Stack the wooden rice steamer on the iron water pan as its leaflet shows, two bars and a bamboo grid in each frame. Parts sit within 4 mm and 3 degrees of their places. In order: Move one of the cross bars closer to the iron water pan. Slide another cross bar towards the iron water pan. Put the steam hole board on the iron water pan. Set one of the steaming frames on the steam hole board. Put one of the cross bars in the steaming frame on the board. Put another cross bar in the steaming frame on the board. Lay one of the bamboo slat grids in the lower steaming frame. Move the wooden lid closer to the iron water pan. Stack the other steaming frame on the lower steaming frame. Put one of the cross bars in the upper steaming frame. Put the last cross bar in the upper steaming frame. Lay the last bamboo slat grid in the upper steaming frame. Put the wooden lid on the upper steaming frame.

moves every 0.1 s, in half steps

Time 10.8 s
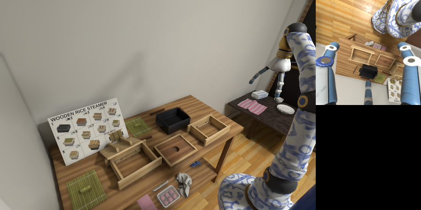C534 R641589431499600500409499459142t500418647i571541647m429541647e634569362

hold
B502499501
B508495504
B516489508
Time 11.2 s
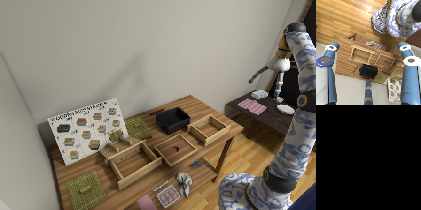C534 R641589433499600500409499458142t500418647i571541647m429541647e634569364

B524483512
B531479516
B537476519
B542473521
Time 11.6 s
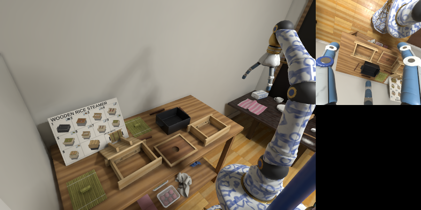C534 R639589450499600500411499454142t500418647i571541647m429541647e635569378

B546470523
B548468524
B548468524
B546469524
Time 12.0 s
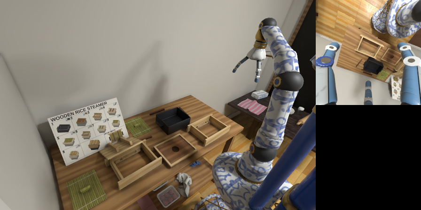C534 R634589473499600499414499448142t500418647i571541647m429541647e635569400

B544471522
B540474520
B534478517
B527482514
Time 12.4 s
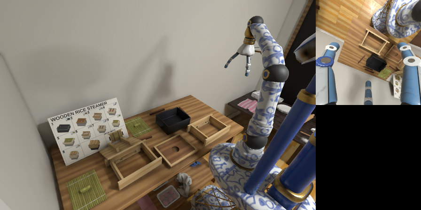C534 R629589491499600499417499444142t500418647i571541647m429541647e634569420

B519487510
B511492506
hold
hold
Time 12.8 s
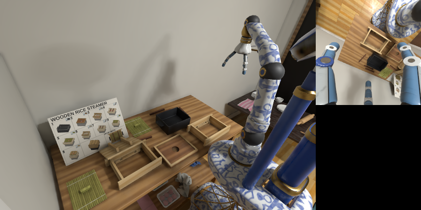C534 R628589496499600499418499442142t500418647i571541647m429541647e634569426

hold
hold
R493506502500504500500t500502500i498499500m502499500
R482514504499508502500t500508500i493496500m507496500
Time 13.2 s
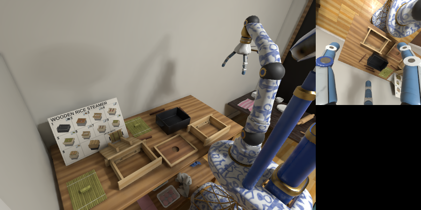C534 R627590496499600499417499444142t500419647i569540647m431540647e634569426

R460532513499518502500t500512500i490494500m510494500
R440552523499528504500t500511500i491495500m509495500
R424566528498536506500t500508500i491495500m509495500
R419572532498538506500t500506500i491495500m509495500
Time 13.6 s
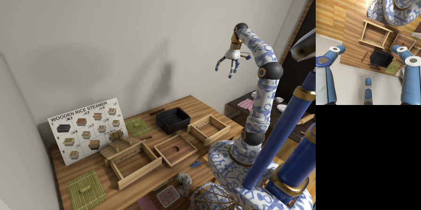C534 R614601500497600498407496463118t500433647i558533647m442533647e632569427

R416574535500540507500t500505500i491495500m509495500
R417574538500540507500t500505500i491495500m509495500
R417572541500540507500t500507500i491495500m509495500
R418572543501540508500t500507500i491494500m509494500
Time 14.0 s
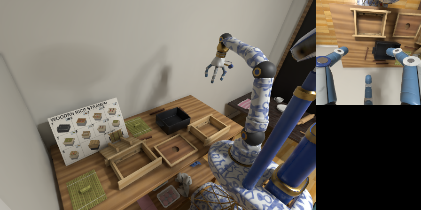C534 R599615507493600498401493487099t500439647i548528647m452528647e629570433

R418572546502540507500t500508500i491494500m509494500
R420572547502540507500t500508500i490494500m510494500
R419572549502538507500t500508500i490494500m510494500
R419570552504538508500t500508500i489494500m511494500
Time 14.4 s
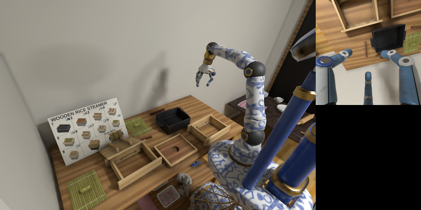C534 R580632517489599501402489518072t500450647i536520647m464520647e624574442

R419568552504538508500t500509500i489494500m511494500
R419566555504538508500t500512500i489494500m511494500
R421566556504538508500t500512499i490494499m510494499
R421566556505536506500t500513499i494497499m506497499
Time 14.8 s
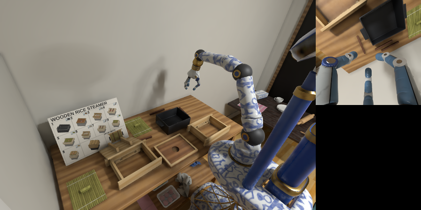C534 R566644527486599505410485541048t500462647i525514647m475514647e615582453

R419566555505534506500t500513500i496498500m504498500
R418568556504534505500t500506500i499500500m501500500
R421570556504534505500t500506498i489493496m512493496
R424574555506532505500t500502500i499499500m501499500
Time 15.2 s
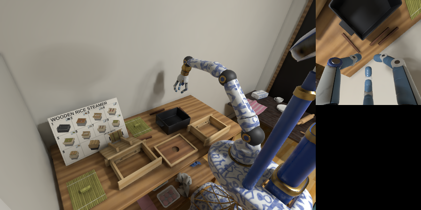C534 R549658538486598510423483561033t500473646i520512646m480512646e603595464

R430580550506528505500t500506499i494496498m506496498
R435586547506526505500t500513495i487493493m513493493
R445596541505522504500t500501501i503502501m496502501
R456604532505518504500t500497502i507504503
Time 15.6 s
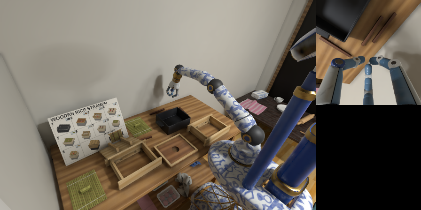C534 R535679548486598515437480575017t500481645i513507643m487507643e592613472

R472608521503510502500
R486606512m495503502
R495592506
R498572503
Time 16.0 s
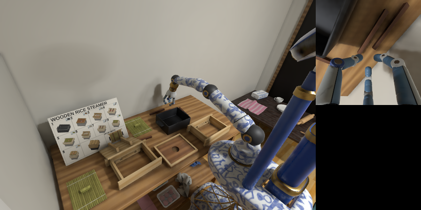C534 R532699551486598516440479577031t500476647i520512647m480512647e588624475

R500544500
R500522500
hold
R502502501
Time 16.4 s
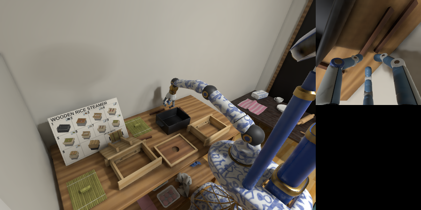C534 R532704551486598517440478577031t500476647i521512647m479512647e588626476

hold
R500500500500502500500
hold
hold
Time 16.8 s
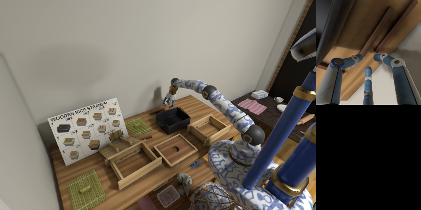C534 R532704551486598517440478577031t500476647i521512647m479512647e588626476

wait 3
R501506498500502500500
R504516498500504500500
R504532498500506500500
R502544497500506500500
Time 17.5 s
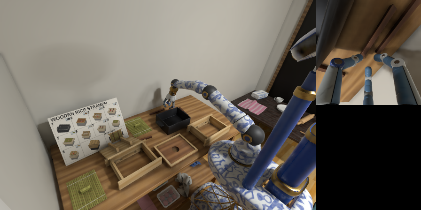C534 R533706551487598517442478578031t500476647i521512647m479512647e588626476

R501544498
R500534500t500503500i497499500m503499500
R500522500t500505500i495497500m504498500
R500512500t500505500m505497500
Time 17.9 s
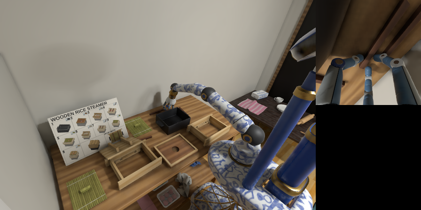C534 R533714550487598517444478580027t500479646i519511647m481511647e587629476

Rt500505500i495497500m504497500
Rt500499501i495497500m505497500
Ri500499499
Rt500498500m505496499
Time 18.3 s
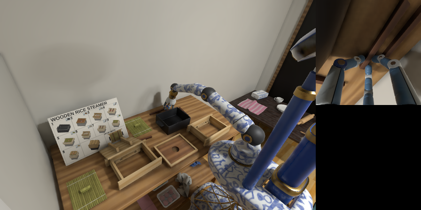C534 R533715550487598517444478580019t500482647i515509647m485509647e587630476

Rm506496499
Ri501500500
Rm501498499
Rt500504498i494496497m505495496
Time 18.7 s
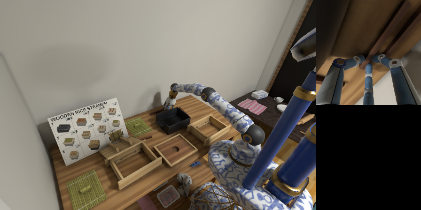C534 R533715550487598517444478580018t500481646i516510647m489508647e587630476

Rt500509496i487492493m511492492
Rt500512495i484490491m515489490
Rt500512495i490492494m511490493
Ri492493495m509491493
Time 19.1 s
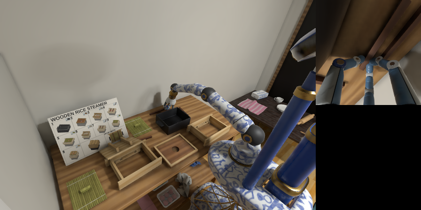C534 R533715550487598517444478580008t500482645i508507643m495507644e587630476

hold
hold
R500498500
R500492500
R500474500
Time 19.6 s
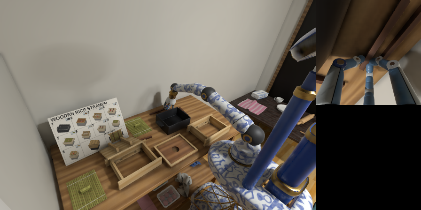C534 R533714550487598517444478580008t500482646i508507643m495507644e587629476

R500452500
R504428501
R514412498
R538410496500502500500
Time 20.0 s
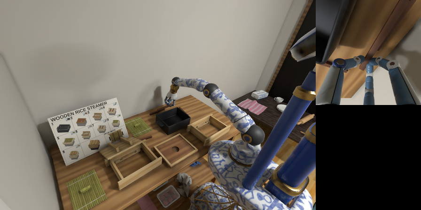C534 R534701550487598518444478580008t500482646i508507643m495507644e589622475

R563420492
R587442490
R601462488
R608478489
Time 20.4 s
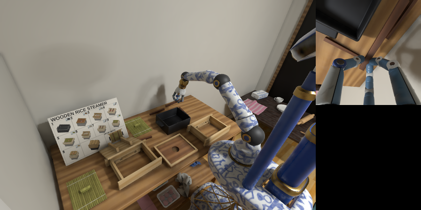C534 R553688548487597518444477580008t500482646i508507643m495507644e599604470

R611488488
R612494487
R610496487497502500500
R610500487
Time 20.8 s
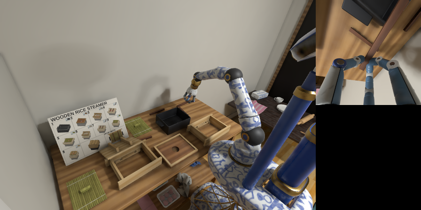C534 R576686545486597518445477580008t500482646i508507643m495507643e612593466

R610506487
R610514487
R607524487
R597542490m508490494
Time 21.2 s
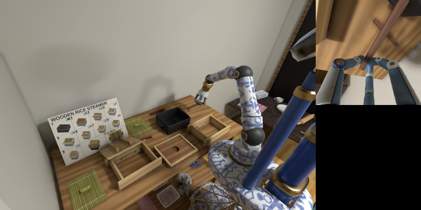C534 R598690543486597518445477580008t500482646i508507643m495507643e623587464

R584556491
R565568493
R544572495
R521562498
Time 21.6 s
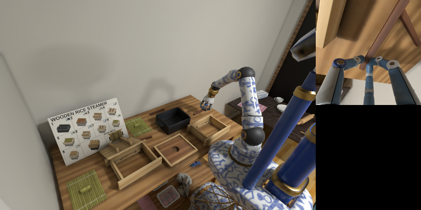C534 R610704542486598517445478581008t500481646i508506643m496506644e630590468

R508546499
R503526500
R501512498
hold
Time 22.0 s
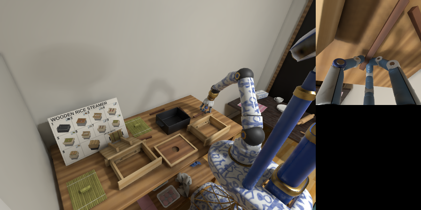C534 R611709541486597518445478581008t500481646i508506643m496506644e630593471

hold
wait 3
R500502500499500502500
R502502501496500505500
R502506501495500506500
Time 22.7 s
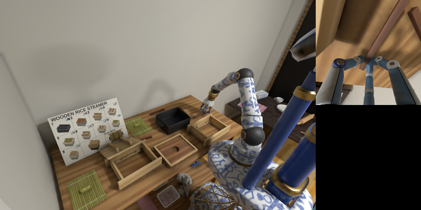C534 R611710541485597517446478581008t500481646i508506643m496506644e631594472

R502508501496500505500
R502510501
R500510500
R500510500
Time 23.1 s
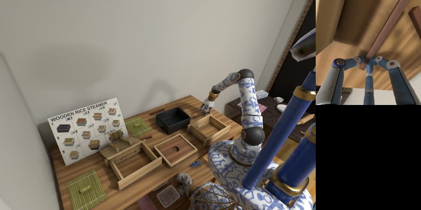C534 R611712542483597515446478581008t500481646i508506643m496506644e633595473

R500510500
R500510500
R500508500
R500508500
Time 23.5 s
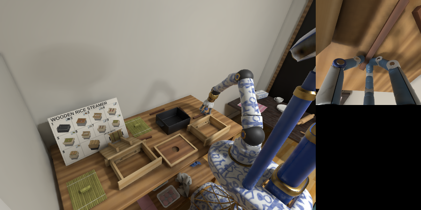C534 R611714542483597515446478581008t500481646i508506643m496506644e633597474

R500508500
Rt500513494i493494496m507489494
R500500500
hold
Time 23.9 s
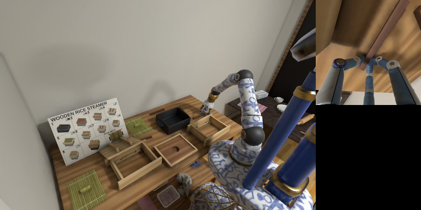C534 R611714542483597515446478581008t500482646i508507643m495506644e633597474

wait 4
R500498500t500510495i495495496m507492495
Rt500504498i498498498m502497498
Rt500499500i501500500m499500500
Rt500499500i501501500m499501500
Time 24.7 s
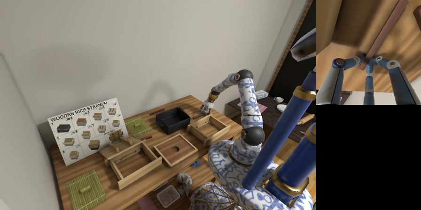C534 R611714542483597515446478581009t500481646i508507643m495507644e633597474

Rt500499500i502501500m498501500
Rt500498500i502501500m498501500
Rt500496500i505503501m494502501
Rt500494500i508503502m488504501
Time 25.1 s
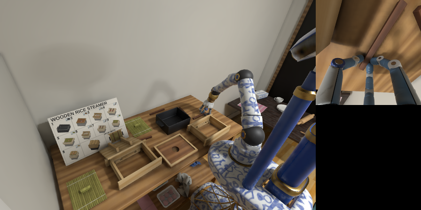C534 R611714542483597515446478581015t500478646i511509644m492508644e633597474

Rt500494501i508503503m489503502
R500494500t500494501i506502502m492502502
R500486500t500494501i504501501m495501501
R497462500t500498501
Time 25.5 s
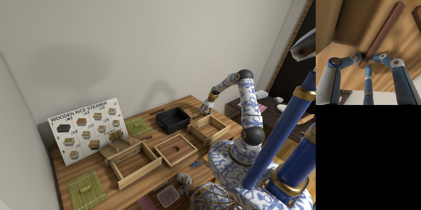C534 R611713542483597515446478581032t500471647i519511646m481511646e633596474

R494432501t500503500
R470420503502500501500t500505500i501501500
R438426506503500502500
R410446510503500502500t500502500
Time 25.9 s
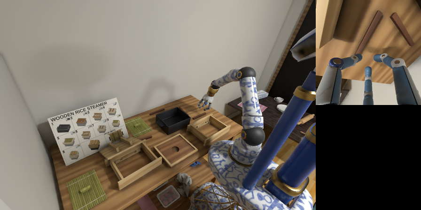C534 R607700542483597516446477581032t500474647i520512646m480512646e630590467

R394462511506500502500t500501500
R386476512506498502500
R383480513508500503500
R385482514508500503500
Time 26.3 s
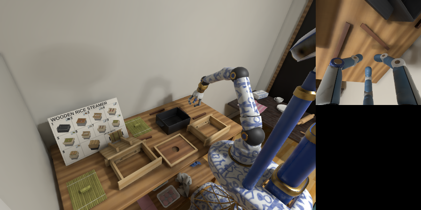C534 R582692545481596520446473580032t500476647i520512646m480512646e619591467

R386482512508500503500
R386482512506500502500
R383482513506500505500
R383484513508500503500
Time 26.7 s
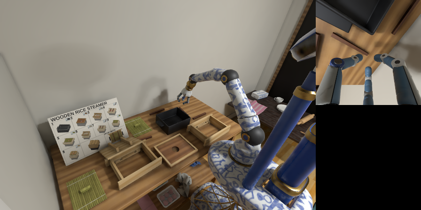C534 R558689548480595524447469579032t500476647i520512646m480512646e606596467

R386486512508500503500
R384494511508500503500
R386508512508500503500
R393530513508500503500
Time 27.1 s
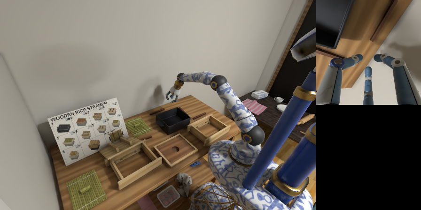C534 R534688550479594528447465577032t500476647i520512646m480512646e593607469

R407552511508500503500
R434566508
R464566505
R488552503
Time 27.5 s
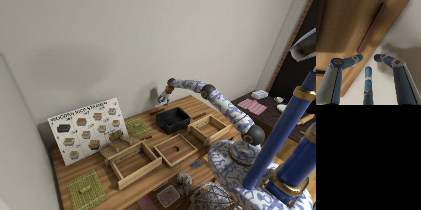C534 R519700552478593531448462576032t500476647i520512646m480512646e583623471

R499530502
R499512502
hold
hold
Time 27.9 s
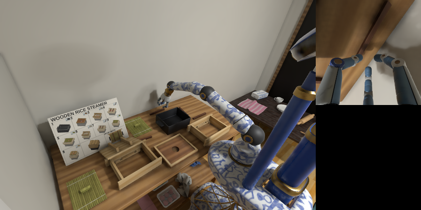C534 R519704552477592531448462576032t500476647i520512646m480512646e583625472

hold
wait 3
R501506498
R503516500
R502532501
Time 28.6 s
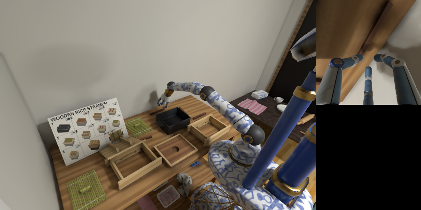C534 R519705552477592531448462576032t500476647i520512646m480512646e583625472

R500542503502498501500
R500542500
R500534500t500503500i499499500m502499500
R500520500t500505500i497497500m504498500
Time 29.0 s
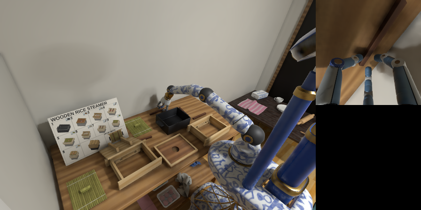C534 R519713552477592531447461576031t500476647i520512646m480512646e582629473

R500508500t500505500
R500506500t500504500i497498500m504498500
Rt500503500i496498500m504498500
Rt500498501m504497500
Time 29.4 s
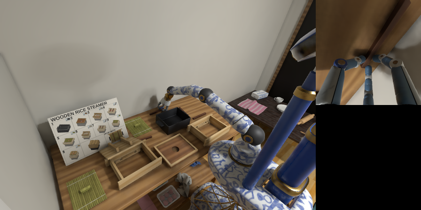C534 R519714552477592531447461576021t500484646i517510646m484510647e582630473

Ri496498500m504497500
Ri496497500m504496500
Ri496497500m505496500
Ri496497500
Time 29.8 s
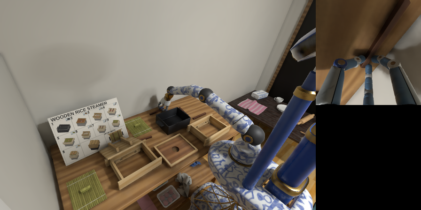C534 R519714552477592532447461575017t500483646i514509647m487509648e582630473

Ri495496500m506495499
Ri495496500m506495499
Ri494495499m506494499
Ri494495498m506494498
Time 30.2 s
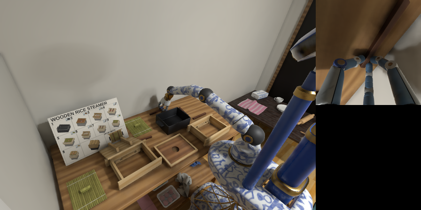C534 R519714552476592532448460575013t500482646i510508648m491508648e582630473

Rt500501500i496496497m504495497
Rt500505498i492493495m508493494
Rm508493494
R501506498498500499500t500505498
R503506500497502498500
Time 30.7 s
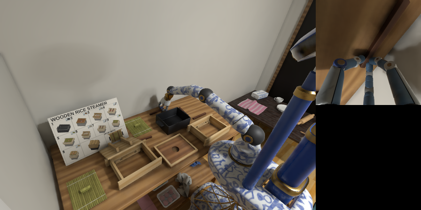C534 R519714552477592531447461576008t500482646i507507647m494507647e582630473

R509508502
R518508509498502499500
R531508518498504499500
R543508530
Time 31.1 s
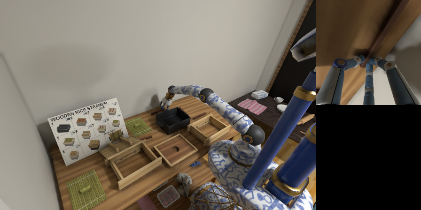C534 R523714555478592531449462577008t500482646i507506647m495507647e583630474

R552508537498504499500
R557508540500506497500
R559508541501508498500
R559508541500508500500
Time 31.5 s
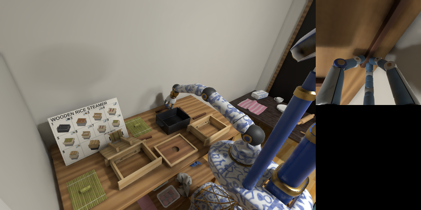C534 R534714563479592532452462579008t500482646i507506647m495507647e588630478

R560508540498510499500
R560508540498512499500
R560508540498512499500
R560508540500514500500
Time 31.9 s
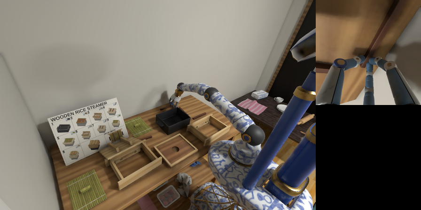C534 R545714571482593533458462583008t500482646i507506647m495507646e594632481

R560508537501516498500
R562508534501520498500
R564508531498522499500
R566510525498526499500
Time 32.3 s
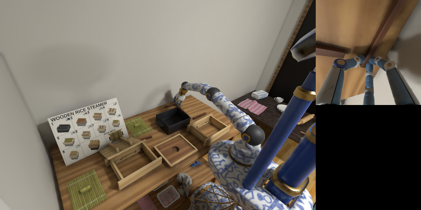C534 R557714577486593535471462588008t500482646i507506647m495507646e598633484

R568510519498526499500
R569508511501528498500
R570508507500530500500
R570508500498530499500
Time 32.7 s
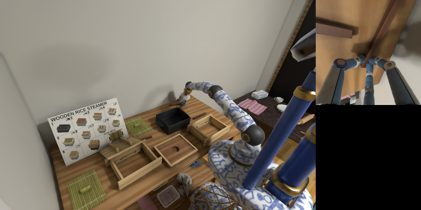C534 R569714579492592537486462591008t500482646i507506647m495507646e601629484

R570510493498530499500
R569510484498530499500
R568508476498528499500
R566510472498526499500
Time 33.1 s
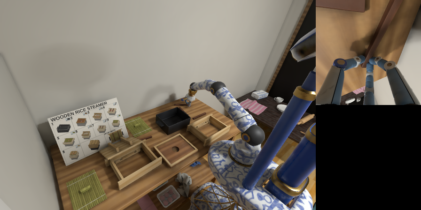C534 R584714576501592538507462592008t500483646i507507647m495507646e602621482

R564510468498524499500i493494495m505491496
R561510461497524498500
R558510456497522498500
R555510453497520498500
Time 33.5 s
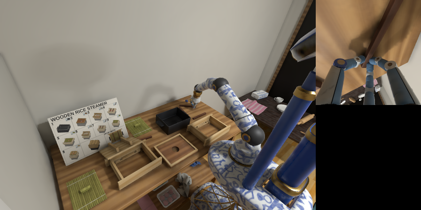C534 R596714568507592538521462590008t500483646i508507647m496508646e603613478

R553510452498518499500
R550510453498516499500
R545510453497514498500
R537510460496512499500
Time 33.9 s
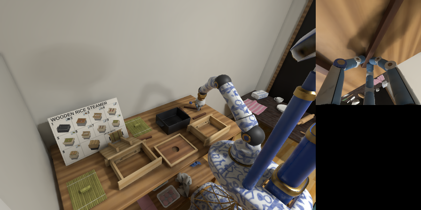C534 R605714560511592537530462587008t500483646i508507647m496508646e603606474

R531510468497508500500
R521510478498506499500
R511510488
hold
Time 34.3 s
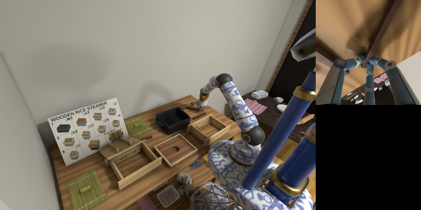C534 R608714556512592536533462586008t500483645i508507647m496508646e603603472

R505510496
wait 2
R502508497t500502499i494495497m504494497
R502504497t500501500i498498499m501497499
R502502497t500499500i501500500m499500500
R504500498t500499500i501501500m499501500
Rt500498500i502501500m498501500
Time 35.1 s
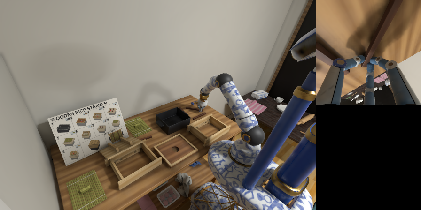C534 R608714556512593536533462587012t500482646i509508647m495509646e603603472

R501500498t500497500i502501500m497501500
Rt500493500i507503499m492502500
Rt500485501i514506500m481506500
Rt500484501i512505500m484505500
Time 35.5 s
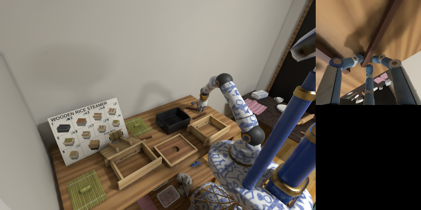C534 R609714556512593536533462587028t500476645i518512647m484512646e603603472

R500500500t500484501m489503500
R500496500t500485502
R500488500t500483502i505502500m496501500
R500462500t500478502i509504500m492504500
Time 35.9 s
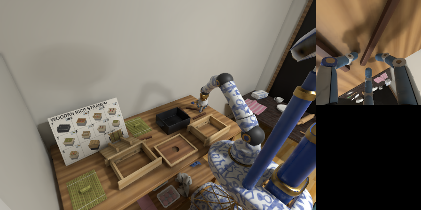C534 R609712556512593535533463587049t500460646i525515647m476515646e604602471

R501430498t500476500i513507500m487507500
R497406488499502502500t500486500i515508500m485509500
R489398474497504500500t500492500i516509500m484509500
R477412450494508501500t500493501i516509500m483509500
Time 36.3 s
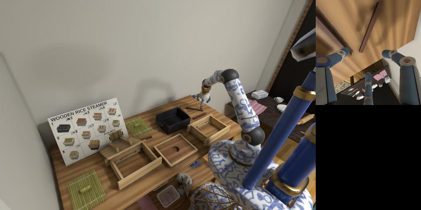C534 R607693552512593535534463586087t500441646i541524647m459524647e605593463

R465432426492512501500t500489501i517510500m483509500
R455456409490516503500t500485500i517510499m483510500
R451476401489518504500t500482500i516510500m484510500
R451492399489518504500t500488500i513508500m487508500
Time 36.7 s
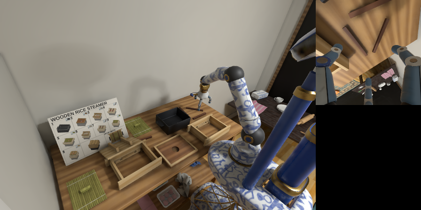C534 R598685533513595528545470584131t500422647i562536647m438536647e603583449

R451498399489518504500i508505500
R449502397488516506500t500500499
R451502396488516506500t500502500
R451502396488518506500t500502500
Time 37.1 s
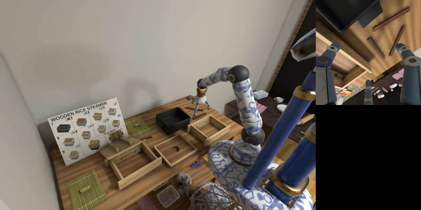C534 R588685512512597520555477580141t500421647i567539647m433539647e603578438

R451502396488518506500
R449504397488518506500t500501500
R451504396490516507500
R451502396490516507500
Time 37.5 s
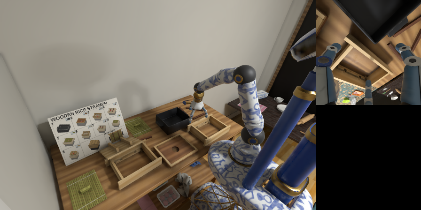C534 R578685491509599512565485574140t500422647i567539647m433539647e605574428

R451502396490518507500
R451502396490518507500
R451504396490516507500
R452508397491516508500
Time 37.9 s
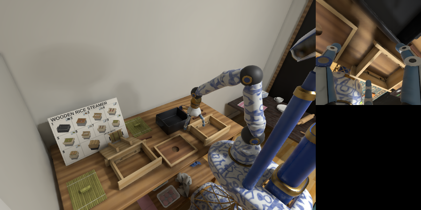C534 R568686469506600505574492566140t500422647i567539647m433539647e608572421

R451514399491516508500
R453530405491516508500
R461550416492514507500
R471560438494510505500
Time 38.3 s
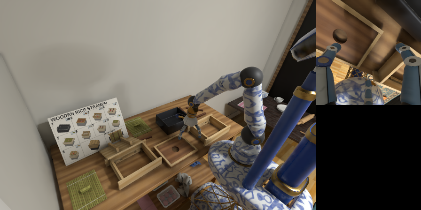C534 R559694450501600501581499558140t500422647i567539647m433539647e606572417

R482560464
R494546485498502503500
R498528496
hold
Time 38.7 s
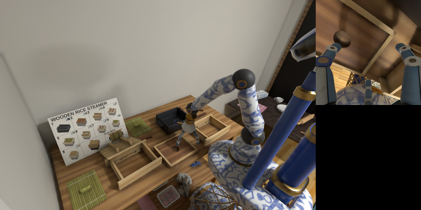C534 R557702447500600499582500557140t500422647i567539647m433539647e599575418

hold
R500500500
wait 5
R500504500
R502512501
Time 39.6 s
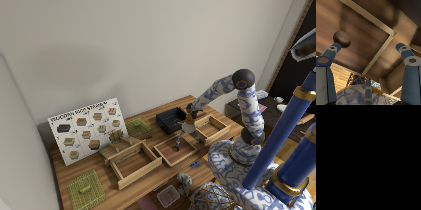C534 R557702447500600499582501557140t500422647i567539647m433539647e598575418

R502526501
R500536503501500498500
R499542502
R500540500
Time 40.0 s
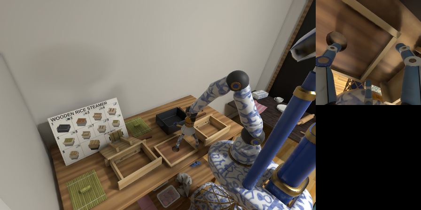C534 R557709448501600500582500557140t500422647i567539647m433539647e593578420

R500534500
R500526500
R500516500
R501508498
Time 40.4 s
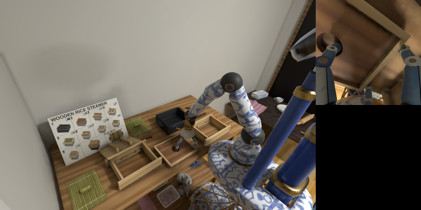C534 R557715448501600500582500557140t500422647i567539647m433539647e588581422

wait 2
Rt500503500i499499500m502499500
Rt500505500i497498500m504498500
hold
Rt500503500i497498500m503498500
Rt500502500i497498500m503498500
Rt500502500i497498500m503498500
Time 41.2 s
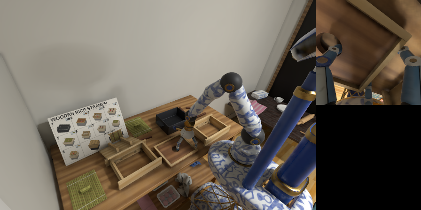C534 R558715448501600500582500557127t500428647i562536647m439536647e588581422

Rt500502500i497498500m503498500
Rt500503500i497498500m503498500
Rt500503500m499500500
Rt500498500i497498500
Ri497498500
Ri497497500
Ri497497500
Ri497497500m499500500
Ri497497500
Rt500508501i494495501m506496501
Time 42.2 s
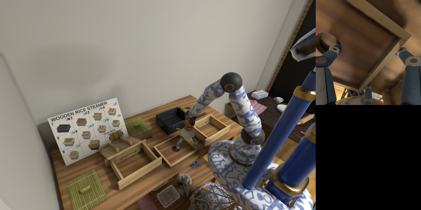C534 R558715448501600500582500557124t500427647i557534647m438535647e588581422

Rt500522502i477486500m525486502
Rt500535500i461476495m541477497
Rt500539498i459473491m541474494
R499498502t500542497i469470490m534473492
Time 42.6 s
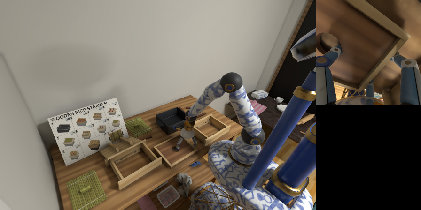C534 R558715447501600500582499557095t500430647i533532647m461532648e588582422

R499494502t500545494i482469491m521472492
R499484502t500544495i490466492m511471494
R500472500i491465492m508470494
R500468500i492465492m507470494
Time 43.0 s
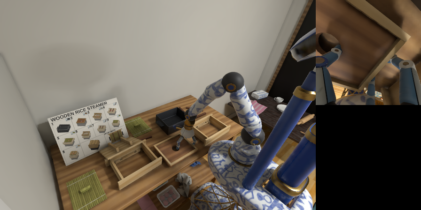C534 R557712448501600500582499557089t500429645i529531646m468531647e590580420

R502468501i493465492m505469495
R503476500i495464492m504469495
R500486500i496464492m502469495
Ri497463492m501469495
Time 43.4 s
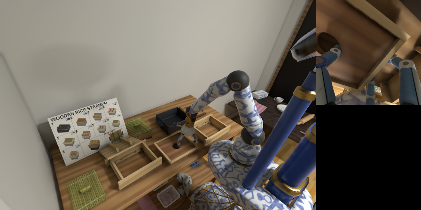C534 R558708448501600500582499557089t500428645i530530646m467530647e594578419

Ri499462492m500469495
Ri500463493m499468495
hold
R500496500498500503500
R500494500
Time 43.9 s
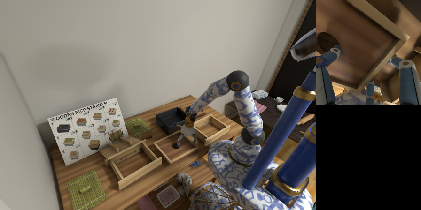C534 R558708448501600500582499557090t500428645i529530646m466529647e594578419

R500486500
R500468503
R497448510
R491430526
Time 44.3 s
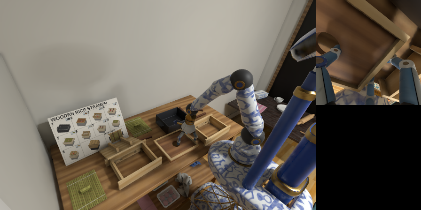C534 R557702449500600500582500557090t500428645i529530646m466529647e598575418

R482418544500502500500
R473422567
R467434585
R463452597
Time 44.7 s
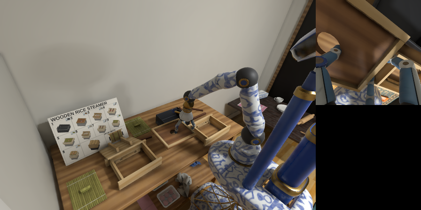C534 R552686461500600500583500556090t500428645i529530646m466529647e601574420

R460464600500502500500
R459474602501502498500
R458480603
R457486605
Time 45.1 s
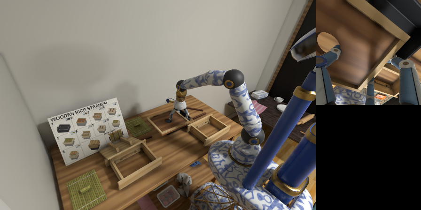C534 R543681482502600500583498556090t500428645i529530646m466529647e591581429

R460494600
R466512582502502501500
R476528559
R485534534
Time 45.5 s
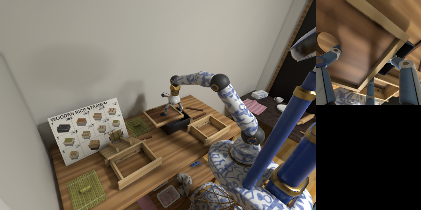C534 R536683500503600500583497555090t500428645i529530646m466529647e582592440

R494532515
R499522504
R500510500
R498502499
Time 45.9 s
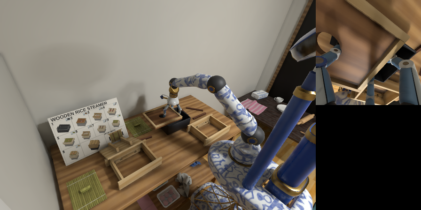C534 R535688502503600500583498555090t500428645i529530646m466529647e580595442

hold
hold
hold
R508498503
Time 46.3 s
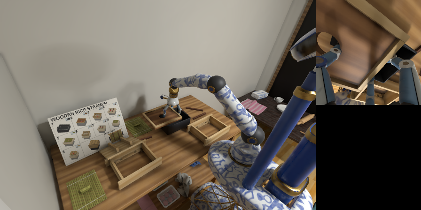C534 R535688502502600501583498555090t500428645i529530646m466529647e580595442

R517498510
R535500524
R552500534499498502500
R562502541
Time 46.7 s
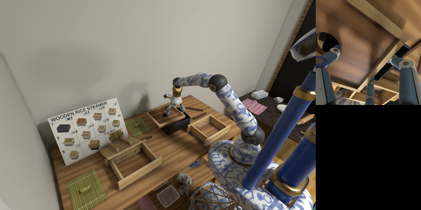C534 R542689506502600501583498555090t500428645i529530646m466529647e583594444

R565506541
R560510540t500547497m500468494
R554510535
R541508528
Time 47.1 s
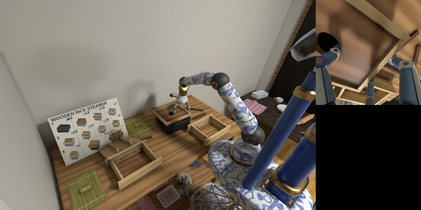C534 R555691515502600500583498556090t500428645i529530646m466529647e587593449

R528504519
R517502510
hold
hold
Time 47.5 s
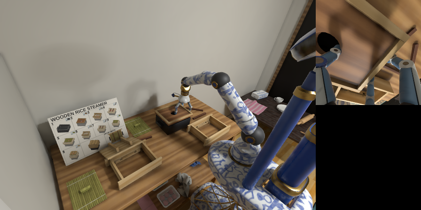C534 R558692517502600500583498556090t500428645i529530646m466529647e589593451

R500498500
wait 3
R500502500
R500504500
R500508500
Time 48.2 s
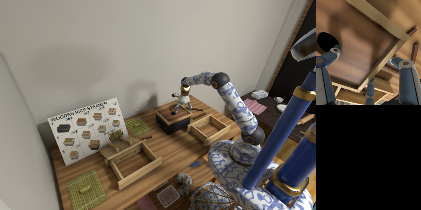C534 R558692517502600501583498556090t500428645i529530646m466529647e588594451

R498508499
R500508500
R500508500
R501508498
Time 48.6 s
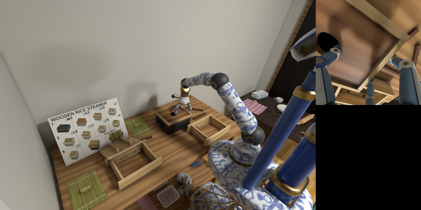C534 R558695517502600501583498556090t500428645i529530646m466529647e588595452

R501508498
R500506500
R500504500
R500502500
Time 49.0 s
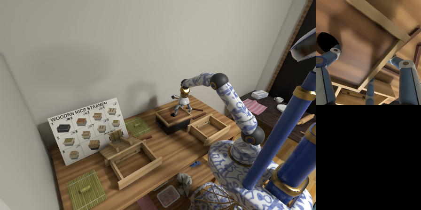C534 R558696517502600501583498556090t500428645i529530646m466529647e587595452

hold
hold
R500502500500500500500t500525502i496484498m502485499
R500500500t500501500i500500501m500500501
Rt500499500i501501500m499501500
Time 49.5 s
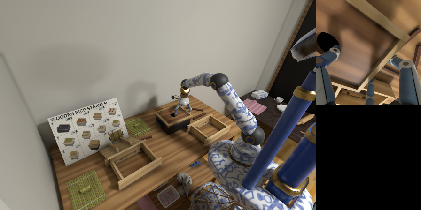C534 R558696517502600501583498556092t500427644i529532646m466530647e587595452

Rt500499500i502500500m498500500
Rt500499500i503500500m497500500
Rt500498500i504500500m496500500
Rt500498501i515501501m486503500
Rt500496501i528507499m477508498
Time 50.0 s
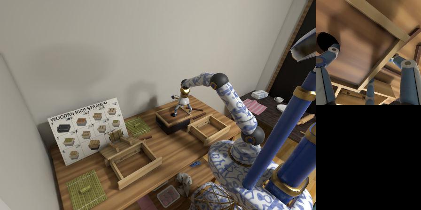C534 R558696517502600501583498556105t500423644i538533647m457532647e587595452

R500494500t500494501i535511497m473507498
R500484500t500499503i521502500m487501500
R503462500500502500500t500519503i494489500m508491500
R504436498501504498500t500525501i489490501m511492500
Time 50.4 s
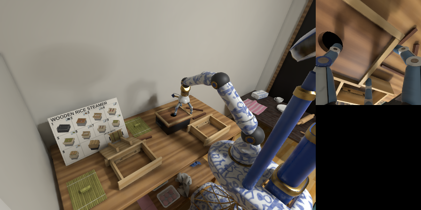C534 R558691517502600501583498555118t500429648i557533647m445532647e588594451

R517424490502520497500t500518499i490493500m510494500
R532432484503540492500t500495499i492496500m508495500
R548452479504558488500i489494500m511494500
R556472475504570485500i489494500m510494500
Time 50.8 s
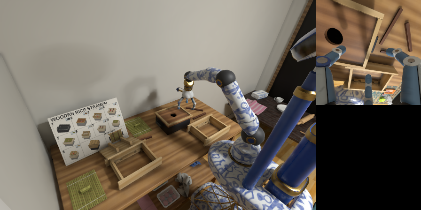C534 R566679514508600502596492527098t500432647i545526646m456526647e591587444

R562486471500576483500i490494500m510494500
R562492471499578482500i490494500m510494500
R562494474498578483500i490494500m510494500
R563494472495576484500i490494500m510494500
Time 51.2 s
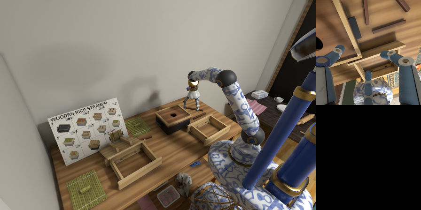C534 R579677508518598494594481473082t500430647i534520647m467519647e591586440

R563500472492576484500i490494500m509495500
R560510473490576483500t500519500i490494497m510494497
R555530476491570486500t500509500i499500500m501500500
R548552479490560490500t500511499i498499500m501500500
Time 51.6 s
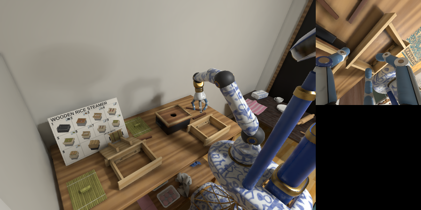C534 R591680502521595477566469432062t500442647i526515645m475515646e589587442

R535564484492542494500t500508499
R519562492495522496500t500513500i499499501
R508544496498508499500t500512500
R503524500t500512500
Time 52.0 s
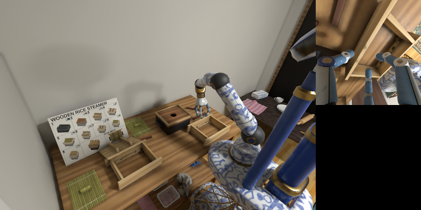C534 R594691500519594471554465424053t500455647i526515647m475515646e586593447

R500508500t500512500
R500502500500500500500t500512500
Rt500505499i495497498m504497499
Rt500514495i480489491m519488492
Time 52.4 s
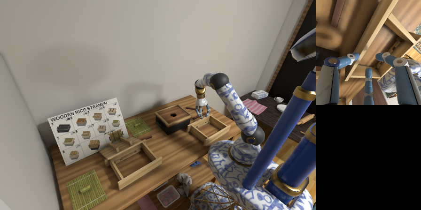C534 R595692500519594471554465424042t500467646i523513646m477514646e586593448

Rt500503500i500501500m499500500
Rt500506499i496498499m504498499
Rt500498502i511506504m489506504
Rt500499501
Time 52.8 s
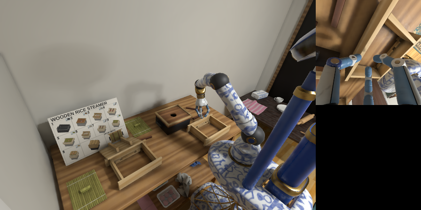C534 R594692500519594471554465424034t500472646i520512645m479512645e586593448

hold
hold
Rm499501500
hold
R500504500
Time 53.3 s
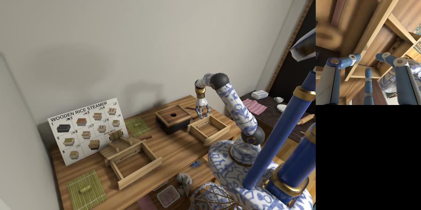C534 R594692500519594471554465424042t500471646i525514646m475515646e586593448

R499510502501500498500
R497522500
R497536500501502498500
R500544500
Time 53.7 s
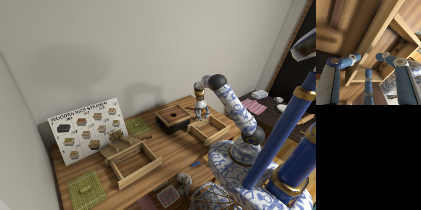C534 R594698500520594471553465423042t500471646i525514646m475515646e584595449

R502546501
R500540500
R500532500
R500520500
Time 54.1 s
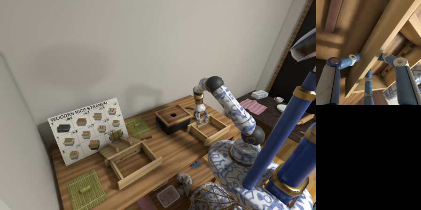C534 R594705500520594471553465423042t500471646i525514646m475515646e582600452

R500512500
hold
hold
hold
Rt500504500i496498500m504498500
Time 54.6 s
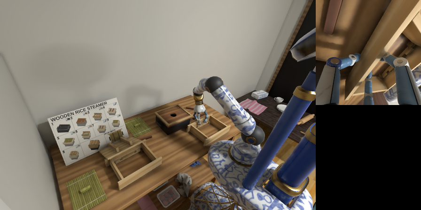C534 R594707500520594471553465423042t500471646i525514646m475515646e582600452

hold
Rt500504500i496498500m504498500
Rt500504500i496498500m504498500
Rt500504500i496498500m504498500
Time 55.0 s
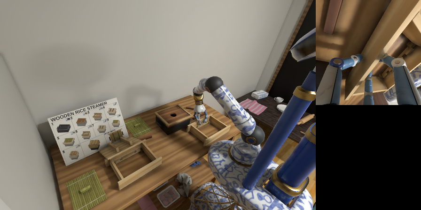C534 R594706500520594471553465423031t500476646i520512646m479512646e582600452

Rt500504500i496498500m504498500
Rt500504500i496498500m504497500
Rt500504500i496498500m504497500
Rt500504500i496497500m504497500
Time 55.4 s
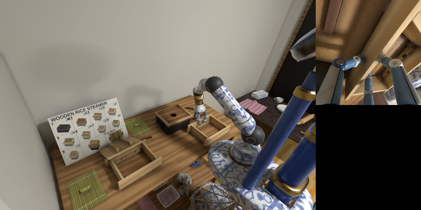C534 R594706500520594471553465423022t500480647i516509646m484509647e582600452

Rt500499500i496497500m504498500
Ri496497500m504498500
Ri496497500m505497500
Ri495497500
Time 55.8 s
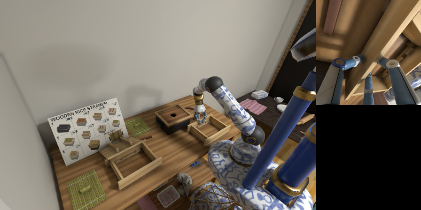C534 R594706500520594471553465423017t500479647i512507647m488507647e582600452

Ri495497500m505497500
Ri495496499m505496499
Ri494496499m506496499
Ri494496499m506496499
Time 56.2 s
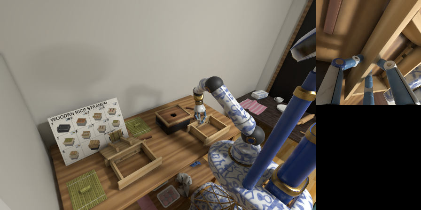C534 R594706500520594471553465423011t500478647i507505648m492505647e582600452

Rt500508497i490493494m510493494
Rt500520491i478486482m522486482
Rt500529483i468480467m532481467
R500498500t500530482i467480466m533481467
R500494500t500530482m533481467
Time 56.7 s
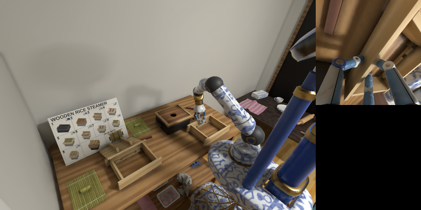C534 R594707500519594472553466423005t500481646i505504646m495504646e582600452

R500484500
R500474500
R501468498
R501466498
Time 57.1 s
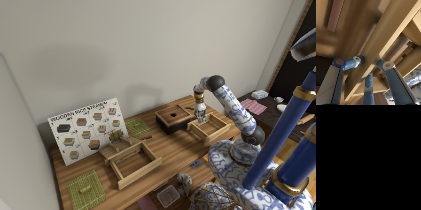C534 R594702500519594472553466422005t500481646i505504646m495504646e583598450

R502474501
R500484500
R500492500
hold
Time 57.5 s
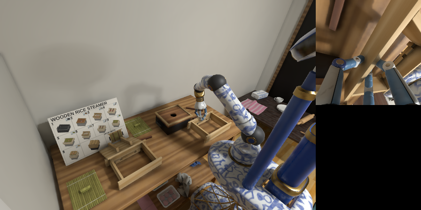C534 R594699500519594472553466423005t500481646i505504646m495504646e584596449

hold
R500494500
R500486500498498499500
R498468499498496499500
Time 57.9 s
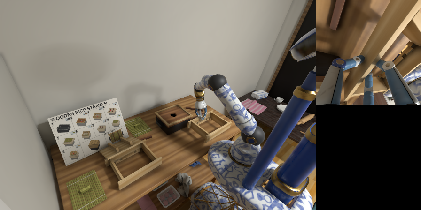C534 R594697500519594472554466423005t500481646i505504646m495504646e584596449

R497448498498492499500
R488426496498476499500
R480416493498460499500
R473426490500446497500
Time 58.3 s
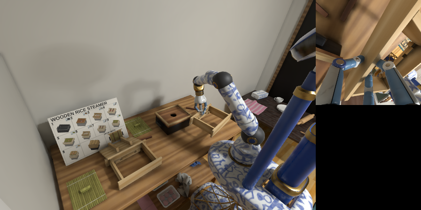C534 R591683500524594477569467435005t500481646i505504646m495504646e587589443

R470446490498440496500
R467464490497438498500
R470474490498438499500
R470480490498438499500
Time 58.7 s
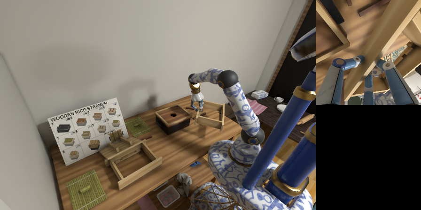C534 R585676498532594490590466472005t500481645i505504646m495504646e590584435

R468484489500438497500
R468488489500438497500
R468490489500438500500
R468490489500438500500
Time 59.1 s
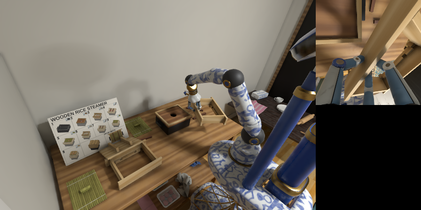C534 R579674496533594505593467514005t500481645i505504646m495504646e593580429

R468490489501438498500
R470490487501438498500
R471490488501438498500
R470490490501438498500
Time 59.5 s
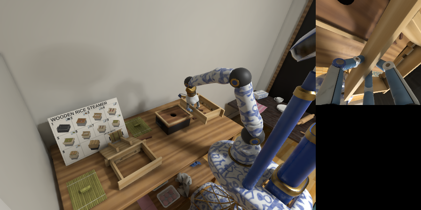C534 R572672494527594520578466553005t500481645i505504646m495504646e598576424

R470490490501438498500
R470490487501438498500
R471490488500440500500
R471490488500440500500
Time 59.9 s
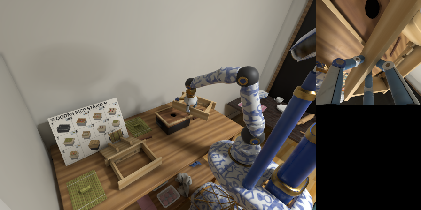C534 R566671492516594529548467581005t500481645i505504646m495504646e604573421

R473490490501438498500
R473490490501438498500
R473490490501438498500
R471490488500438500500
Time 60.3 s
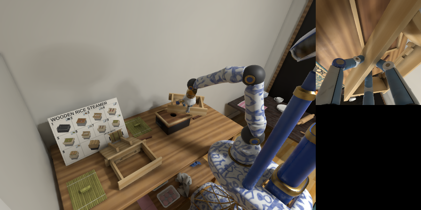C534 R559669490502594533507467594005t500481645i505504646m495504646e610571420

R473490490502438501500
R474492491502438501500
R473494492502440501500
R478502493502446501500
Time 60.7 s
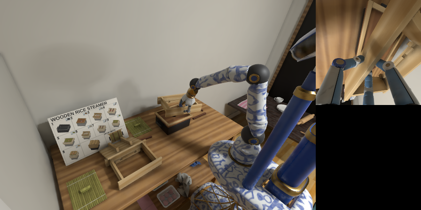C534 R553668488487594531467467588005t500481645i505504646m495504646e614570420

R482512494503456500500
R488522496501470498500m532480468
R492526497500482500500
R496520499
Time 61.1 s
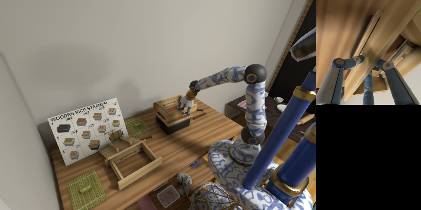C534 R551673487482595527450467580005t500481645i505504646m495504646e613571422

R498510499
hold
R501498498503500502500
hold
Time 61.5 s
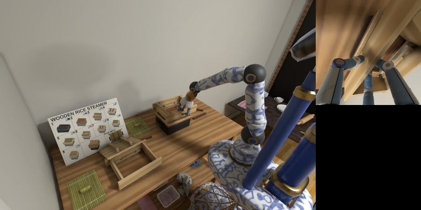C534 R551674487482594528450467580005t500481645i505504646m495504646e612571423

hold
hold
R499500502500498503500
R500504503
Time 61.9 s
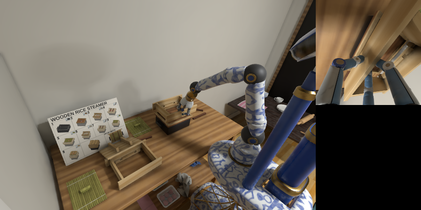C534 R551675487481594527450466580005t500481645i505504646m495504646e612571423

R500506503
R500508503503500502500
R499508502
R499508502
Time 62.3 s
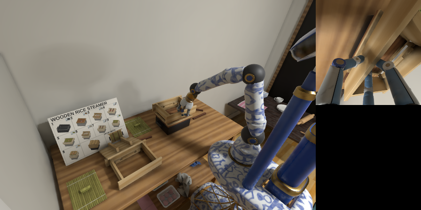C534 R550677488480594528450466579005t500481645i505504646m495504646e611571424

R499508502
R500510500
R503510500
R503508500
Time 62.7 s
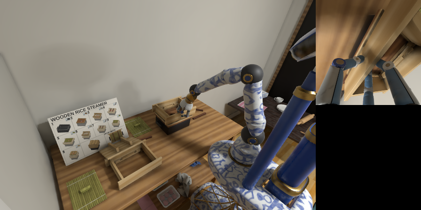C534 R550679488480594528450466579005t500481645i505504646m495504646e610572424

R500508500
R500508500
R500508500
R500506500
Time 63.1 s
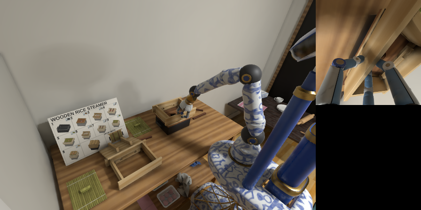C534 R550681488480594528450466579005t500481646i505504646m495504646e609572425

hold
hold
hold
R500500500500500500500t500526485i471483472m529483472
Rt500513493i488492488m512492488
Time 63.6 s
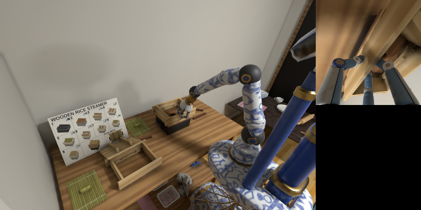C534 R550682488480594528450466579005t500481645i505504646m495504646e608572425

Rt500498500i510505499m490505499
Rt500492501i519509501m481509501
Rt500491502i521510502m479510502
Rt500492501
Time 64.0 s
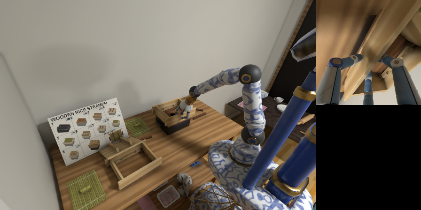C534 R550682488480594528450466579036t500473647i522513646m478513646e608572425

Rt500497501i506503501m495503501
R500494500t500501500i500501500
R500484500i498499500m502499500
R500460500
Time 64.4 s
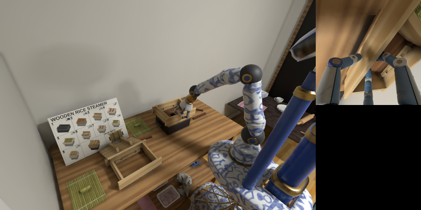C534 R550679488480594528450465579040t500473647i524514647m476514647e609572425

R502432501
R509416512498504499500
R520416527497508498500
R532438551494516495500
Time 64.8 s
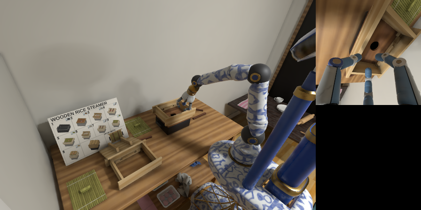C534 R553663492482594528453467582039t500473647i524514647m476514647e616570422

R545466573489524494500
R553496589488528493500
R557514595489530494500
R557524595489530494500e454528558
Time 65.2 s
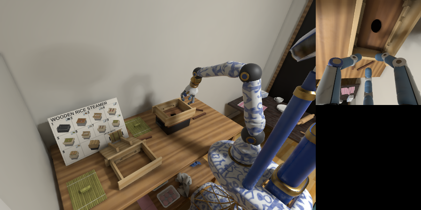C534 R564663509491597522469476592039t500473647i524514647m476514647e611572429

R557528595488530496500e455534564
R557530595488528496500
R558530593488528496500
R556532592490528497500
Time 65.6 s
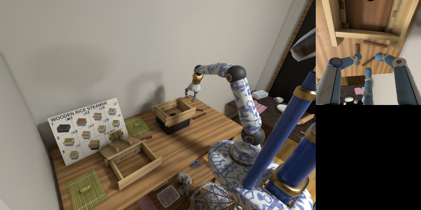C534 R576669529497599513488486598039t500473647i524514647m476514647e603581445

R555536591488528499500
R554544588490528500500
R554550585490528500500
R549560579490526500500
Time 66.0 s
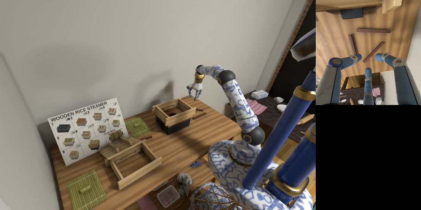C534 R587678547500600505508495600039t500473647i524514647m476514647e601595463

R545572573492524501500
R536582562493518502500
R529590549496514502500
R518586533499510502500
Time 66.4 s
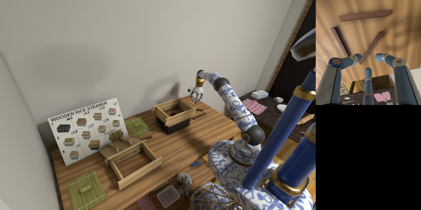C534 R594696558499600499521501598039t500473647i524514647m476514647e605613479

R508574519
R504550508502502501500
R500526503
R500510500
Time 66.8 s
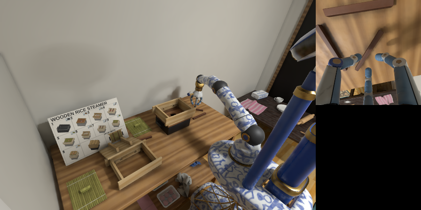C534 R595705560499600499523501597039t500473647i524514647m476514647e605620483

R498502499500500500500
hold
hold
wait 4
R502506501
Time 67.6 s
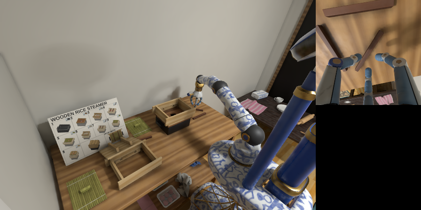C534 R594705560499600499523501597039t500473647i524514647m476514647e605620483

R502516501
R500530503501502498500
R499540502
R500542500
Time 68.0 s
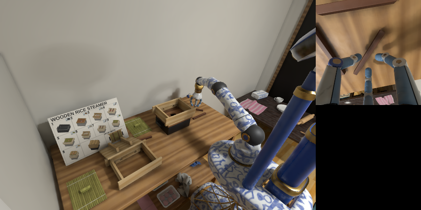C534 R595711560499600499523501597039t500473647i524514647m476514647e605623484

R500534500t500503500i497498500m503498500
R501520498t500505500i495497500m504497500
R500510500t500505500m504497500
Rt500505500i495497500m505497500
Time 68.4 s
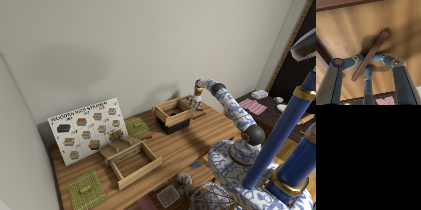C534 R595715560499600500524501597030t500477647i520512647m479512647e605625485

Rt500505500i495497500m505498500
Rt500505500i495497500m505498500
Rt500505500i495497500m505498500
Rt500501500i495497500m505497500
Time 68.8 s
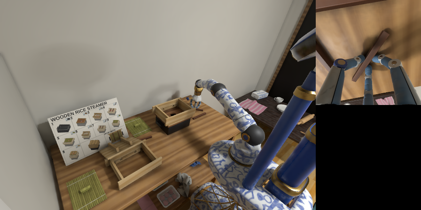C534 R595715560499600500524501597021t500482647i516509647m484510647e605625485

Ri500500499m505497500
Rt500500499i501500499m505496499
Rm505496499
Rt500502499i499499500m501498499
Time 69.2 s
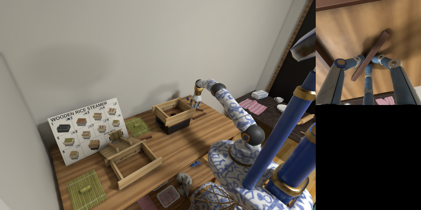C534 R595715561499600500524501597018t500481647i515509646m488508647e605625485

Rt500508497i493495497m506496496
Rt500513495i487492494m511492493
Rt500516493i485490491m515490490
Ri490491493m511489492
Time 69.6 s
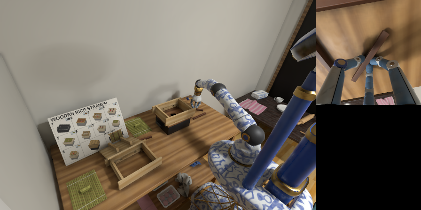C534 R595715560499600499524501597009t500482647i507507644m495507644e605625485

Ri491492494m510490493
Rt500514493
R500498500
R500490500
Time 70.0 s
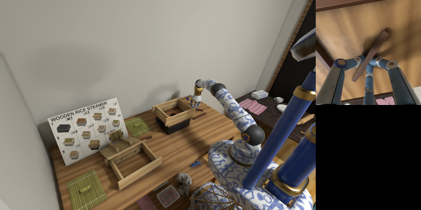C534 R595715560499600499524501597008t500482647i507507644m495507644e605625485

R500470500
R500446497
R495422494500502500500
R491402488500506500500
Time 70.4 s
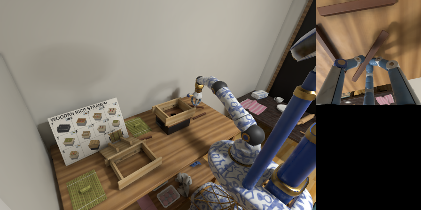C534 R594705560499600500524501597008t500482647i507507644m495507644e605620483

R486392482498508499500
R479390474498512499500
R468396463497516500500
R459404452497522500500
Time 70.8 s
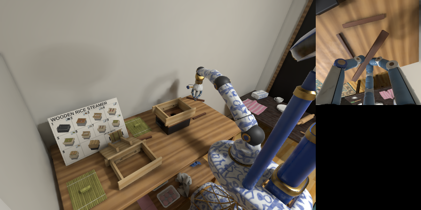C534 R591686556499600500530501595008t500482647i507507644m495507644e604608476

R449418442497526500500e472450447
R440432433497530500500
R430450423496534502500
R427462418496538502500
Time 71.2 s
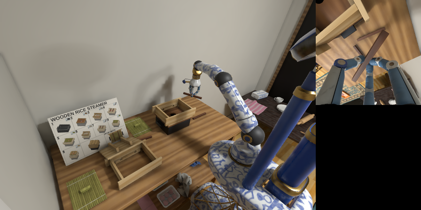C534 R578669541498600498551502586008t500482647i507507644m495507644e598597464

R425474417496538502500
R422480417497538500500i492492494m509489493
R422484417496538502500
R425488419496538502500
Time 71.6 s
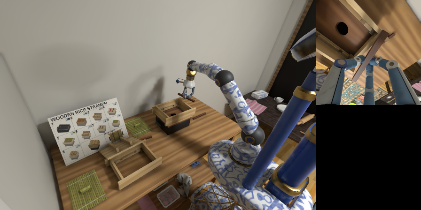C534 R562664524497600497573504569008t500482647i507507644m495507644e593590450

R440504433498532503500
R454518448499524502500
R473526470499514502500
R486528485
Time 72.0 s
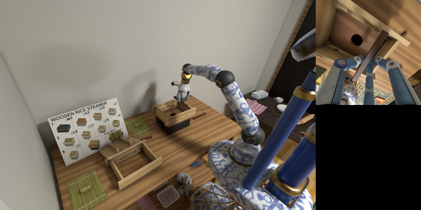C534 R552667512495600497584506554008t500482647i507507644m495507644e590588443

R495522496
R498510499500500500500
R500504500
hold
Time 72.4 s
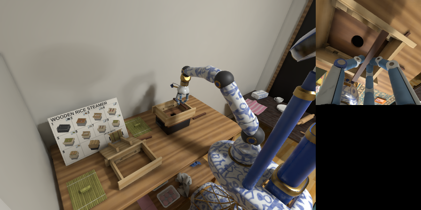C534 R551670512495600497584506554008t500482647i507507644m495507644e589588443

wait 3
R500500500
R499506502497502500500
R498512503
R498518503498502499500m508488493
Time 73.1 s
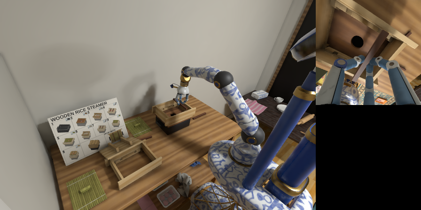C534 R551671512495600496585507553008t500482647i507507644m495507644e588589444

R497524500
R498530499
R500536500
R500536500
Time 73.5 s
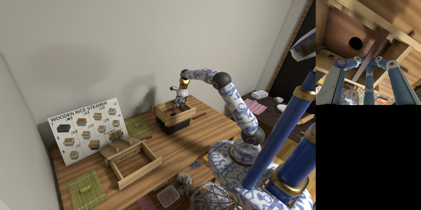C534 R551678512495600496585506552008t500482647i507507644m495507644e587591445

R500536500
R500530500
R501526498e489510502
R500520500
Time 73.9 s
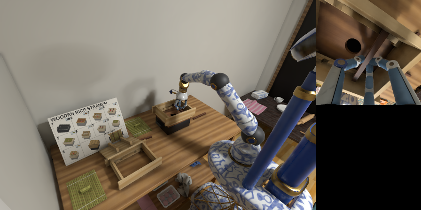C534 R551684512495600496585506552008t500482647i507507644m495507644e585593446

R500514500
R500506500
R500502500
Rt500515493i493491495
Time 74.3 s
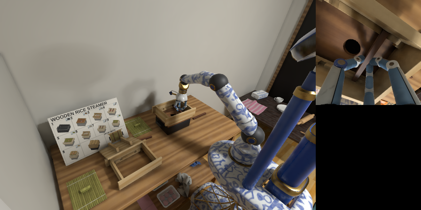C534 R550686512495600496585506552008t500482647i507507644m495507644e584594446

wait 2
Rt500508497i496496498m504494497
R500498500t500500499i500500499m501500500
Rt500499500i501500500m499500500
Rt500499500i501501500m498501500
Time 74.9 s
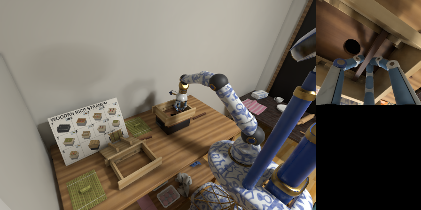C534 R550686512495600496585506552011t500480647i508508644m495508645e584593446

Rt500499500i502501500
Rt500498500i502501500m497501500
Rt500491499i511505501m486506501
Rt500493500i511504502m484506502
R500494500t500496500i510504502m487504502
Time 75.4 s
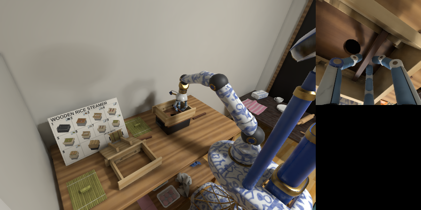C534 R550686512495600496585506552029t500473647i516511645m484512645e584593446

R500486500t500501500i504501501m495500501
R503462500t500502499i500499500m501498500
R503432500t500506498i493495498m508495497
R505412506500484500500t500503499i498498499m502498499
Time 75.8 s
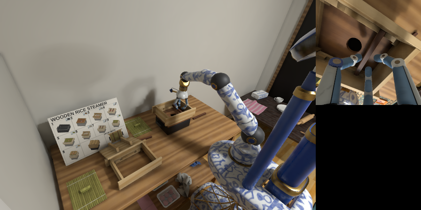C534 R551678512495600496585506553030t500475646i519511646m481511646e586591444

R508408516501462498500t500507498i493496497m507496497
R511428526504440495500t500499501i502501501m499501501
R513456532504426495500i505503502m496502502
R515480534504418495500
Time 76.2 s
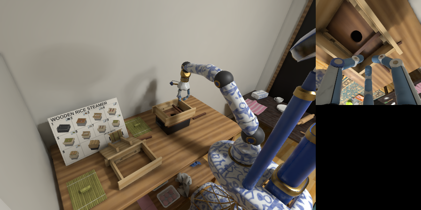C534 R553663517498600497559503581026t500477646i517510645m483510645e590590447

R516492535505416496500
R516496535507416498500
R515498536508416499500
R515498536507416500500
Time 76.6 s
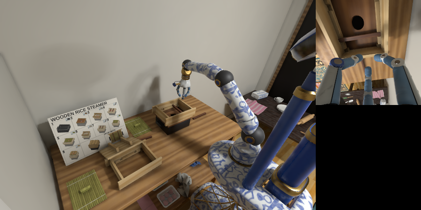C534 R556662524500600502503498600032t500476646i521512646m479511647e593591452

R515498534506416502500
R515498534506416502500
R514498535506416502500
R515498536505416504500
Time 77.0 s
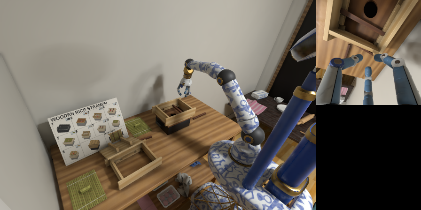C534 R559662532497600505445494583032t500476646i521512646m479511647e598591456

R516498535505416504500
R516498535504416505500
R515498534504416505500
R515498536502416507500
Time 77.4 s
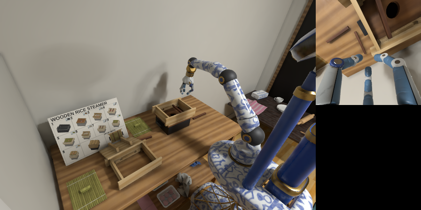C534 R561662538491599504411490544032t500476646i521512646m479511647e603594463

R516500535501416506500
R516510535501416506500
R515528534498418506500
R511556528499434504500
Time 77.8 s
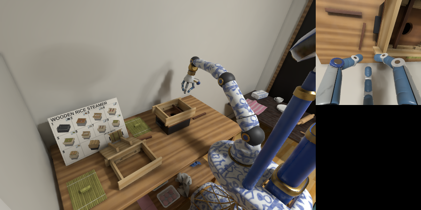C534 R565664546485599496404485479032t500476646i521512646m479511647e607604474

R506586519499456504500
R502604507499478502500e494528515
R500612503500492500500
R499608502
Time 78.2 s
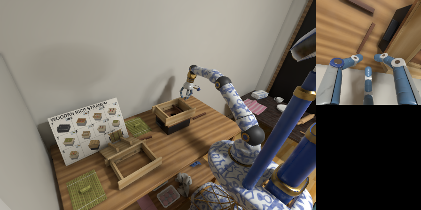C534 R566684548485599492410483459032t500476646i521512647m479511647e606611479

R500602500
R500584500
R498562499
R498540499
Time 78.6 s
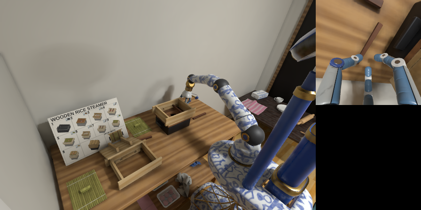C534 R565702548485599492410483459032t500476646i521512647m479511647e605617481

R500520500
hold
hold
R500500500
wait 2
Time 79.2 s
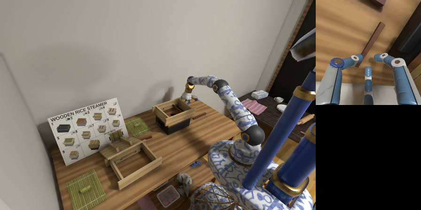C534 R565705548485599493410483459032t500476646i521512647m479511647e605618482

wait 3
R500506500
R500516500
R500530500
R500540500
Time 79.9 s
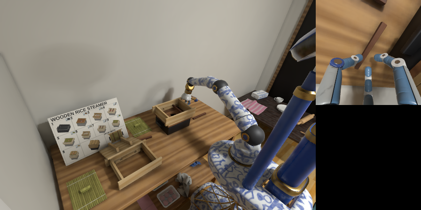C534 R565708548485599492410483459032t500476646i521512647m479511647e605619482

R500540500
R501534498t500502500i498499500m503499500
R500520500t500505500i496498500m505498500
R500510500
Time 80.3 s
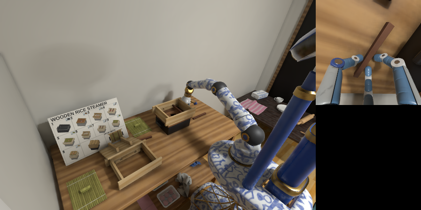C534 R565715548485599493410483459028t500478646i520511647m481511647e605622483

Rt500504500i496497500m505497500
Rt500504501i496497500m505497500
Rt500499501i496497500m502498500
Ri495497500m500500499
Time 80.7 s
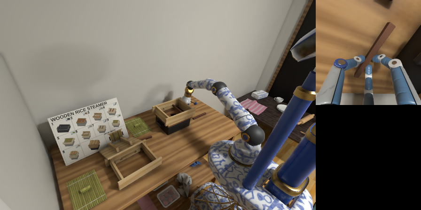C534 R566715548485599493410484459020t500482647i516509647m486509647e605622483

Rt500498500i495497500
Ri495496499
Rt500502499i497497498m503497499
Rt500508497i492494495m509494496
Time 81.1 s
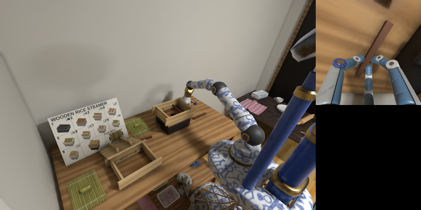C534 R565715548485599493410484459018t500481646i511508647m485509646e604622483

Rt500512495i488492492m515490492
Rt500514494i487491491m514491492
Rt500513495i492491494m508492495
Ri494491495m504492496
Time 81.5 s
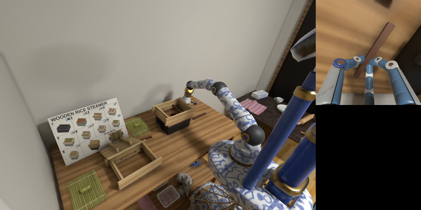C534 R566715548485599493410484459008t500482646i506507644m493507643e605622483

Rt500513494i495490495
Rm504491496
hold
R498500499i490491493m508492494
R498496499
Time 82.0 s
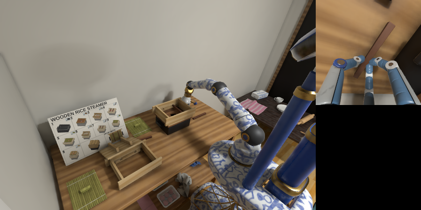C534 R565715548485599493410483459008t500482646i506507644m493507643e605622483

R498480499
R501462498
R503442500
R502428501
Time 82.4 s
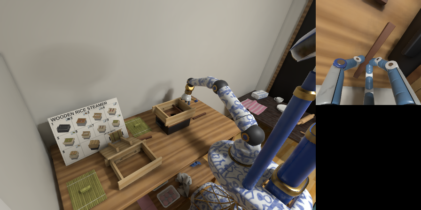C534 R565706548485599493410483459008t500482646i506507644m493507643e605619482

R500410500
R501400498
R501392498
R500392500
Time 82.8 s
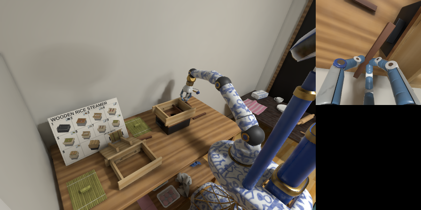C534 R566688548485599493410483459008t500482646i506507644m493507643e607611479

R500396497
R494406491
R474428468501498496500
R453454445502494494500
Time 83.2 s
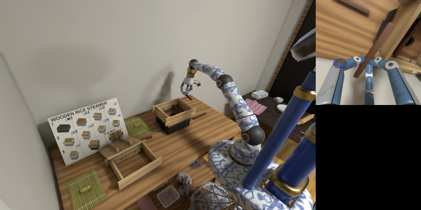C534 R564669546486599493410484459008t500482646i506507644m493507643e606606475

R436474425503492492500
R431486419504492491500
R428490416504492491500
R427490413504492491500
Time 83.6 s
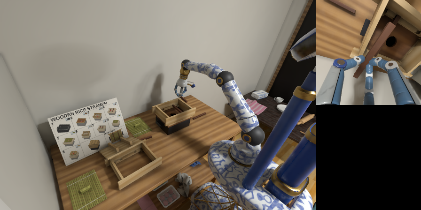C534 R548665527493600496412492453008t500482646i506507644m493507643e600597464

R427490413504494491500
R429492415504494491500e459482447
R428494416504492491500
R431498419504492491500i492490493
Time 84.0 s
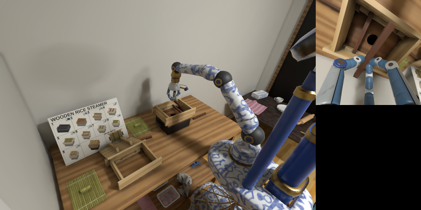C534 R534663510500600500415500448008t500482646i506507644m493507643e592592453

R443508433505494494500
R457520448504496495500
R474528468
R486528485
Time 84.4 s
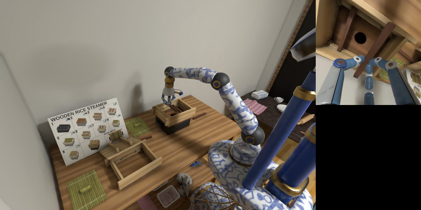C534 R526668500503600502416504446008t500482646i506507644m493507643e587593448

R495520496500498500500
R498510499
R500504500
hold
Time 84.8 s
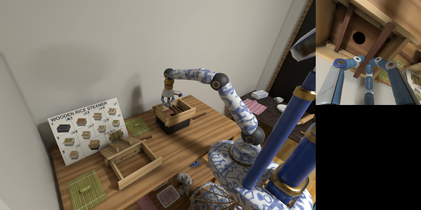C534 R525670500503600502416504445008t500482646i506507644m493507643e586593448

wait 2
R500500500
R500502500
R499506502
R499512502499500502500
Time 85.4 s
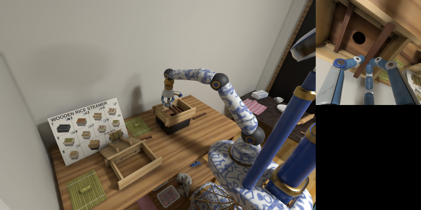C534 R525671500503600502416504445008t500482646i506507644m493507643e586593448

R499518502
R499526502
R497532500
R500534500
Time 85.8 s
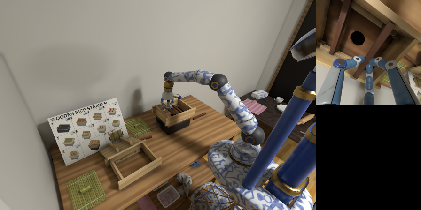C534 R525677500503600502416503446008t500482646i506507644m493507643e585595449

R500534500
R500534500
R500532500
R500528500
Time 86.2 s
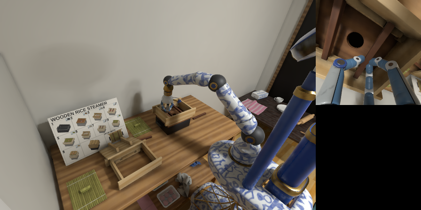C534 R525683500503600502416503446008t500482646i506507644m493507643e584596450

R500520500
R500512500
R500506500
R500504500
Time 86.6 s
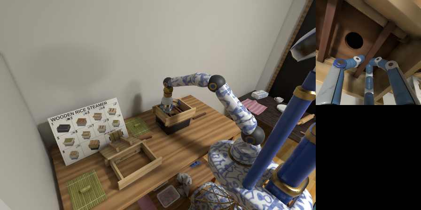C534 R525686500502600502416503446008t500482646i506507644m493507643e584597451

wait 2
R500500500t500510496i494493496m506494496
Rt500503499i498497499m502498499
Rt500499500i501500500m499500500
R500500500t500499500i501501500m499501500
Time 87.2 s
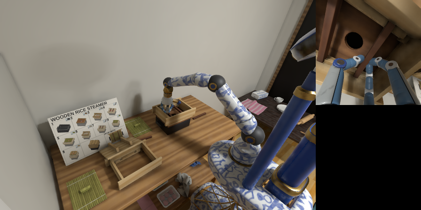C534 R525686500502600502416503446011t500480647i506507644m493507644e584597451

Rt500499500i502501500m498501500
Rt500498500i502501500m498501500
Rt500495499i507503500m493503500
Rt500494500i511504502m491503502
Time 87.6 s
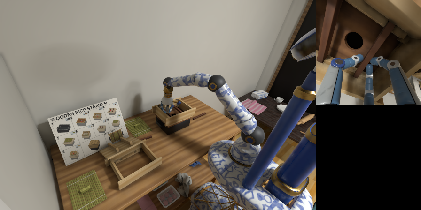C534 R525686500502600502416503446019t500477646i510509644m489509644e584597451

Rt500497500i511503502m491503502
R500498500t500501501m493502503
R500492500t500502500i504501501
R500480500t500501500i503501501m496501501
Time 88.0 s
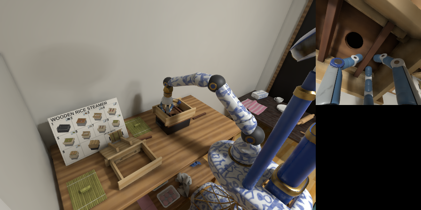C534 R525685500502600502416503446030t500476647i519512646m481512647e584597451

R503456500
R501430498t500499500
R495414494500496500500
R489412484500492500500
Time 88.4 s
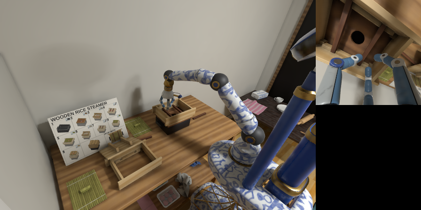C534 R524671499502600502417503444033t500475647i521512647m478512647e586594449

R476430469502482501500
R462456454500474503500
R447486441500466503500
R440508433500462503500
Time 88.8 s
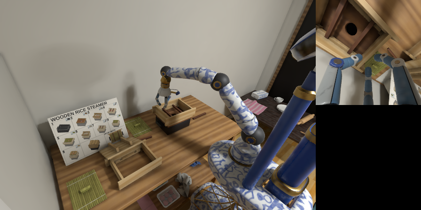C534 R516663489500600503430502429033t500475647i521512647m478512647e585592445

R444518438502466504500
R455518449502472504500
R472512467500480503500
R483506482
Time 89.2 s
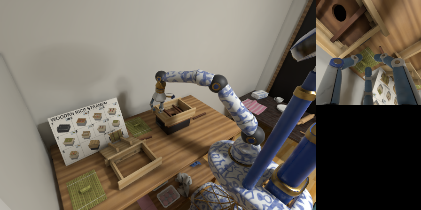C534 R507666480497600504444502417033t500475647i521512647m478512647e582593442

R494502495500496500500
hold
hold
hold
B500503500
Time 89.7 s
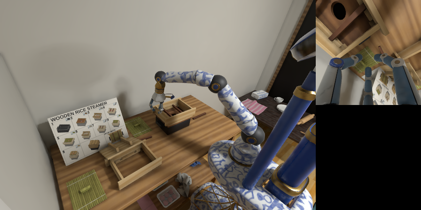C534 R507666480497600504445502417033t500475647i521512647m478512647e581594442

B500510500
B499519500
B499526500
B499533500
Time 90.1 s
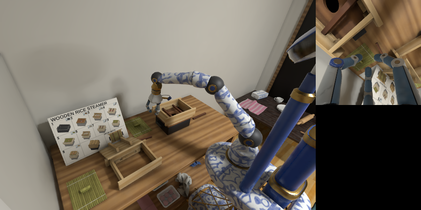C534 R501666475497600504445502417033t500475647i521512647m478512647e576594437

B499539500
B499544500
B499547501
B498550501
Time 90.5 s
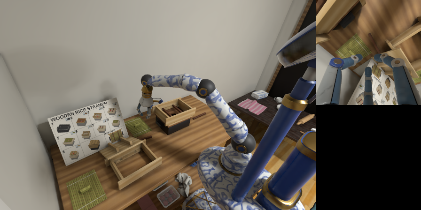C534 R485666463497600504445502416033t500475647i521512647m478512647e562594427

B498552500
B498552500
B499549500
B499546500
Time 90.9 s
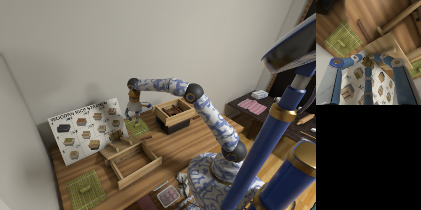C534 R468666451497600504445502416033t500475647i521512647m478512647e545594414

B499542500
B499537501
B499530501
B499523500
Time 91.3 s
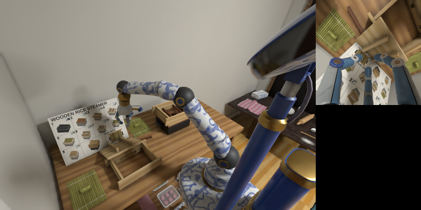C534 R457667442497600504445502416033t500475647i521512647m478512647e532594405

B499515500
B500507500
hold
hold
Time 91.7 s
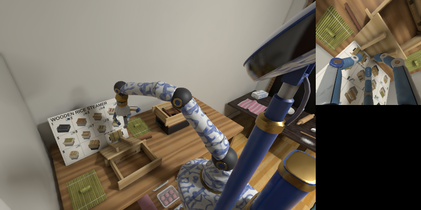C534 R455666441497600504445502416033t500475647i521512647m478512647e529594402

hold
hold
hold
R498502493500496500500
R492506481500492500500
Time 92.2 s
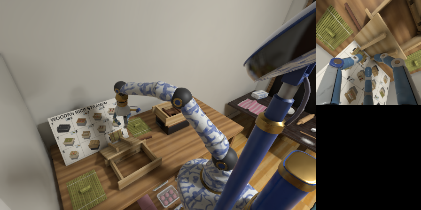C534 R455667440497600504446502416033t500475647i521512647m478512647e529594402

R480514457500482503500
R468520433500470503500
R458524416502462504500
R456528409502460504500
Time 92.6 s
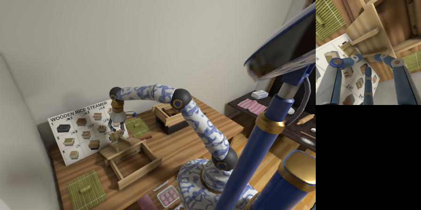C534 R449670428495600504463501407033t500475647i521512647m478512647e527593399

R457530408499458504500
R455530406499458504500
R454530408499458504500
R455528406499458504500
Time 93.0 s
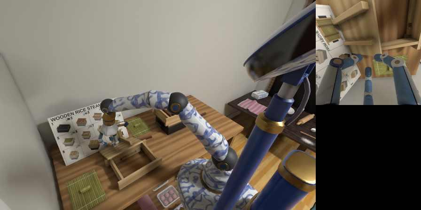C534 R440676411492600502488501401033t500475647i521512647m478512647e523596394

R457530408499458504500
R455530406498458506500
R454530408496458505500
R454530411496458505500
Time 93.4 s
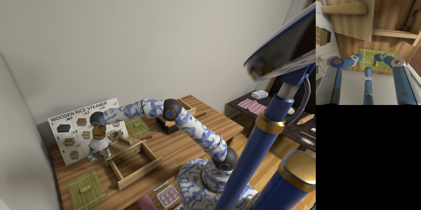C534 R430683389489599497522500403033t500475647i521512647m478512647e516601389

R456532409498460503500
R457536410499460504500
R461546418499464504500
R466556429496468505500
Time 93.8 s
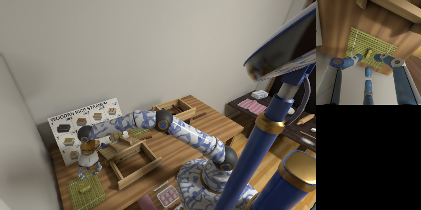C534 R421691370488599493549500413033t500475647i521512647m478512647e508612383

R475560454498478503500
R486554475499488502500
R496536489
R500518497499498502500
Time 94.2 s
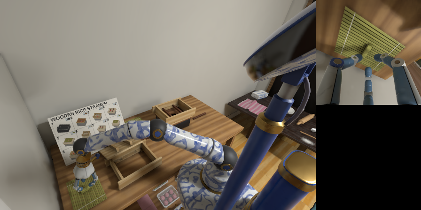C534 R418702364488599490558499419033t500475647i521512647m478512647e504621380

R499506502
hold
hold
hold
hold
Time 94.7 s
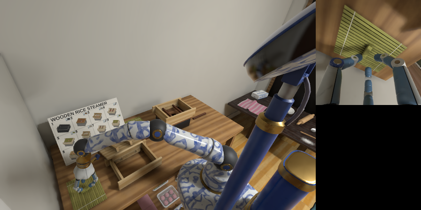C534 R417703364488599490559499419033t500475647i521512647m478512647e504621380

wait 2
R500506500
R497516500500502500500
R494532501
R494544501500502500500
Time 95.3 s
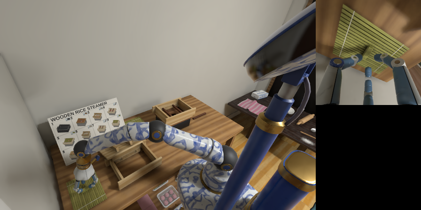C534 R417706364488599490558499419033t500475647i521512647m478512647e503623380

R496544499
R500536500t500503500i497498500m503499500
R500520500t500505500i495497500m504498500
R500510503t500505500m504498500
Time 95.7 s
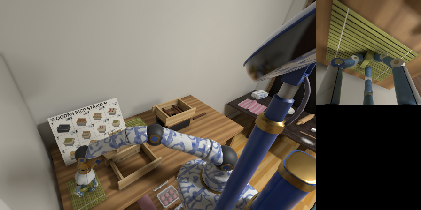C534 R416713364488599490558499418031t500476647i520512647m479512647e502627380

R500504500t500505500i495497500m504497500
Rt500505500i496497500m504497500
R500502500t500501500i496497500m504497500
Ri499499500m505498500
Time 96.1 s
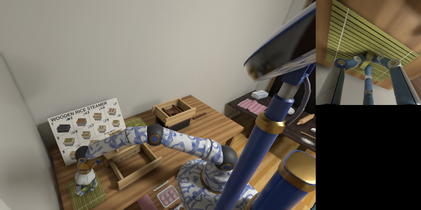C534 R416714364488599490558499418019t500481647i514508647m484509647e501628380

Ri501500500m505497500
Rt500500499m505497499
Rm505496499
Rm505496499
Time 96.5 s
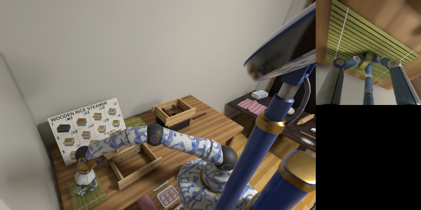C534 R416714364488599490558499418017t500480647i514508646m489507647e501628380

Rm505496500
Rt500503499i498499499m503497498
Rt500507497i493496497m506495495
Rt500511495i489494494m510492492
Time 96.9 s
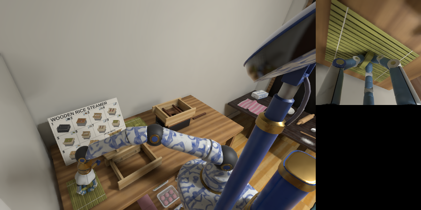C534 R416714364488599490558499418014t500480646i512507645m492506647e501628380

hold
Rt500511496i495494497m507492495
Ri497494498m505492496
Rt500510496
R500498500m505491496
R500494500
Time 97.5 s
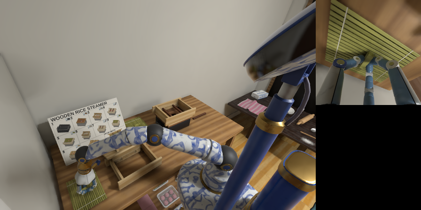C534 R416714364488599490558499418009t500481646i508506644m494506645e501628380

R502488501
R502468501i498493497m504490495
R505446504500502500500
R510422510500504500500
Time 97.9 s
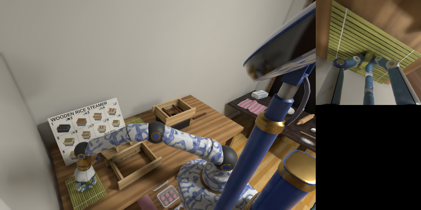C534 R417706364487599490557499418009t500480647i508505644m495505645e503624380

R518404519500506500500i498494498m503491496
R529396532500510500500
R539398542498514499500
R549408554498518499500i499494498m502491497
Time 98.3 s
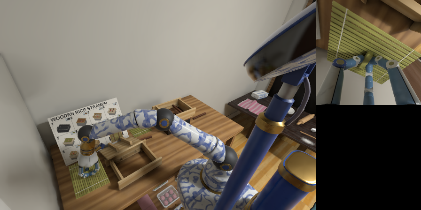C534 R423685371486599491550499413009t500480647i509505644m495505645e510609384

R556418565500520497500
R563430572500524497500
R568440576501526498500
R573452582500526500500t500512495m501490497e570436517
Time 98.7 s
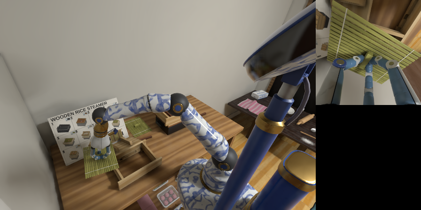C534 R434673384485599493537499407009t500480647i509505644m494505645e523594390

R576460585498526499500
R577468588498528499500
R577476588500530497500t500512494i500494499m501491497
R578482589500530497500
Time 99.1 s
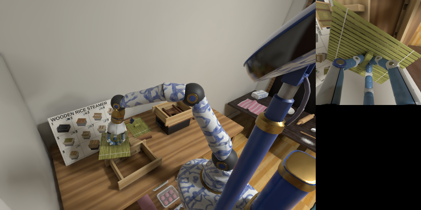C534 R452666404484599496515499401009t500480647i509505644m494505645e538583393

R578486589501530498500
R578490589501530498500
R578492589501528498500
R578494589498528499500
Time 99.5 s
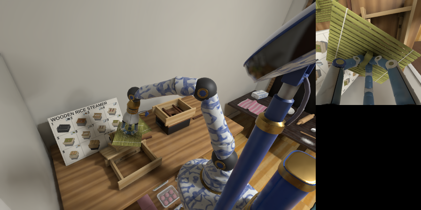C534 R468664423483599500494499400009t500480646i509505644m494505645e549577394

R578494589498530499500
R577496588501530498500
R577496588501528498500
R577496588501528498500
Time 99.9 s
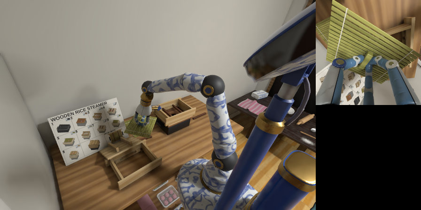C534 R484663441484599503473498404009t500480646i509505644m494505645e557575396

R578496589501530498500
R578496589501530498500
R577494588500530500500
R577494588500530500500
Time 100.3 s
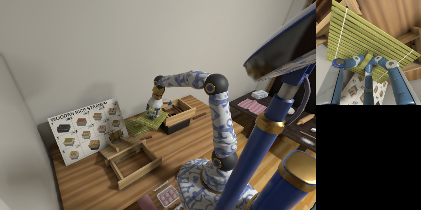C534 R500662460485599506453498412009t500480646i509505644m494505645e562574399

R578496589501530498500
R577496588501528498500
R577496588500528500500
R578496589500530500500
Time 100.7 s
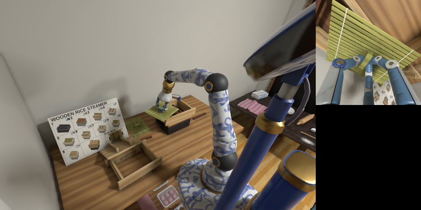C534 R516661478486599509436498423009t500480646i509505644m494505645e564576405

R577496588501530498500
R577496588501530498500e501518538
R575498584501528498500e502522541
R565506574501524498500e503524540
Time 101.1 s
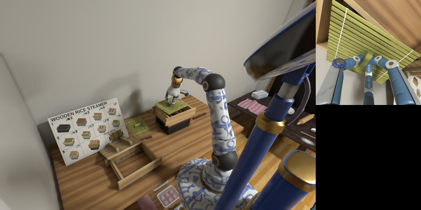C534 R531661496490599511421499438009t500480646i509505644m494505645e565580414

R554516561502522501500
R533524540502514501500
R519528522503508500500
R507520508
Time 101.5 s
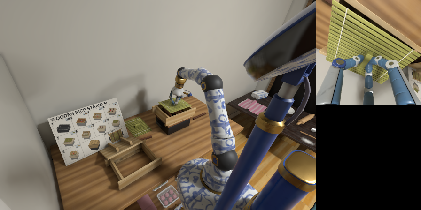C534 R538666504490599513416499446009t500480646i509505644m494505645e566584420

R503510502
R500502500500500500500
hold
hold
R500500500
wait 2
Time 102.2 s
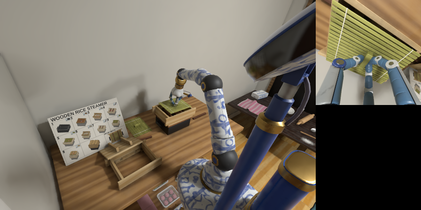C534 R538667504490599513416499446009t500480646i509505644m494505645e566585420

hold
R498500499501500498500
R498502499500502497500
R497504498501502496500
R496506499502502494500
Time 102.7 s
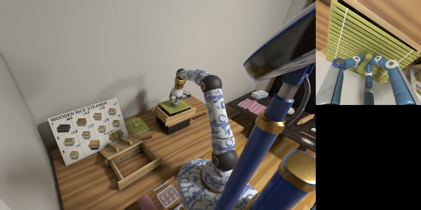C534 R538668504492599513415500447009t500480646i509505644m494505645e565585420

R494510498502504494500
R497518498499504494500
R498526499
R500532500
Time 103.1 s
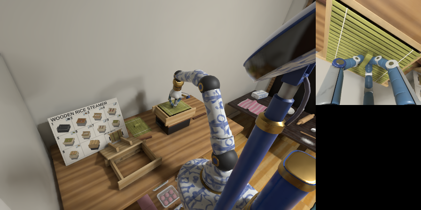C534 R537671504496599513415504448009t500480646i509505644m494505645e563586421

R500534500
R500532500
R500526500
R501522498
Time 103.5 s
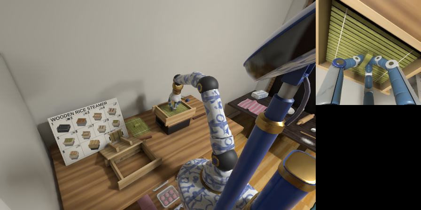C534 R537678504496599513415504448009t500480646i509505644m494505645e562587423

R501516498
R500512500
hold
R500502500
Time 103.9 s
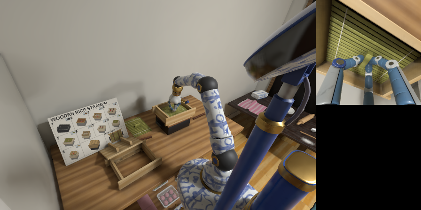C534 R537681504496599513414504448009t500480646i509505644m494505645e562588423

R500500500
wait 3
Rt500507497i500497499m501496499
R501498498t500501500i499500500m501500500
Rt500499500i501500500m499500500
R500498500t500498500i502501500m498500500
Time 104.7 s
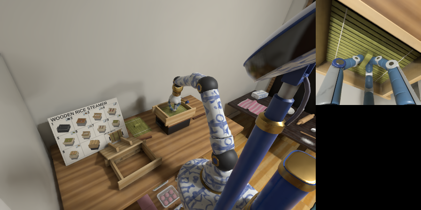C534 R537681503496599513414504448011t500478647i509506645m494506645e562588423

Ri503501500m497501500
Rt500498499i503501500m497501500
Rt500492499i511506501m487507500
Rt500491500i512507502m485507501
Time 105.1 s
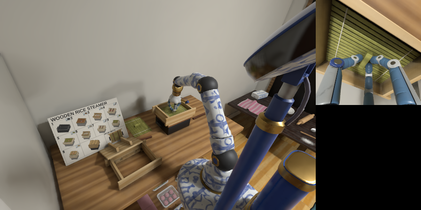C534 R537681504496599513414504448019t500475646i513507645m490507645e562588423

Rt500494500
Rt500500501i506504501m492503501
R501498498t500503500i505503501
R500492500i505503501m498501500
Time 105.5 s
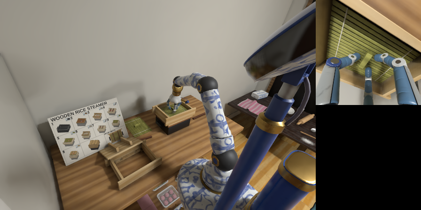C534 R537681504496599513415504448039t500470647i522513646m477513646e562588423

R500478500t500503500i500500501m502499500
R500450500t500501500i499499500m501499500
R497424498502504501500t500504499i494496498m506497498
R482418487502520501500t500501500i499500500m500501500
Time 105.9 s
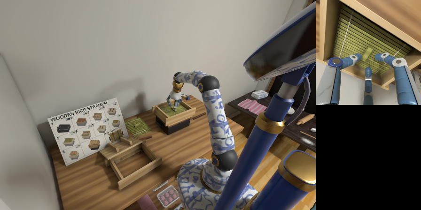C534 R537671503496599514414504449036t500473646i522513646m478512646e563586420

R462430474502540501500t500504499i496498499m504498499
R439460462502560501500t500501500i500500501m500500501
R425490454503574502500t500502500i498499500m502499500
R420514447503582502500t500505499i494496498m506496498
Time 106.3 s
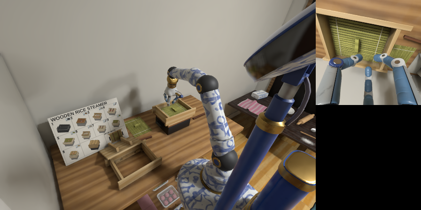C534 R526662496501599516401503486031t500476646i520512646m480512646e557583413

R418524446503586502500t500501500i499499500m501499500
R419528444503586500500t500499501i502501501m498501501
R418530446503586500500
R419530444503586500500e427532480
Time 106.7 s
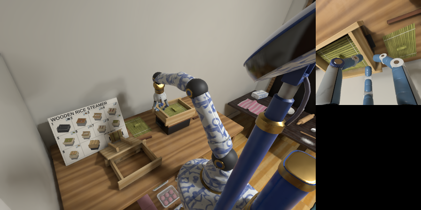C534 R509668485511598515411503546030t500476647i520511646m481511646e544586408

R421530446503584500500
R419530444504584498500
R422530444504586498500
R420530443504586498500
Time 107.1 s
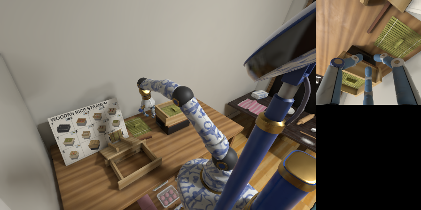C534 R493674473520598508454503589031t500476647i521512647m480512646e530595405

R420530443501584498500
R420530443500584497500
R422530444500586497500
R420530443500586497500
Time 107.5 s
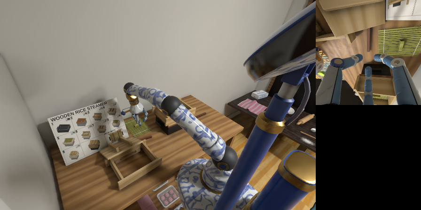C534 R477680461524597495513502599032t500476647i521512647m480512646e518608406

R420532443498586499500
R424530445498582499500
R430528450498578499500
R444530461497560500500
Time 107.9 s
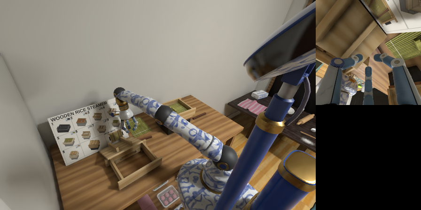C534 R461686448520596482565501576032t500476647i521512647m480512646e512624409

R464530475497540500500
R480522490499522502500
R491512498
hold
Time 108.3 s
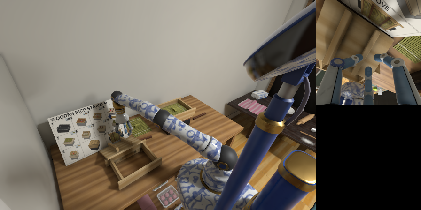C534 R455691445517596478579501561032t500476647i521512647m480512646e511630411

hold
hold
hold
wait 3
R501504498
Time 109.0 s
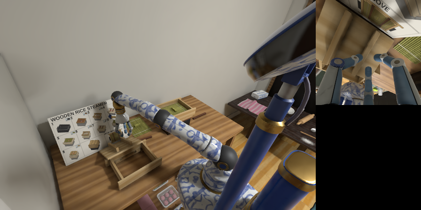C534 R455691445516596477579501562032t500476647i521512647m480512646e511630411

R501512496500502500500
R502522491
R504532488
R508536486
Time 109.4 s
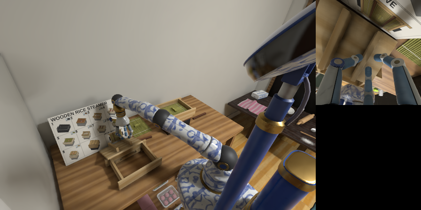C534 R456696443516596477579501561032t500476647i521512647m480512646e510628409

R511534486502502501500
R510528487
R507520490
R505512494
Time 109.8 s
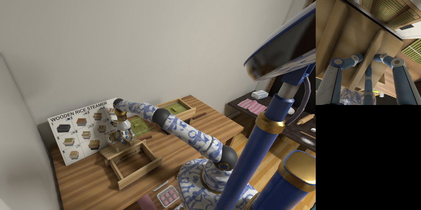C534 R458701441515596478580501560031t500476647i521512647m481512646e510624405

R502506497
Rm498501501
Rt500504500i497499500m499500502
Rt500506500i495498500m501499502
Rt500506500i495497500
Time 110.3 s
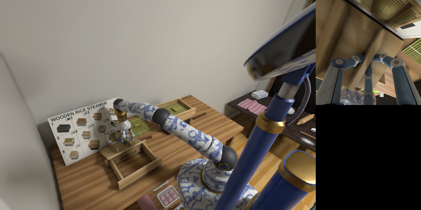C534 R458701440515596478580501560027t500478647i519511647m482511646e510623404

Rt500500499i495497500m502498501
Ri495497500m502498501
Ri495497500m502498501
Ri495497500m502498501
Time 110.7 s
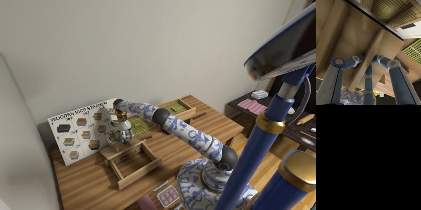C534 R458702440515596478580501560021t500478647i514508647m486509646e510623404

Ri495496499m502498501
Ri494496499m498500501
Ri494496499
Ri495496499m497501501
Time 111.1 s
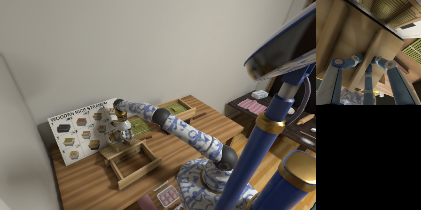C534 R458702441515596478580501560016t500477647i509507648m488507646e510623404

Rm499500501
Rt500512495i486490490m513493493
Rt500523489i474483478m525485482
Rt500530482i468478467m532481472
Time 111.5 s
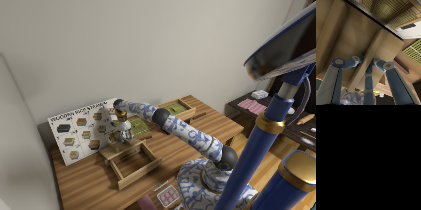C534 R458702440515596478580501560009t500479646i504506646m492506644e510623404

R500498500i471479470m528482474
R500492500t500524487i476481477m523485481
R500482500t500520490i478484481m519487485
R500472500t500522489i476483479m521486484
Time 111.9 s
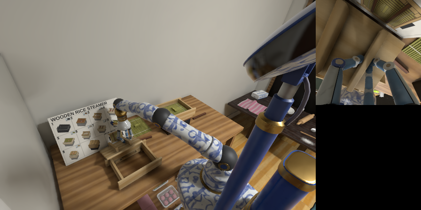C534 R458700440515596478580501560008t500479646i503506645m493506643e510623404

R500468500t500522489
R501468498
R503476500t500526486i474481475m524485480
R502486501t500528484i472480471m527484476
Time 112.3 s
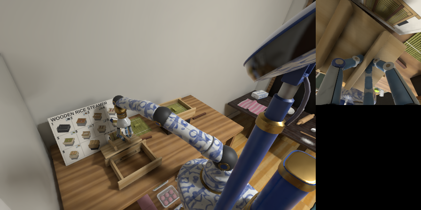C534 R458695440515596478580501560008t500479646i503505645m493505644e511620404

Rt500530482i471479469m528483474
hold
hold
R500492500
R500486500
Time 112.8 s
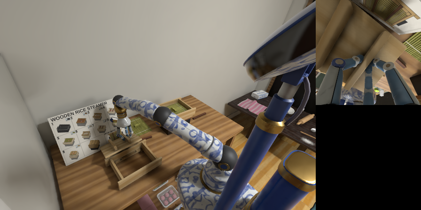C534 R458695440516596478580501560008t500479646i502505645m493505643e511620404

R504468501
R509448502
R522424504500498503500
R538410506502498504500
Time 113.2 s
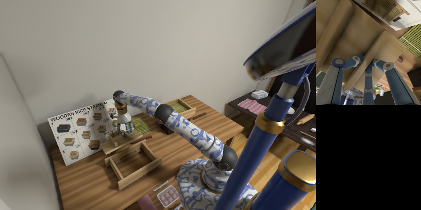C534 R460685441515596478580501561008t500479646i502505645m493505643e513615403

R560408510504498505500e540416467
R576418515505498506500e550410463
R591430516507498508500t500529483
R600442517507498508500
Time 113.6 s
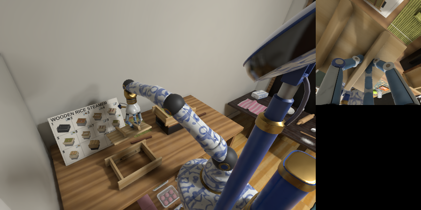C534 R474668444510598483579502562008t500479646i502505645m493505643e523596396

R606454519507498508500
R610464520507498508500
R613472522508498509500
R614478521508498509500
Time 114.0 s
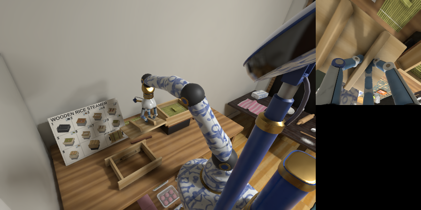C534 R496661448504599489578504563008t500479646i502505645m493505643e540581390

R616482522508496509500
R614484521508496509500
R614484521508498509500
R614486521508498509500
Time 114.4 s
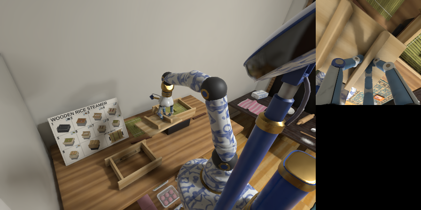C534 R520658453497600495576505565008t500479646i502505645m493505643e558572386

R614488521508498509500
R614490521507498510500
R614496521506498509500
R614504521507498508500
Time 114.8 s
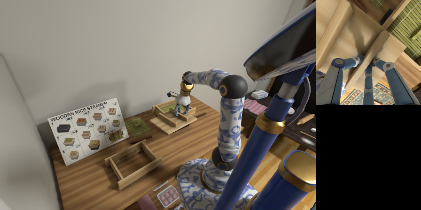C534 R543656457490599501575507566008t500479646i502505645m493505643e573568383

R610516520508498509500
R608528519507498510500
R601546518507496508500
R588564516505498506500
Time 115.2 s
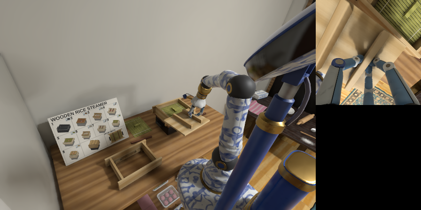C534 R565662462483598507573508568008t500479646i503505645m493505643e578568383

R566584512504498505500
R546598509504500505500
R524606505e452526574
R509608502
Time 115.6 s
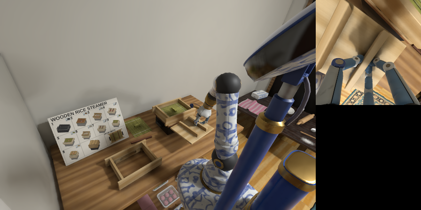C534 R576682464479597509572509568008t500479646i503505645m493505643e569572396

R501600498
R498588499500498500500
R497568498
R496548499
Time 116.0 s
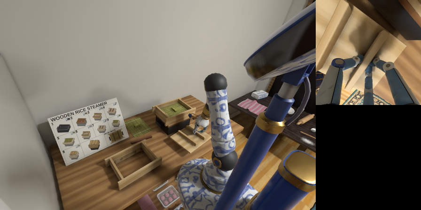C534 R576701464480598509572509569008t500479646i503505645m493505643e565578410

R497526498
R498512499
hold
hold
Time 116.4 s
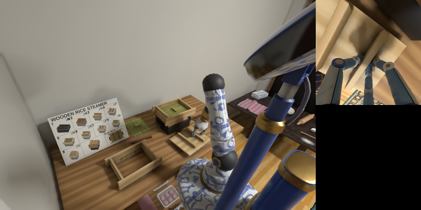C534 R576705464480598509572509569008t500479646i503505645m493505643e565580413

hold
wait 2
R500498500500502500500
R500500497502504501500
R501504496503504502500
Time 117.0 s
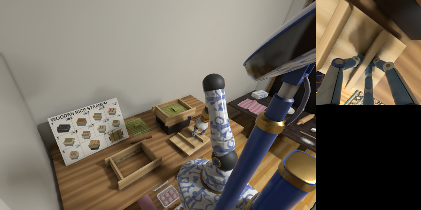C534 R576705463480597510573508568008t500479646i503505645m493505643e565580413

R501506496503506502500
R499508494
R500508497502502501500
R500508500
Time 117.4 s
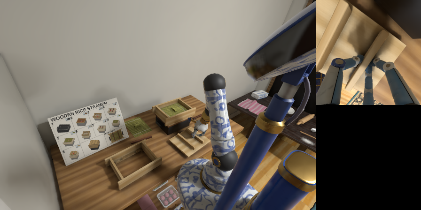C534 R576707463480597513575507566008t500479646i503505645m493505643e566580413

R500508500m528483475
R500508500
R501508498
R501508498
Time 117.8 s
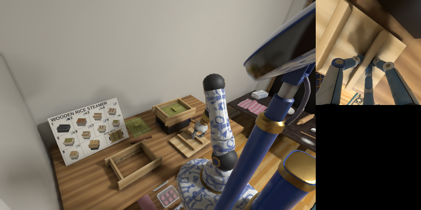C534 R576709463479597513575507566008t500479646i503505645m493505643e566581415

R500506500
R500504500
hold
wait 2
R500498500500500500500t500516493i483488487m516490489
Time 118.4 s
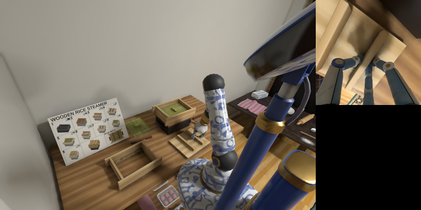C534 R576710463479597513575507566008t500479646i503505645m493505643e566582416

Rt500501500i499500500m501500500
Rt500499500i501500500m499500500
Rt500499500i501501500m499501500
Rt500499499i501500499m499501499
Rt500498499i502501499m498501499
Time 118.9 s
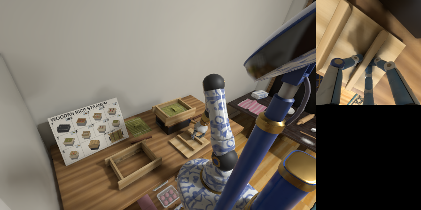C534 R576710463480597513575507566013t500476647i505507646m491507644e566582416

Rt500491500i513505500m490505501
Rt500489500i522509500m487507502
Rt500493501i519508501m488506503
Rt500499500i511504501m491505502
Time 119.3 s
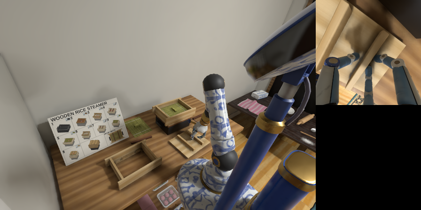C534 R576710463479597513575507566037t500467647i522514646m482511644e566581416

R500494500t500503500i503501501m491504503
R501486498t500504500m490505503
R498464499m491504502
R495436496501498498500t500502500m497501501
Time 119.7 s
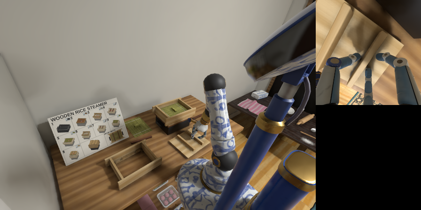C534 R576706463479597513575507566044t500470647i525515647m473516647e566580412

R474424488501488496500m501499500
R446432475500478493500
R420452463503468490500m503499499
R406472452504462488500
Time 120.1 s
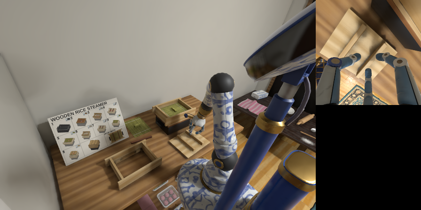C534 R566693458482598512565502576043t500471647i525515647m474515647e567572396

R401484446506460489500
R400490443506460489500
R403492440506460489500
R402492437507460490500
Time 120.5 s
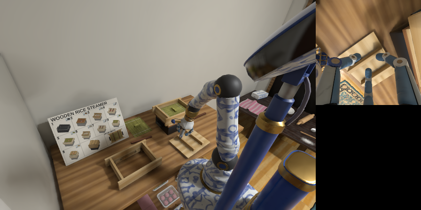C534 R546691446488598512540494591042t500471647i525515647m475515646e568569385

R405490434508460493500
R409490432508460493500
R410490430508460493500
R412492427510460493500
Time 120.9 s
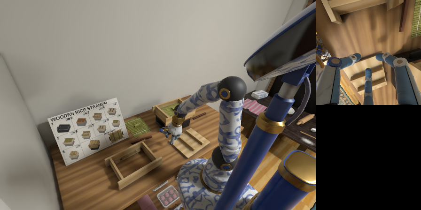C534 R529689434490598515516487598042t500471647i525515647m475515646e568568379

R413492422511460496500
R416490422511460496500
R418490419511460496500
R420492417510460497500
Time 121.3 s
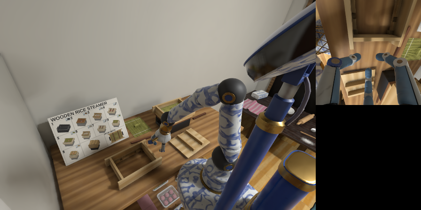C534 R509687416489597521483478596042t500471647i525515647m475515646e566568374

R424492415511460498500e478504469
R426492415511460498500
R430496413512462501500
R438504419512464501500
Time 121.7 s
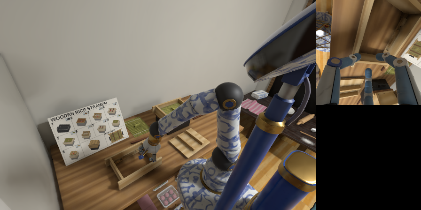C534 R494686398484595526457470585042t500471647i525515647m475515646e561570368

R454516435509470502500
R471530458504480501500
R484530481
R495520494499496502500
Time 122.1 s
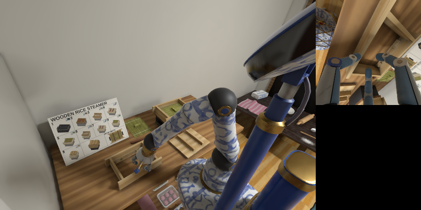C534 R487690389480594527444466576042t500471647i525515647m475515646e554572363

R498508499
R502502501
hold
hold
hold
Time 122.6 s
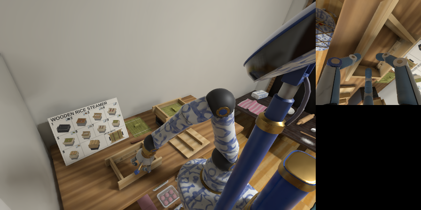C534 R486692389479594527444466576042t500471647i525515647m475515646e553572363

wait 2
R500506500
R498514499501502498500
R496528499
R494540501
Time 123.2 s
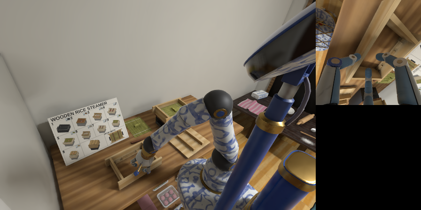C534 R486694389480594527444466576042t500471647i525515647m475515646e550574361

R497548500
R500546500
R500538500500500500500
R502530501
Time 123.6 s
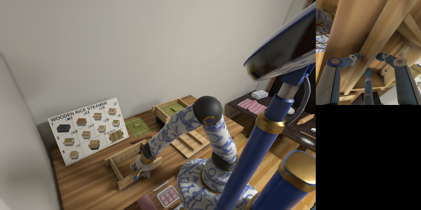C534 R486704389481594528445466576042t500471647i525515647m475515646e542578358

R500518500
R500508500
R500502500
hold
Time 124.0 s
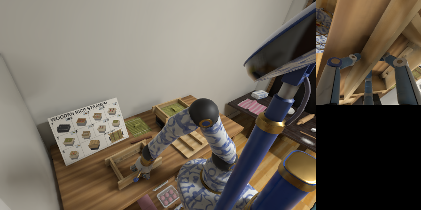C534 R486707389481594527445466576042t500471647i525515647m475515646e540579357

hold
Rt500505500i495497500m504497500
hold
Rt500505500i495497500
Rt500505500i495497500m504498500
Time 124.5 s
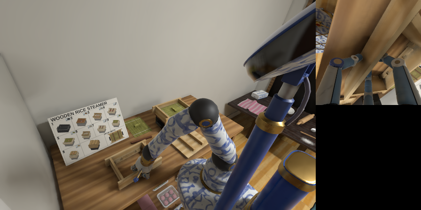C534 R486707389481594527445466576033t500476647i521512647m478512646e540579357

Rt500505500i495497500m504498500
Rt500505500i495497500m504498500
Rt500501500i495497500m504498500
R500500500i495497500m504498500
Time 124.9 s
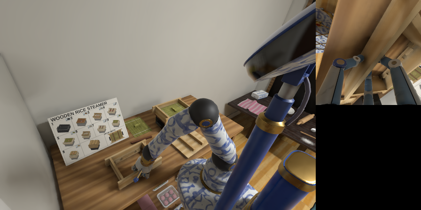C534 R486707389481594527445466576023t500480647i515509647m483510647e540579357

Rt500499500i495497500m504498500
Ri495497500m504497500
Ri495497499m504497500
Ri494496499m504497500
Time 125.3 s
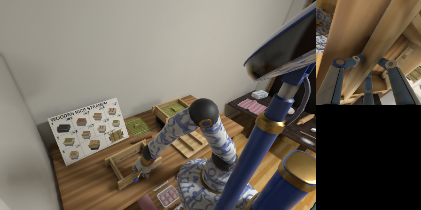C534 R486707389480594527445466576017t500479647i510507647m487507647e540579357

Ri494496499m505497500
Ri495496499m505497499
Ri496496499m505497499
Rm505497499
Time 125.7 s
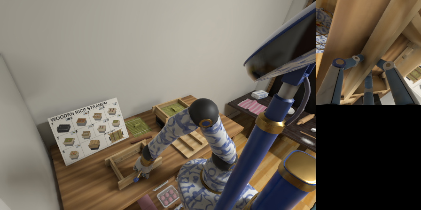C534 R486707389481594527445466576011t500478647i506505648m491506647e540579358

Rt500501499i497497499m505497500
Rt500507497i492494495m507496496
Rt500519491i478486483m520488484
Rt500528484i468480469m531482470
R500498500t500531481i465479464m533480466
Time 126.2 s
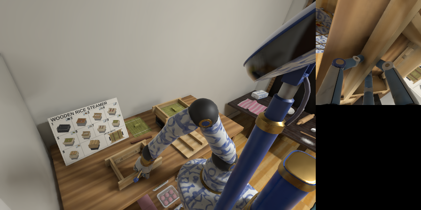C534 R486707389481594527444467576006t500480646i505503647m494504646e540579358

R500494500t500530482m532481468
R500486500i466480465
R500476500
R500468500
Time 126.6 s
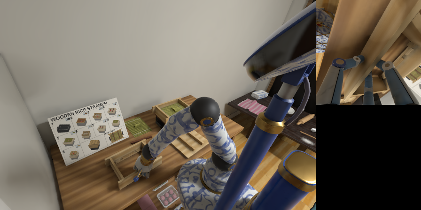C534 R486705388481594527444467576005t500481645i504504646m495504646e542578359

R502466501
R500472500
R499482502
R499490502
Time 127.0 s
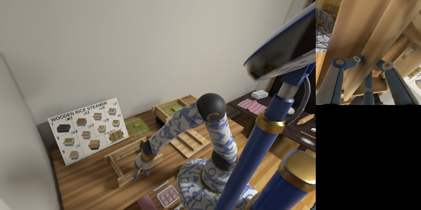C534 R486699389481594527444467576005t500481645i504504646m495504646e546576360

hold
hold
hold
R500494500503500502500
R500486500
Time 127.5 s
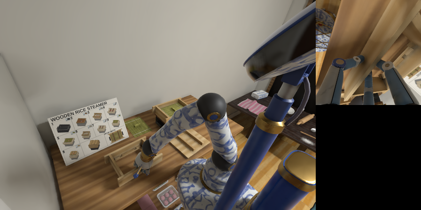C534 R486699389481594527444467576005t500481645i504504646m495504646e547575360

R502468501
R502446507
R504424518
R506410532
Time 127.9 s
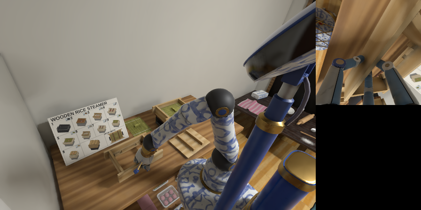C534 R486689390480594527444466576005t500481645i504504646m495504646e555572364

R510404550502502501500
R515408564
R521420578
R524432588503502500500
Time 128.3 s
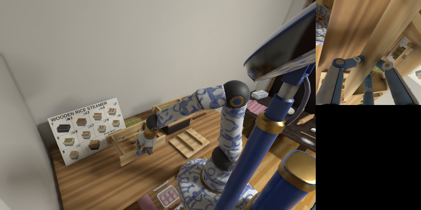C534 R489671402480594527445466576005t500481645i504504646m495504646e569568371

R530444597503504500500
R534454601
R540464603
R546470602503502502500
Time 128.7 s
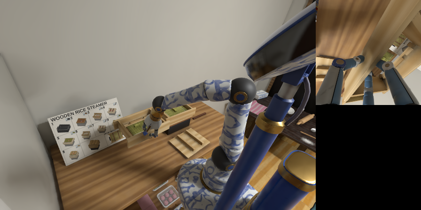C534 R496661422481594527446467577005t500481645i504504646m495504646e575567375

R550476600
R553480600503502500500
R557484598503504500500
R561484596
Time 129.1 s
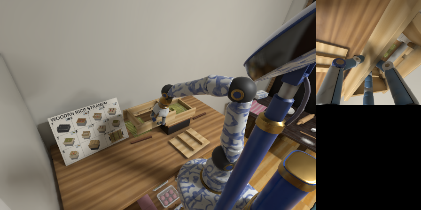C534 R506657443481594527447467578005t500481645i504504646m495504646e576567377

R566484592
R569484592502502501500
R571484588
R576484585
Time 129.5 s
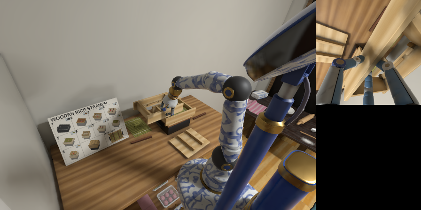C534 R520655462480594527448467579005t500481645i504504646m495504646e572568379

R580484580504502501500
R581486578
R584488575503502500500e466512532
R583494570e467514538
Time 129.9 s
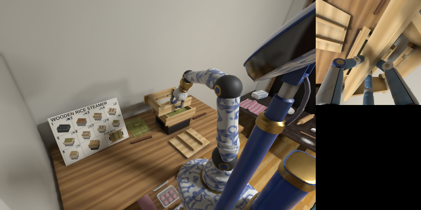C534 R537652478480594527449466579005t500481645i504504646m495504646e566570385

R571508556502502501500e477512538
R557522540
R535530524
R517528510
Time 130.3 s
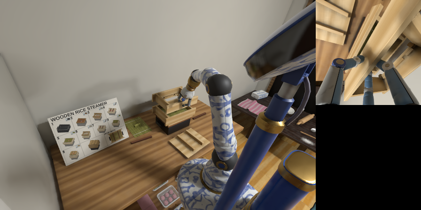C534 R548655487480594527450467580005t500481645i504504646m495504646e562572393

R506518502
R503508500
R500502500
hold
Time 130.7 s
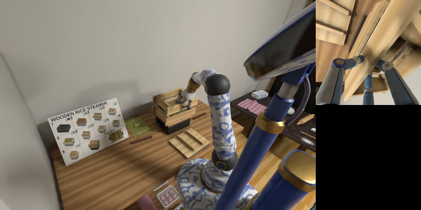C534 R550659488480594527450466580005t500481645i504504646m495504646e561573394

hold
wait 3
R501500498503502500500
R501502498
R498506499
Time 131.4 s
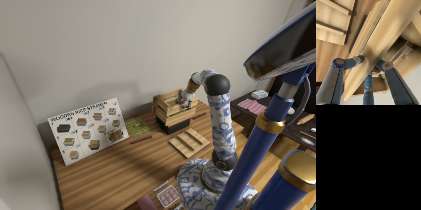C534 R550660488481594528450466580005t500481645i504504646m495504646e561573394

R498508499
R498510499
R500508497504502501500
R498508499
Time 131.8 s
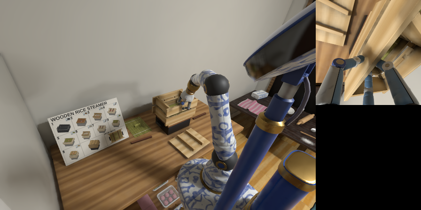C534 R549662488481594528450466580005t500481645i504504646m495504646e560573394

R498508499
R500508500
R501508498
R501508498
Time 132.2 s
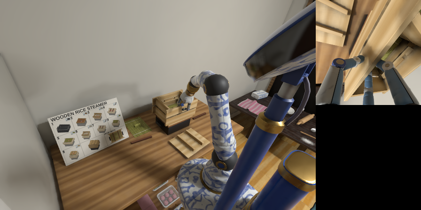C534 R549664488482594530451465580005t500481645i504504646m495504646e560573394

R500508500
R500508500
R500506500
hold
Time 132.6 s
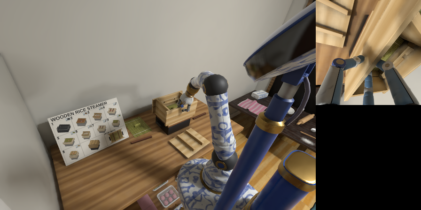C534 R549667488482594529451465580005t500481645i504504646m495504646e560574395

R500500500
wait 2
R500500500500500500500t500526485i470481470m528483473
Rt500513493i487491487m512492488
R501498498t500498500i510504498m491504499
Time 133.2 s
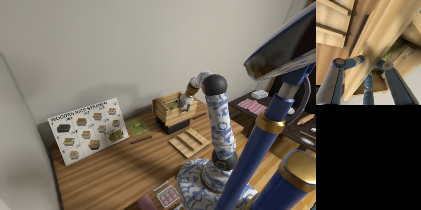C534 R549667488482594529451466580005t500481645i504504646m495504646e559574396

R501498498t500493501i518509500m483509501
Rt500492502i521509501m481509502
Rt500492502i518508502m484507502
Rt500497501i506503501m494503501
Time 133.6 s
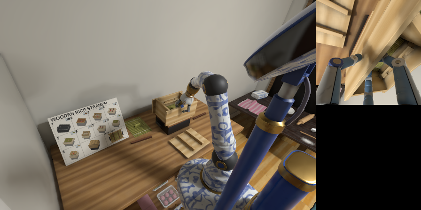C534 R549666488482594529451465580037t500473647i524513646m477513646e560574395

R500496500t500500499i500500501m500500501
R500488500t500502499m502499500
R502466501t500504500i497499500m504498500
R502436501t500503499i496498498m504498498
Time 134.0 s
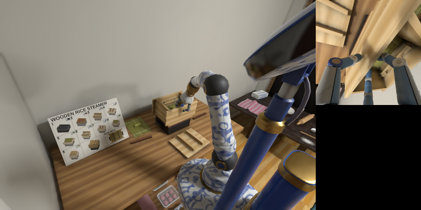C534 R549665488482594529451465580038t500473646i524513647m476513647e561573394

R506418505498510499500t500510496i487493494m513492494
R514416518496532499500t500502499i497499499m502499499
R523434532493554500500t500507498i492495497m508495497
R530462543490570500500t500496502i505503503m494503503e445528534
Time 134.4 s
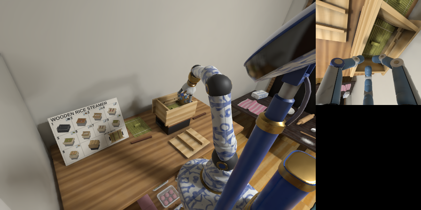C534 R552647491488595530468468589022t500480644i516509644m484509644e561573393

R537488550490580500500t500496502
R539504552492584501500
R544510551490584503500
R546512549492584504500
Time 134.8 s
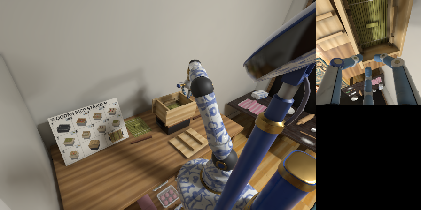C534 R561646501503597525523475594031t500476646i520512646m479511646e549582405

R546514549494584505500
R547514548495584506500
R551512546496584509500
R552514544496584509500
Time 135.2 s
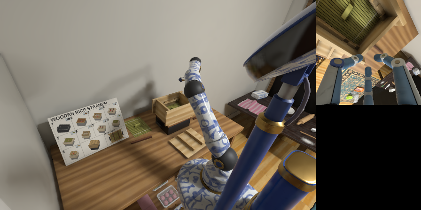C534 R571649511511598515574482565032t500476646i521512646m479511646e548594422

R553516542498584509500
R553520542500584510500
R553526542502584511500
R554534541503584510500
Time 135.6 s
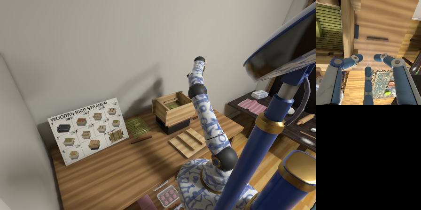C534 R582653520511599506599489511032t500476646i521512646m479511646e558606438

R556546539504584508500
R556558539506582509500
R554572538508580509500
R549586534508574509500
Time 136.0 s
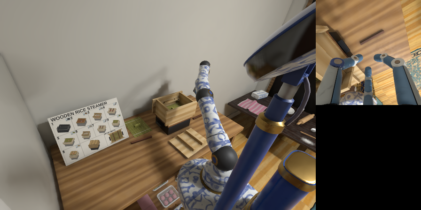C534 R593665528507600502588495453032t500476646i521512646m479512646e572618448

R541596528508562506500e518554523
R532604524506550502500
R521608518506536502500
R516608512504526501500
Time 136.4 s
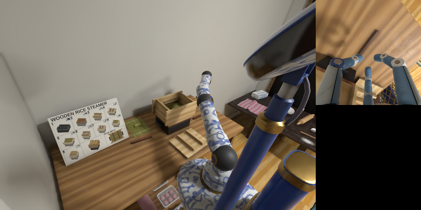C534 R600687532506600503565499424032t500476646i521512646m479512646e575629452

R511598508504516501500
R504580505503508500500
R502558501
R500532500
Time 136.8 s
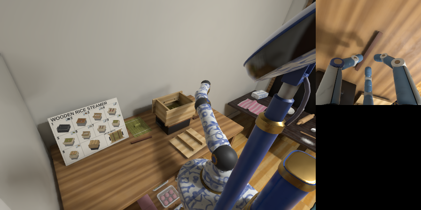C534 R601703533505600504558500419032t500476646i521512646m479512646e573636454

R500514500
hold
hold
hold
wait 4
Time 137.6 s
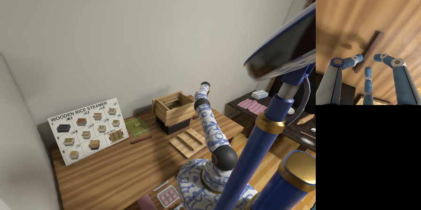C534 R601706533506600504558500419032t500476646i521512646m479512646e573637454

R501506498500502500500
R501514498500504500500
R500528497501504498500
R501538496501504498500
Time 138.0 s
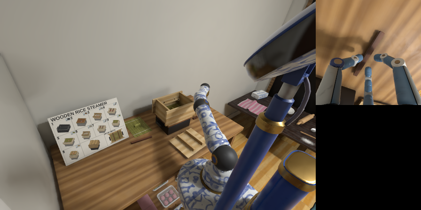C534 R601710533506600505556500417032t500476646i521512646m479512646e572638454

R500538497
R500532500t500502500i498499500m502500500
R500520500t500504500i496498500m504498500
R500508500t500505500
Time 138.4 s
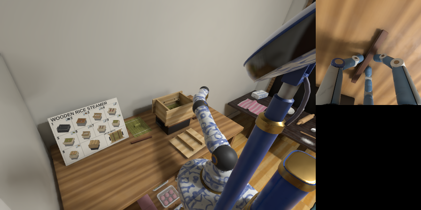C534 R601715533507600504556500417027t500479646i519511646m481511646e571641454

R500504500t500504500i496498500m503498500
Rt500504500i496498500m503498500
Rt500505500i496498500m503498501
R502502501t500499500i496497500
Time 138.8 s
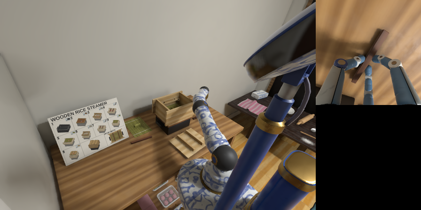C534 R601715533506600505556500417020t500482647i515510647m484509646e571641454

Ri496497500m498501501
Ri495496500m498501500
Rt500505499i498498499m503498499
Rt500510496i493495495m510494496
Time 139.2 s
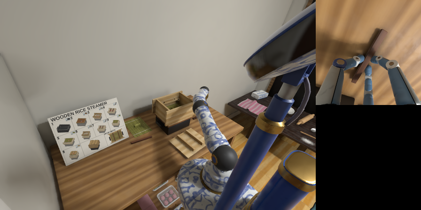C534 R601715533506600504556500417019t500480647i511507647m484509646e571641454

Rt500515494i488492492m516491493
Rt500515493i487491491m514491492
Rt500515493i491490493m508491494
Rt500514494i492491494m507492495
hold
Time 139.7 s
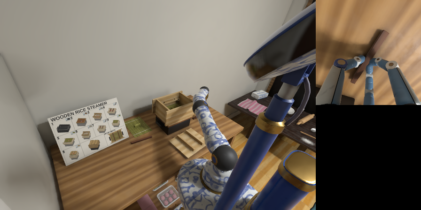C534 R601715533506600505556500417009t500482646i506507644m493507643e571641454

hold
R500498500
R500490500
R500470500
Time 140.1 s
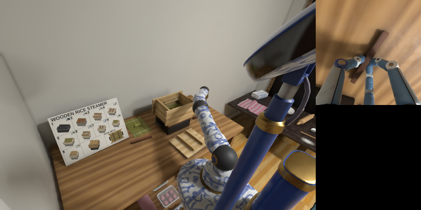C534 R602715533506600505556500417009t500482647i506507644m493507643e571640454

R500446500e496480495
R500422497500498500500
R497404498
R496392495500496500500
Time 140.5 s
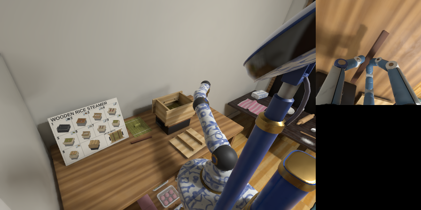C534 R601700533506600505557501418009t500482647i506507644m493507643e571634453

R493386492500494500500
R489386492500490500500
R487386488500488500500
R482388484499484502500
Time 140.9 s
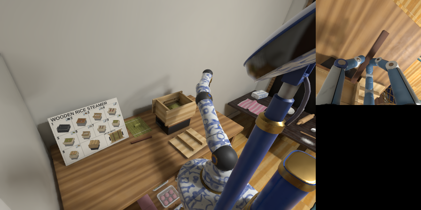C534 R600679531506600506561501421009t500482647i506507644m493507643e572622450

R477390480499480502500
R471394476499474502500
R464398468500466500500t500515493i493490494m507491495e484454475
R450408460502454501500
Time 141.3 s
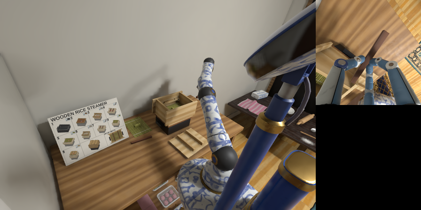C534 R593654526504600508575502434009t500483647i506507644m493507643e572612445

R436424455500444503500
R425450454499434502500
R418476456499426502500
R415498464499422502500
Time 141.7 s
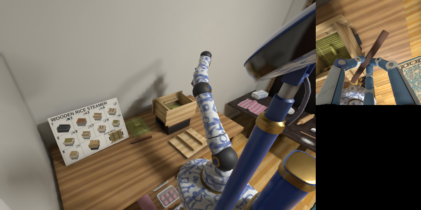C534 R578643517499600510597504475009t500483647i506507644m493507644e560601435

R414510471499422502500
R414518481498422503500e466494479
R416520489498426503500
R424530498499436502500
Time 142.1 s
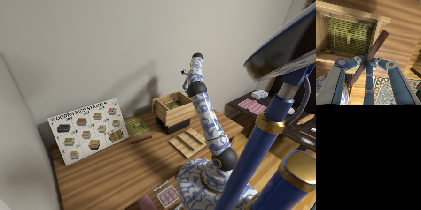C534 R560646512493599507595505530009t500482647i506507644m493507644e552598429

R436536502499448502500
R458538503499466502500
R478534503499482502500
R493524500
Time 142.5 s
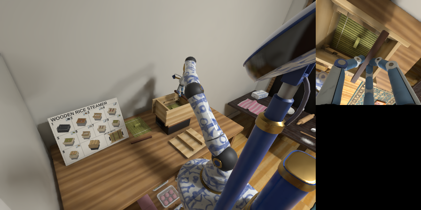C534 R551653513491599504584506554009t500482647i506507644m493507644e550601430

R497512500i494489494m506491495
R500504500
hold
hold
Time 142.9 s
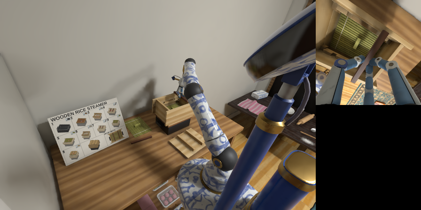C534 R550655513490599504584506554009t500482647i506507644m493507644e549601430

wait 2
R500500500
R501504498499500502500
R501510498
R500518500499500502500
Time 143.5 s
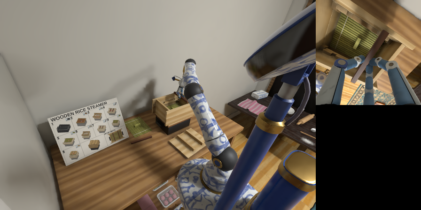C534 R551656513489599503584507554009t500482647i506507644m493507644e549601430

R500524500
R500530500t500515492m505490495
R500534500
R500536500
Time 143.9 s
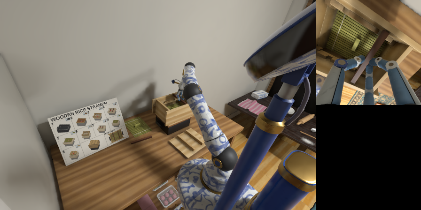C534 R550662513489599503584508554008t500482647i506507644m493507644e548602430

R500534500
R500530500
R498526499
R500520500
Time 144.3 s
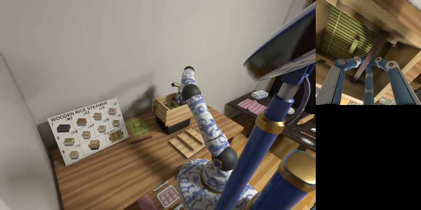C534 R550669513489599503584508554008t500482647i506507644m493507644e547603430

R500512500i495489495
R500506500
hold
hold
hold
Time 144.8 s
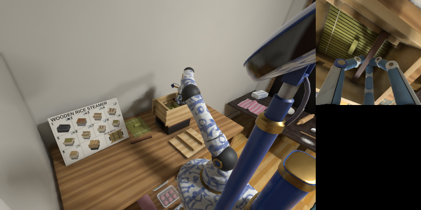C534 R550671513489599503584508554008t500482647i506507644m493507643e546603430

Rt500508497i497495498m502495498
Rt500501500i499500500m501500500
Rt500499500i501500500m499500500
Rt500499500i502501500m498501500
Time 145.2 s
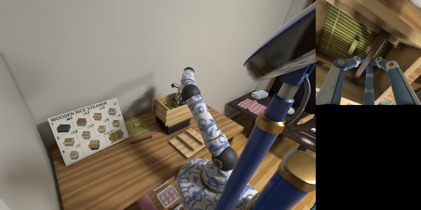C534 R550670513489599503584507554011t500480647i507508644m492508644e546603430

Rt500498499
Rt500498499i503501500m497501500
Rt500491499i513505501m489505501
Rt500493500i513505502m488505502
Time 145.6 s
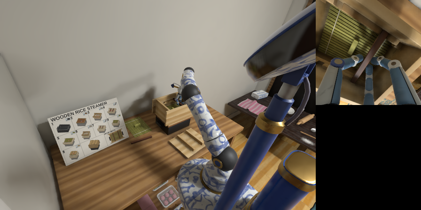C534 R550671513489599503584507554024t500475646i513510645m486510644e546603430

R501494498t500496500i511504502m490504502
R501486498i506502501m494502501
R500466500i504501501m496501501e502498501
R498438499500498500500
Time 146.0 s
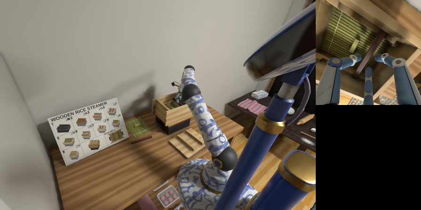C534 R550666513489599503584507554037t500473646i522513646m478513646e546603430

R484422488498490499500
R464424468498476499500
R440444450498462499500
R422468437500454497500
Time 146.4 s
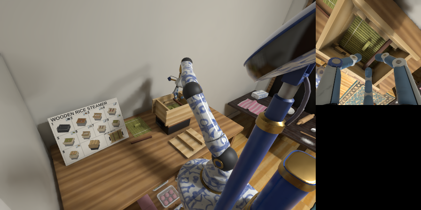C534 R542652505490599501571507570038t500473646i523514647m477514646e546597425

R414484431499448494500
R410494427499446494500e461478438
R410498427498444496500e464482441
R411500426500444497500e470482443
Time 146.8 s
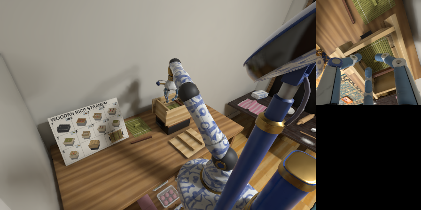C534 R525651492493600498544505590038t500473646i523514647m477514646e539592412

R412502427500446497500
R411508428501446496500
R413516430501446496500
R414528431502448497500
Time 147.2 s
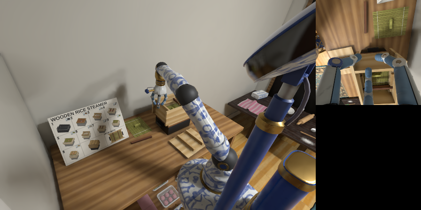C534 R505653475497600498501502600038t500473646i523514647m477514646e534589401

R419540434501450498500
R423556440501454498500
R432572447501460498500
R442586454501466498500e465520476
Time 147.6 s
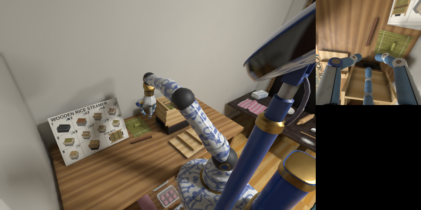C534 R492664464499600498473501596038t500473646i523514647m477514646e530589394

R453596462500472500500e465524484
R464604471502478501500e467528490
R476608479502484501500
R481608486502488501500
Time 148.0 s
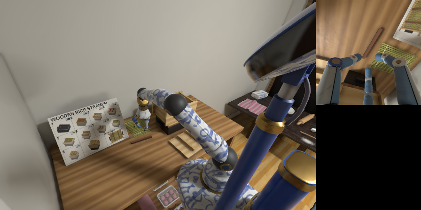C534 R483688457500600499456501590038t500473646i523514647m477514646e522596392

R487598490
R495582496500496500500
R498558499
R500532500
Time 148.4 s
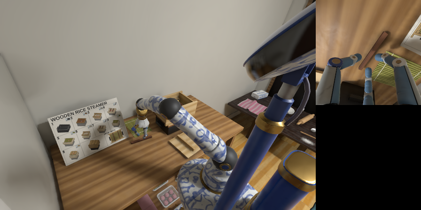C534 R482704456500600499454501589038t500473646i523514647m477514646e518602394

R500514500
hold
hold
hold
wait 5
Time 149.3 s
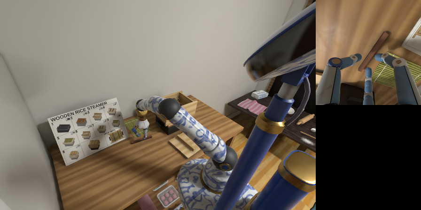C534 R482705456500600499454501589038t500473646i523514647m477514646e517603395

R498504503502502501500
R494514508
R490528513500504500500
R489540514500504500500
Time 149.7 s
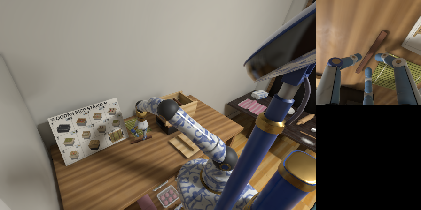C534 R480709458500600499456501590038t500473646i523514647m477514646e516605396

R493542510
R498536503t500502500i498498500m501499500e486524505
R500522500t500504500i496497500m503498500
R500512500t500504500i496497500
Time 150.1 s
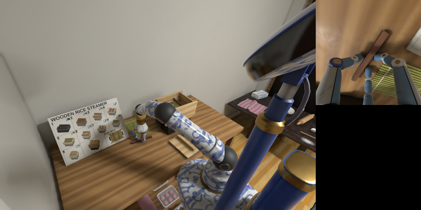C534 R480715459500600499456501590033t500476646i521512647m479513646e513610398

Rt500504500i495497500m504498500
Rt500504500i495498500m504498500
Rt500504500i495498500m504498500
Rt500504500i495498500m504498500
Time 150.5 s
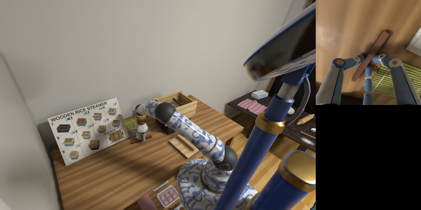C534 R480715459500600500456500590023t500480646i516509647m483510646e513610398

Rt500504500i496497500m504498500
Rt500502500i496497500m504498500
Rt500499500i500499500m504497500
Rm504497500
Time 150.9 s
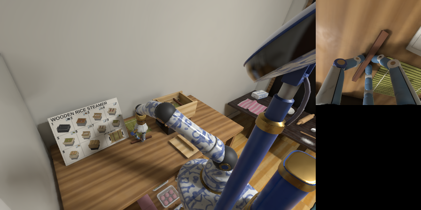C534 R480715459499600500456500590019t500480647i514509647m487509647e513610398

Rm504497500
Ri501500500m504496500
Rm505496500
Rt500502499i498499499m501498499
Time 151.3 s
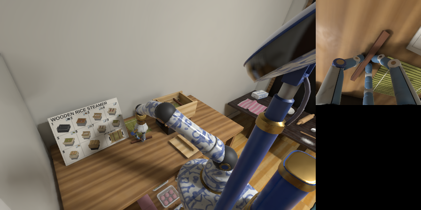C534 R480715459500600500456500590017t500479647i515509647m490507647e513610398

Rt500507497i491495496m506495496
Rt500512495i486492493m511492492
Rt500515493i485491491m514490490
R500496500i491492494m511490492
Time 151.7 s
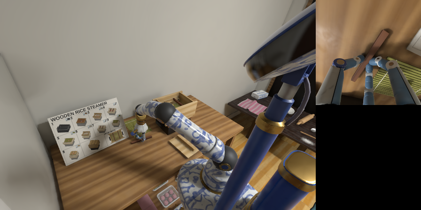C534 R480715459500600499456500590008t500481646i507506644m495506644e513611398

R500488500t500514494i491493493m511491492
R502470501
R502450501
R503426502500498500500
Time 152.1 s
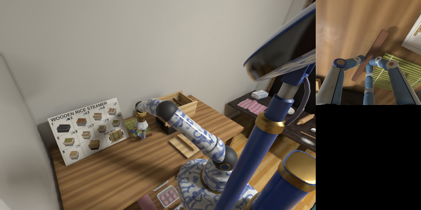C534 R480708459500600500456500590008t500481646i507506643m495506644e515607397

R505406504500496500500
R510396507500494500500
R513392510500490500500
R515392514498486499500e529464494
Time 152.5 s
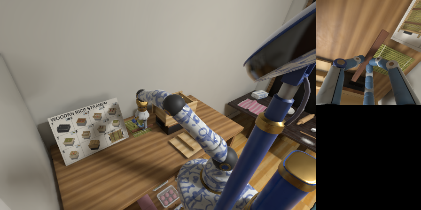C534 R481689460499600500452499588008t500481646i507506643m495506644e521598395

R520392517498480499500e528470499
R524394521500474497500
R532396527500468497500
R542404534498458499500
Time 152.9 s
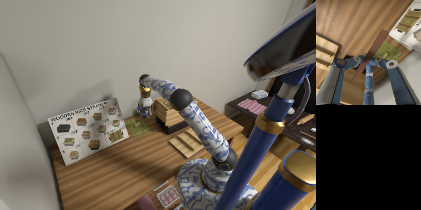C534 R487664465500600500434500575008t500481646i507506643m495506644e528591396

R552414541498450499500
R563428550500438497500
R566444555500430497500
R570464557500428497500
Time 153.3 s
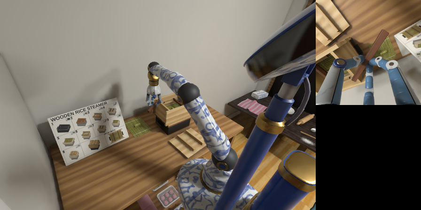C534 R500651476500600499408501538008t500481646i507506643m495506644e536588403

R571478558500426497500
R572486557500426497500
R572490557500426497500e525506536
R572494557501426498500
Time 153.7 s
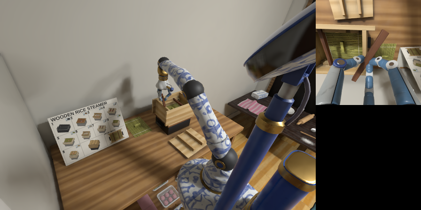C534 R515648488502600500401502486008t500481646i507506643m495506644e543588411

R568498553501428498500
R558512546501438498500
R545524536501452498500
R526530522501472498500
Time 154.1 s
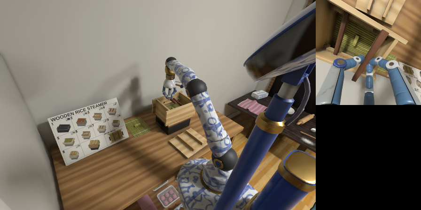C534 R526651496502600501414502448008t500481646i507506643m495506644e548590418

R513528510501486498500
R505520504
R502510501
R500504500
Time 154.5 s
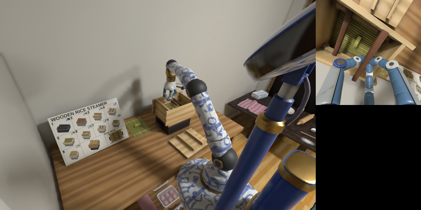C534 R527655497502600501416503445008t500481646i507506643m495506644e548590418

hold
Ri491492494m510489492
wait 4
R500502500
R500504500503502500500
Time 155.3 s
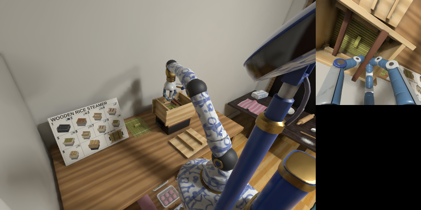C534 R527655497502600501416503445008t500481646i507506643m495506644e548590418

R498510499504504498500
R497514498504504498500
R497524500
R499530502
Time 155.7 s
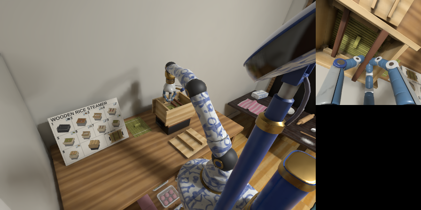C534 R527658497503600504415505447008t500481646i507506643m495506644e547590417

R500534500
R500532500
R500526500
R500522500
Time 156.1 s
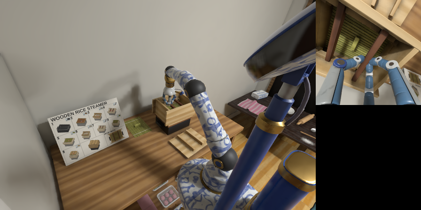C534 R527665497503600503415505447008t500481646i507506643m495506644e547591418

R500514500
hold
hold
hold
R498502499
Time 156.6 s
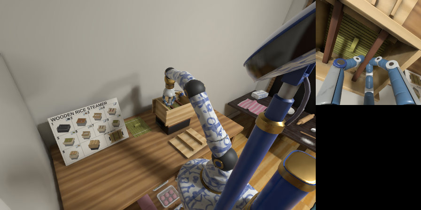C534 R527667497503600504415505447008t500481646i507506643m495506644e547591418

R500504497
R501508498498500499500
R501512498
R500516500
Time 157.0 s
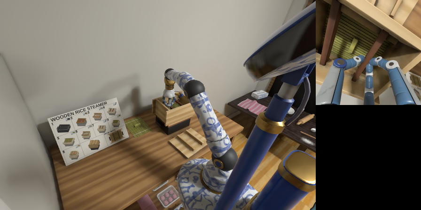C534 R527669497504600503415505447008t500481646i507506643m495506644e546591418

R500514500
R500510500
R500508500e491504498
hold
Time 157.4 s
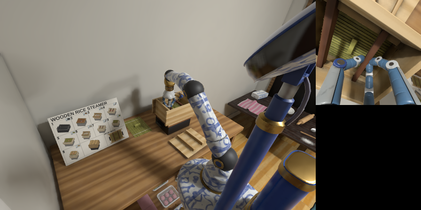C534 R527671497504600503415505447008t500481646i507506643m495506644e545592418

hold
hold
Rt500507497i495496497m505494496
Rt500499500i499500500m501500500
R500500500i501500500m499500500
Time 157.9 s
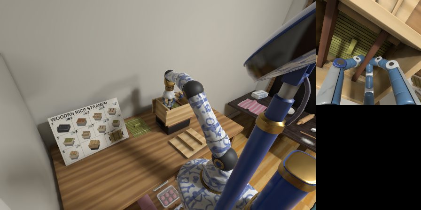C534 R527671497504600503415505447009t500481646i507507644m495506645e545592418

Rt500498500i502501500m499501500
Rt500498500m498501500
Rt500498500i502501500m497501500
Rt500492500i510505502m485506501
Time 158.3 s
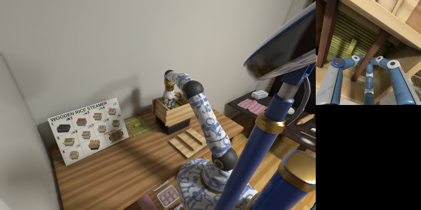C534 R527671497504600503415505447015t500477647i509508644m492508645e545592418

Ri512505502m485506501
Rt500496500i512505502m487505501
hold
R500494500t500502500m497501501
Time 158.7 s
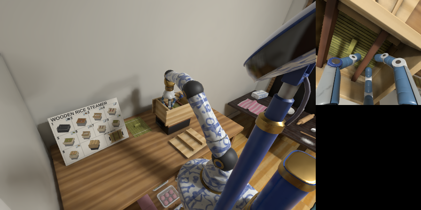C534 R527671497504600503415505447037t500472647i521513646m478513646e545592418

R500484500i500500501m499500501
R501456498t500502499i498498499m501499499
R503424500t500501500i500499500m500499500
R493406500500508500500t500503499i497498499m503498499
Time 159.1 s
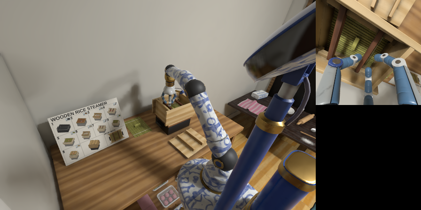C534 R527660497504600503415505448035t500474646i521512646m478513646e547590417

R480404500499518502500t500508498i492495497m509495497
R451424498498538503500t500512496i486492494m515492494
R424452498495560506500t500499501i502502501m498501501
R400488497494574511500i507504503
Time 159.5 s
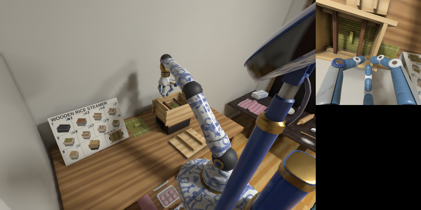C534 R515646496501600500403502477020t500480645i515509644m485509644e545594420

R391516498498582513500m491505504
R390536497500584513500t500497501
R391546496502582514500
R396558495502576514500
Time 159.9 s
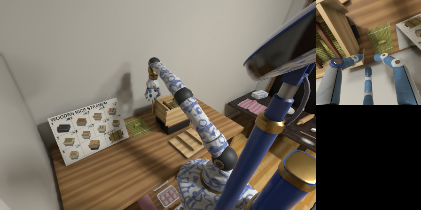C534 R492653496494600502406494534033t500475647i521512646m479512646e536605425

R406568495503572512500
R418582496504562511500
R428592496506554509500e451530476
R441602496505544506500e455534476
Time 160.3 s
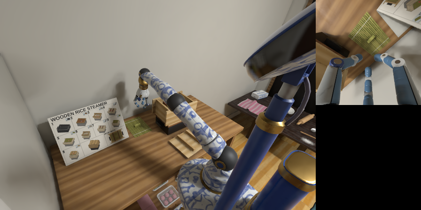C534 R476670495491599508429488570034t500475647i521512647m479512646e528612422

R452610497504534505500e460536483
R466612499504524505500
R476612499503516502500
R486600499502510501500
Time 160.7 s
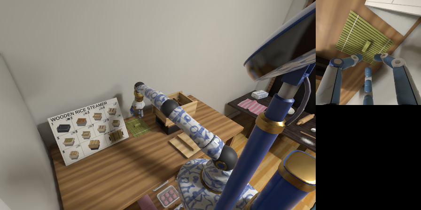C534 R470693494491599511441486580034t500475647i521512647m479512646e521620420

R493582500502506501500
R498552499
R500528497
R500510500
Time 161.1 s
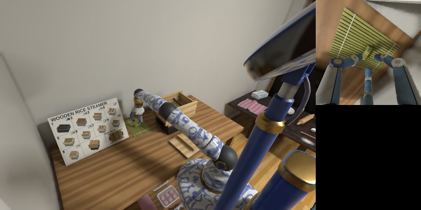C534 R469703494490599511443485581034t500475647i521512647m479512646e519625420

hold
R500500500
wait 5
R500506503
R499516504500502500500
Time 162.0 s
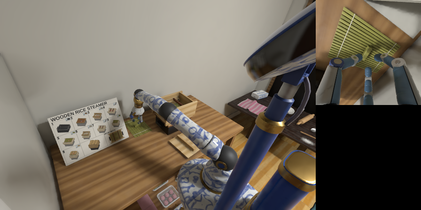C534 R469703494490599511443485581034t500475647i521512647m479512646e519625420

R496532505500504500500
R496544505
R498542503
R499534502t500503500i498499500m502499500
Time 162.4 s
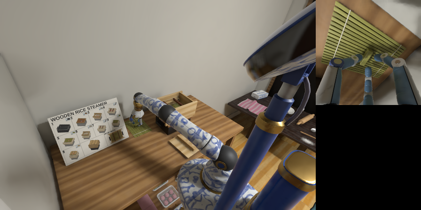C534 R469711495491599511444485582034t500475647i521512647m479512646e518630422

R500520500t500505500i496498500m504498500
R500510500t500505500
R500504500t500505500i496498500m504498500
Rt500505500i496498500m504498500
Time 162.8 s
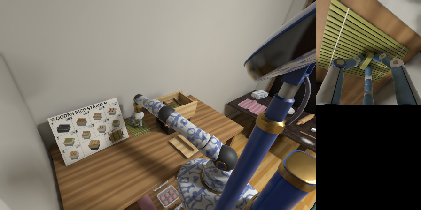C534 R469714495491599512445485582024t500481647i518510647m482510647e518631422

Rt500499500i496498500m504498500
Rt500499500i496497500m504497500
Ri495496500m505497500
Ri495496499m505497499
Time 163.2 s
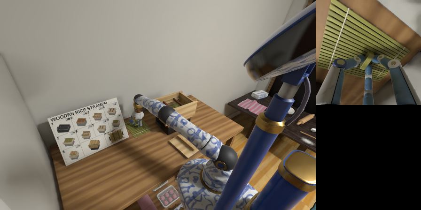C534 R468714495491599512445485582019t500481646i514509647m486509647e518632422

Ri495496499m505496499
Ri494496499m505496499
Ri495496499m505496499
Ri494495499m505495499
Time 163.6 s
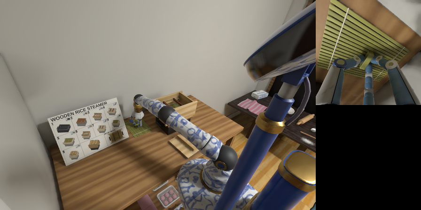C534 R468714495490599512445485582014t500481647i510508648m490508648e518632422

Ri494495499m505495499
Ri494494499m506495499
Rt500502499i496495497m504496497
Rt500506498i492493494m508493495
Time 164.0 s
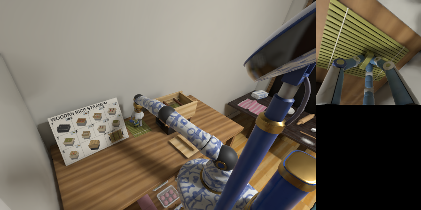C534 R468714495490599512445485582010t500480647i507507648m493507648e518632422

Rt500510496i488491491m511491491
Rt500511496i487490491m512490491
Rm512490491
R500496500
R500490500
R500470500
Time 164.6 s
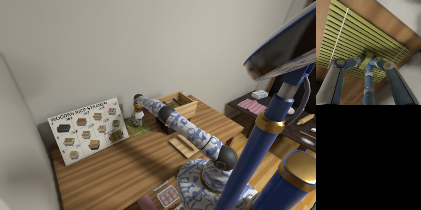C534 R468712495491599511444485582008t500480647i506506647m494506646e518631422

R501446498
R501420498
R503400500
R502388501501500498500
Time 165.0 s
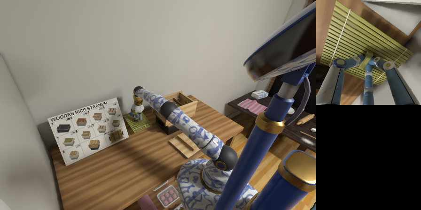C534 R469695495490599512444485582008t500480647i505505647m494505646e520624421

R503384500
R507384498500502500500
R514384495500506500500
R527386490500510500500t500512495i489492493
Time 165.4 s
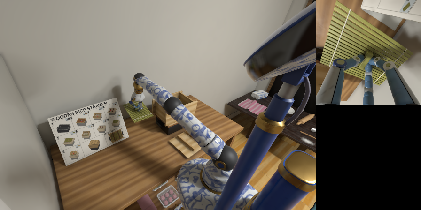C534 R470671495491599513446484583008t500480647i505505647m494505646e524617421

R539392484498514499500e516452482
R554400478498520499500
R566410475498526499500
R580422470498534499500
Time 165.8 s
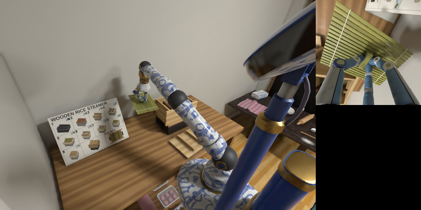C534 R482651490493599513460485590008t500480647i505505647m494505646e528603414

R591434468498540499500
R600450467498548499500
R604464471498554499500
R604478478500558497500
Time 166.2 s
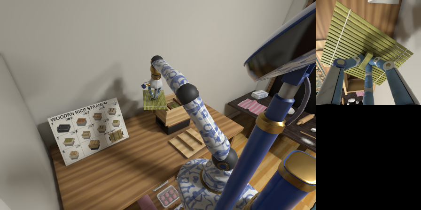C534 R503642484497599515493485599008t500480647i505505647m494505646e535588402

R600492487500562497500
R593502500498564499500e509488482
R585508514498564499500
R576512529498562499500
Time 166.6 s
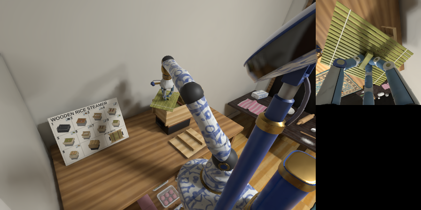C534 R521642485504599514537486592008t500480647i505505647m494505646e538584397

R572512544498562499500t500513494i490493493
R568512559500562497500
R563512570501560498500
R552518571500552500500
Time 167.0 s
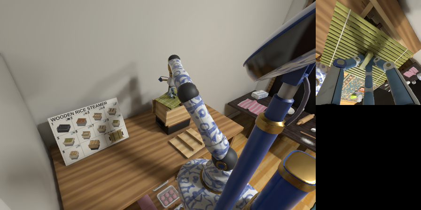C534 R535644497510599510572486568008t500480647i505505646m494505646e537591409

R542524564500540500500
R526530545500526500500
R514528525503514500500
R506518509
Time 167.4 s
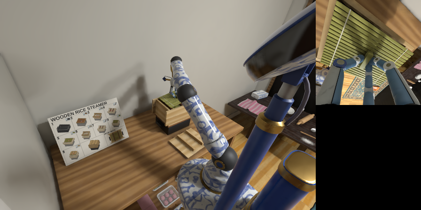C534 R540650506512599508583486554008t500480647i505505646m494505646e539598420

R502508504
R500502500500500500500
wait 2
Ri490494494
Rm511491492
Ri488491492m510491493
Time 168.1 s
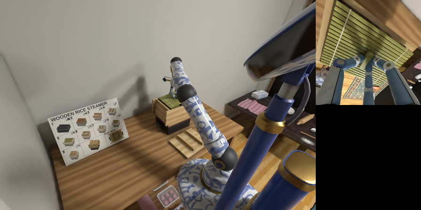C534 R540651506512599508583486554008t500480647i505505646m494505646e539599420

hold
R500500500499500502500
R500500500499500504500
R502500501499500504500
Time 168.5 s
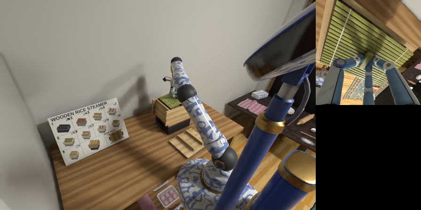C534 R540651506511599507583487554008t500480647i505505646m494505646e539599421

R503500500496500505500
R500502500495500506500
R502504501496500509500
R502504501494500511500
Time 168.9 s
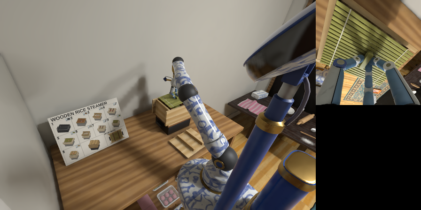C534 R540652506506600505584492554008t500480647i505505646m494505646e541599422

R503506500494498511500
R502516501494498508500
R500526500
R500536500
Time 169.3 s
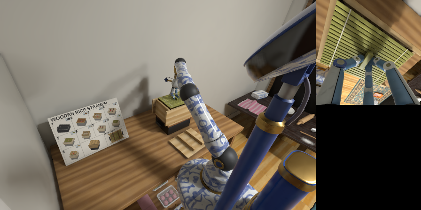C534 R540655506501600501583499555008t500480647i505505646m494505646e543599424

R498538499
R500534500i489491493m510491493e484510495
R500528500e485508496
R500524500
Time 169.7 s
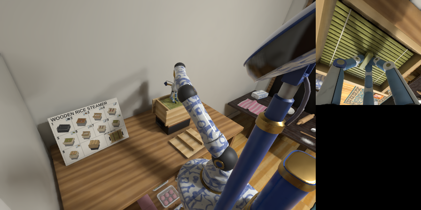C534 R540662506500600501583499555008t500480647i505505647m494505646e540601424

R500516500
R500510500
R501504498
hold
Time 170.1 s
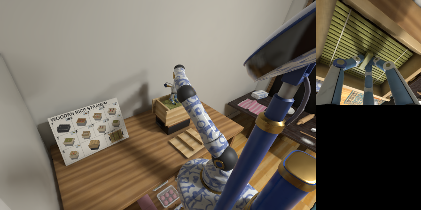C534 R540665506500600501583499555008t500480647i505505647m494505646e539601424

hold
hold
Rt500507497i495496496m505495496
R500498500t500501500i499500500m501500500
Rt500499500i501500500m499500500
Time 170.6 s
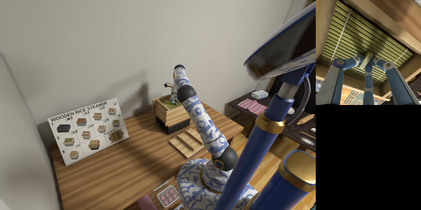C534 R540665506500600501583499555009t500479647i506506647m493505646e539601424

Rt500499500i501501500m499501500
Rt500498499i502501499m498501499
Rt500498499i502501499m498501499
Rt500492499i511505500m489506500
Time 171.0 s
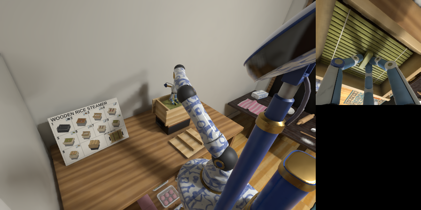C534 R540665506500600501583499555015t500476647i508507646m491507646e539601424

Rt500489500i517508501m485508501
Rt500493500
Rt500499500i509504500
R500496500t500503500m496501500
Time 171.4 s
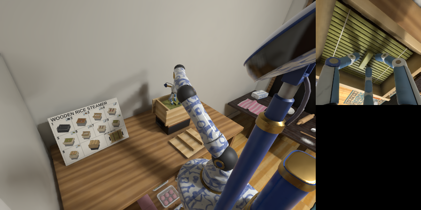C534 R540665506500600501583499555041t500468647i523514647m477514647e539601424

R500490500t500504500
R501478498t500503500i497498500m503498500
R508458493t500505500i497498500m503498500
R519444484502500501500t500503499i496498499m504498499
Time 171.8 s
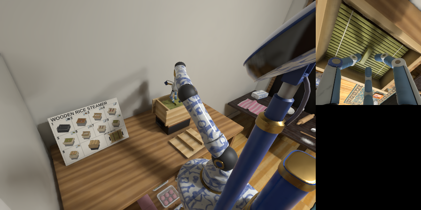C534 R541659505500600501583499555035t500473647i521513647m478512647e540600423

R542452464503498502500t500507498i492495497m508495497
R563468442505496504500t500501500i499499500m502499500
R575482426504496505500t500504499i496497498m505497498
R578494419504496505500t500499501i504502501m496502501e529436422
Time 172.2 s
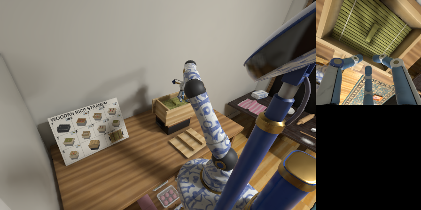C534 R554653493497600505582500557025t500477646i517510645m483510645e545587411

R576502415504496505500i503502501m497502501
R570510413505496504500
R565528416503496502500
R557548420502496504500
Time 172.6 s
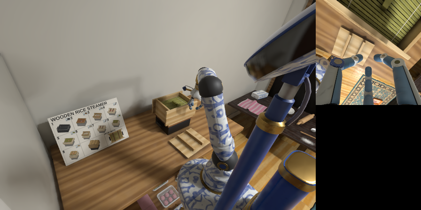C534 R568657476493599509580500559031t500476646i520512646m480512647e555575395

R544572431500496503500
R535588444502496501500
R523598460e498502509
R516602472502498501500e482514531
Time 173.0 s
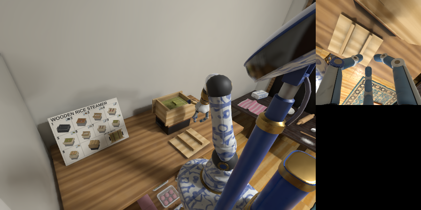C534 R575675465491599510579501561031t500476646i520512646m480512647e561572390

R509606482
R507602488
R505584494500500500500
R502564497
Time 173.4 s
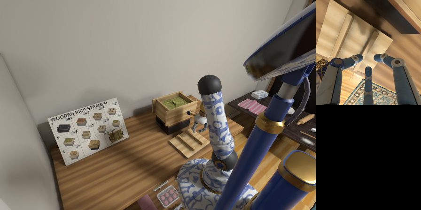C534 R576693463491599510579501561031t500476646i520512646m480512647e556577401

R500538500
R500518500
hold
hold
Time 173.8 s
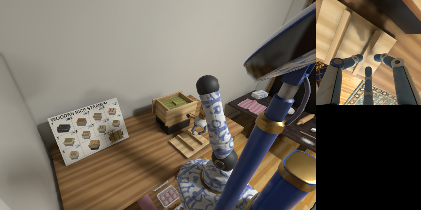C534 R576699463491599510579501561031t500476646i520512646m480512647e556579405

hold
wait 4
R498506499
R498512499
R498524499
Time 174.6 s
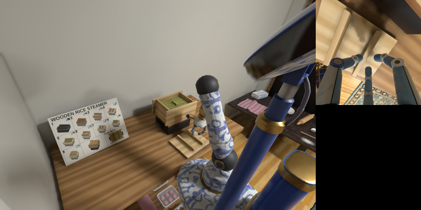C534 R576700463491599510579501562031t500476646i520512646m480512647e556579406

R498532499
R498538499
R498536499
R500532497
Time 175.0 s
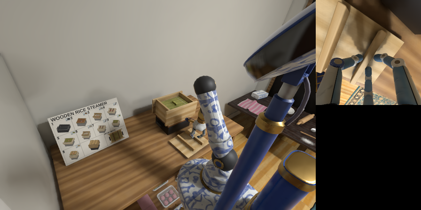C534 R575708462491599510579501561031t500476646i520512646m480512647e555582411

R501524498
R500514500
R499506502
Rt500505500i496498500m503498501
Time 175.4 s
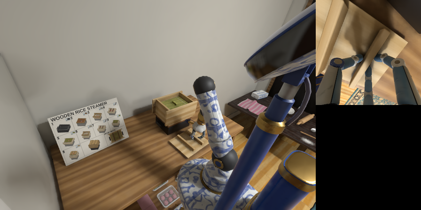C534 R576710462491599510579501561031t500476646i520512646m480512646e555584413

hold
Rt500505500i496498500
R499504502t500499500i496497500m503498501
R499504502i496497500
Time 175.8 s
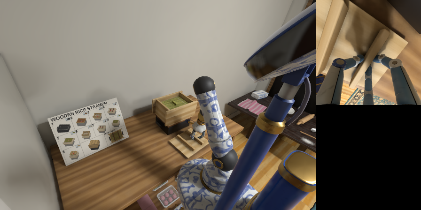C534 R576710462491599510579501561022t500478647i516509647m485509646e555584413

Ri496497500m502498501
Ri496497500m498501501
Ri495497500
Ri495497500
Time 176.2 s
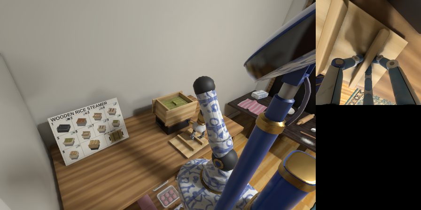C534 R576710462491599510579501561020t500478647i512508647m485508645e555584414

Ri495496499
Ri494495499
Ri494495499
Ri494495499
Rt500507497i491493494m506497498
R498504499500500500500t500519491i478485482m520490488
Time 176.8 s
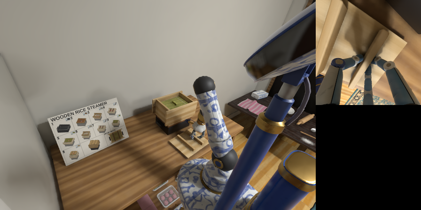C534 R575710463491599510579501561017t500478647i508507648m485508645e555584414

Rt500528484i468479469m531483476
R500500500t500529482i472478470m527482476
R500496500t500529483i473477471m526483477
R500488500i474477472
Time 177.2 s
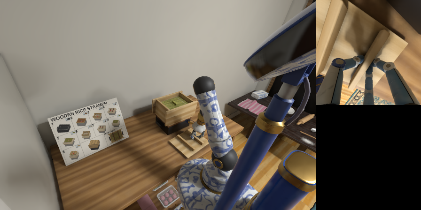C534 R575710462491599510579501561008t500481645i502506645m492507642e555584414

R500476500
R500470500
R501468498t500528483i472478470
R501472498m525484478
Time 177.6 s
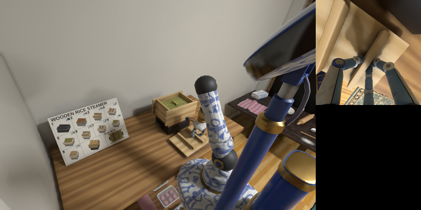C534 R575705462491599511579501561008t500480645i502506645m492506642e555581409

R500482500
R499492502
hold
hold
R501494498
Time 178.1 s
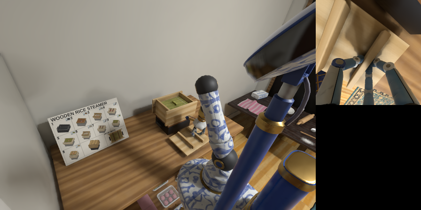C534 R575703462491599511579500561008t500480645i502506645m492506642e555580408

R500486500
R500466500
R498446499e500482463
R500422497
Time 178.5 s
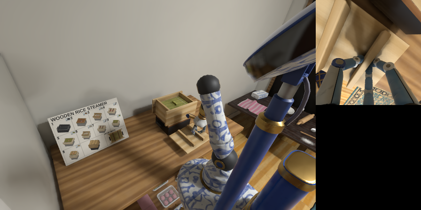C534 R575697462491599511579500561008t500480645i501506644m492506642e556578403

R496402495
R495388494
R494386491
R492392491e562474431
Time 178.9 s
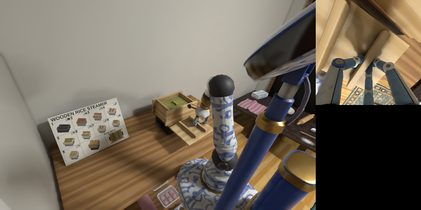C534 R574675461491599511579500562008t500480645i501506644m492506642e565570387

R490402493496502502500e542484447
R482404497e502496461
R475400504496502502500e473502472
R467408520
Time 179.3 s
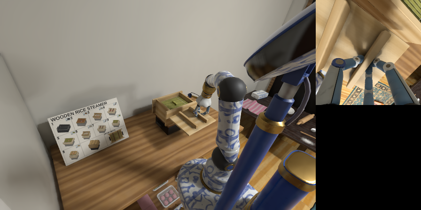C534 R571655461490599510579502561008t500480645i501506644m492506642e567569378

R468432543496502502500e504502528
R469450562498502503500e476512552
R464462581498502503500e432530577
R455474596e418546599
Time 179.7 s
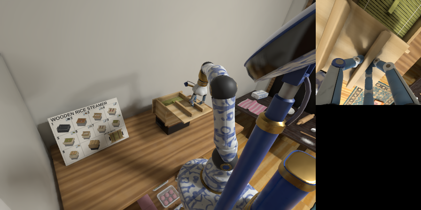C534 R564643472490599508580503560008t500480645i501506644m492506642e560571387

R458484609498502503500e434556611
R462488611e456562612
R463496610
R463504610502500504500
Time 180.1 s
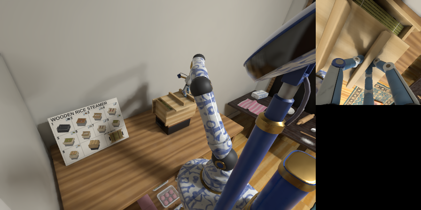C534 R556641492489599506581505559008t500480645i501506644m492506642e550584411

R468514596
R475524576
R481528548500500503500
R488526529
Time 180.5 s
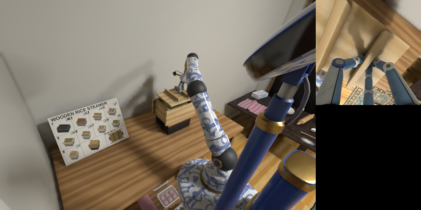C534 R550646511488599506581507559008t500480645i501506644m492506642e552596427

R496518512
R498510503
hold
R500498500502500501500
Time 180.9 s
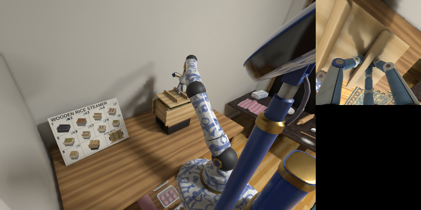C534 R550649513487599506581507558008t500480645i501506644m492506642e551598428

hold
hold
hold
hold
R498498499
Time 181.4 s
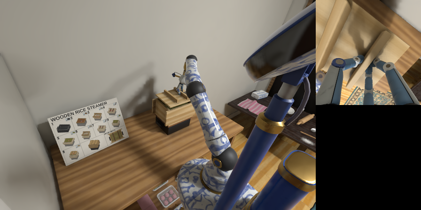C534 R550649513487599507581506559008t500480645i501506644m492506642e551598428

R498502499
R498506499499498502500
R498508499
R500508500
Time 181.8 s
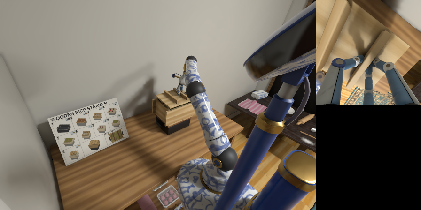C534 R549650513487599506580507559008t500480645i501506644m492506642e551598428

R500508500
R501508498
R501508498
R501508498
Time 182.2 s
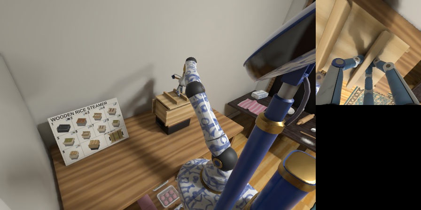C534 R549653513487599507580507559008t500480645i501506644m492506642e550598428

R500508500
R500508500
R500506500
R501504498
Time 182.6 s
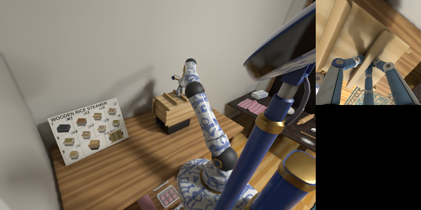C534 R549655513487599507580507559008t500480645i501506644m492506642e550598428

R501502498
hold
hold
R498500499498500499500t500517492i483487485m515490489
R500498500t500502499i498499499m502499499
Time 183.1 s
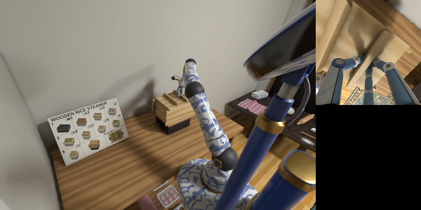C534 R549655513488599506580506559009t500480646i501506645m491506643e550598428

Rt500499500i501500500m499500500
Rt500498500i501501500m499501500
Ri501501500m499501500
Rt500498499i502501499m499501499
Rt500492500i511504500m492504501
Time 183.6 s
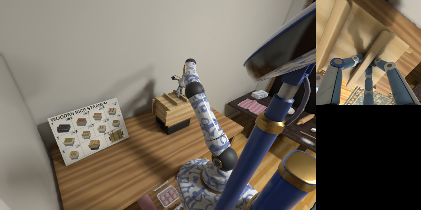C534 R549655513487599506580507559015t500477646i504508645m489508643e550598428

Rt500490501i519507501m490505503
Rt500494501i519506502m490505504
Rt500499500i512504501m493503502
R501500498t500503500m492504502
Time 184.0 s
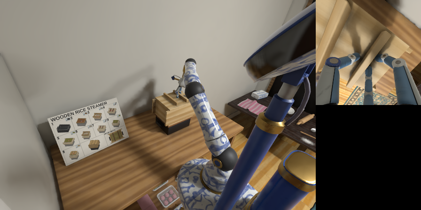C534 R549655513487599506580507559036t500469647i522514646m482511645e550598428

R501492498t500504500i502500500m491504502
R501478498t500499500i504501500m487506502
R501448498t500491500i509504500m486507501
R502418494t500485500i513507500m487507500
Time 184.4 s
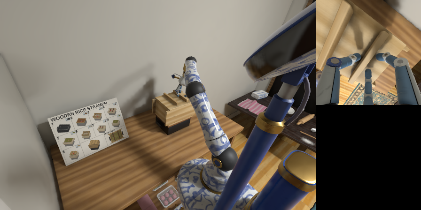C534 R549650512487599506580507559048t500469646i527515646m470517647e551598428

R505400484t500483500i516509500m488508500
R508398473t500482500i516509500m487508500e522484497
R511414458499498502500t500482500i517510500m485509500
R514440448t500482500i517510500m484509500
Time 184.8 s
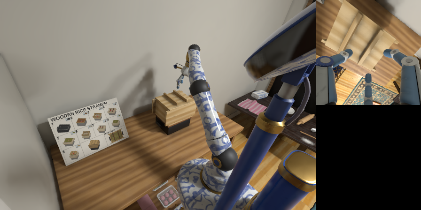C534 R551630507487599506580507560089t500447647i545526647m455526647e556593426

R511474456t500482500i517510500m484509500
R506500472t500482500i516509500m484509500
R503512490t500483500i515509500m484509500
R501510498t500491500
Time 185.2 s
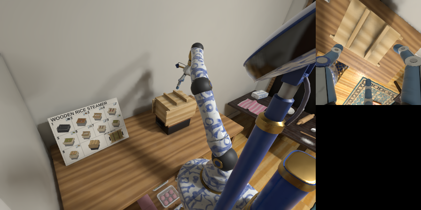C534 R552628501486599506580507560136t500423647i566538647m434538647e554588419

R500504500t500494500
R500502500
Rt500499500
hold
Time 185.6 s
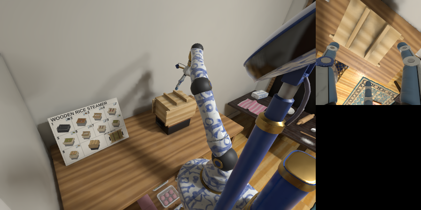C534 R552628501487599506580507560142t500418647i571541647m429541647e554588419

hold
hold
hold
hold
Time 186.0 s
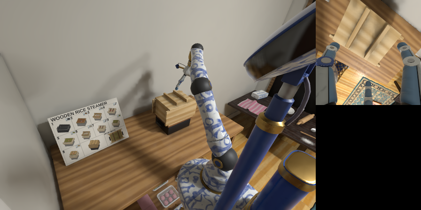C534 R552628501487599506580507560142t500419647i571541647m429541647e554588419

hold
hold
hold
hold
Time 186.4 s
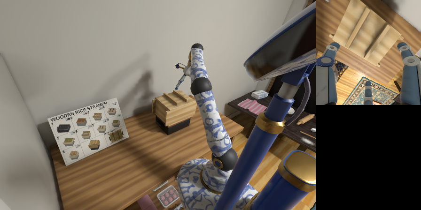C534 R552628501487599506580507560142t500419647i571541647m429541647e554588419

done
